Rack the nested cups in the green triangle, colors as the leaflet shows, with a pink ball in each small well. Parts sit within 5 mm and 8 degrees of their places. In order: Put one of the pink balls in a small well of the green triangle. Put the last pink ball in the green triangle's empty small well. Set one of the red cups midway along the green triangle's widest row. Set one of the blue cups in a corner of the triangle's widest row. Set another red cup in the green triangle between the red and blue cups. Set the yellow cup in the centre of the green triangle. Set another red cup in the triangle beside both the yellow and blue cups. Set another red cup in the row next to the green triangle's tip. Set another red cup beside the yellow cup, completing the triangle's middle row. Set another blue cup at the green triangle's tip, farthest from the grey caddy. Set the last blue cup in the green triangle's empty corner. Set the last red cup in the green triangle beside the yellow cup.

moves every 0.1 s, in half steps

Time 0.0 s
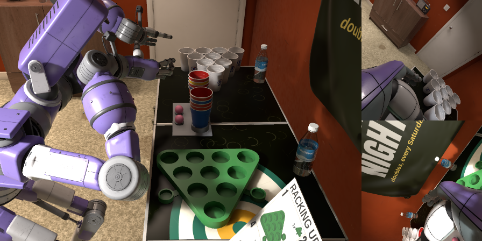C534 R480596479519500598588544483096t515488623i521606624m504606625r487607622e469629381 L480616569582534546556469423096t515512623i521394624m504394625r487393622e394578561

hold
B499502502
B496507508
B493514516
B489521523
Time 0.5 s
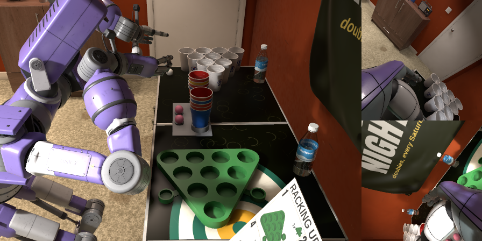C534 R477596486516500599589544486096t515488623i521606624m504606625r487607622e470629387 L474616576580534549558470425096t515512623i521394624m504394625r487393622e390578564

B486526529
B484530532
B484532535
B483532536
B484530534
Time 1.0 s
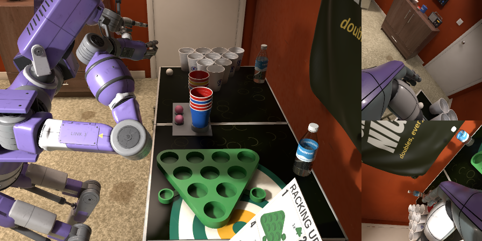C534 R463596517503500600590544497096t515488623i521606624m504606625r487607622e469629416 L449616606574534558568469433096t515512623i521394624m504394625r487393622e368578582

B485528531
B487524527
B490518520
B494512513
B498505506
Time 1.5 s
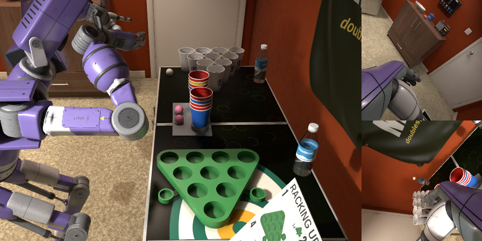C534 R452596535495500600590544504096t515488623i521606624m504606625r487607622e466629437 L431616622569534564573469438096t515512623i521394624m504394625r487393622e350578593

hold
hold
hold
hold
hold
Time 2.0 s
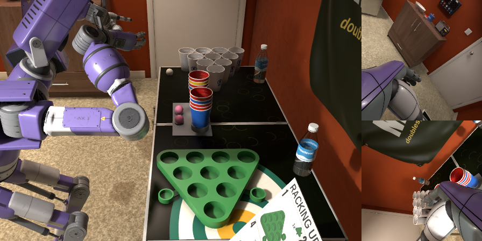C534 R453596534495500600590544505096t515488623i521606624m504606625r487607622e466629437 L431616621569534564573469439096t515512623i521394624m504394625r487393622e350578593

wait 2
Rr500499500
Ri501500500m501500500r500482501
Ri502500500r501452490
Ri502500500m502500500r502438461
Rr502457449
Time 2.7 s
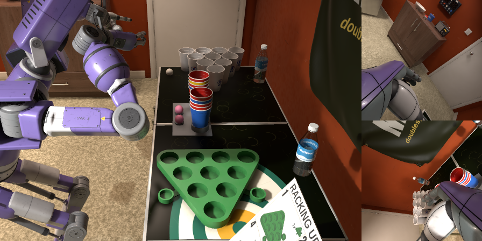C534 R453596534495500600590544505096t515488623i523605624m506606625r489546597e466629437 L431616621569534564573469439096t515512623i521394624m504394625r487393622e350578593

Rr502483462
Rr501498481
Rr500500492
hold
R499500501
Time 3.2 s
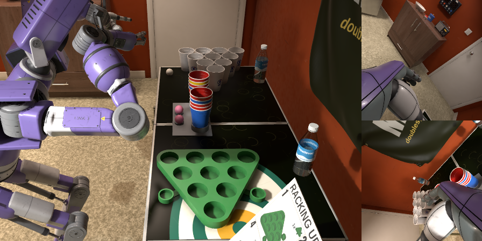C534 R453596534495500600590544505096t515488623i523606624m506606625r490540566e466629437 L431616621569534564573469439096t515512623i521394624m504394625r487393622e350578593

R494504503499496501500
R489508509497492506500
R482512513496486510500e500498500
R474514516496482513500e500496497
R467516518496478516500e500498497
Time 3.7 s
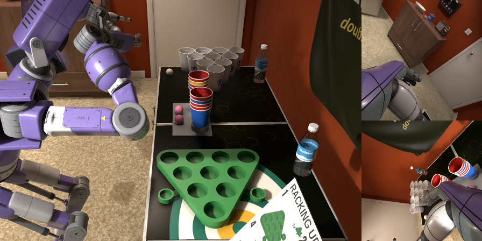C534 R448598537486502599586550512096t515488623i523606624m506606625r490540566e466629437 L431616621569534564573469439096t515512623i521394624m504394625r487393622e350578593

R460518520495474520500e500498500
R453516519497470524500e499498501
R445514517497468530500e500500500
R441510516497466533500e500498500
R437502512498462540500e500500500
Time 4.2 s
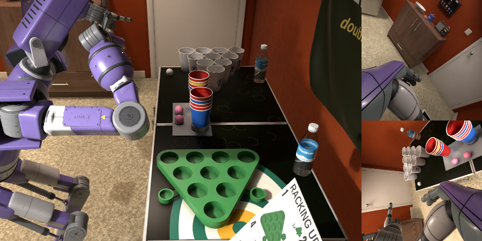C534 R432602542455496589561572534096t515488623i523606624m506606625r490540566e466629437 L431616621569534564573469439096t515512623i521394624m504394625r487393622e350578593

R435492508500462547500e500498500
R436480504503464552500e500498500
R442466501505466556500e500498500
R455452499505468562500e500500503
R469440498507472569500e500500503
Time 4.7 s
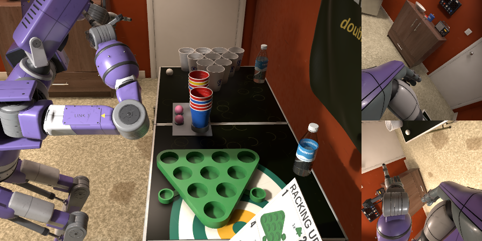C534 R416592543440463571502588548096t515488623i523606624m506606625r490540566e466628438 L431616621569534564573469439096t515512623i521394624m504394625r487393622e350578593

R487430499508478573500e500500500
R507422501508482579500e500500500
R531420505507488583500e500502503
R558422511506494588500e500502503
R580432517506502588500e500502503
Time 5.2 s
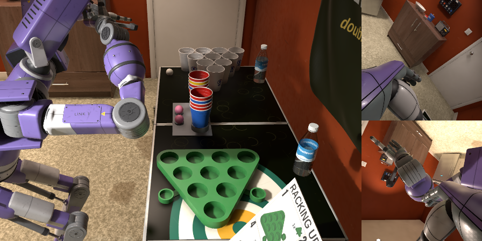C534 R425570544479425562437559550096t515488623i523606624m506606625r490540566e466627438 L431616621569534564573469439096t515512623i521394624m504394625r487393622e350578593

R603448522502508589500e500502503
R621466526496512589500e500502503
R630490528492518588500e500500503
R635516528487522587500e500498503
R635542528483524585500e500498500
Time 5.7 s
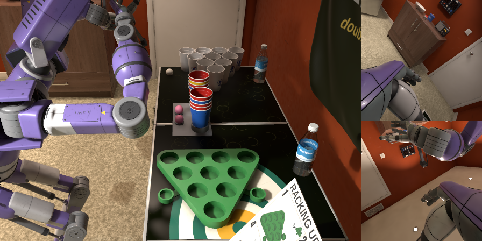C534 R462567551549441564421499561096t515488623i523606624m506606625r490540566e466627439 L431616621569534564573469439096t515512623i521394624m504394625r487393622e350578593

R630564523477524583500e500498500
R617584519473524579500e500498500
R604602512470524576500e500498503
R582610503468522572500e500498500
R564616496465520566500e500496500
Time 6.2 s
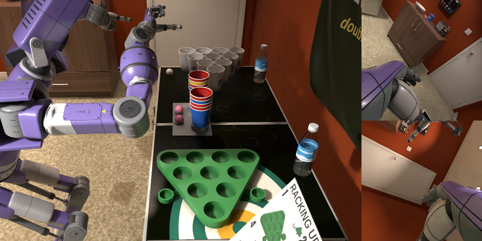C534 R491596554583508555449469580096t515488623i523606624m506606625r490540566e466627439 L431616621569534564573469439096t515512623i521394624m504394625r487393622e350578593

R542612490465518561500e500494503
R525608485465514558500e500496503
R512602481466510553500e500496503
R502592477468508546500e500496503
R492580476469506542500
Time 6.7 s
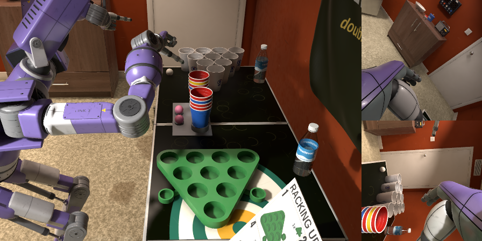C534 R495626548570562535473478594096t515488623i523606624m506606625r490540566e466626440 L431616621569534564573469439096t515512623i521394624m504394625r487393622e350578593

R485570475472504539500
R484556476477504533500
R482546478480502528500
R484536482482500522500
R487526485486500517500
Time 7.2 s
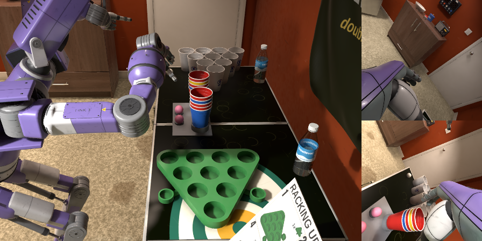C534 R490640542552583521479489597096t515488623i523606624m506606625r490540566e466626440 L431616621569534564573469439096t515512623i521394624m504394625r487393622e350578593

R490518490491500513500
R494510495
hold
R500500500499500501500
R500500500
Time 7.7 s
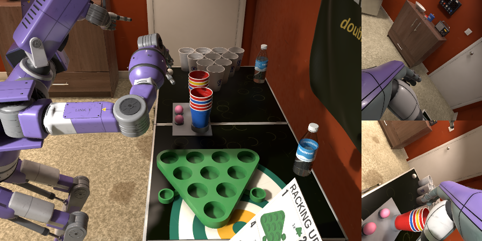C534 R489642540547587517479493598096t515488623i523606624m506606625r490540566e466626440 L431616621569534564573469439096t515512623i521394624m504394625r487393622e350578593

hold
R500502500t500502501i500495501m500498500
R503516503t500507501i500489501m500492500
R507536507t500511501i500486501m500488500
R512558511t500513501i501488500m500488500
R515578514t500512500i501489500m500488500e497538503
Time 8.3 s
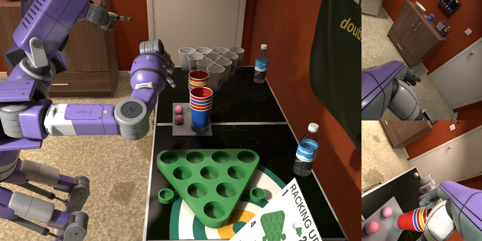C534 R490650542546587516479493598079t515499624i523591626m506595625r490540566e466630441 L431616621569534564573469439096t515512623i521394624m504394625r487393622e350578593

R518586516t500512500i500491500m500488500e496542504
R518590516501502499500t500505500i500495500m500494500e495546506
R515590516t500505500i500497500m500495500
R518588516t500502500i500499500m500499500
R518586516t500511499i499495499m500495499r500500498
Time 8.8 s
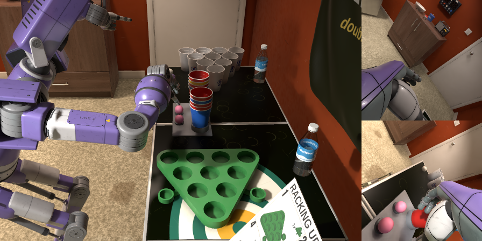C534 R495674546547587516480492598057t515510624i524582626m506583625r490540566e464643444 L431616621569534564573469439096t515512623i521394624m504394625r487393622e350578593

R513580515t500502500i500499500m500498500r501500500
R512564511t500507500i500497500m500495500r500500499
R509544508t500497500i500502500m500501500r500500501
R504524504m500501500
Ri500502500
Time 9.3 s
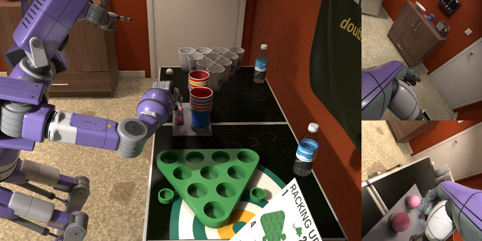C534 R498689549547587516480492598050t515515624i523580625m506580625r490540566e462651447 L431616621569534564573469439096t515512623i521394624m504394625r487393622e350578593

hold
hold
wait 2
R499514504
R496528507
R493538507
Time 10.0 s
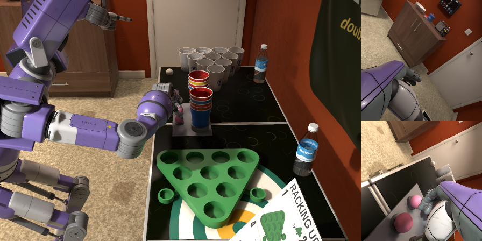C534 R497692550547587517480492598053t515513624i524581625m506581625r490540566e461652448 L431616621569534564573469439096t515512623i521394624m504394625r487393622e350578593

R496536504500498500500e496512504
R499532501
R500526500500500500500
R500516500
hold
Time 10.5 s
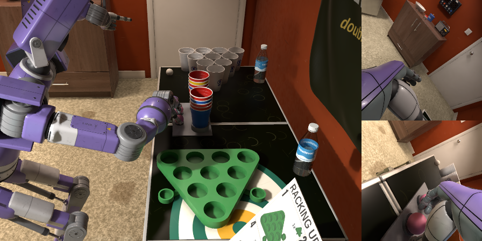C534 R497700550547587517479492598053t515513624i524581625m506581625r490540566e460655449 L431616621569534564573469439096t515512623i521394624m504394625r487393622e350578593

hold
R500500500t500503500i500497500m500497500
Rt500509500i500492500m500492500
Rt500512500i500488500m500488500
Rt500503500i500499500m500499500
Rt500506499i500498499m500498499r500500498
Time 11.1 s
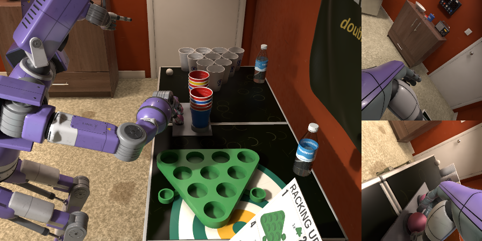C534 R497700550547587517479492598036t515521624i524573626m506572625r490540566e460655449 L431616621569534564573469439096t515512623i521394624m504394625r487393622e350578593

Rt501510498i499496499m500497499r500500497
Rt501511498i500494499m500494499r500500497
Ri500494499r500500497
Ri500493499m500496499r500500497
Rr500500497
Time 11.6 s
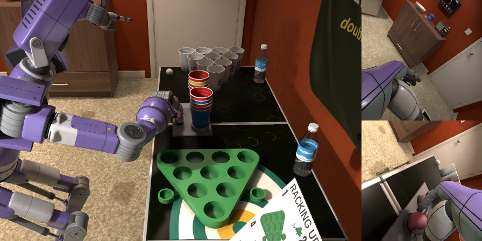C534 R497700550547587517479492598032t515524624i524572625m506571625r490540561e460655449 L431616621569534564573469439096t515512623i521394624m504394625r487393622e350578593

Rt500509498r500501497
Rm500497499r500501497
hold
Ri499494499r500501498
hold
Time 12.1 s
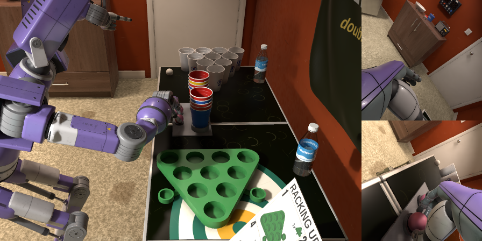C534 R497700550547587517479492598030t515525623i524571625m506570624r490542557e460655449 L431616621569534564573469439096t515512623i521394624m504394625r487393622e350578593

R500496500
R500480500t502509498m500497499r500501499
R500464497
R500460489500502500500
R501466473500506500500
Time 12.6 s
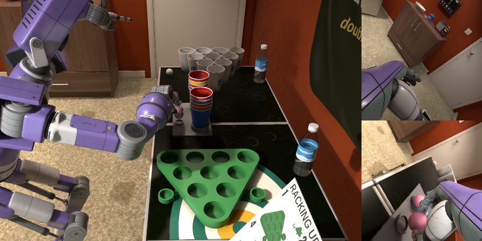C534 R497693549547587516480492598030t515525623i524571625m506570624r490543556e461653447 L431616621569534564573469439096t515512623i521394624m504394625r487393622e350578593

R507474446500512500500
R513480419500516500500
R518486407500518500500e499492419
R524490404499518501500
R531492406499520501500
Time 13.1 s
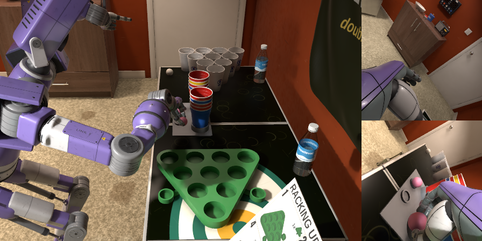C534 R501688525549587508496492600030t515526623i524571625m506569624r490543556e461651428 L431616621569534564573469438096t515512623i521394624m504394625r487393622e350578593

R535496407501522501500
R539494411500522500500
R545494411499522501500
R549494412499522501500
R552496415500522500500e486484454
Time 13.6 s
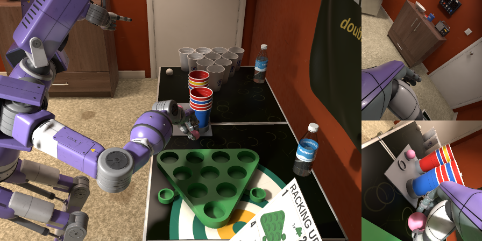C534 R513687500549587498517492598030t515526623i524571625m506569624r490543556e456650411 L431616621569534564573469439096t515512623i521394624m504394625r487393622e350578593

R558496417500524500500
R561494420500524500500
R562496422499524499500
R565498421499524499500
R565500427500522500500
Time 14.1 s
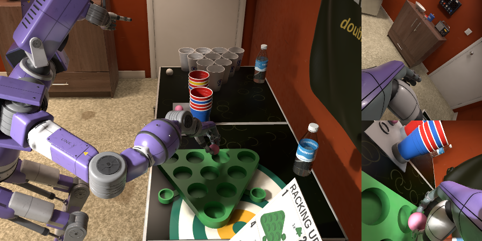C534 R531686477548587487539492592029t515526623i524571625m506569624r490543556e453647403 L431616621569534564573469439096t515512623i521394624m504394625r487393622e350578593

R568500427500522500500
R570502428500522500500
R573504431500522500500e507490510
R574510430499522499500e512490517
R573514431499520499500
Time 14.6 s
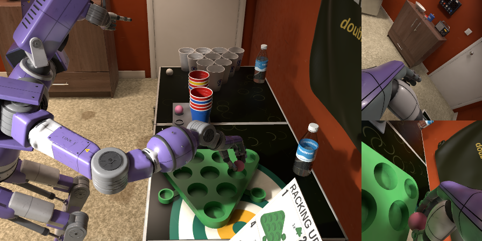C534 R550688457544587478557493582030t515526623i524571625m506569624r490543556e455645405 L431616621569534564573469439096t515512623i521394624m504394625r487393622e350578593

R570520431499518499500
R566522436500518497500
R549522450499514499500
R534518466499508499500
R518510484
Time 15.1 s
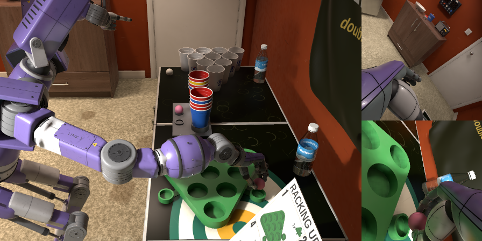C534 R563693443541587472567492574030t515526623i524571625m506569624r490543556e459645414 L431616621569534564573469439096t515512623i521394624m504394625r487393622e350578593

hold
hold
R499516499
R499532499
R500534500
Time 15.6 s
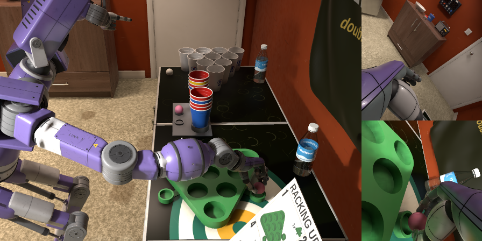C534 R563697443541587472566492574030t515526623i524571625m506569624r490543556e459647415 L431616621569534564573469439096t515512623i521394624m504394625r487393622e350578593

R500528500t501506499i499495499m500498500
R499518501t500502500i500498500m500499500
Rt500499500i500501500m500501500
Rt500499500i500502500m500502500
R500500500t500499500i500502500m500502500
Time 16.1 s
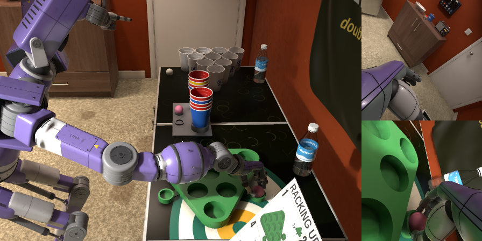C534 R563700443541587472566492574033t515524624i524573625m506571624r490543556e459649416 L431616621569534564573469439096t515512623i521394624m504394625r487393622e350578593

Rt500498500i500502500m500503500
Rt500493500i500505500m500506500r500499502
Rt500493500i500506500m500506500r500499505
Rt500494500i500504500r500497506
Rt500496501m500503501r500498506
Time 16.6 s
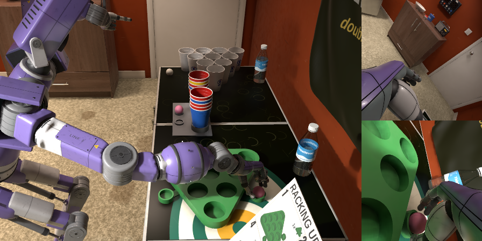C534 R563700443541587472566492574046t515517624i524579625m506578624r490541560e459649416 L431616621569534564573469439096t515512623i521394624m504394625r487393622e350578593

Rr500499505
hold
Rr500500502
hold
hold
R500480500
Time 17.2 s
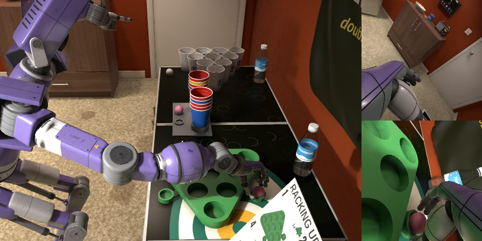C534 R563700443541587472566492574050t515514625i524579625m506579625r490540566e459649416 L431616621569534564573469439096t515512623i521394624m504394625r487393622e350578593

R500460500
R493458507501498501500
R482466519501496501500
R463472539500490500500e490488466
R444478563500486500500t500498500i500502500m500502500
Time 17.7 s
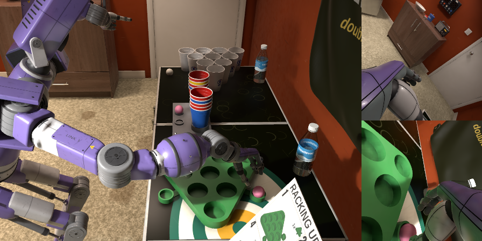C534 R557690449543587475562492578050t515514625i524579625m506579625r490540566e457645411 L431616621569534564573469439096t515512623i521394624m504394625r487393622e350578593

R432482576500482500500
R429488579500480503500
R431492580500480503500
R429494582501478501500
R431494580501478501500e500500500
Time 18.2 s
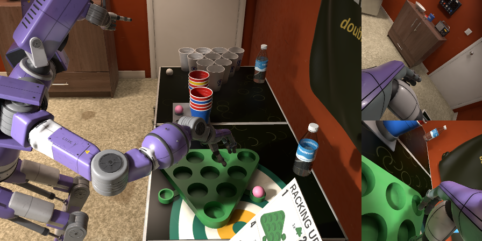C534 R539687472547587483547492588053t515512625i524581625m506581625r490540566e454647405 L431616621569534564573469439096t515512623i521394624m504394625r487393622e350578593

R429496584500478503500e504498507
R431496586500476503500
R434498586501476501500
R436498583501476501500
R435498587500476503500
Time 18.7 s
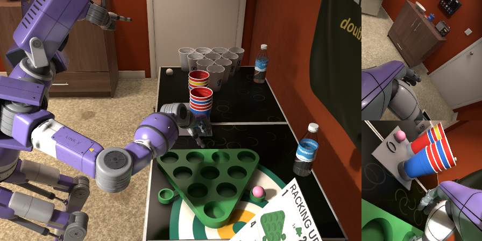C534 R520686495548587494526492596053t515512625i524581625m506581625r490540566e456648409 L431616621569534564573469439096t515512623i521394624m504394625r487393622e350578593

R439500586499476501500
R439500591500476500500e516502545
R445500588501476501500
R445500591501476501500
R448502594501476501500
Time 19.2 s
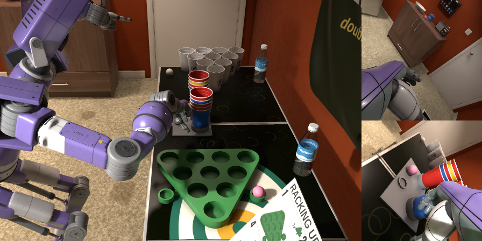C534 R505686521548588505504492600053t515512625i524581625m506581625r490540566e460649422 L431616621569534564573469439096t515512623i521394624m504394625r487393622e350578593

R451502596501476501500
R457504599500478500500
R464504597500478500500e508494582
R472504603501478501500
R484506602501480501500
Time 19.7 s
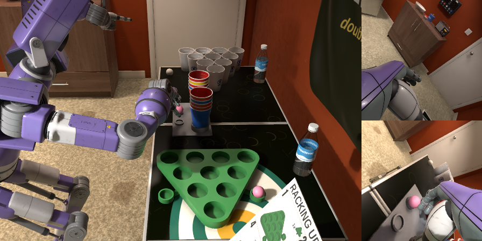C534 R495687549545588515483492598053t515512625i524581625m506581625r490540566e462649444 L431616621569534564573469439096t515512623i521394624m504394625r487393622e350578593

R492508605500482500500
R503506602500482500500
R511506576500486500500e480480586
R515504555501492499500e484476564
R511500527501496499500e491484533
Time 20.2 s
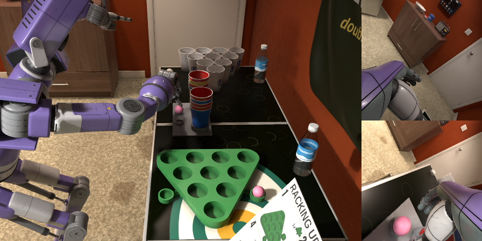C534 R496689570542588520471493595053t515512625i524581625m506581625r490540566e458645469 L431616622569534564573469439096t515512623i521394624m504394625r487393622e350578593

R504500507
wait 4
R501500499
hold
hold
R500516500e500498500
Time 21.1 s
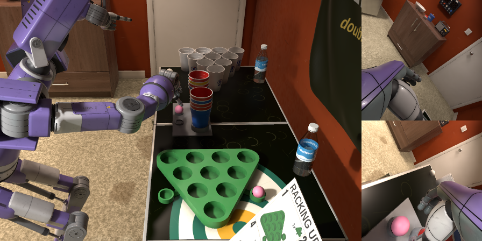C534 R497689571542588520470492595053t515512625i524581625m506581625r490540566e458645470 L431616621569534564573469439096t515512623i521394624m504394625r487393622e350578593

R499530499e500502500
R501536499e496510502
R501538499
R499534501
R500526500
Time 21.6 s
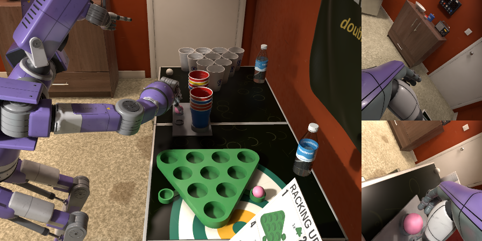C534 R497698570542588520470492595053t515512625i524581625m506581625r490540566e456648471 L431616621569534564573469439096t515512623i521394624m504394625r487393622e350578593

R500516500
hold
hold
Rt500503500i500497500m500497500
Rt500509500i500491500m500491500
Rt500512500i500488500m500488500
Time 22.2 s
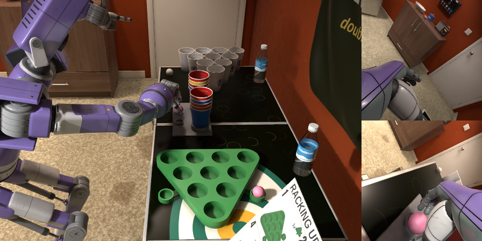C534 R497700570542588520470492595047t515515625i524577625m506578625r490540566e456649472 L431616621569534564573469439096t515512623i521394624m504394625r487393622e350578593

Rt500503500i499499500m500499500
Rt501507499i499498500m500497499r500500499
Rt501510497i499496499m500497498r500500497
Rt501512497i500493499m500493498
Rt500510498i500493499m500495499r500500497
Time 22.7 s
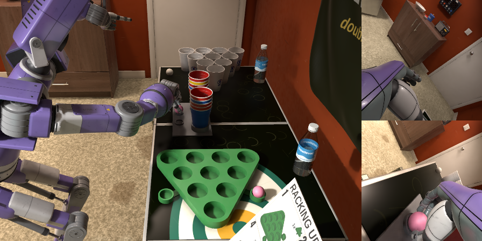C534 R497700570542588520470492595033t515524624i524573625m506571624r490540563e456649472 L431616621569534564573469439096t515512623i521394624m504394625r487393622e350578593

Rr500500497
hold
Ri499493499m500496499r500500497
Rt501510498m500495499r500501497
hold
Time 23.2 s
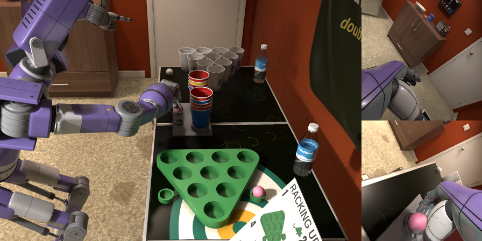C534 R497700570542588520470492595030t515525624i524571625m506569625r490541558e456649472 L431616621569534564573469439096t515512623i521394624m504394625r487393622e350578593

hold
R500480500t502510498r500501498
R499462499
R498458487500502500500
R499464472501506501500r500501499
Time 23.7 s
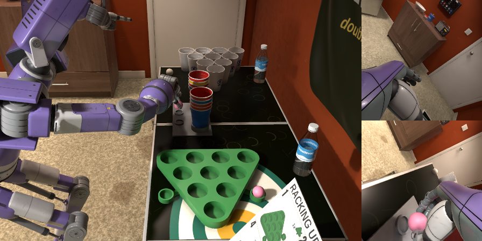C534 R496694569542588520471492595030t515525624i524570625m506569625r490542556e458646469 L431616622569534564573469439096t515512623i521394624m504394625r487393622e350578593

R500472445500510500500e529478431
R496480419500514500500
R495484403500518500500
R494490401499518501500
R494492401500518503500
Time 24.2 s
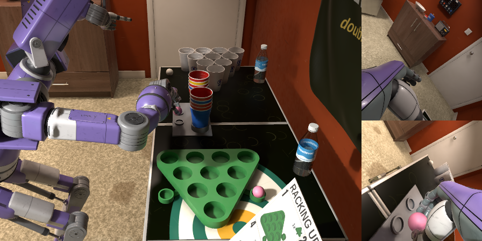C534 R495688545545588513486492599030t515525624i524570625m506569625r490543556e464642445 L431616621569534564573469438096t515512623i521394624m504394625r487393622e350578593

R494494398500520503500
R494496401499520501500e493498408
R492496400499520501500e487494411
R492496400500520500500
R494498401500522500500
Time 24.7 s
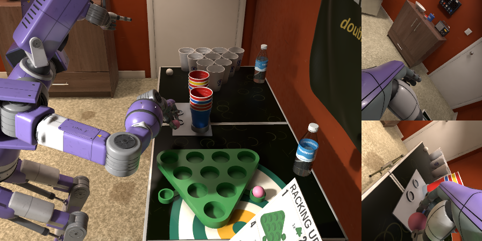C534 R493686517547588505505491599030t515525624i524570625m506569625r490543556e461643419 L431616621569534564573469438096t515512623i521394624m504394625r487393622e350578593

R494500398499522501500
R494500401499520501500
R494500398497522500500
R492500400497522500500e456488424
R493500403499520501500e452484428
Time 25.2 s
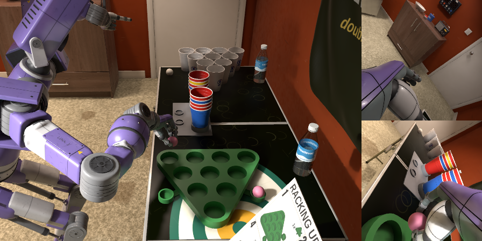C534 R491686492547588496523492597030t515525624i524570625m506569625r490543556e450642396 L431616621569534564573469438096t515512623i521394624m504394625r487393622e350578593

R492502400500522500500e444486425
R492504400500522500500
R491506401499520501500
R491508401499518501500
R493514403500518500500
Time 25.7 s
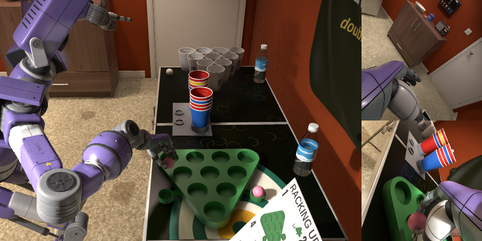C534 R488688461545588487543492590030t515525624i524570625m506569625r490543556e432638377 L431616621569534564573469438096t515512623i521394624m504394625r487393622e350578593

R493518405500518500500
R493522408499516501500
R495522429499512501500
R497518453500508500500
R499510475
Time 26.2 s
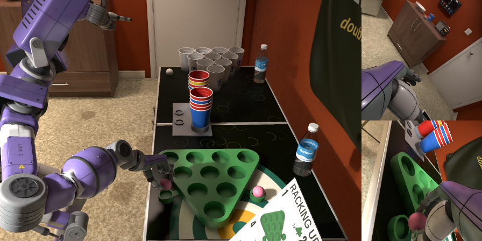C534 R486693442543589482553492584030t515525624i524570625m506569625r490543556e416633368 L431616621569534564573469439096t515512623i521394624m504394625r487393622e350578593

R500504492
hold
hold
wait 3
R500498503
hold
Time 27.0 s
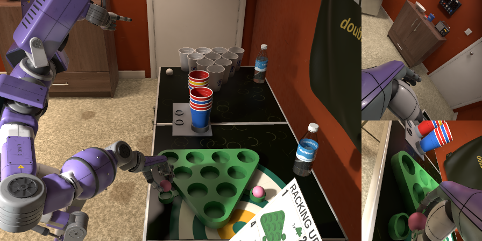C534 R486693442543588481553492584030t515525624i524570625m506569625r490543556e416633368 L431616621569534564573469439096t515512623i521394624m504394625r487393622e350578593

R500500500
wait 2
R499516499
R500532497t500509498i499493498
R501534499
R500530500t500507499i499495499m500498500
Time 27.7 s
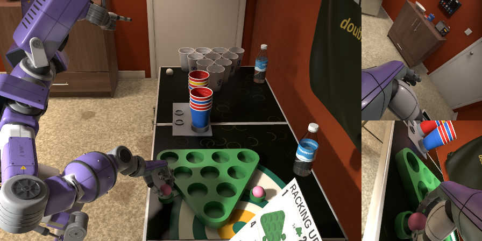C534 R486697441543589481553492584029t515525624i524570625m506569625r490543556e417634368 L431616621569534564573469439096t515512623i521394624m504394625r487393622e350578593

R499520499t501502500i500499500m500499500
Rt501500500i500501500m500501500
Rt501499500i500502500m500501500
Rt500499500i500502500m500502500
Rt500498500i500503500m500503500
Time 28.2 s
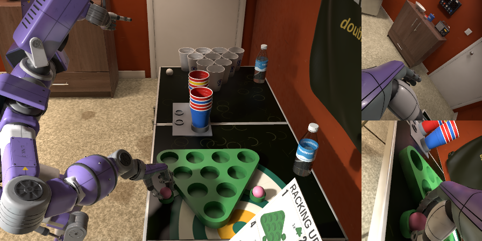C534 R486701441543589481553492584034t515523624i524572625m506570625r490543556e417635368 L431616621569534564573469439096t515512623i521394624m504394625r487393622e350578593

Rt500494500i500505500m500506500r500499502
Rt500493500i500506500m500507500r500499505
Rt500494500m500506500r500499506
Rr500499506
Rr500499505
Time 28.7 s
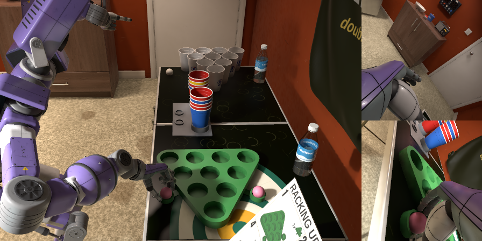C534 R486701441543589481553492584048t515515624i524579625m506579625r490541562e417635368 L431616621569534564573469439096t515512623i521394624m504394625r487393622e350578593

Rt500499500r500499504
hold
hold
R500480500
R500458503
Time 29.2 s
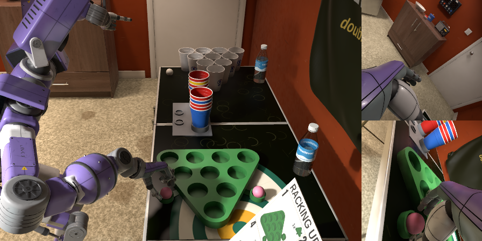C534 R486697441543588482553492584049t515515624i524579625m506579625r490540566e417635368 L431616621569534564573469439096t515512623i521394624m504394625r487393622e350578593

R503450511500498500500
R508450524t500503500i500497500m500498500
R517446549503496500500t500509500i500492500m500492500e537500516
R525442573504494498500t500512500i500488500m500488500e560504529
R528444584504492498500t500511500i500488500m500488500
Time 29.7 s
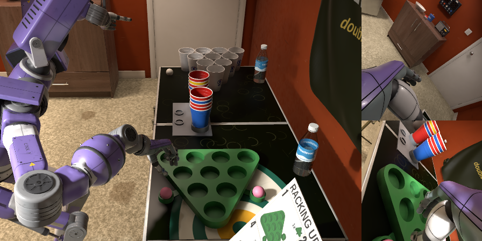C534 R490684452544589485550490586034t515522624i524571625m506572625r490540566e424634372 L431616621569534564573469439096t515512623i521394624m504394625r487393622e350578593

R527448585506490500500t500500499i500499500m500499500
R528450587507490498500t500505499i500498499m500498499r500500499
R530452588507492498500t500502500i500497500m500497500r500500501
R531454590507492498500t500502500i500496500
R531456592507490498500t500502501r500500501e563492567
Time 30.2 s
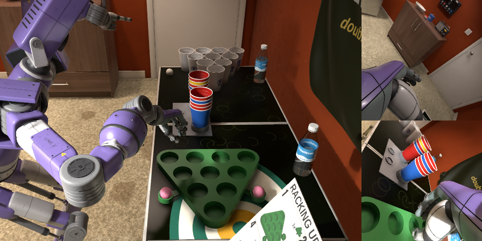C534 R499669479545589494542484589021t515528624i524564625m506564625r490540566e444635387 L431616621569534564573469439096t515512623i521394624m504394625r487393622e350578593

R530458591506490497500t500502500
R530458591506490497500t500507499i499497499m500498499r500500498
R530462591507490498500t499500500i500501500m500500501r500500499
R530464594507490498500t500503500i500499500m500498500
R530470594507492498500t500498501i500501501m500500501r500500501e538488579
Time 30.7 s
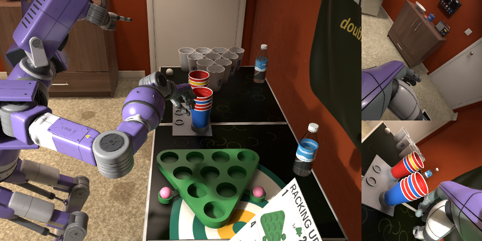C534 R508659505546589504533479592016t515532624i524563625m506563625r490540565e458633407 L431616621569534564573469439096t515512623i521394624m504394625r487393622e350578593

R533472597507492498500e532486582
R533480597506492497500m500501500e527490585
R530486594506492497500
R525496573504494498500
R519500553504496498500
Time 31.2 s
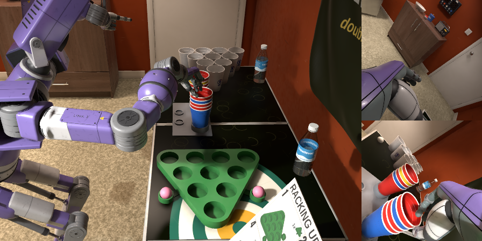C534 R516655529546588510527475593018t515531625i523564626m506563625r490540566e465630430 L431616622569534564573469439096t515512623i521394624m504394625r487393622e350578593

R509502525
hold
R501500499
hold
hold
hold
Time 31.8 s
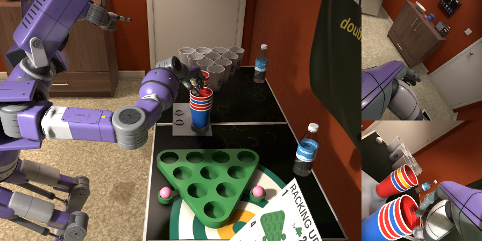C534 R516655531547588511527474593018t515531625i523564626m506563625r490540566e465631433 L431616621569534564573469439096t515512623i521394624m504394625r487393622e350578593

R500512500
R500524500
R500530500
R500532500t500502500i500497500m500498500
R500528500t500505499i500497499m500498499r500500499
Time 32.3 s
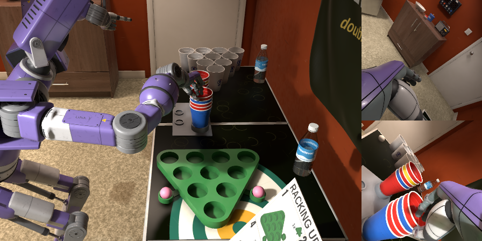C534 R517662531547588511527474593016t515531625i523562626m506562625r490540566e465634433 L431616621569534564573469439096t515512623i521394624m504394625r487393622e350578593

R500522500t500502500i500498500m500498500r500499500
R500514500r500499500
Rr500500501
Rr500501500
Rt500503500i500497500m500497500
Rt500505500i500494500m500495500
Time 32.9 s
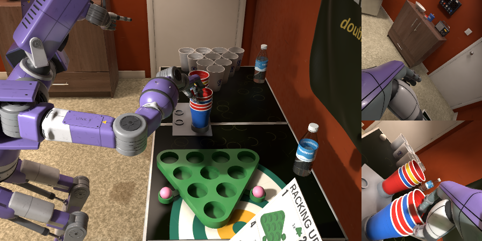C534 R516664531547588511527474593012t515533625i523560626m506560625r490540566e465636433 L431616621569534564573469439096t515512623i521394624m504394625r487393622e350578593

Rt500505500m500495500
Rt500505500i500494500m500495500
Rt500505500i500494500m500495500
Rt500501499i500497499m500499499
R500498500t501507497i499497498m500498498r500500499
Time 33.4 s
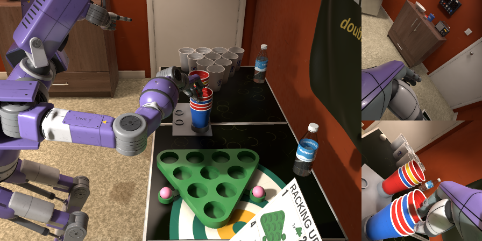C534 R516664531547588511527474593001t515538625i524554627m506554626r490541566e465636433 L431616621569534564573469439096t515512623i521394624m504394625r487393622e350578593

R500488500t502514495i498494497m499496497r500500497
R500480500t503520493i499496497m499493497
R500484500r500500497
Ri499493496m500491496r500500497
Rt502516494i498490496
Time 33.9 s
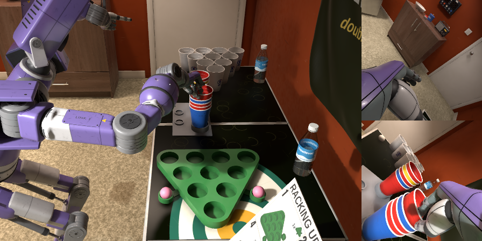C534 R517661531547588511527474593000t515541624i524554626m506554625r490541562e465635433 L431616621569534564573469439096t515512623i521394624m504394625r487393622e350578593

Rt501513496i498491497m499492497r500500497
R500496500t501511496i498492497m499493497
R500476500i498493497r500501497
R500450500e503464503
R500420500m499494497r500501498
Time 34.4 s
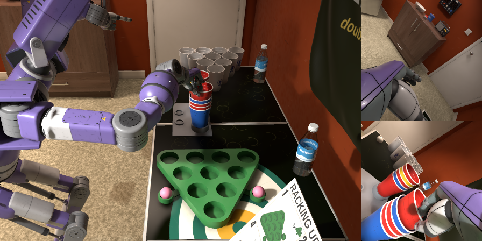C534 R517656531547588511527474593000t515540624i523553626m507554625r490541558e465631433 L431616621569534564573469439096t515512623i521394624m504394625r487393622e350578593

R499400499
R497392497500504500500
R497396494500506500500r500501499
R497412486500508500500
R493434475500508500500e494458489
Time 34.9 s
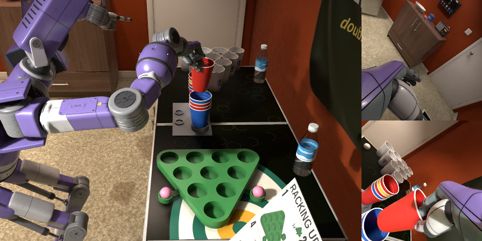C534 R516629529547588509530474592000t515540624i523553626m506554625r490543556e465617435 L431616622569534564573469439096t515512623i521394624m504394625r487393622e350578593

R490470461500506500500
R487502447500506500500
R485536434500508500500
R483560427500510500500t501513495i499492497m500493497
R485574423500512500500t501515494m499492496
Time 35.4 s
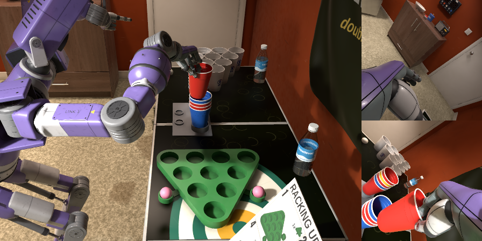C534 R512632514549587506537473589000t515540624i524553626m506554625r490543556e463619420 L431616621569534564573469439096t515512623i521394624m504394625r487393622e350578593

R485578426499512501500t502517494i498491497m499491496e479538429
R486580427499512501500e474536429
R486576430500512500500t502516494i497490496e469536433
R488576428499512501500
R489576424499512501500
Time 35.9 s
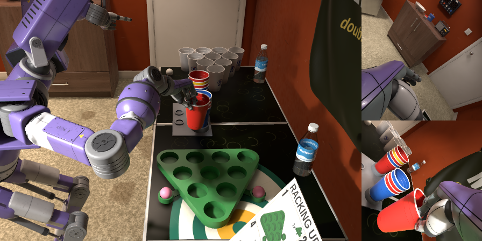C534 R508653493549587500547474584000t515540624i524553626m506554625r490543556e455630401 L431616621569534564573469438096t515512623i521394624m504394625r487393622e350578593

R490574425500510500500t501514495i498492497m500493496
R491572428500508500500t501511496i498493497m500494497
R494556448499506501500
R499542466499504501500
R501524484t501512496
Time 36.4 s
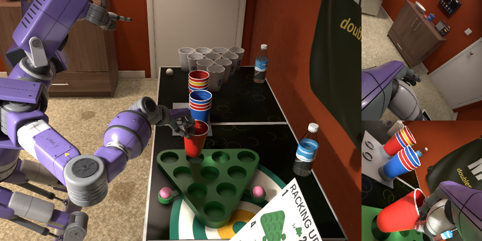C534 R506670477548587496553474581000t515540624i523553626m507554625r490543556e445637388 L431616621569534564573469439096t515512623i521394624m504394625r487393622e350578593

R501508496500502500500
hold
hold
R500500500499500499500
R499502501496500493500
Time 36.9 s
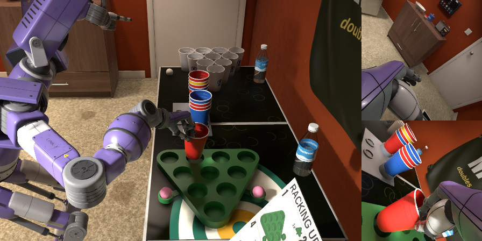C534 R506671476549587496554474580000t515540624i523553626m507554625r490543556e444638388 L431616621569534564573469439096t515512623i521394624m504394625r487393622e350578593

R497506500493500488500
R497508500
R500510500498500496500
R500512500
R500512500
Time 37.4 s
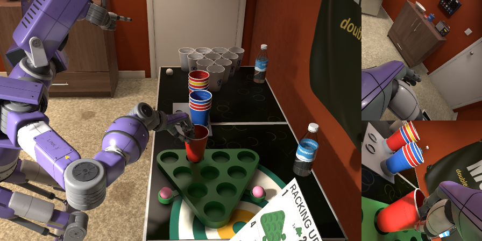C534 R506673476554584493552474581000t515540624i523553626m507554625r490543556e444640388 L431616621569534564573469439096t515512623i521394624m504394625r487393622e350578593

R500510500
R500512500
R500512500
R500510500
R500510500e501498501
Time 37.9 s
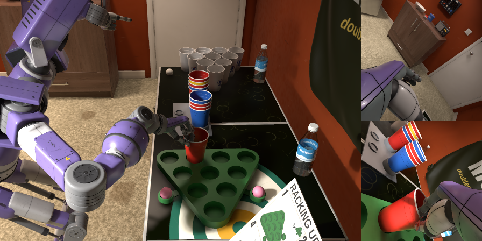C534 R506676476554584493552474581000t515540624i523553626m507554625r490543556e444641388 L431616621569534564573469439096t515512623i521394624m504394625r487393622e350578593

R500512500
R500512500
R500510500t501507498i500497499m499496498
R500508500t500501500i500499500m500499500
R500506500t500499500i500501500m500501500
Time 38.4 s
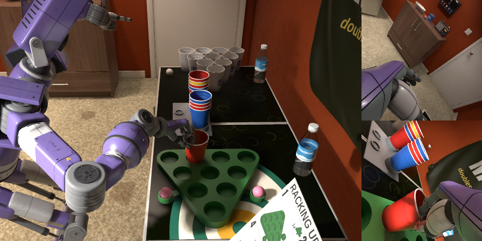C534 R506679476554584493552474581000t515539625i524554626m506554626r490543556e444642388 L431616621569534564573469439096t515512623i521394624m504394625r487393622e350578593

Rt500499500i499501500m500502500
Rt500498500i500502500m500502500
Rt500498500i500503500m500503500
Rt500493500i500509500m500507500r500499503
Rm500507500r500499505
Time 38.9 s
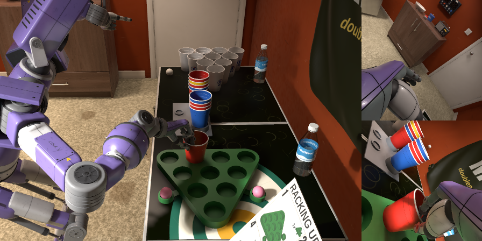C534 R506680476554584493552474581008t515535625i523558626m507559626r490542557e444642388 L431616621569534564573469439096t515512623i521394624m504394625r487393622e350578593

Rr500499505
Rr500499506
Rr500499505
R500490500r500499504
R500472500
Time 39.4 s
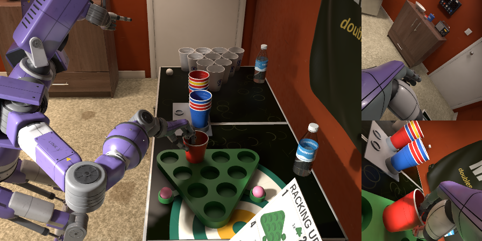C534 R506679476554584493552474581018t515531625i523564626m507563626r490541565e444642388 L431616621569534564573469439096t515512623i521394624m504394625r487393622e350578593

R500458503
R502454507500498500500
R505456524500494503500
R509458549500490503500
R514460570501488501500e541484550
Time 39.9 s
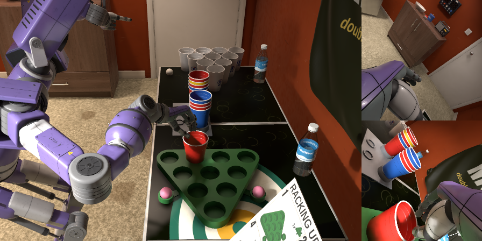C534 R507667482553584495549474584018t515531625i523564626m507564626r490540566e448637392 L431616621569534564573469439096t515512623i521394624m504394625r487393622e350578593

R516466583501486501500e546482562
R517470590501484501500e545484569
R517476593501484501500e541488574
R517480593501484501500e535490574
R516484591501484501500e531490575
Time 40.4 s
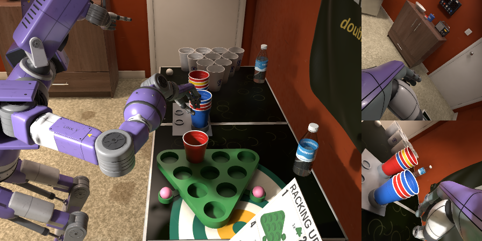C534 R512659507552585504537474589018t515531625i523564626m507564626r490540566e460633411 L431616621569534564573469439096t515512623i521394624m504394625r487393622e350578593

R517490590501484501500e525492576
R517496590503486500500e521496577
R515500580503488500500
R510506556501492499500
R507506534501496499500
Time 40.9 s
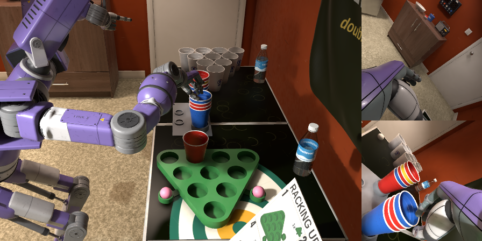C534 R516658529550586510526474593018t515531625i523564626m507564626r490540566e465632430 L431616622569534564573469439096t515512623i521394624m504394625r487393622e350578593

R502504516
hold
hold
R501500499
R501506499
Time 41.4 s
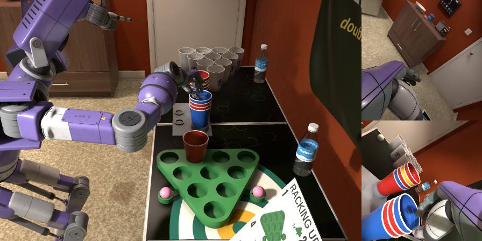C534 R517659531551586511525473593018t515531625i523564626m507564626r490540566e465632432 L431616621569534564573469439096t515512623i521394624m504394625r487393622e350578593

R500516500
R499526501
R497528500
R497528500t500503499i500497499m500498499
R497526500t501508498i500495498m500496498r500500498
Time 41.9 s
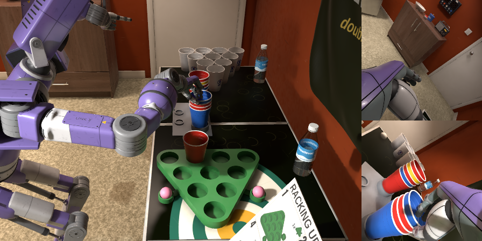C534 R516665531550586511525473593017t515531625i523563626m507563626r490540566e465636432 L431616621569534564573469439096t515512623i521394624m504394625r487393622e350578593

R499520501t500502499i500498499m500498499r500500501
Rt500504499i500498500m500498500r500500499
R500502500t500506498i500497499m500497499r500500497
Rt500498501i501501501m500500501r500500501
Rt500500502i501498501m500497501r500500502
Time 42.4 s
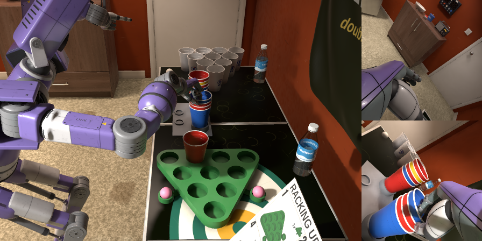C534 R516668531551586511525473593007t515537623i524560625m507560625r490540565e465638432 L431616621569534564573469439096t515512623i521394624m504394625r487393622e350578593

Rm500497501
Rt500503500i500495500m500495500
Rt500506500i500494500m500495500
Ri500494500m500495500
Rt500503499i499499499m500498499
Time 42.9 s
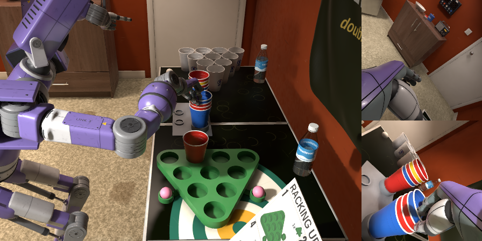C534 R516668531551586511525473593001t515538625i525554626m507554626r490540566e465638432 L431616621569534564573469439096t515512623i521394624m504394625r487393622e350578593

R500490500t501509496i498497498m499496497r500500498
R500480500t502516493i498494497m499494496r500500497
R500482500t502516493i498493497m499493496
Rt502516494i498492497m499492496r500500497
Rt501510497i499494498m500494498r500500497
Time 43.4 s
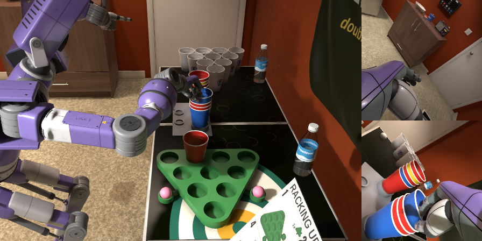C534 R516665531550586511525473593000t515541624i523554625m506554625r490540562e465636432 L431616621569534564573469439096t515512623i521394624m504394625r487393622e350578593

hold
R500498500r500500497
R500480500t501511496i499495498
R500456500e503468500
R500430500m499495497r500501498
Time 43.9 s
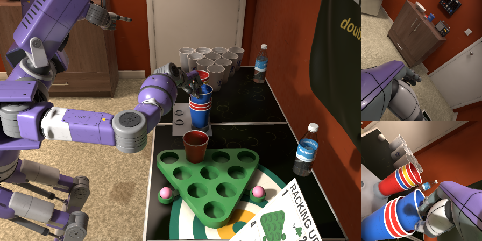C534 R516658531551585511525473593000t515540624i524553625m507554625r490540559e465633432 L431616621569534564573469439096t515512623i521394624m504394625r487393622e350578593

R500412500
R501402499499502501500
R504402496499506501500r500501498
R507414490500508500500e497448509
R514430483500508500500e494454497
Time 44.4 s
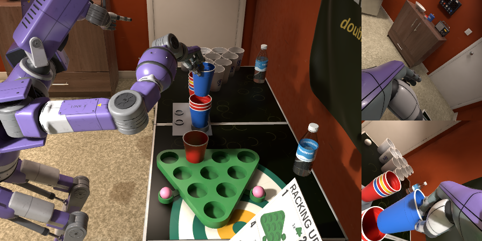C534 R517633529551586509529473592000t515540624i524554625m507554625r490542556e465619434 L431616622569534564573469439096t515512623i521394624m504394625r487393622e350578593

R523456470500508500500e495476487
R530486462500508500500
R539516449500510500500
R545538440501510499500
R549556436501512499500
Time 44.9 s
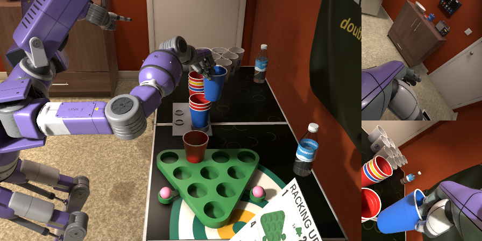C534 R527635516551586505537473589000t515540624i524554625m507554625r490542556e464619428 L431616621569534564573469439096t515512623i521394624m504394625r487393622e350578593

R547564438500514500500
R545568440500514500500
R543566442500514500500e493528469
R543568439500514500500
R543566439500514500500
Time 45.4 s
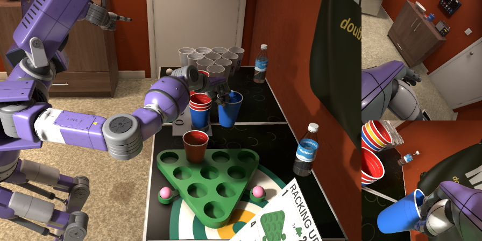C534 R539654499551586498549473583000t515540624i524554625m507554625r490542556e463628419 L431616621569534564573469439096t515512623i521394624m504394625r487393622e350578593

R545566438500514500500
R547560435499512499500
R546552433499510499500
R546544433500510500500
R536536446500508500500e495508490
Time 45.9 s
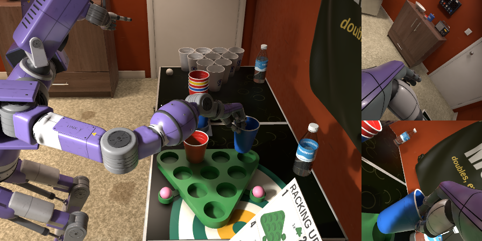C534 R552668481551586492557473577000t515540624i524554625m507554625r490542556e461636414 L431616621569534564573469439096t515512623i521394624m504394625r487393622e350578593

R523526467500506500500t501512496m499494497r500501500
R512514481t501511496i499496498
hold
hold
hold
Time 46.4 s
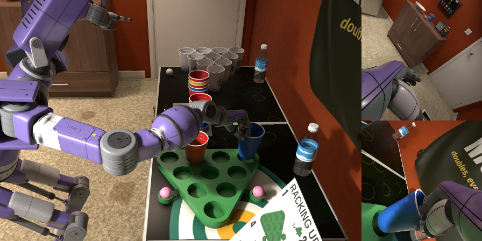C534 R554671477551586491559473576000t515540624i524554625m506554625r490543556e460636413 L431616621569534564573469439096t515512623i521394624m504394625r487393622e350578593

R499502501499500499500
R497506503497500494500
R494510503496500493500
R497510503
R499512501
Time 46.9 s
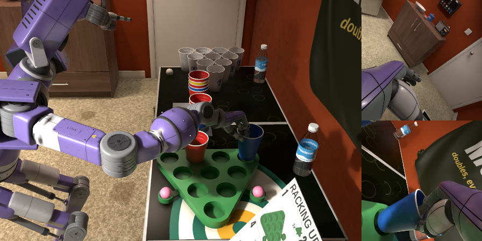C534 R553673478553584489558473577000t515540624i524554625m506554625r490543556e460638413 L431616621569534564573469439096t515512623i521394624m504394625r487393622e350578593

R499512501
R500512500
R500510500
R500510500
R500512500
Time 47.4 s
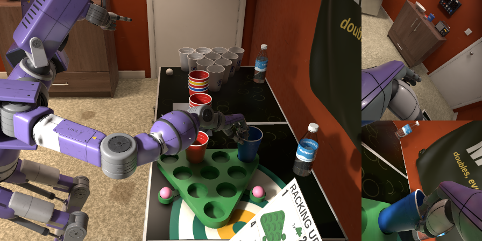C534 R553676478553584489558473577000t515540624i524554625m506554625r490543556e460639413 L431616621569534564573469439096t515512623i521394624m504394625r487393622e350578593

R500512500
R500510500
R500512500
R500512500t500508497i499497499m500495498
R500508500t500503499i500499500m500498499
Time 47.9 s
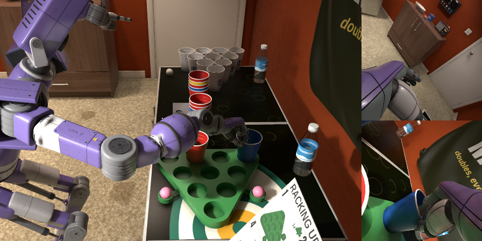C534 R553679478553584489558473577000t515540624i523554625m506554625r490543556e460641413 L431616621569534564573469439096t515512623i521394624m504394625r487393622e350578593

R500504500t500499500i500501500m500501500
Rt500499500i500501500
Rt500498500i500502500m500502500
Rt500498500i500503500m500503500
Rt500494500i500506500m500506500r500499502
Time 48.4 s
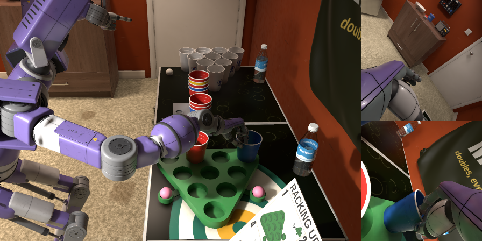C534 R553680478553584489558473577004t515538624i524557625m506556625r490543556e460641413 L431616621569534564573469439096t515512623i521394624m504394625r487393622e350578593

Rt500493500i500506500m500507500r500499505
Rr500497506
Rr500498506
Ri500501500r500499505
R500496500
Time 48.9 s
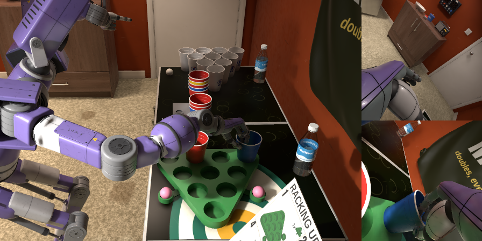C534 R553680478553584489558473577017t515531624i524563625m506563625r490540564e460641413 L431616621569534564573469439096t515512623i521394624m504394625r487393622e350578593

R500478500r500500502
R500460500
R497456509500498500500r500500501
R492458520500496500500
R482460549500492500500e509476517
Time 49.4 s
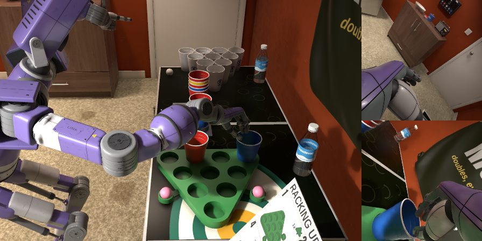C534 R552669481554584490556473578017t515531624i524563625m506563625r490540566e460637414 L431616621569534564573469439096t515512623i521394624m504394625r487393622e350578593

R470464573500488503500e512476528
R465466587500486503500e514482538
R462472596500484503500e514486546
R462476596501482501500e513488548
R464476595500482500500
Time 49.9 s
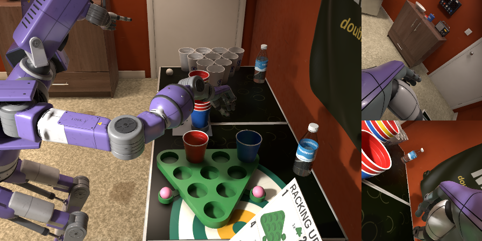C534 R542661506553585498544474586017t515531624i524563625m506563625r490540566e464632424 L431616621569534564573469439096t515512623i521394624m504394625r487393622e350578593

R462478596501482501500
R461480598501480501500
R462484596500480503500
R461484598500482503500e504484566
R462486596501482501500e499486565
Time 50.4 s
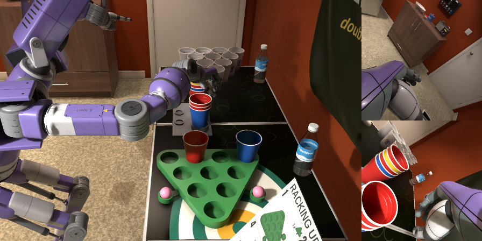C534 R532656534551586508529474592017t515531624i524563625m506563625r490540566e466630441 L431616621569534564573469439096t515512623i521394624m504394625r487393622e350578593

R461488598501482501500e497490574
R462490596501482501500e493492578
R461492600501482501500e484496578
R464496595500484500500e480492580
R463502592500486500500e474484577
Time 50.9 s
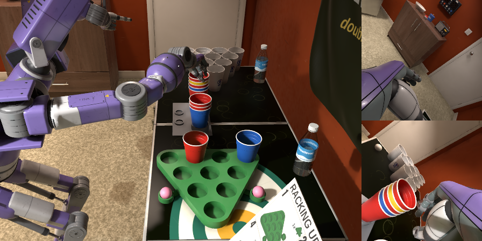C534 R521655561547587516514474596017t515531624i524563625m506563625r490540566e463627462 L431616621569534564573469439096t515512623i521394624m504394625r487393622e350578593

R471504575501490501500e475480567
R482504549501492501500e480486545
R491502524501496499500
hold
R500500500
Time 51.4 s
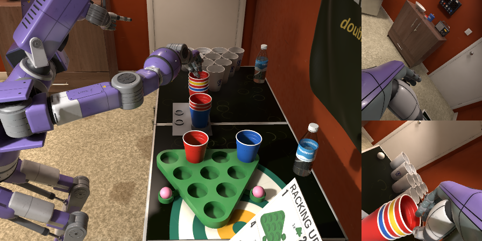C534 R518655570547586519510474596017t515531624i524563625m506563625r490540566e459624473 L431616621569534564573469439096t515512623i521394624m504394625r487393622e350578593

hold
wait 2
R500512500
R500524500
R500528500
R500528500t500502500i500498500m500498500
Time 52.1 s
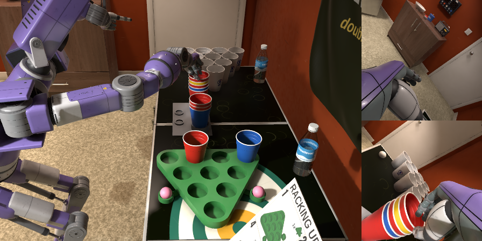C534 R518659570547586519510473596017t515531624i524563625m506563625r490540566e459626473 L431616621569534564573469439096t515512623i521394624m504394625r487393622e350578593

R500528500t501504499m500498499
R500524500t500501500m500498500
R500514500t500503499i500498499m500498499
Rt501508498i499496499m500496499r500500497
Rt500499500i500500501m500499500r499500500
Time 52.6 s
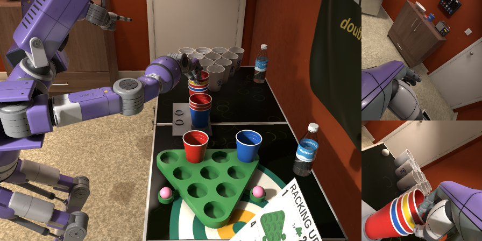C534 R518664570547586519510473596009t515536623i523560624m506560624r490540565e459629473 L431616621569534564573469439096t515512623i521394624m504394625r487393622e350578593

Rt500502500i500499500m500499500r500500499
Rt499499502i501498501m500498501r500500502
Ri500495500m500497501
Rt500502501m500496501r500500501
Rt500505500i500494500m500495500
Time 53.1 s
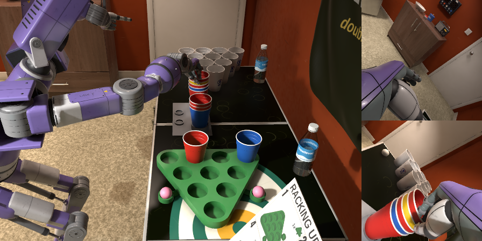C534 R518664570547586519510473596003t515537625i523555626m506556626r490540566e459629473 L431616621569534564573469439096t515512623i521394624m504394625r487393622e350578593

Rt500506500i500495500m500494500
R500498500t500503499i500499499m500498499
R500488500t501509496i499497498m500496497r500500498
R500480500t502516494i498495497m499494496r500500497
R500484500t502517493i498493497m499493496r500500497
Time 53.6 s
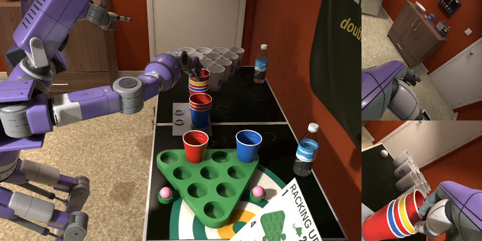C534 R518661570547586519510473596000t515540624i523553625m506554625r490540564e459628473 L431616621569534564573469439096t515512623i521394624m504394625r487393622e350578593

Ri498492497m499492496r500500497
Rt502515494r500500497
Rr500500497
R500496500r500501497
R500476500
R500450500r500501497
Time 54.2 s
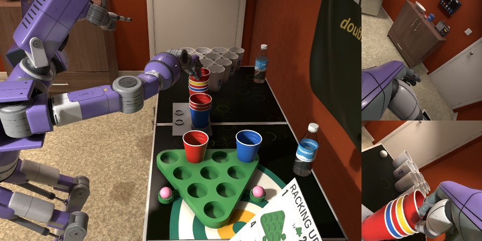C534 R518659570547586519510474596000t515541624i523553625m506553625r490541559e459627473 L431616621569534564573469439096t515512623i521394624m504394625r487393622e350578593

R500424500
R500406500e489444509
R501396496r500501499e486430512
R502396489e486436512
R508408474e492450500
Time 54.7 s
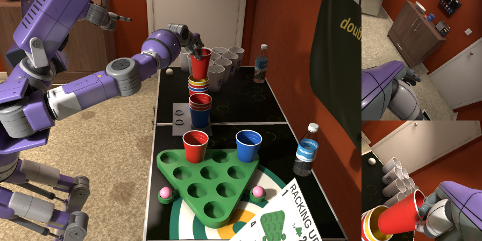C534 R518634569547586519510474596000t515541624i523553625m506553625r490542556e456612475 L431616621569534564573469439096t515512623i521394624m504394625r487393622e350578593

R514420458
R521446437
R524466421
R527494410
R527514404
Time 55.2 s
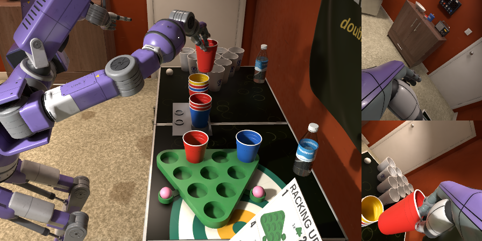C534 R523621551547586519510473596000t515541624i523553625m506553625r490543556e461607460 L431616621569534564573469439096t515512623i521394624m504394625r487393622e349578593

R525528403
R525538403
R522546406
R520548409
R518550413e497532421
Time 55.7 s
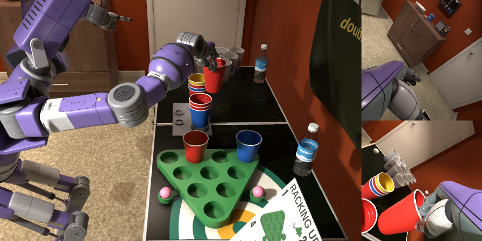C534 R529631525547586519510473596000t515541624i523553625m506553625r490543556e465616435 L431616621569534564573469438096t515512623i521394624m504394625r487393622e349578593

R517554412e495532427
R514558412e489536427
R514560415
R513562416
R510560416
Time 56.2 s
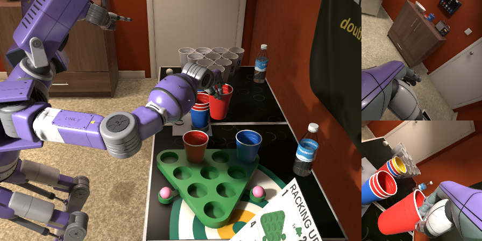C534 R533647501547586519510473596000t515541624i523553625m506553625r490543556e462626415 L431616621569534564573469438096t515512623i521394624m504394625r487393622e350578593

R507564416
R507566416
R506568421e474530451
R505566428
R502556448
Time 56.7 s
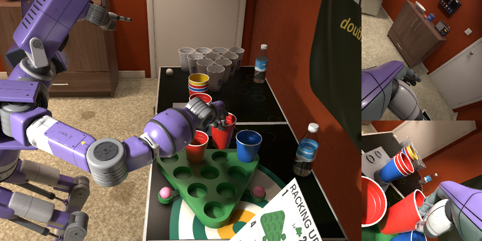C534 R535665479547586519510473596000t515541624i523553625m506553625r490543556e455636401 L431616621569534564573469439096t515512623i521394624m504394625r487393622e350578593

R502542466
R501522484
R500506494
hold
hold
hold
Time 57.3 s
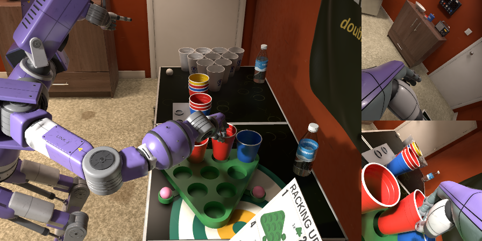C534 R535671474547586519510473596000t515541624i523553625m506553625r490543556e453639399 L431616621569534564573469439096t515512623i521394624m504394625r487393622e350578593

R500504500
R499510501501500499500
R499512501504500498500
R500510500
R500512500
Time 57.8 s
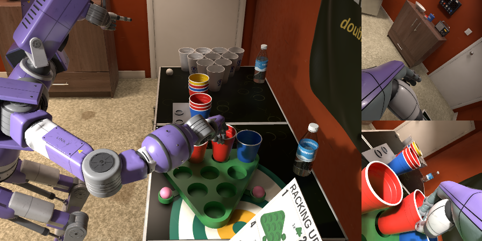C534 R535673474547586521510472595000t515541624i523553625m506553625r490543556e452641399 L431616621569534564573469439096t515512623i521394624m504394625r487393622e350578593

R500512500
R500510500
R500510500
R500512500
R500512500
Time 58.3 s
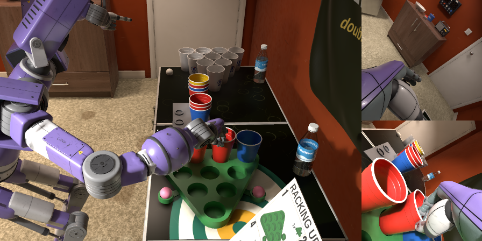C534 R535676475547586521510472595000t515541624i523553625m506553625r490543556e452642399 L431616621569534564573469439096t515512623i521394624m504394625r487393622e350578593

R500512500
R500512500
R500510500t501512496i499493498m500493497
R500508500t500505498i500497499m500497499
R500508500t500499500i500501500m500501500
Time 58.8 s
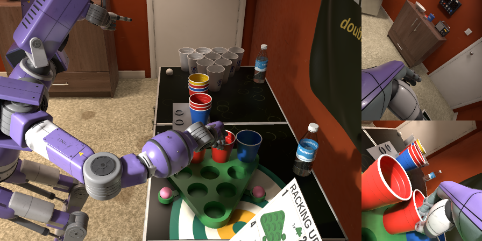C534 R535679475547586521509472595000t514539624i524553625m506553625r490543556e452644399 L431616621569534564573469439096t515512623i521394624m504394625r487393622e350578593

hold
Rt500499500i500502500m500502500
Rt500498500i500503500m500502500
Rt500496500i500505500m500505500
Rt501493500i500508500m500507500r500498505
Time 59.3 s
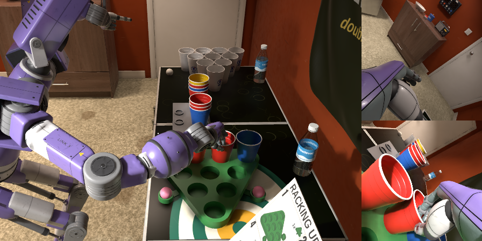C534 R535680475547586521509472595007t514536624i523558625m506558625r490542556e452644399 L431616621569534564573469439096t515512623i521394624m504394625r487393622e350578593

Rm500506500r500499505
Rm500504500r500499505
Rr500499505
R500498500
R500482500r500500503
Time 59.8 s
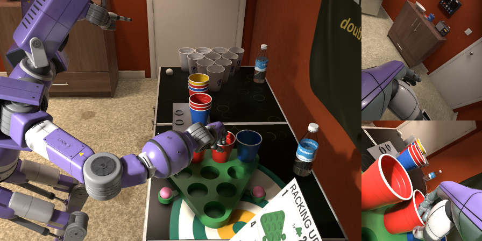C534 R535679475547586521510472595017t515531624i524563625m506563625r490540565e452644399 L431616621569534564573469439096t515512623i521394624m504394625r487393622e350578593

R500462500
R497456506r500500501e503474497
R496458516
R493464543
R487466573
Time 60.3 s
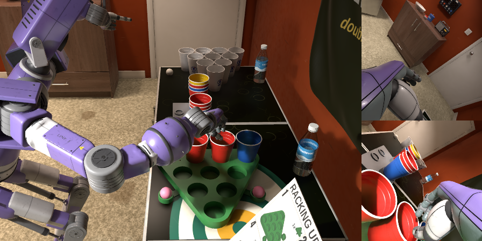C534 R534668481547586521509472595017t515531624i524563625m506563625r490540566e454639400 L431616621569534564573469439096t515512623i521394624m504394625r487393622e350578593

R483468594
R482474601499500501500e529474551
R481478600e530474558
R481480600e526480560
R481484600e525484567
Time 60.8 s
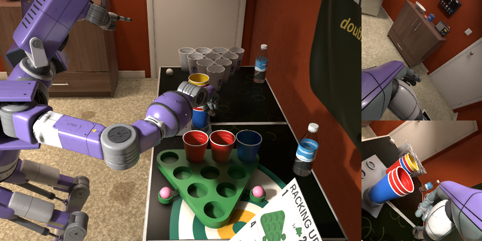C534 R529662506546586520510473596017t515531624i524563625m506563625r490540566e461633415 L431616621569534564573469439096t515512623i521394624m504394625r487393622e350578593

R481486603500500500500e521484571
R481488603e518482577
R482488601e514486582
R481488603499500501500
R482490601
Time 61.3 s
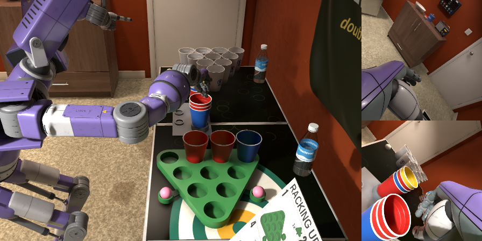C534 R524658537545587519510474596017t515531624i524563625m506563625r490540566e466629437 L431616621569534564573469439096t515512623i521394624m504394625r487393622e350578593

R481492605
R481498603
R479500601
R481502600e475492603
R486506583499500499500e470490590
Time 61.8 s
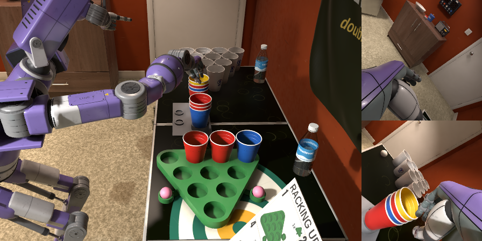C534 R518658565545587519510474596017t515531624i524563625m506563625r490540566e462627464 L431616621569534564573469439096t515512623i521394624m504394625r487393622e350578593

R491506557
R495504531
hold
hold
hold
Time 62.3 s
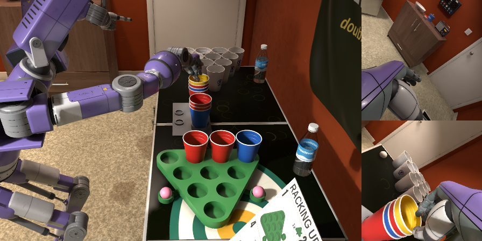C534 R518659570546587518510474596017t515531624i524563625m506563625r490540566e458627474 L431616621569534564573469439096t515512623i521394624m504394625r487393622e350578593

R500512500
R500522500
R500528497501500501500
R500530497t500502500i500498500m500497500
R500528497t500503499m500498499
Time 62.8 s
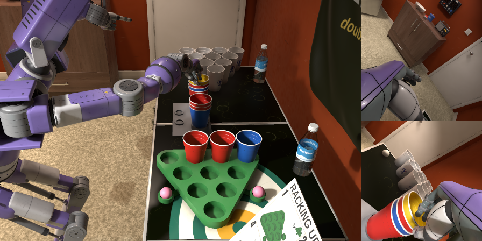C534 R518665570545587519510474596017t515531624i524563625m506563625r490540566e459630473 L431616621569534564573469439096t515512623i521394624m504394625r487393622e350578593

R500522497t500501500m500498500
R499514499t500503499i500498499m500498499
R500504500t500509498i499496499m500496499r500500497
Rt500499500i500500501m500501500r500500501
Rt500502500i500498500m500499500r500500499
Rt500496501i501500500m500500501r500500502
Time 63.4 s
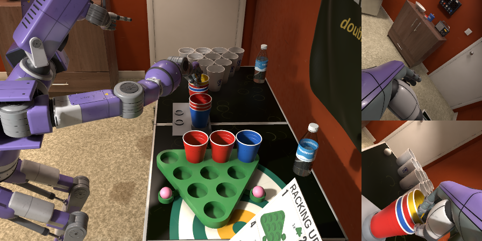C534 R517668570545587519510474596008t515536623i523559625m506560624r490540565e459632473 L431616621569534564573469439096t515512623i521394624m504394625r487393622e350578593

Rt500501501i500495500m500497501
Rt500501501m500496500r500500501
Rt500503501i500496500m500495500
Rt500504500i500494500m500495500
Rt500504500m500496500
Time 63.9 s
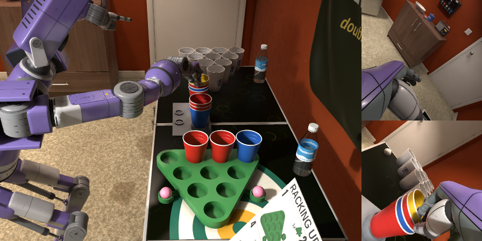C534 R517668570545587519510474596001t515537625i524553626m506554626r490540566e459632473 L431616621569534564573469439096t515512623i521394624m504394625r487393622e350578593

Rt500503499i500499499m500499499
Rt501510497i499497498m500497498r500500498
Rt502516494i498495497m499494497r500500497
R500498500t502516494i498493497m499493496r500500497
R500488500t502516494i498491497m499491496r500500497
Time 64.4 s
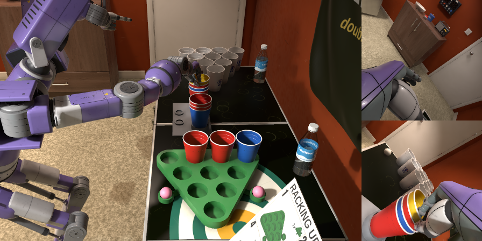C534 R517668570545587519510474596000t515540624i523553625m506554625r490540564e459632473 L431616621569534564573469439096t515512623i521394624m504394625r487393622e350578593

R500480500r500500497
R500486500m500492496r500500497
R500496500r500500497
hold
Rr500501497
R500496500
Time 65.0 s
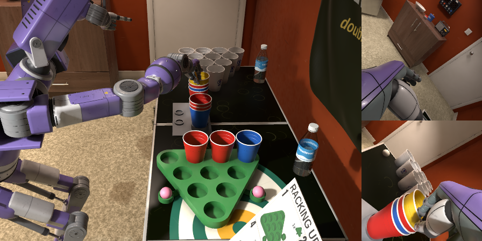C534 R518665570545587519510474596000t515540624i524552626m506553625r490541558e459630473 L431616621569534564573469439096t515512623i521394624m504394625r487393622e350578593

R500476500
R500452500r500501499
R500424500e499448504
R500406500500502500500e493434504
R498394496500504500500r500501499e490434505
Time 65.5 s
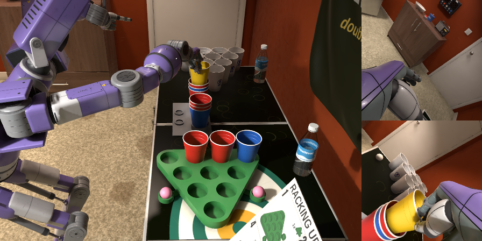C534 R518652570545587519510474596000t515540624i524552626m506553625r490542556e458620473 L431616621569534564573469439096t515512623i521394624m504394625r487393622e350578593

R498396490500506500500
R498404476500510500500
R496406461500512500500
R495420438500510500500
R495438424500510500500
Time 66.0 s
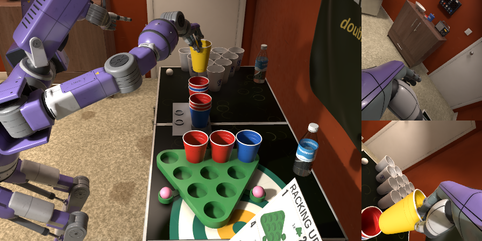C534 R517623561547587515519474595000t515540624i524552626m506553625r490543556e459606466 L431616622569534564573469439096t515512623i521394624m504394625r487393622e350578593

R496456411500512500500
R497472401499512501500
R497488398499512501500
R498498397499512501500e504494399
R499506395499512501500e497494401
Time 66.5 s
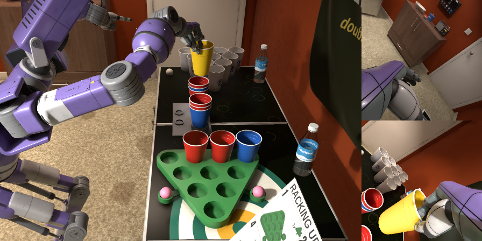C534 R515616534549587509529474592000t515540624i524552626m506553625r490543555e462602440 L431616621569534564573469438096t515512623i521394624m504394625r487393622e350578593

R499514398500514503500
R499520398499514501500
R501524397499514501500
R502526401500512500500
R502530404499512501500e476518420
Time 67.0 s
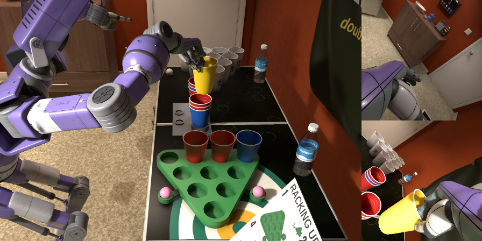C534 R515621505550587503541473587000t515540624i524552626m506553625r490543555e458606414 L431616621569534564573469438096t515512623i521394624m504394625r487393622e350578593

R504534405499514501500e472518425
R504536402499514501500e466522422
R504542402499514501500e467528430
R504544408499512501500e465530437
R505552409500512500500e461530439
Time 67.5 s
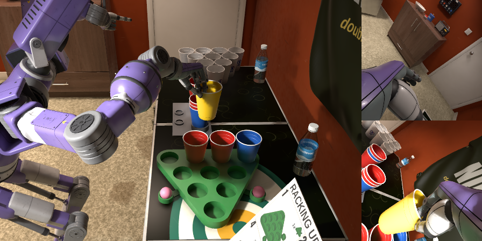C534 R516632479549587497551474582000t515540624i524552626m506553625r490543555e449612394 L431616621569534564573469439096t515512623i521394624m504394625r487393622e349578593

R506554412500512500500
R506558418499512501500
R506568423499512501500
R506578435500512500500
R505586450500512500500
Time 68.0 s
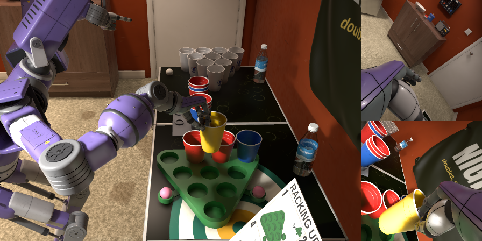C534 R517650457548587491561474575000t515540624i524552626m506553625r490543556e438622381 L431616621569534564573469439096t515512623i521394624m504394625r487393622e350578593

R501590476500510500500
R497588500500508500500e503524503
R496572516500508500500
R498546520
R498522511500502500500
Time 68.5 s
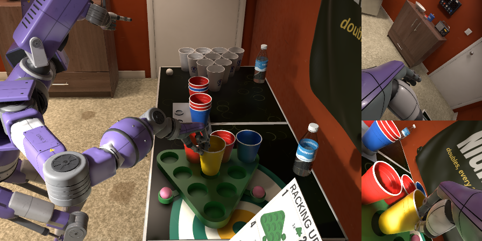C534 R517670456548587488566474570000t515540624i524552626m506553625r490543555e438628381 L431616621569534564573469439096t515512623i521394624m504394625r487393622e350578593

hold
R500500500
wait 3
R500502500
R501506501
R503510503
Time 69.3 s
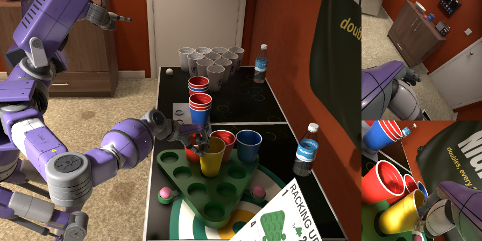C534 R517671457548587488566474570000t515540624i524552626m506553625r490543555e439629381 L431616621569534564573469439096t515512623i521394624m504394625r487393622e350578593

R501512501
R500512500
R500510500
R500510500
R500512500
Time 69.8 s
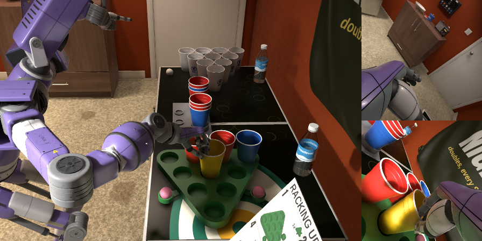C534 R517674457548587488566474570000t515540624i524552626m506553625r490543555e439630382 L431616621569534564573469439096t515512623i521394624m504394625r487393622e350578593

R500512500
R499512501
R499510501
R500510500
R500512500
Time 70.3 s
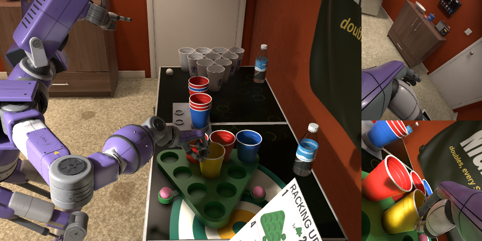C534 R517678457548587487566474570000t515540624i524552626m506553625r490543555e439632382 L431616621569534564573469439096t515512623i521394624m504394625r487393622e350578593

R500512500t501509497i499495498m500496498
R500508500t500502500i500499500m500499500
R500504500t500499500i500501500m500501500
Rt500499500i500502500m500501500
Rt500498499i500502499m500502499
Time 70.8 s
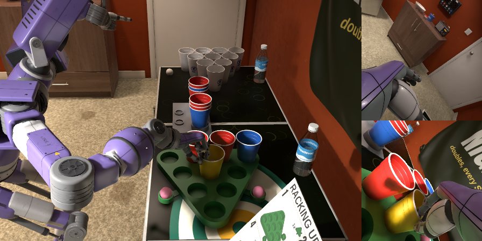C534 R517679457548587488566474570001t515538625i524554626m507555625r490543555e439633382 L431616621569534564573469439096t515512623i521394624m504394625r487393622e350578593

Ri500503500m500503500
Rt500493500i500509500m500507500r500499503
Rm500507500r500499505
Rr500499506
Rr500499506
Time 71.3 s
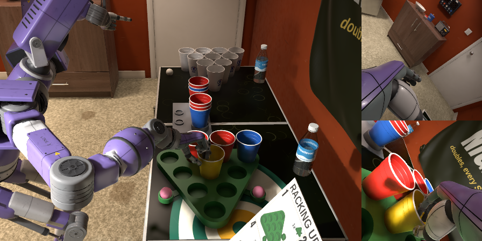C534 R517679457548587488566474570016t515531624i524563625m507562625r490542560e439633382 L431616621569534564573469439096t515512623i521394624m504394625r487393622e350578593

Rr500499505
R500492500r500499504
R500472500
R500456503
R500454511499498501500
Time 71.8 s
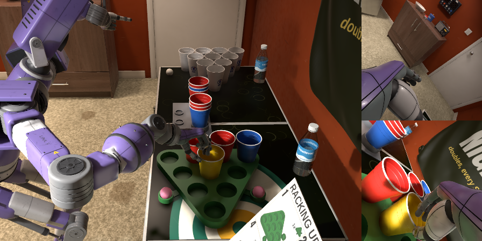C534 R517674457548587488566474570018t515530624i524563626m507563625r490540566e439631382 L431616621569534564573469439096t515512623i521394624m504394625r487393622e350578593

R500460530499494501500e515478511
R498466558500488500500e529480527
R497470582500486500500e541486541
R498474596500482500500e547490552
R499480600500480500500e546490556
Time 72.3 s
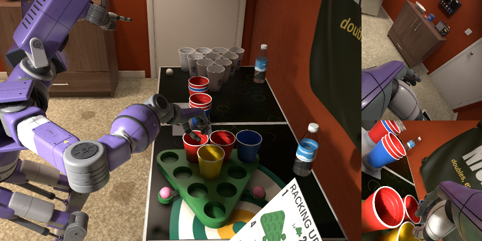C534 R517665475548587493558475578018t515530624i524563626m507563625r490540566e448626391 L431616621569534564573469439096t515512623i521394624m504394625r487393622e350578593

R498482602501480499500e545490564
R496488601501480499500e540494565
R496490601501478499500e538496568
R496492603501478499500e535494571
R499496600501480499500
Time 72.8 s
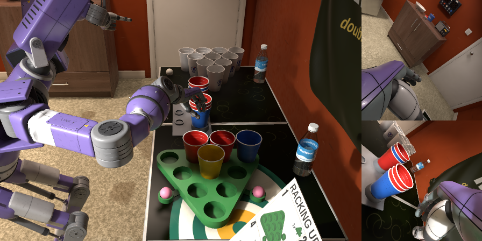C534 R516662503549587503541474587018t515530624i524563626m507563625r490540566e459624409 L431616621569534564573469439096t515512623i521394624m504394625r487393622e350578593

R498496599500480497500
R496502603500480500500
R497506593500484500500
R499506568501490499500e510500556
R499506542501494499500e506498538
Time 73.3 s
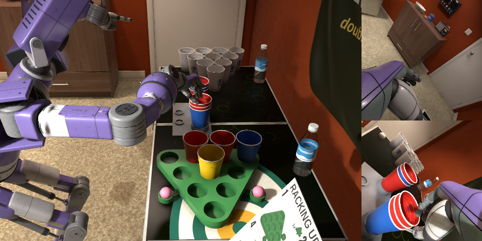C534 R516662527549587510528474593018t515530624i524563626m507563625r490540566e465624430 L431616622569534564573469439096t515512623i521394624m504394625r487393622e350578593

hold
R500502503
hold
hold
R500512500
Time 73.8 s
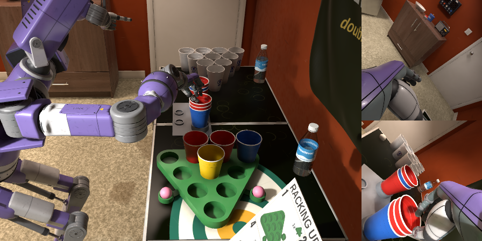C534 R516663531549587511526474593018t515530624i524563626m507563625r490540566e465624431 L431616621569534564573469439096t515512623i521394624m504394625r487393622e350578593

R500524500
R501528499
R501528499t500502500i500497500m500498500
R499528499t500504499i499497499m500499500
R499524499t500502500i500498500
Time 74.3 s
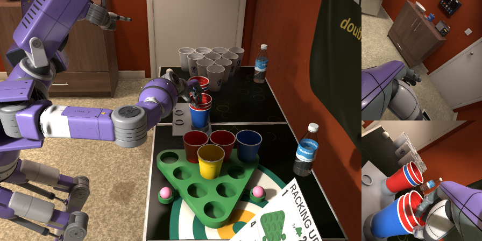C534 R516669531549587511526474593016t515531624i524562626m507562625r490540566e465629431 L431616621569534564573469439096t515512623i521394624m504394625r487393622e350578593

R500514500t500504499i499498499m500499499
Rt500509498i499496499m499496499r500500497
R500500500t500501500i500499500m499500500r500499500
Rt500503499i500499500m500499500r500500499
Rt500499501i501499501m501498501r500500502
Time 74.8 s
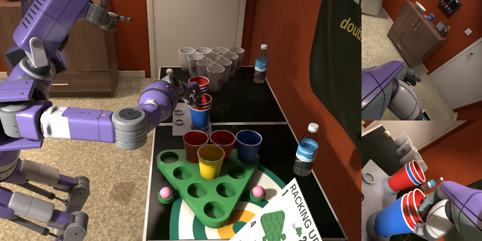C534 R516672531549587511526474593007t515537623i523559625m506560624r490540565e465630431 L431616621569534564573469439096t515512623i521394624m504394625r487393622e350578593

Rt500501501i500497501
Ri500497501m500497501r500500501
Rt500502501i500494500m500495500
Rt500504500i500494499m500495500
R500498500t500501500m500495500
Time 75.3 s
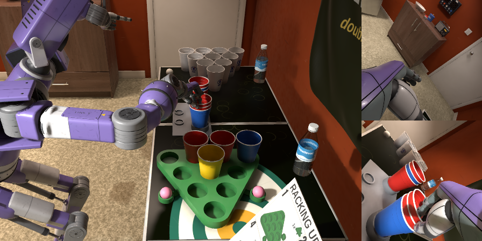C534 R516671531549587511526474593001t515538625i524553626m507555626r490540566e465630431 L431616621569534564573469439096t515512623i521394624m504394625r487393622e350578593

R500488500t500505498m499499499
R500480500t501512496i498495498m499496497r500500497
R500484500t502518493i498492497m499494496
Rt502515495i498493497m500494497r500500497
Rt502511496i499495498m500496498r500500497
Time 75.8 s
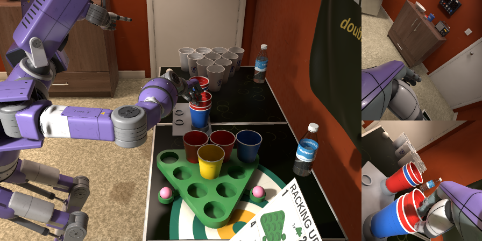C534 R516668531549587511526474593000t515540624i524552626m506554625r490540563e465628431 L431616621569534564573469439096t515512623i521394624m504394625r487393622e350578593

hold
R500496500r500500497
R500476500r500501497
R500448500e500464500
R500420500m499495497r500501497e499448501
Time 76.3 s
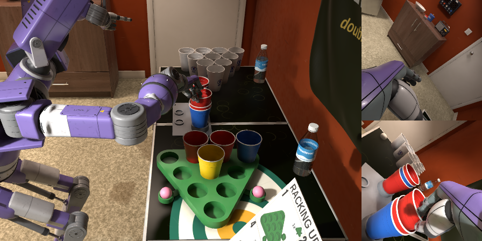C534 R516663531549586511526473593000t515540624i524553626m506554625r490541559e465625431 L431616621569534564573469439096t515512623i521394624m504394625r487393622e350578593

R499404499e496442502
R501394496
R504394490i499494498m500495498r500501499
R509398478
R519402463500498500500
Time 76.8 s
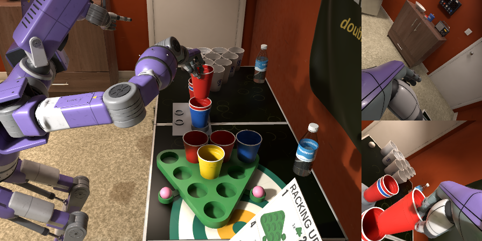C534 R517635528549587511526474593000t515540624i524553626m506554625r490542556e463610431 L431616622569534564573469439096t515512623i521394624m504394625r487393622e350578593

R526416443e488466472
R533432427e487474464
R537454417e489492457
R541470407r500501500e488502451
R542488402
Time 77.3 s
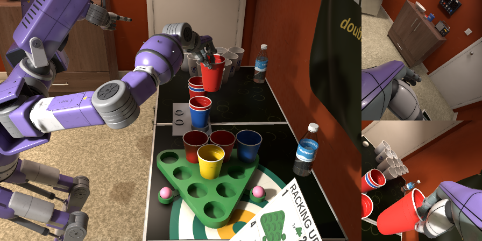C534 R526618508549587512525473593000t515540624i524552626m506554625r490543556e460606420 L431616621569534564573469439096t515512623i521394624m504394625r487393622e350578593

R541502401
R542516402
R541526404
R539536405e487528458
R537544408e487526461
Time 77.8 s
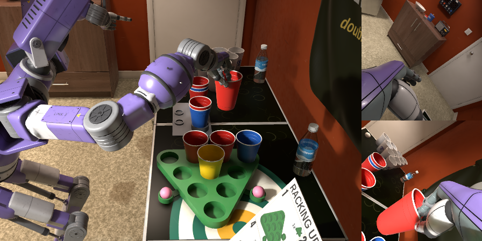C534 R536622483549587512525473593000t515540624i524552626m506554625r490543556e457613407 L431616621569534564573469439096t515512623i521394624m504394625r487393622e350578593

R532554413e489530465
R531564417
R527570424500498500500
R523580434
R519592447
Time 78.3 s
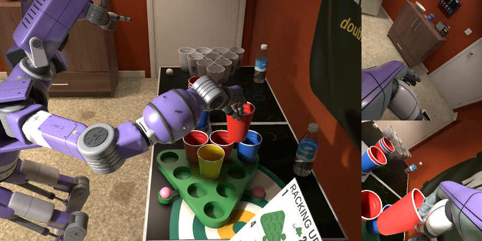C534 R544641459549587512524473593000t515540624i524552626m506554625r490543556e454624399 L431616621569534564573469439096t515512623i521394624m504394625r487393622e350578593

R511598461
R505604477e491540486
R500598492
R497580500
R499556504
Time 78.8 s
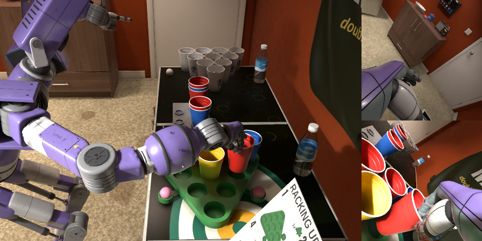C534 R546667453548587512524473593000t515540624i524552626m506554625r490543556e451635396 L431616621569534564573469439096t515512623i521394624m504394625r487393622e350578593

R499528504i498493497
hold
hold
hold
R501502501501500499500
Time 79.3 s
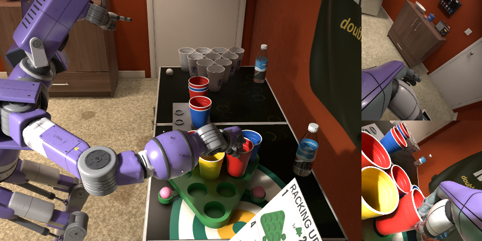C534 R546671454549587512524473593000t515540624i524552625m506554625r490543556e451637396 L431616621569534564573469439096t515512623i521394624m504394625r487393622e350578593

R506506500506500497500
R506508500507500498500
R503510500
R500510500
R500510500
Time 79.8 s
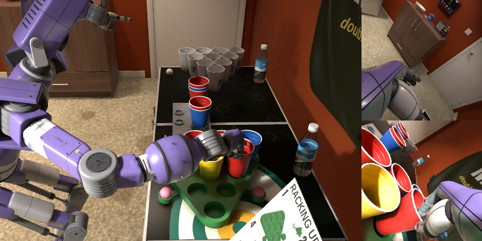C534 R547673454550586515524470592000t515540624i524552625m506554625r490543556e451639397 L431616621569534564573469439096t515512623i521394624m504394625r487393622e350578593

R500512500
R500512500
R500512500
R500512500
R500512500
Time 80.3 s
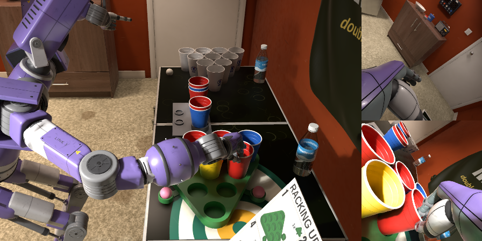C534 R547676454550586515524470592000t515540624i524552625m506554625r490543556e451641397 L431616621569534564573469439096t515512623i521394624m504394625r487393622e350578593

R500510500
R500510500
R500510500t502510497i498495498m500495498
R500510500t501505499i499498499m500498499
R500508500t500499500i501500500m500501500
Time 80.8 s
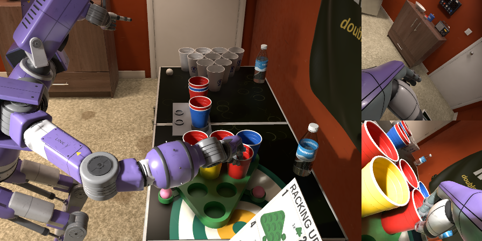C534 R547679454550586515524470592000t515539624i524552625m507554625r490543556e451642397 L431616621569534564573469439096t515512623i521394624m504394625r487393622e350578593

Ri500501500
Rt500498500i500501500m500502500
Rt500498500i500502500m500502500
Rt500496500i500504500m500504500
Rt500493500i500509500m500506500r500498504
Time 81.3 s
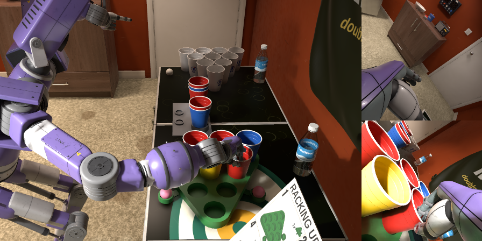C534 R547680454550586515524470592005t515536624i524555625m507558625r490543556e451642397 L431616621569534564573469439096t515512623i521394624m504394625r487393622e350578593

Rt500495500r500499505
Rr500499505
Rt500499500m500502500r500499505
Rr500499505
R500486500t500499500r500499504
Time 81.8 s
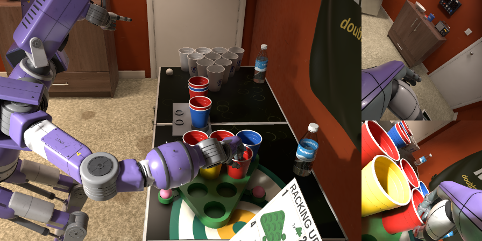C534 R546679454550586515524470592017t515531624i524563625m507563625r490541564e451642397 L431616621569534564573469439096t515512623i521394624m504394625r487393622e350578593

R500464500
R499456504e501474496
R495462511e501474496
R487466534
R475470562
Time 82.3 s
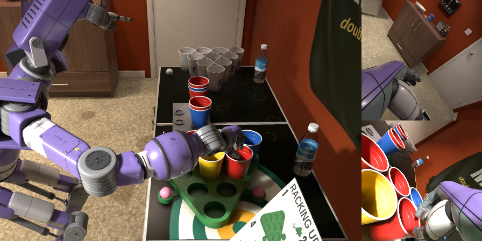C534 R546670456550585515524470592018t515530624i524563625m507564625r490540566e451637396 L431616621569534564573469439096t515512623i521394624m504394625r487393622e350578593

R467476582
R462482590499500501500
R462488593e516474521
R462490596
R462492593499502501500
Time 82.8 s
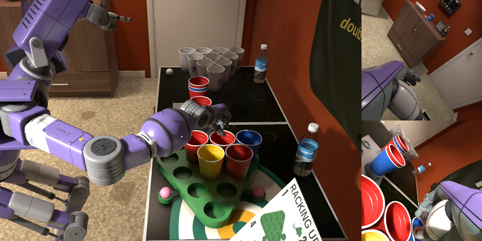C534 R536665482549586514524471593018t515530624i524563625m507564625r490540566e455631401 L431616621569534564573469439096t515512623i521394624m504394625r487393622e350578593

R461496592
R462496590
R462498593499500501500e524492553
R462500596e523492557
R462502593499502501500
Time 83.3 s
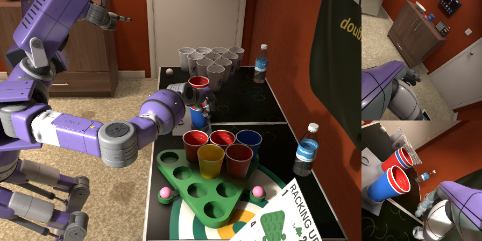C534 R525664508548587512525473593018t515530624i524563625m507564625r490540566e461629414 L431616621569534564573469439096t515512623i521394624m504394625r487393622e350578593

R462504590
R462508590
R470508573
R479508552
R487506529500500500500
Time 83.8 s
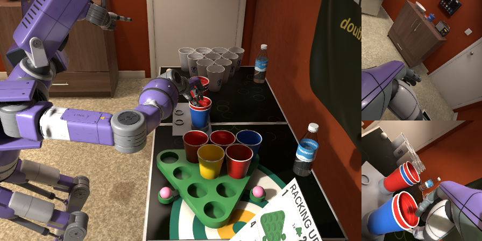C534 R516666529548587511526473593018t515530624i524563625m507564625r490540566e465631430 L431616622569534564573469439096t515512623i521394624m504394625r487393622e350578593

R495502511
hold
hold
R500512500e500498500
R500524500
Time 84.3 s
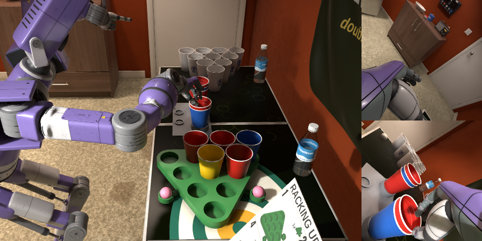C534 R516667531548587511526474593018t515530624i524563625m507564625r490540566e465632431 L431616621569534564573469439096t515512623i521394624m504394625r487393622e350578593

R500530500
R500530500t500502500i500498500m500497500
R500526500t501504499i499498499m499498499
R500522500t500502500i500498500m500498500
R500514500t500504499i499498499m500498499
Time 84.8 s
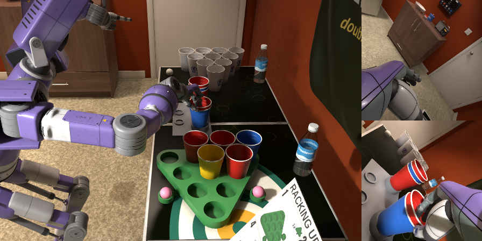C534 R516675531548587511526474593013t515533624i524561625m506561625r490540566e465636431 L431616621569534564573469439096t515512623i521394624m504394625r487393622e350578593

Rt501509498i499496499m500496499r500500497
Rt500501500i500499500m500499500r500499500
Rt500503499i500499500m500499500r500500499
Rt499499501i501499501m500498501r500500502
Ri500497501m500497501
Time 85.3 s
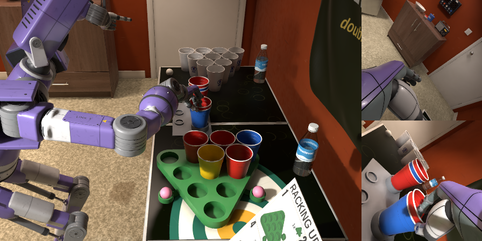C534 R516675531548587511526474593006t515538623i523558625m506559625r490540565e465636431 L431616621569534564573469439096t515512623i521394624m504394625r487393622e350578593

Rt500500502i500497501m500496501r500500501
Rt500502501i500495500m500495500
Rt500504501i500494500m500494500
R500498500t500502499i500497499m500499499
R500490500t501508497i499497498m499497498r500500499
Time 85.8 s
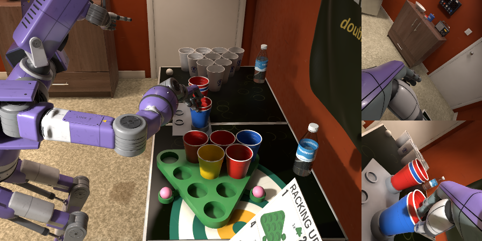C534 R516675531548587511526474593001t515538625i524553626m507553626r490540566e465636431 L431616621569534564573469439096t515512623i521394624m504394625r487393622e350578593

R500480500t502515494i498495497m499495496r500500497
R500484500t502518493i498493497m499492496
Rt502516494r500500497
R500500500i499492497r500500497
hold
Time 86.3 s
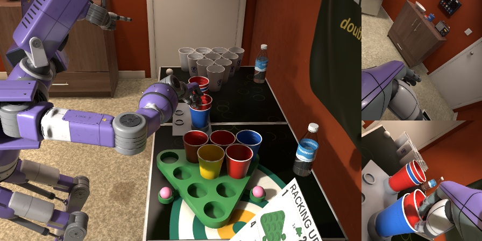C534 R516672531548587511526474593000t515540624i523553625m506553625r490540562e465635431 L431616621569534564573469439096t515512623i521394624m504394625r487393622e350578593

R500496500r500500497
R500476500
R500450500r500501497
R500422500
R500404500e501440501
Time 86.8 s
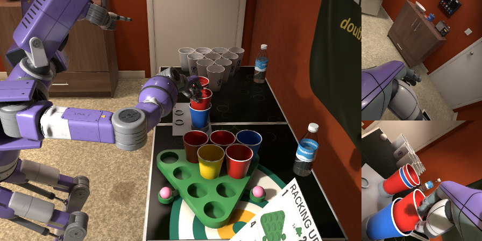C534 R516662531548587511526473593000t515540624i524553625m506553625r490541558e465629431 L431616621569534564573469439096t515512623i521394624m504394625r487393622e350578593

R501394499499504501500r500501498e499434504
R504396493499508501500e496438504
R508400480500510500500
R514414464500512500500
R521428443500512500500
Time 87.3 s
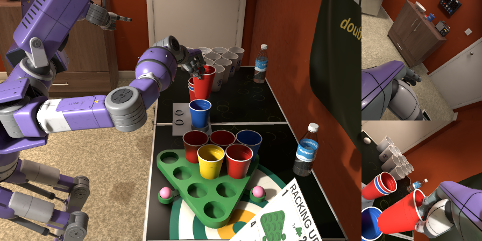C534 R518635526548587507533474591000t515540624i524553625m506553625r490542556e464614431 L431616622569534564573469439096t515512623i521394624m504394625r487393622e350578593

R523452426500512500500
R527472410500514500500e485488440
R527490404500514500500e484496435
R524500399500514500500e481508430
R521508399500514500500e479514431
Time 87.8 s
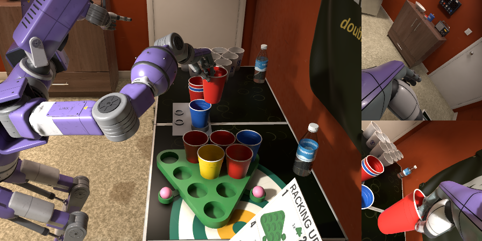C534 R524628502549587502544474586000t515540624i524553625m506553625r490542556e460612415 L431616621569534564573469438096t515512623i521394624m504394625r487393622e350578593

R519512397500516500500e475512433
R516514400500516500500e471510437
R514518400499516501500
R511520401499514501500
R509522399500514500500
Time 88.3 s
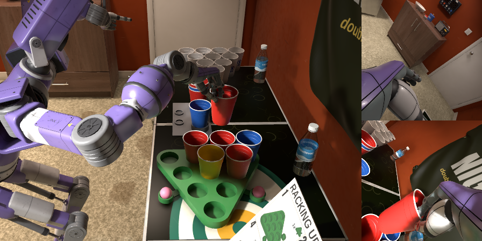C534 R528632473549587494556474578000t515540624i524553625m506553625r490542556e452616397 L431616622569534564573469439096t515512623i521394624m504394625r487393622e350578593

R507524399500516500500
R505528401499516501500e457514446
R504532405499514501500e456512451
R501542408500514500500e456518453
R500554412500514500500e456522459
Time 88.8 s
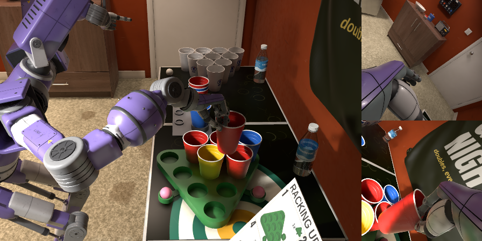C534 R529641446547587487567474570000t515540624i524553625m506553625r490542556e440621382 L431616621569534564573469439096t515512623i521394624m504394625r487393622e349578593

R498566432500514500500e462524467
R497578456500512500500e474524478
R497594480499512501500e490526490
R497596500499512501500e500526500
R499576513500508500500
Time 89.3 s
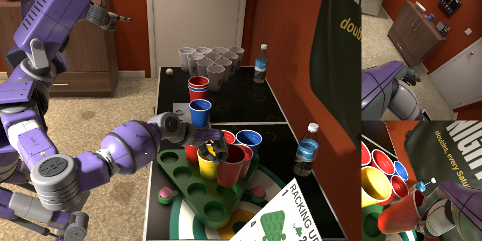C534 R528661435545587482574474562000t515540624i524553625m506553625r490542556e434628378 L431616621569534564573469439096t515512623i521394624m504394625r487393622e349578593

R499552516500506500500
R499528510t501516494i497492496r500501500
R500506503
hold
hold
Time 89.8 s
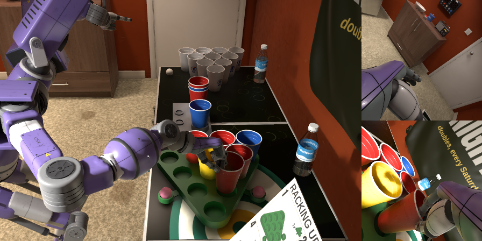C534 R528671437545587480576474559000t514540624i523553625m506553625r490543556e435630379 L431616621569534564573469439096t515512623i521394624m504394625r487393622e350578593

R501504501500500497500
R501508501497500494500
R501510501497500494500
R501510501498500496500
R501510501
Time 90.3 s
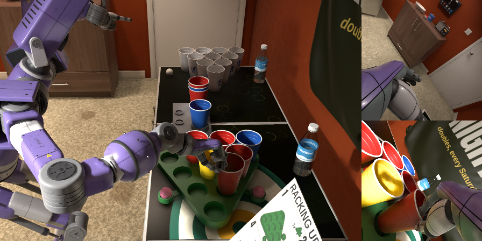C534 R529673437548585479575472560000t514540624i522553625m506553625r490543556e435632379 L431616621569534564573469439096t515512623i521394624m504394625r487393622e350578593

R500512500
R500512500
R500512500
R500510500
R500512500
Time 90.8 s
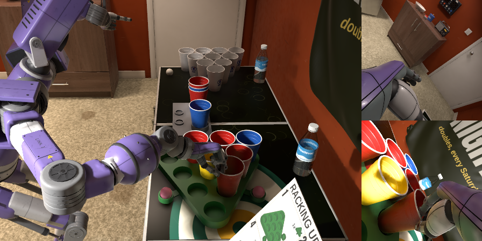C534 R529676437548585479575472560000t514540624i522553625m506553625r490543556e436633379 L431616621569534564573469439096t515512623i521394624m504394625r487393622e350578593

R500512500
R500510500
R500510500
R500512500t501512496i500494498m500494497
R500510500t500504499i500498499m500498499
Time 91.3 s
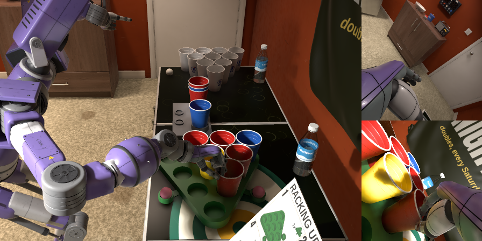C534 R529679437548585479575472560000t514540624i523553625m506553625r490543556e436634379 L431616621569534564573469439096t515512623i521394624m504394625r487393622e350578593

R500506500t500499500i500501500m500501500
Rt500499500m500501500
Rt500498500i499502500m500502500
Rt500498500i500502500m500502500
Rt500494500i500506500m500506500r500499502
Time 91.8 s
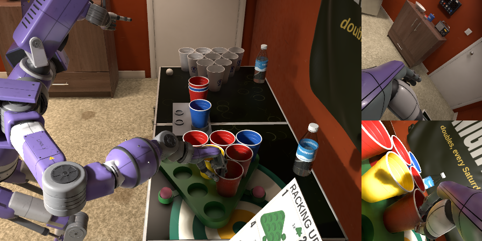C534 R529680437548585479575472560003t514537624i522555625m506556625r490543556e436634379 L431616621569534564573469439096t515512623i521394624m504394625r487393622e350578593

Rt501494500i501507500m500507500r500499505
Rt501495500r500499505
Rr500499506
Ri500502501r500499505
R500496500t500499500r500499504
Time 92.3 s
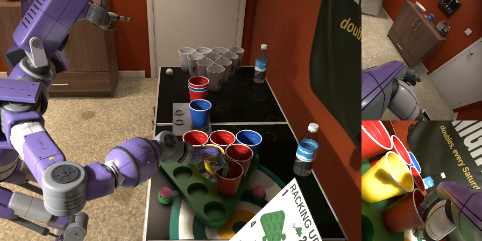C534 R529680437548585479575472560017t515531624i523563625m506563625r490541564e436634379 L431616621569534564573469439096t515512623i521394624m504394625r487393622e350578593

R500478500
R499460501
R497458509499498501500
R498464520499496501500
R496472548500492500500e522488518
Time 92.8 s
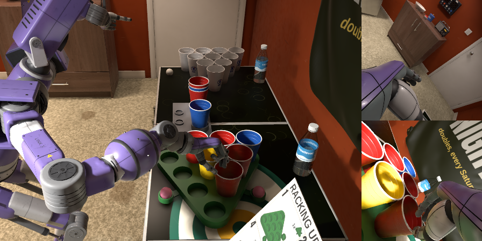C534 R528671440548585479575473561018t515530624i523564626m506563625r490540566e436632380 L431616621569534564573469439096t515512623i521394624m504394625r487393622e350578593

R494474577500488500500e533490529
R492478594501486501500e541494538
R491480601501484501500e544494544
R491484601500482500500
R489488602499482501500
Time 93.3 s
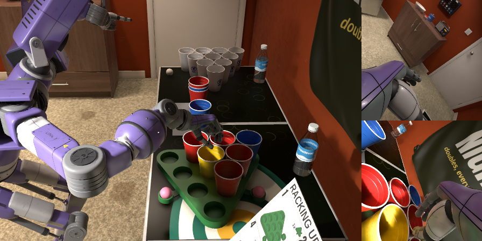C534 R526665465550586486566473571018t515530624i523564626m506563625r490540566e447630390 L431616621569534564573469439096t515512623i521394624m504394625r487393622e350578593

R491488604501482501500
R491490604501480501500e540494560
R489494602501480501500e537490562
R491492601500480500500
R489492602500480500500
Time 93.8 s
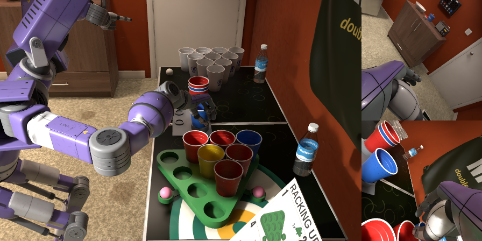C534 R524663494550586496552474581018t515530624i523564626m506563625r490540566e458629407 L431616621569534564573469439096t515512623i521394624m504394625r487393622e350577593

R491494604501480501500
R492494602501480501500
R491496601501480501500e521490574
R489496602501480501500
R491496604500480500500
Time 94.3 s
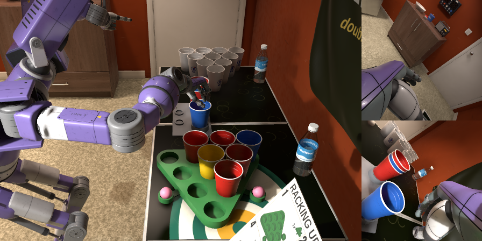C534 R521661522548587505536474590018t515530624i523564626m506563625r490540566e465627427 L431616621569534564573469439096t515512623i521394624m504394625r487393622e350578593

R489498605500480500500
R489498605501482501500
R491500604501482501500e497496593
R492502602500482500500e489496594
R491504604501484499500e482502601
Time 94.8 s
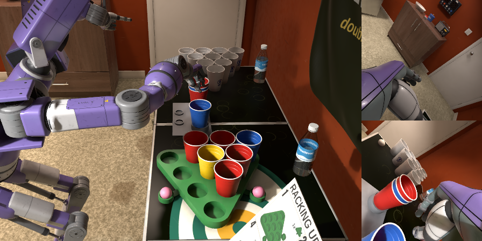C534 R519661551546588513520475595018t515530624i523564626m506563625r490540566e465626453 L431616621569534564573469439096t515512623i521394624m504394625r487393622e350578593

R492506599503486500500
R494506577501488501500
R496506554500492500500
R499504527
hold
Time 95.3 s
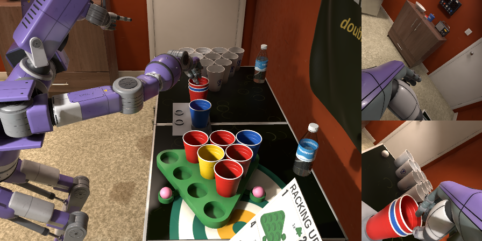C534 R517663570544588518511475596018t515530624i523564626m506563625r490540566e459628474 L431616622569534564573469439096t515512623i521394624m504394625r487393622e350578593

R501500499
hold
R500502500
R500512500
R500522500
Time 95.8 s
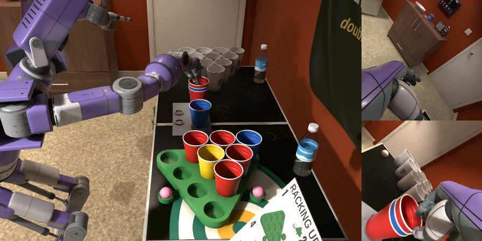C534 R517664570544588518512475596018t515530624i523564626m506563625r490540566e459629474 L431616621569534564573469439096t515512623i521394624m504394625r487393622e350578593

R500528500
R501528501t500502500i500497500m500498500
R500528500t500504499i500497499m500498499
R500524500t500502500i500498500m500498500
R501512499t500504499i500497499m500498499
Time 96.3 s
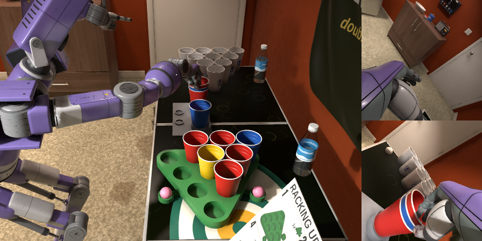C534 R517671570544588518512475596013t515533624i523561625m506561625r490540566e458633474 L431616621569534564573469439096t515512623i521394624m504394625r487393622e350578593

Rt501508498i500495499m500496499r500500498
R500500500t500499500i501500500m500500501r500500501
Rt500498501i500499501m500499501r500500501
Rt499499502i500497501m500497501
Ri500495500m500495500
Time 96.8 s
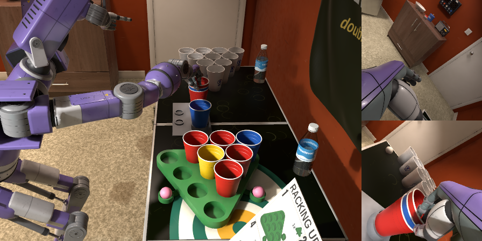C534 R518671570544588518512475596009t515534624i524558626m506558626r490540566e458633474 L431616621569534564573469439096t515512623i521394624m504394625r487393622e350578593

Rt500504500i500494500m500495500
Rt500506500i500495500m500495500
Rt500506500m500495500
Rt501504498i499497498m500498498
Rt502510495i498494497m500496496r500500498
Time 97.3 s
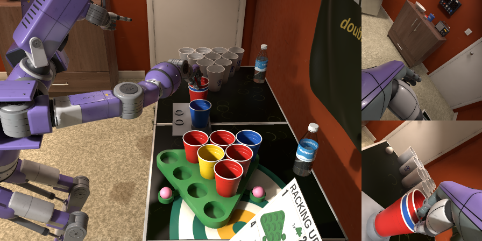C534 R517671570544588518512474596000t515538625i524552626m506553626r490540566e458633474 L431616621569534564573469439096t515512623i521394624m504394625r487393622e350578593

Rt502517493i498492496m499493495r500500497
hold
R500498500t502516494r500500497
R500488500r500500497
R500480500
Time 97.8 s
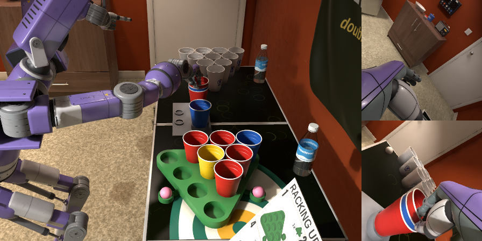C534 R518670570544588518512475596000t515539624i524552625m506553625r490541562e458633474 L431616621569534564573469439096t515512623i521394624m504394625r487393622e350578593

R500484500r500500497
hold
hold
Ri498492497r500501498
R500496500
R500476500
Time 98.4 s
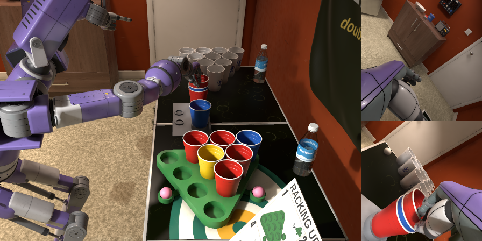C534 R518668570544588518512475596000t515539624i524552625m506553625r490541557e458632474 L431616621569534564573469439096t515512623i521394624m504394625r487393622e350578593

R500452500r500501498
R500424500e499454499
R500406500e496442504
R497396497500502500500e493434502
R494398492500504500500e493434496
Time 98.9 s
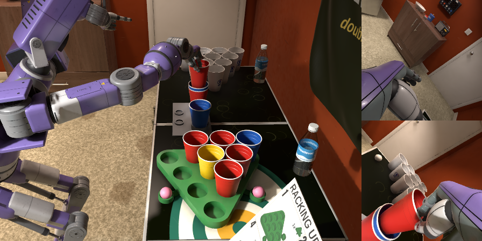C534 R517647570544588518512474596000t515539624i524552625m506553625r490542556e458619474 L431616621569534564573469439096t515512623i521394624m504394625r487393622e350578593

R489398479500506500500e498438479
R485408467500506500500e503442462
R477416448500508500500e512452437
R468432432501508501500
R465450421501508501500
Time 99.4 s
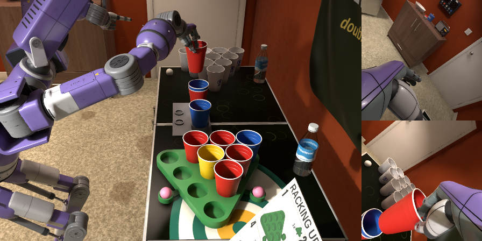C534 R513625561546588516518474595000t515539624i524552625m506553625r490542556e460605461 L431616622569534564573469439096t515512623i521394624m504394625r487393622e350578593

R460464411499508501500
R457482408499508501500
R457492408499508501500
R457500405499508501500e494490404
R459506404499508501500e487492403
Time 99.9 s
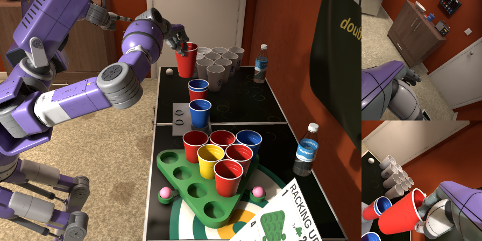C534 R500618533547587512526474593000t515539624i524552625m506553625r490542556e461600433 L431616621569534564573469438096t515512623i521394624m504394625r487393622e350578593

R460514405499508501500e484502406
R463520405499510501500e480508407
R466526408500510503500e476514412
R467530406500508503500e470520412
R469534405499508501500
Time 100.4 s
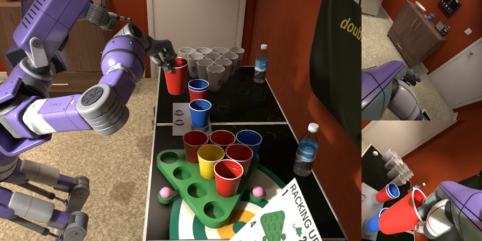C534 R490623507548587508533473590000t515539624i524552625m506553625r490542556e454602407 L431616622569534564573469438096t515512623i521394624m504394625r487393622e350578593

R473538406497510503500
R477544407497510503500
R483550410499508501500
R489556413499508501500
R494562415499508501500e438538431
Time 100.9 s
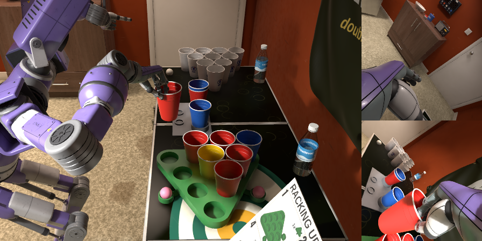C534 R484634484548588504540474588000t515539624i524552625m506553625r490542556e441613385 L431616621569534564573469438096t515512623i521394624m504394625r487393622e349578593

R503568421499508501500
R509574426500508500500
R518578434500508500500
R526582440499508501500
R534584449499508501500
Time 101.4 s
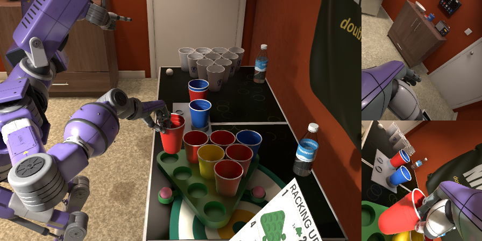C534 R487656462548588500548474584000t515539624i524552625m506554625r490542556e425624372 L431616621569534564573469438096t515512623i521394624m504394625r487393622e350578593

R537580458500506500500
R530564471500504500500
R522544482500504500500
R512522493
Ri497491496m500493497r500501500
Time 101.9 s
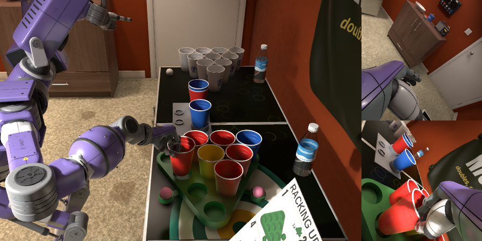C534 R494671455547588498551474582000t515539624i524552625m506554625r490542556e423628371 L431616621569534564573469439096t515512623i521394624m504394625r487393622e350578593

R500500500
hold
hold
R503504500501500499500
R506508497503500497500
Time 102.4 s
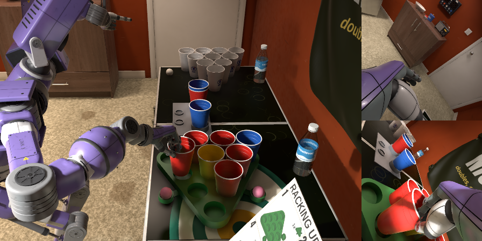C534 R495671455548588498551474582000t515539624i523551625m506554625r490543556e423628371 L431616621569534564573469439096t515512623i521394624m504394625r487393622e350578593

R506510497
R501510499501500499500
R500510500
R500510500
R500512500
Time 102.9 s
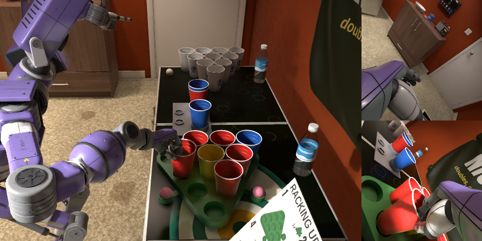C534 R495674455549587500551472582000t515539624i523551625m506554625r490543556e422629370 L431616621569534564573469439096t515512623i521394624m504394625r487393622e350578593

R500512500
R500512500
R500512500
R500510500
R500510500
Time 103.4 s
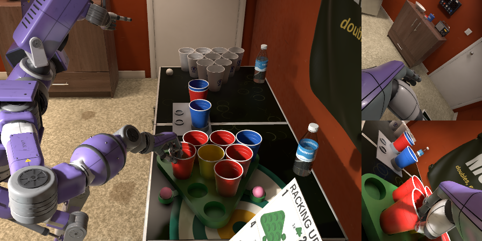C534 R495677454549587499551472582000t515539624i523551625m506554625r490543556e423630371 L431616621569534564573469439096t515512623i521394624m504394625r487393622e350578593

R499512501
R500512500t501508497i499496498m500496498
R500508500t501500500i500499500m500499500
R500504500t500499500i500501500m500501500
Rt500499500i500502500m500502500
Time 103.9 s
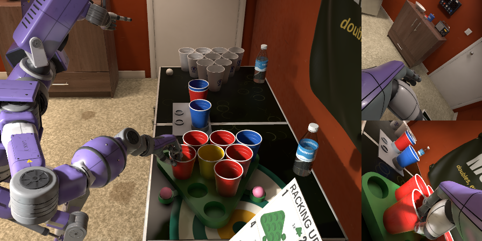C534 R495679455549587500551472582001t515537624i524552625m506554625r490543556e423630371 L431616621569534564573469439096t515512623i521394624m504394625r487393622e350578593

Rt500499500i500502500m500503500
Rt500498500i500503500m500503500
Rt500493500i500509500m500507500r500498504
Rt500494500r500497506
Rm500505500r500498507
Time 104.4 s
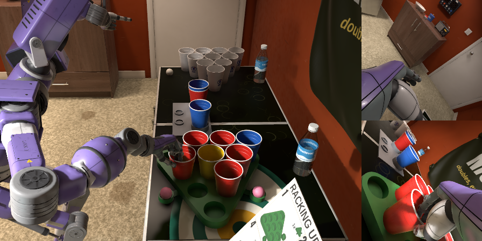C534 R495679455549587499551472582014t515532624i524560625m507561625r490541559e423630371 L431616621569534564573469439096t515512623i521394624m504394625r487393622e350578593

Ri500503500r500499506
Rr500500504
R500490500
R500470500r500500501
R500458503r500500501
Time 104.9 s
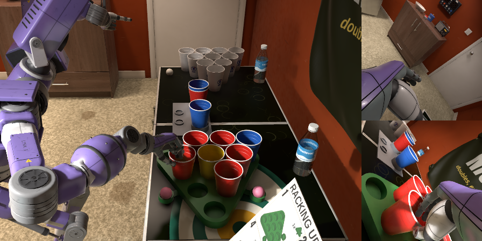C534 R495676455549587499551472582018t515530624i524563625m507563625r490540565e423630371 L431616621569534564573469439096t515512623i521394624m504394625r487393622e350578593

R502460507
R507466525499498499500e523484511
R515472555500494500500
R522478576500492500500
R524488586499492501500
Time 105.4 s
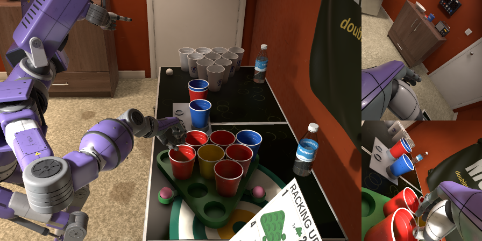C534 R498668465549587501548472583018t515530624i524563625m507563625r490540566e432627376 L431616621569534564573469439096t515512623i521394624m504394625r487393622e350578593

R524492594500490500500
R523496595500490500500
R523498595500490500500e566494573
R524500594500488500500e559490574
R526500593499488499500
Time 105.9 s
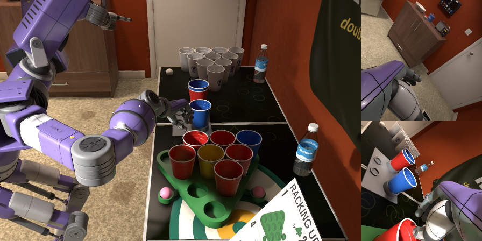C534 R505667491548588505540473588018t515530624i524563625m507563625r490540566e451625395 L431616621569534564573469439096t515512623i521394624m504394625r487393622e350578593

R524502594499490499500
R524504594500490500500
R524506597500490500500
R524508594501490499500e530500585
R524510591501490499500e524498588
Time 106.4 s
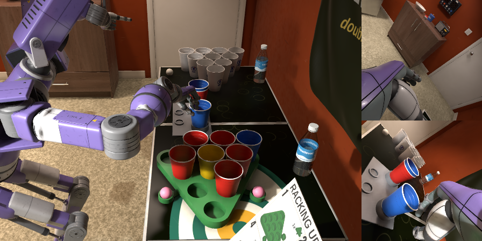C534 R512668517547588509531474592018t515530624i524563625m507563625r490540566e463626419 L431616621569534564573469439096t515512623i521394624m504394625r487393622e350578593

R521510577501492499500
R515510558500494500500
R510506531
R505502513
hold
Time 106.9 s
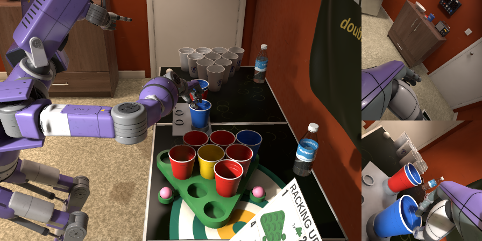C534 R516670531546588510527475593018t515530624i524563625m507563625r490540566e465626432 L431616621569534564573469439096t515512623i521394624m504394625r487393622e350577593

hold
hold
R500500500
R500508500
R500524500
R500536500t500501500m500499500
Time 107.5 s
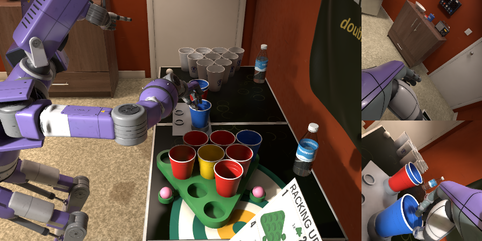C534 R516672531547588511527474593018t515530624i524563625m507563625r490540566e465628432 L431616621569534564573469439096t515512623i521394624m504394625r487393622e350578593

R500538500t501506499i500498500m500497499r500500499
R500528500t500502500m500498500r500499500
Rt500503499m500498499r500499500
R501502499t501508498i499496499m500496499r500500498
Rt500501500i500499500m500499500r500501500
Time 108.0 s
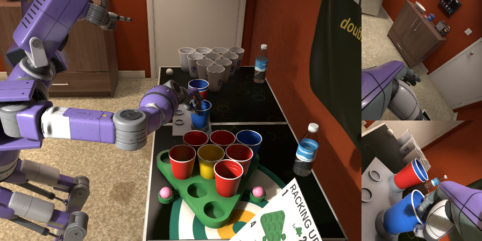C534 R516678531547588511527474593010t515536623i523561625m507560624r490540565e465632432 L431616621569534564573469439096t515512623i521394624m504394625r487393622e350578593

Rt500503499i500498499m500498499r500501499
Rt499498502i501497501m500498501r500500502
Rt499500501m500497501
Rt500501501i500497500m500497501
Rt500504500i500494500m500495500
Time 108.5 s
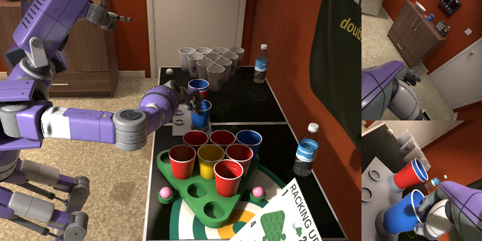C534 R516678531547588511527474593005t515537624i524557626m507556625r490540566e465632432 L431616621569534564573469439096t515512623i521394624m504394625r487393622e350578593

Rt500504500m500495500
Rt500504500i500495500m500495500
Rt501506498i499498499m499498499r500500499
Rt501513495i498496497m499496497r500500497
Rt502518492i498493496m499494495
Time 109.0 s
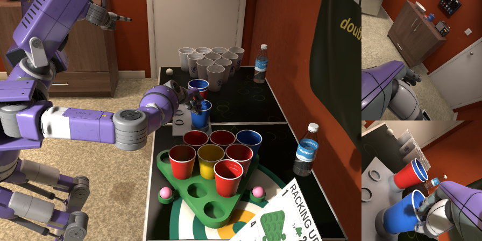C534 R516678531547588511527474593000t515539624i524554626m506554626r490540565e465632432 L431616621569534564573469439096t515512623i521394624m504394625r487393622e350578593

Rr500500497
Rt502516494i498491497m499492496r500500497
Rt502515495r500500497
Rr500500497
hold
Rt502516494r500501497
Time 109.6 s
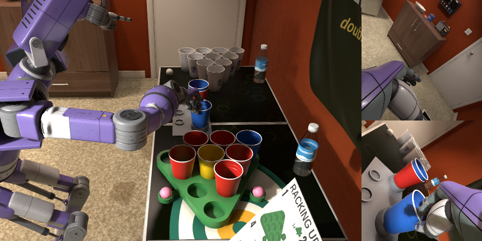C534 R516678531547588511527474593000t515540624i524553625m505553625r490540559e465632432 L431616621569534564573469439096t515512623i521394624m504394625r487393622e350578593

hold
R500488500
R500466500r500501498
R500442492500502500500e500462489
R498424479500508500500e498454479
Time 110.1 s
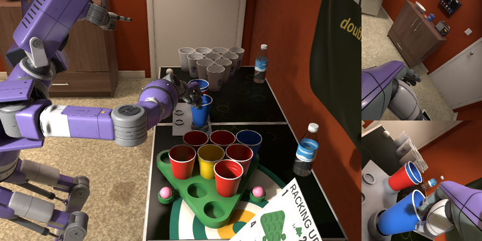C534 R516669529547588510528474592000t515540624i524553625m505553625r490542556e465627431 L431616622569534564573469439096t515512623i521394624m504394625r487393622e350578593

R496420458500512500500e493450463
R496424436500514500500
R496434422500516500500
R492448415500516500500
R490450408500516500500
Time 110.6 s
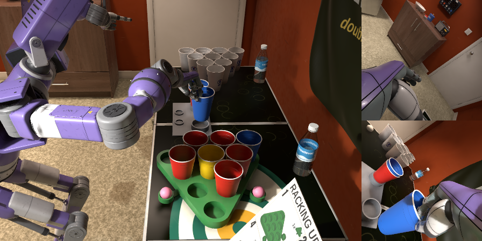C534 R514652512548587504539474588000t515540624i524553625m505553625r490542556e461617416 L431616621569534564573469439096t515512623i521394624m504394625r487393622e350577593

R488460407499516501500e469478427
R488464404499518501500e465480429
R488470404499518501500e461490431
R488474404500518500500e457492432
R485482399500520500500e453498434
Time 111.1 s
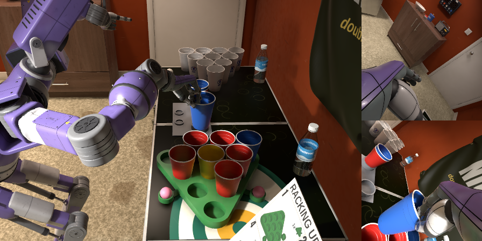C534 R510642483549587496555473579000t515540624i524553625m505553625r490542556e451614397 L431616621569534564573469439096t515512623i521394624m504394625r487393622e350578593

R485486399499520501500e448502432
R484492397499518501500e444506437
R485498401500518500500
R485506399499520501500
R488510401499518501500
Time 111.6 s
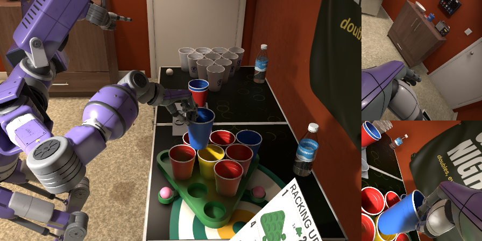C534 R506641455547587487568474568000t515540624i524553625m505553625r490542556e435617379 L431616621569534564573469439096t515512623i521394624m504394625r487393622e350578593

R491520401499518501500
R494530401500518500500
R500540407500518500500
R508552412499518501500
R519562422499516501500
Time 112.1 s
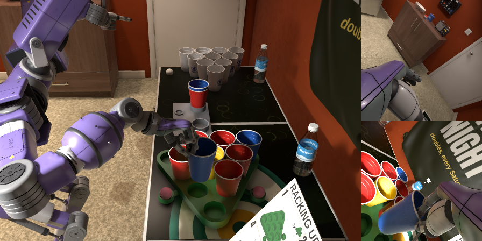C534 R506652429543588479579474556000t515540624i524553625m505553625r490542556e418624369 L431616621569534564573469439096t515512623i521394624m504394625r487393622e350578593

R529572434500516500500i497491496r500501500
R541576448500514500500
R541566465500512500500
R533552479500508500500
R521532489500504500500
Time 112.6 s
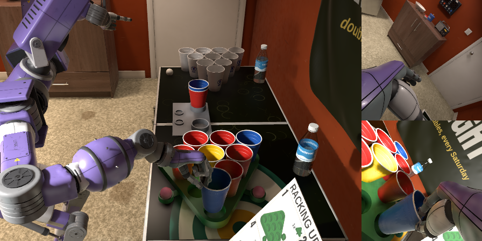C534 R515669418541588475584475548000t514540624i522553625m505553625r490543556e418627369 L431616621569534564573469439096t515512623i521394624m504394625r487393622e350578593

R508512497
hold
hold
hold
R501502501499500499500
R503506503497500497500
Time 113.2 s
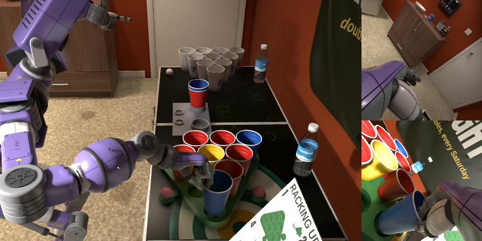C534 R516670418541588475584474547000t514540624i522553625m505553625r490543556e419627369 L431616621569534564573469439096t515512623i521394624m504394625r487393622e350578593

R502508504497500497500
R500510503
R500512500
R500512500e503496500
R500512500e503492500
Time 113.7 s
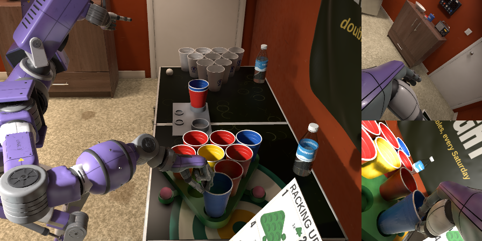C534 R516673418542587473584474548000t514540624i522553625m505553625r490543556e420627369 L431616621569534564573469439096t515512623i521394624m504394625r487393622e350578593

R500510500e501498501
R500510500
R500512500t501516494i499491497
R500512500
R500512500
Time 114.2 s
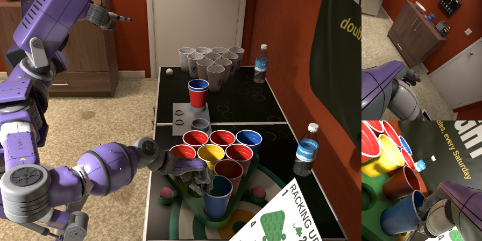C534 R516676418542587473584474548000t514540624i523553626m505553625r490543556e420627369 L431616621569534564573469439096t515512623i521394624m504394625r487393622e350578593

R500512500
R500510500t501508497i499496498m500496498
R500508500t500501500i499500500m500499500
Rt500499500i500501500m500501500
Rt500499500i500502500m500502500
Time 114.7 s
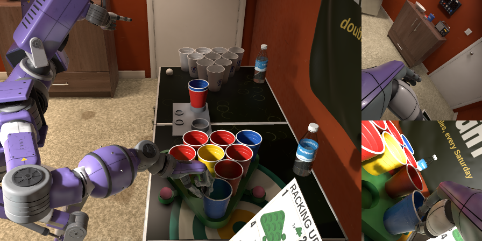C534 R516679418542587473584474548001t514538624i523554626m505554625r490543556e421628370 L431616621569534564573469439096t515512623i521394624m504394625r487393622e350578593

R500500500t500498500i500502500m500502500
Rt500498500i500503500m500503500
Rt501493500i500508500m500507500r500499504
Rr500498506
Rm501505500r500497507
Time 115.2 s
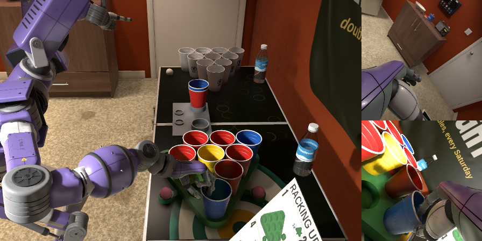C534 R516679418542587473584474548014t514532624i523562626m505561625r490542559e421628370 L431616621569534564573469439096t515512623i521394624m504394625r487393622e350578593

Ri501502500r500499505
Rr500500504
R500490500
R500470500
R500458503
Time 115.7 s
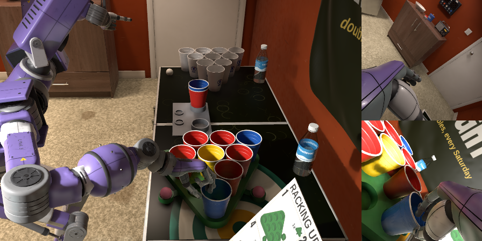C534 R516677418542587473584474548018t515531624i524563626m506563625r490541565e420627369 L431616621569534564573469439096t515512623i521394624m504394625r487393622e350578593

R500462508
R500470530500496500500
R499474559500490500500
R500480585500486500500
R502486595500484500500
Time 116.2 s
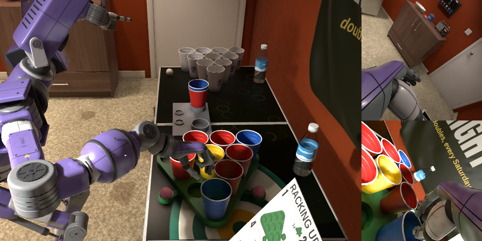C534 R516668430544587476581474553018t515531624i524564626m506563625r490541566e426626372 L431616621569534564573469439096t515512623i521394624m504394625r487393622e350578593

R501488602500484500500e558490538
R499490600500484500500e557486542
R499492600501482501500e554488542
R499496600501480501500e552490546
R499496603500480500500
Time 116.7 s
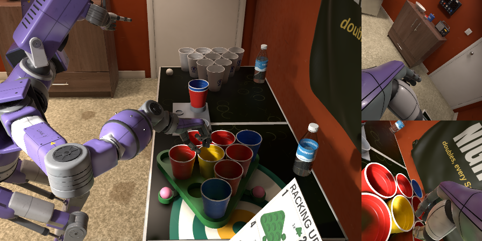C534 R516665458546587484571475566018t515531624i524564626m506563625r490541566e441623384 L431616621569534564573469439096t515512623i521394624m504394625r487393622e350578593

R502494600500480500500
R501498602501480501500
R500496599501480499500e544496561
R499498600500478500500e542492564
R499498600500480500500e538490565
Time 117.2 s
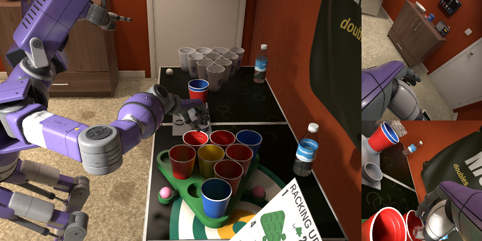C534 R517664487548587493557475578018t515531624i524564626m506563625r490541566e455622400 L431616621569534564573469439096t515512623i521394624m504394625r487393622e350578593

R500498599503480500500
R500498599501480501500
R500500599500480500500
R501500602501478499500e524496577
R501500602501480499500
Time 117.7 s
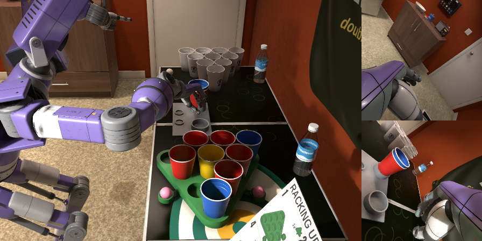C534 R517664515548588503541475588018t515531624i524564626m506563625r490541566e463621421 L431616621569534564573469439096t515512623i521394624m504394625r487393622e350577593

R501500602500480500500
R500502599501480501500
R499502600503482500500
R500504599501482499500e500500591
R502504600500482500500
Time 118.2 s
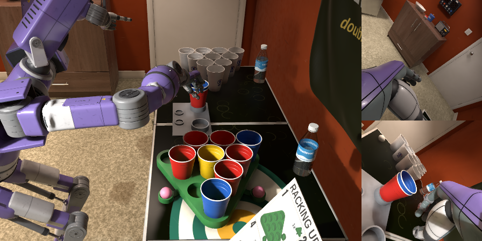C534 R517665543546588511525475593018t515531624i524564626m506563625r490541566e466621445 L431616621569534564573469439096t515512623i521394624m504394625r487393622e350577593

R502504603500482500500
R501506602501484499500
R501504586501488499500
R502506562501492499500
R503506535501494499500
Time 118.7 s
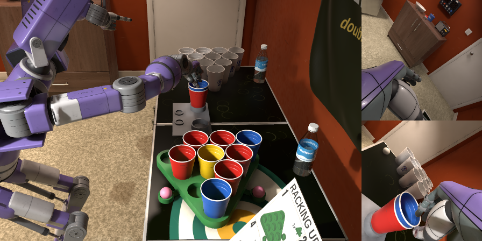C534 R517666568544588518513475596018t515531624i524564626m506563625r490541566e460626471 L431616622569534564573469439096t515512623i521394624m504394625r487393622e350577593

R502504516
hold
hold
hold
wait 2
R500500497
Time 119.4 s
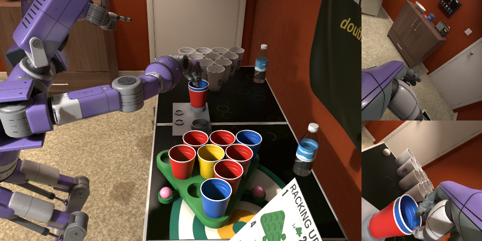C534 R518666570544588518511474596018t515531624i524564626m506563625r490541566e459627473 L431616621569534564573469439096t515512623i521394624m504394625r487393622e350578593

hold
hold
hold
R499512501
R499524501
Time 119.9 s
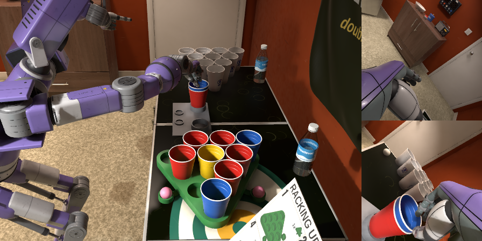C534 R518667570544588519511474596018t515531624i524564626m506563625r490541566e459628473 L431616621569534564573469439096t515512623i521394624m504394625r487393622e350578593

R500530500
R500528500t500502500i500497500m500497500
R499526501t501504499i499497499m500498499
R499522501t500502500i500498500m500498500
R500512500t500504499i500497499m500498499
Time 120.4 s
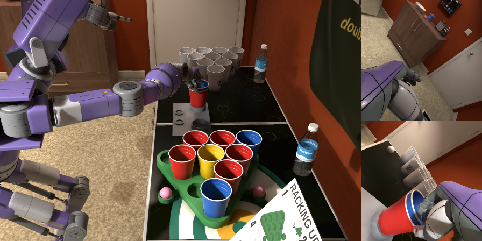C534 R517674570544588518511474596013t515533624i523561625m506561625r490541566e458632474 L431616621569534564573469439096t515512623i521394624m504394625r487393622e350578593

Rt500499500i500500501m500500501
hold
Rt500500501i500498500m500498500
Rt500503501i500493500m500495500
Rm500495500
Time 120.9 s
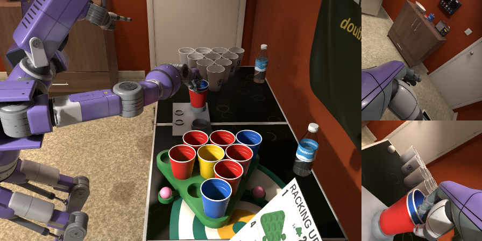C534 R517675570544588518511474596009t515534625i524558626m506559625r490541566e458632474 L431616621569534564573469439096t515512623i521394624m504394625r487393622e350578593

Rt500505500i500494500m500495500
Rt500506500i500495499m500495500
Rt500506500m500495500
R500502500t500504498i499497499m500498499
R500502500t501511496i498494498m500496497r500500498
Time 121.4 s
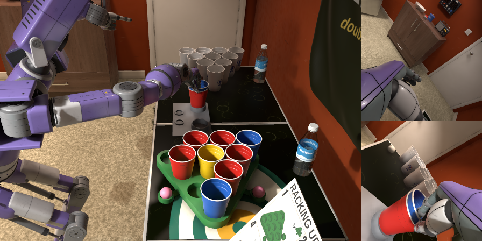C534 R517675570544588518511474596000t515538625i524552626m506554626r490541566e458632474 L431616621569534564573469439096t515512623i521394624m504394625r487393622e350578593

Rt502517492i497491496m499493495r500500497
Rt502517493
R500498500t502517493i498490496m499492496r500500497
R500488500t503517494r500500497
R500478500
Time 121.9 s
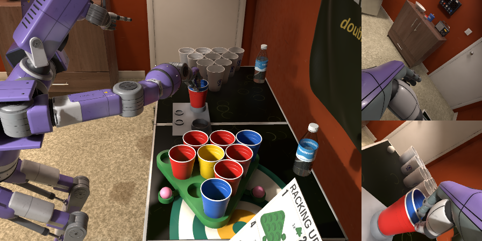C534 R517674570544588519511474596000t515539624i524551625m506553625r490541561e458632473 L431616621569534564573469439096t515512623i521394624m504394625r487393622e350578593

R500484500r500500497
hold
hold
R500476500r500501498
R500450500
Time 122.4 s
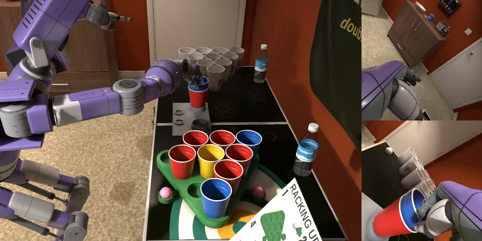C534 R517669570544588518511474596000t515539624i524551625m506553625r490541557e459630473 L431616621569534564573469439096t515512623i521394624m504394625r487393622e350578593

R500422500
R500406500r500501499
R500398497500502503500
R498402493
R494412483500504500500
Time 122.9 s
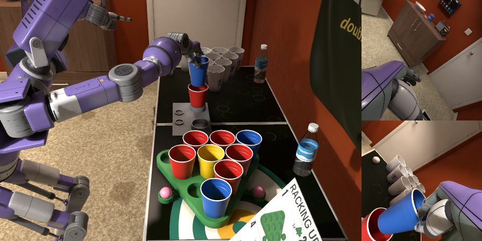C534 R517645569544588518512474596000t515539624i524551625m506553625r490543556e458618474 L431616621569534564573469439096t515512623i521394624m504394625r487393622e350578593

R489434471e509452462
R484460452500504500500e519462436
R478488438500504500500
R473516426500506500500
R469536416499506501500
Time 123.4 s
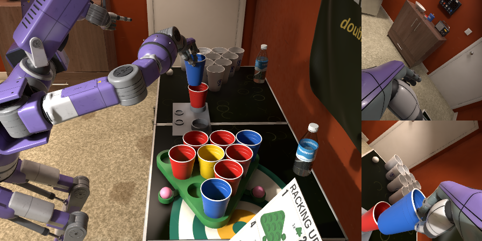C534 R511638553546588516517474595000t515539624i524551625m506553625r490543556e463609455 L431616621569534564573469439096t515512623i521394624m504394625r487393622e350578593

R465550412499506501500
R463554413500506503500e505512401
R465554418500506503500
R465554418499506501500
R463550416499506501500
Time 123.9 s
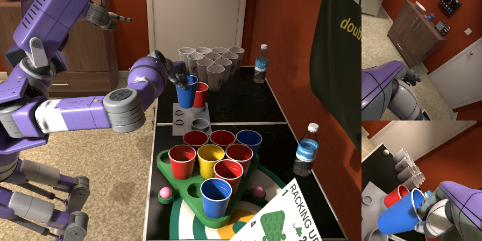C534 R501652530546588513523474594000t515539624i524551625m506553625r490543556e464614428 L431616622569534564573469438096t515512623i521394624m504394625r487393622e350578593

R463548413499506501500
R466544413499506501500e479524417
R464542409499506501500e472522416
R466536411499506501500e465520412
R467532409499506501500e457520414
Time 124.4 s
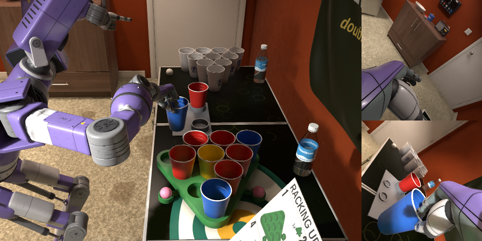C534 R491663505547588511528474592000t515539624i524551625m506553625r490543556e457621405 L431616622569534564573469438096t515512623i521394624m504394625r487393622e350577593

R469528405500506500500e448518413
R470526406500504500500
R476522406499504501500
R481524406499504501500t504518493
R488520425499504501500
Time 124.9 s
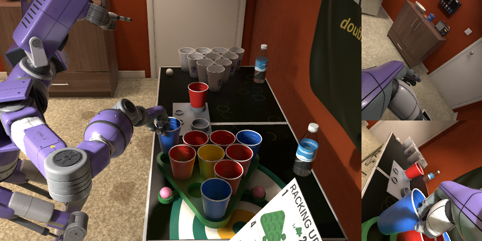C534 R484669479547588509532474591000t515539624i524551625m506553625r490543556e439626381 L431616621569534564573469438096t515512623i521394624m504394625r487393622e350577593

R494514451
R499510475
hold
hold
hold
hold
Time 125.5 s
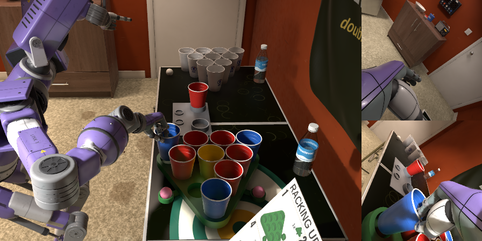C534 R484671474547588508533474591000t515539624i524551625m506553625r490543556e433627377 L431616621569534564573469439096t515512623i521394624m504394625r487393622e350577593

R503502500
R507506498503500500500
R507510498
R504512498501500499500
R500512500
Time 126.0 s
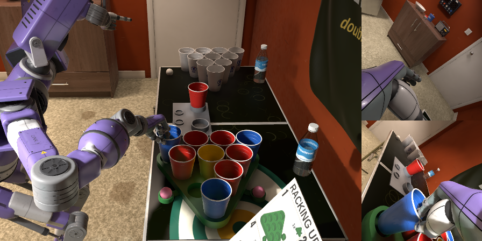C534 R485673474547588509533473591000t515539624i524551625m506553625r490543556e433627377 L431616621569534564573469439096t515512623i521394624m504394625r487393622e350577593

R499510501
R500510500
R500510500
R500512500
R500512500
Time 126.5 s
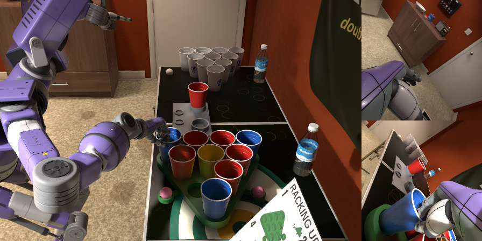C534 R485676474547588509533473591000t515539624i524551625m506553625r490543556e433629377 L431616621569534564573469439096t515512623i521394624m504394625r487393622e350577593

R500512500
R500510500
R500510500t503516494i497492497m499493497r500501500
R500510500t501507498i499496499m500497499
R500508500t500499500i501500500m500501500r500499500
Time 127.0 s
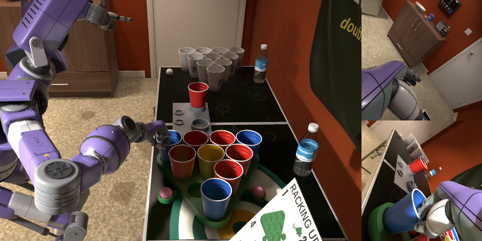C534 R485679474547588509533473591000t515539624i524552626m506554625r490543556e433630377 L431616621569534564573469439096t515512623i521394624m504394625r487393622e350577593

Rt500499500i500501500r500499500
Rt500499500i500503500m500502500
Rt500499500i500504500m500502500
Rt500496500m500504500
Rt500492500i500509500m500507500r500499504
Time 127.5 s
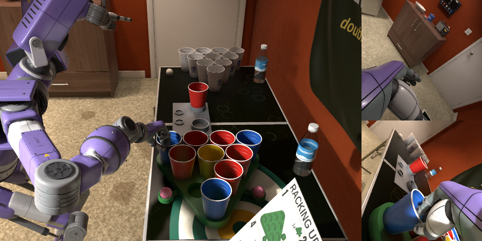C534 R485679474547588509533473591007t515535625i525556626m506558625r490542556e433630377 L431616621569534564573469439096t515512623i521394624m504394625r487393622e350577593

Rt500494500r500499505
Ri499506500m500504500r500500506
Rr500499506
Rm500501500
R500484500r500499503
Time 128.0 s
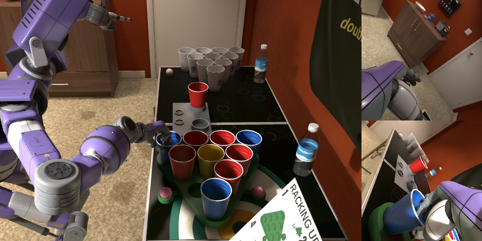C534 R485679474547588509533473591018t515530625i524563626m506563625r490540565e433630377 L431616621569534564573469439096t515512623i521394624m504394625r487393622e350577593

R500464500e500478500
R502456507
R505460515
R514468541500498500500
R525478570500496500500
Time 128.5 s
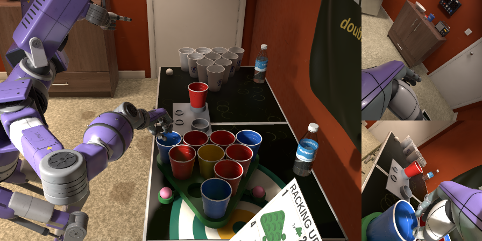C534 R487669481547588510532473591018t515530625i524563626m506563625r490540566e437626380 L431616621569534564573469439096t515512623i521394624m504394625r487393622e350578593

R531484592500494500500
R533488599500494500500e575488587
R533492599500494500500e565488588
R533496599499492499500e557492591
R533498602501492499500e548496592
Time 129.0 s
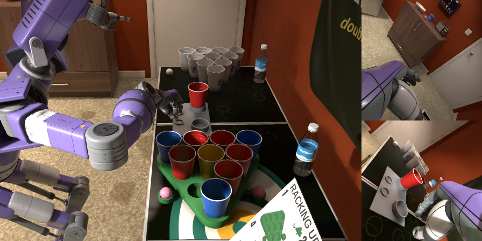C534 R496666505546588511526474593018t515530625i524563626m506563625r490540566e456623403 L431615621569534564573469439096t515512623i521394624m504394625r487393622e350577593

R533500602501492499500
R534502601501492499500
R534502601501492499500
R534502601500492500500
R534504601499492499500e512494604
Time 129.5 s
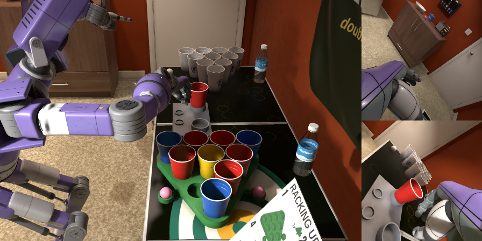C534 R506667536545588515519474595018t515530625i524563626m506563625r490540566e465622430 L431616621569534564573469439096t515512623i521394624m504394625r487393622e350577593

R535506604500492497500e505496609
R534506601501492499500e497502609
R536508599501494499500
R536510599501494499500
R531510584501494499500e471540604
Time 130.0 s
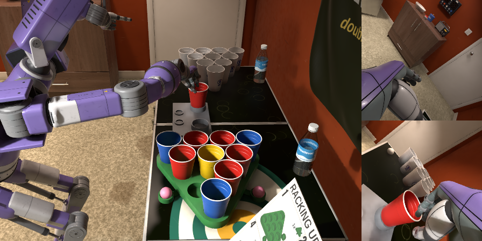C534 R515669564543588518512475596018t515530625i524563626m506563625r490540566e463624461 L431616621569534564573469439096t515512623i521394624m504394625r487393622e350577593

R525508561e469538583
R515508531
R506504511
hold
hold
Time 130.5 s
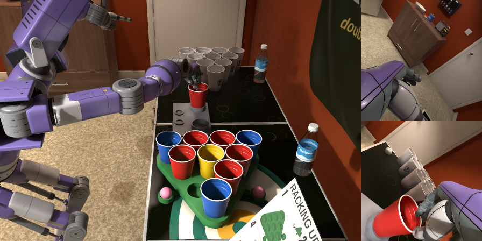C534 R517670570544588518512474596018t515530625i524563626m506563625r490540566e459629474 L431616621569534564573469439096t515512623i521394624m504394625r487393622e350578593

hold
R501516499
R500532497t500503500i500498500m500497500
R499538499500498500500t501505499i500497499m500498499
R500534500t500502500i500498500m500498500
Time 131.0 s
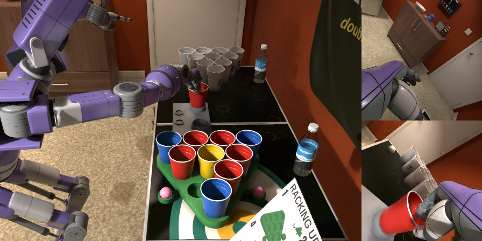C534 R517677570544588519511474596013t515533624i524561625m506561625r490540566e458633473 L431616621569534564573469439096t515512623i521394624m504394625r487393622e350578593

R500520500
R500506500
hold
Rt500503500i500496500m500497500
Rt500505500i500494500m500495500
Rt500506500i500493500m500495500
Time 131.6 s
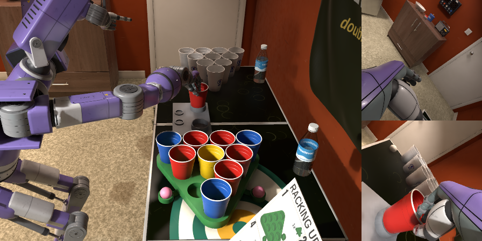C534 R517678570544588519511474596008t515535625i524558626m506558626r490540566e458634474 L431616621569534564573469439096t515512623i521394624m504394625r487393622e350578593

Rt500505500i500493500m500495500
Rt500505500m500495500
Ri500497499m500499500
Rt501508497i499495498m500497498r500500499
Rt502515494i498493497m499495496r500500497
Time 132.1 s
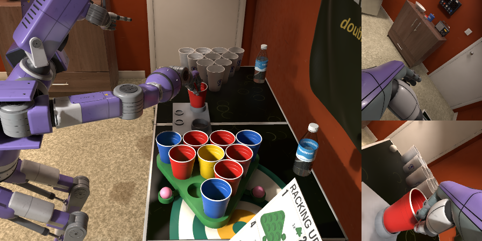C534 R517678570544588519511474596000t514538625i524550626m506554626r490540566e458634474 L431616621569534564573469439096t515512623i521394624m504394625r487393622e350578593

Rt503519492i498494497m499492496
Rm499493496r500500497
Ri499496498r500500497
Ri499496498
Ri499496498m500494497r500500497
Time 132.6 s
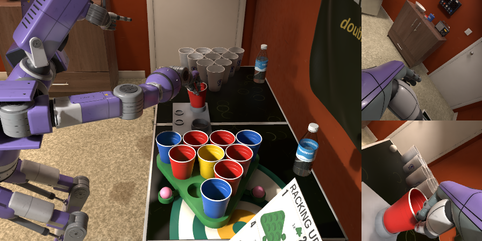C534 R517678570544588519511474596000t514538624i523549625m506553625r490540561e458634474 L431616621569534564573469439096t515512623i521394624m504394625r487393622e350578593

hold
Ri499496498r500501497
R500496500
R500476500
R500450497500502500500i499496498r500501499
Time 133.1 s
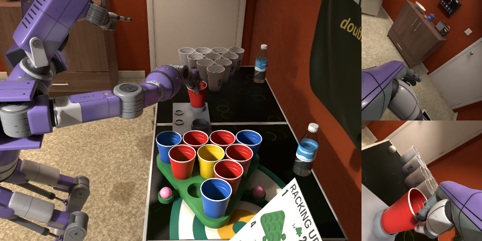C534 R517675570544588519511474596000t514539624i523549625m506553625r490541557e458633473 L431616621569534564573469439096t515512623i521394624m504394625r487393622e350578593

R502424489500506500500
R502410477500508500500e513436471
R501408458500510500500i499496498r499501499e518434451
R502416439500512500500e519440436
R503430426500512500500
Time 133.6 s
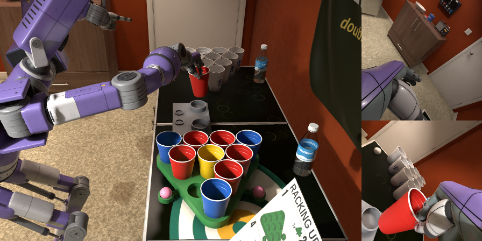C534 R518652559546588515520474594000t514539624i524549625m506554625r489543556e462618462 L431616621569534564573469439096t515512623i521394624m504394625r487393622e350578593

R503438418500512500500
R503446409500514500500
R501452405499514501500e501466414
R501462402499514501500e496468414
R500468401499514501500e491476413
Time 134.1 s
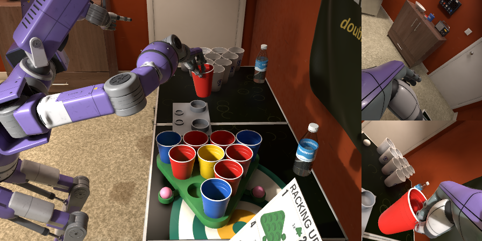C534 R518639536548587509530474592000t514539624i524549625m506554625r489543556e464608439 L431616621569534564573469438096t515512623i521394624m504394625r487393622e350578593

R498472400499514501500e487482414
R495474397499514501500e481486411
R494478396499514501500e477490413
R494480396500516500500e473490417
R494484398500516500500
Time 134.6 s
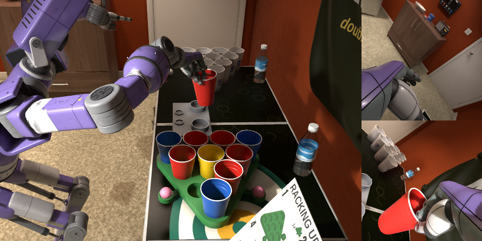C534 R516632505549587502544473586000t514539624i524549625m506554625r489543556e458604415 L431616621569534564573469438096t515512623i521394624m504394625r487393622e350577593

R492490400499514501500
R491492396500514503500
R488494396500516503500
R487498397499516501500t505519493e454508429
R487502397499514501500e448512430
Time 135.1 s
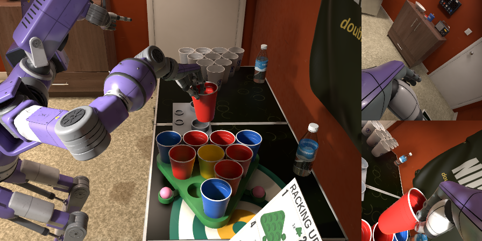C534 R513630476548588495556473578000t514538625i524549625m506554625r489543556e447607394 L431616621569534564573469438096t515512623i521394624m504394625r487393622e350577593

R485508396499514501500e447520434
R484516397499516501500e446526438
R483524402500516500500e441526443
R481534403499514501500
R480546413499512501500
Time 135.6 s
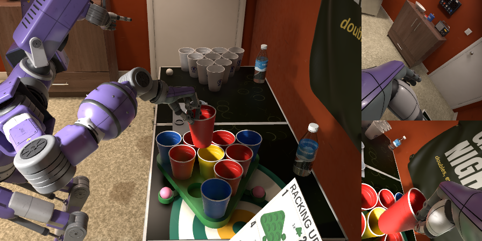C534 R509635451547588489565474571000t514538625i524549625m506554625r489543556e431614377 L431616621569534564573469439096t515512623i521394624m504394625r487393622e350578593

R482564420499514501500
R485580440500514500500
R489590459500512500500
R494600478499512501500
R498596496499510501500
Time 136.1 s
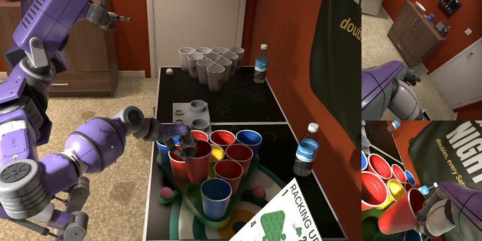C534 R505660436545588483574474562000t514538625i524549625m506554625r489543556e419624369 L431616621569534564573469439096t515512623i521394624m504394625r487393622e350578593

R500578506500508500500
R500554508
R500526506500502500500
hold
R500500500
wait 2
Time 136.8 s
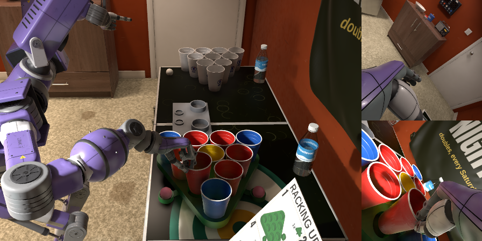C534 R505670437544588482576474559000t514538625i524549625m506554625r489543556e421626370 L431616621569534564573469439096t515512623i521394624m504394625r487393622e350578593

R504502496503500503500
R507504493507500507500
R508504494507500510500
R504506496504500507500
R501510499
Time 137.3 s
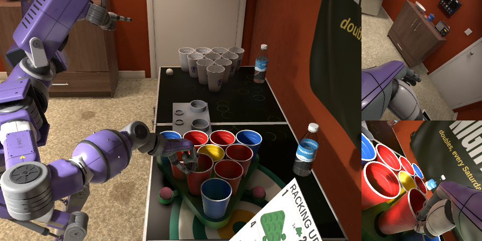C534 R506671436539591485578476558000t514538625i524549625m506554625r489543556e421626370 L431616621569534564573469439096t515512623i521394624m504394625r487393622e350578593

R500512500
R500512500
R500512500
R500512500
R500512500t505520492i499497498
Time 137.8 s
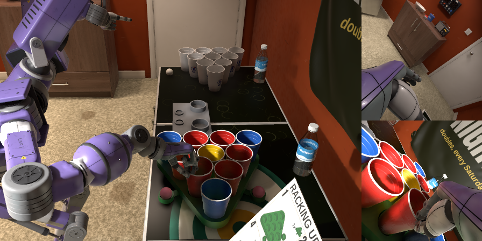C534 R506675436539591486578476558000t514538625i524549625m506554625r489543556e421627370 L431616621569534564573469439096t515512623i521394624m504394625r487393622e350578593

R500510500
R500510500
R500512500
R500512500t503513495i499500500m500496498
R500508500t501503499i500499500m500499500
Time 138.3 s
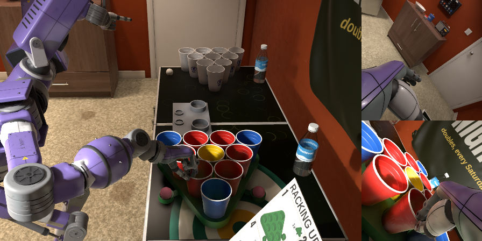C534 R506678436539591486578476558000t515539624i524550625m506554625r489543556e422627370 L431616621569534564573469439096t515512623i521394624m504394625r487393622e350578593

R500504500t500499500i500501500m500501500
Rt500498500m500501500
Rt500498500i500503501m500502500
Rt500499500i501505502m500503500
Rt501495500i501511501m500507500r500499502
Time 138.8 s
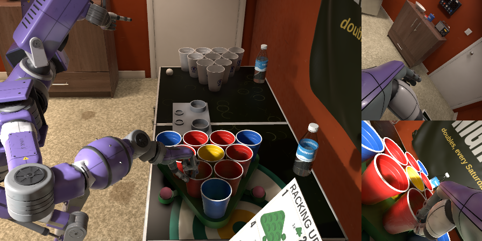C534 R506678436539591486578476558003t514535625i523551626m506556625r489543556e422628370 L431616621569534564573469439096t515512623i521394624m504394625r487393622e350578593

Rt501494500i500513501m500507500r501498506
Rt501496500i499507499r501497507
Ri500505499r501498506
Rr500500504
R500494500r500500503
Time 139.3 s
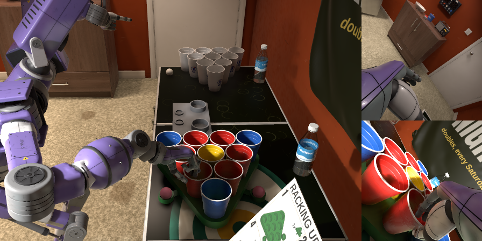C534 R506678436539591486578476558018t515530625i523563626m506563625r490540564e422628370 L431616621569534564573469439096t515512623i521394624m504394625r487393622e350578593

R500474500e499490499
R500454497t500497500i500503500m500503500r500500501e496482496
R495442490t500492500i500509500m500509501
R489438479t500486500i500514500m500514501
R479434458t500483500i500516500m500516500
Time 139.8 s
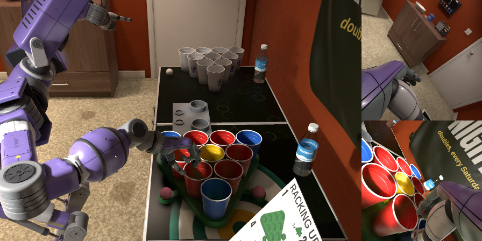C534 R505668434539591486578476558029t515525625i524569626m506569626r490540566e418625369 L431616622569534564573469439096t515512623i521394624m504394625r487393622e350578593

R471430440t500482500i500517500m500517500
R467434430t500482500i500517500m500517500
R467444430t500482500i500517500m500517500
R473464444t500483498i500516499m500517499
R482482461t500488497i500511498m500513499
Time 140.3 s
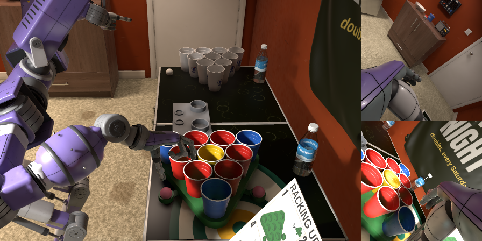C534 R496650417540591486577475558091t515494625i524600626m507599626r490540566e402628364 L431616621569534564573469439096t515512623i521394624m504394625r487393622e350578593

R491494480t500494498
hold
hold
hold
hold
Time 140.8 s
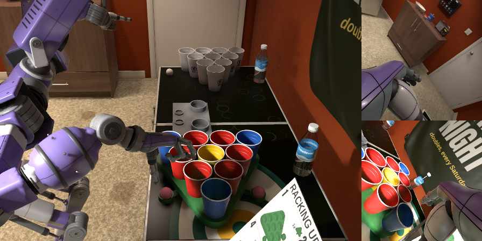C534 R495650414539591486578476558096t515488623i523601626m507606625r490540566e400628363 L431616621569534564573469439096t515512623i521394624m504394625r487393622e350578593

hold
hold
hold
hold
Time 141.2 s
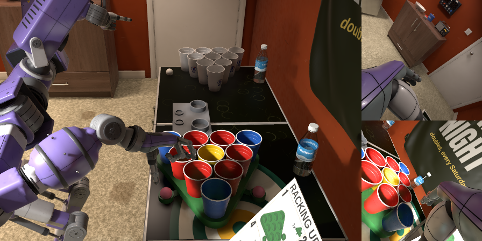C534 R495650414539591486578476558096t515488623i523601626m507606625r490540566e400628363 L431616621569534564573469439096t515512623i521394624m504394625r487393622e350578593

hold
hold
hold
hold
hold
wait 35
done
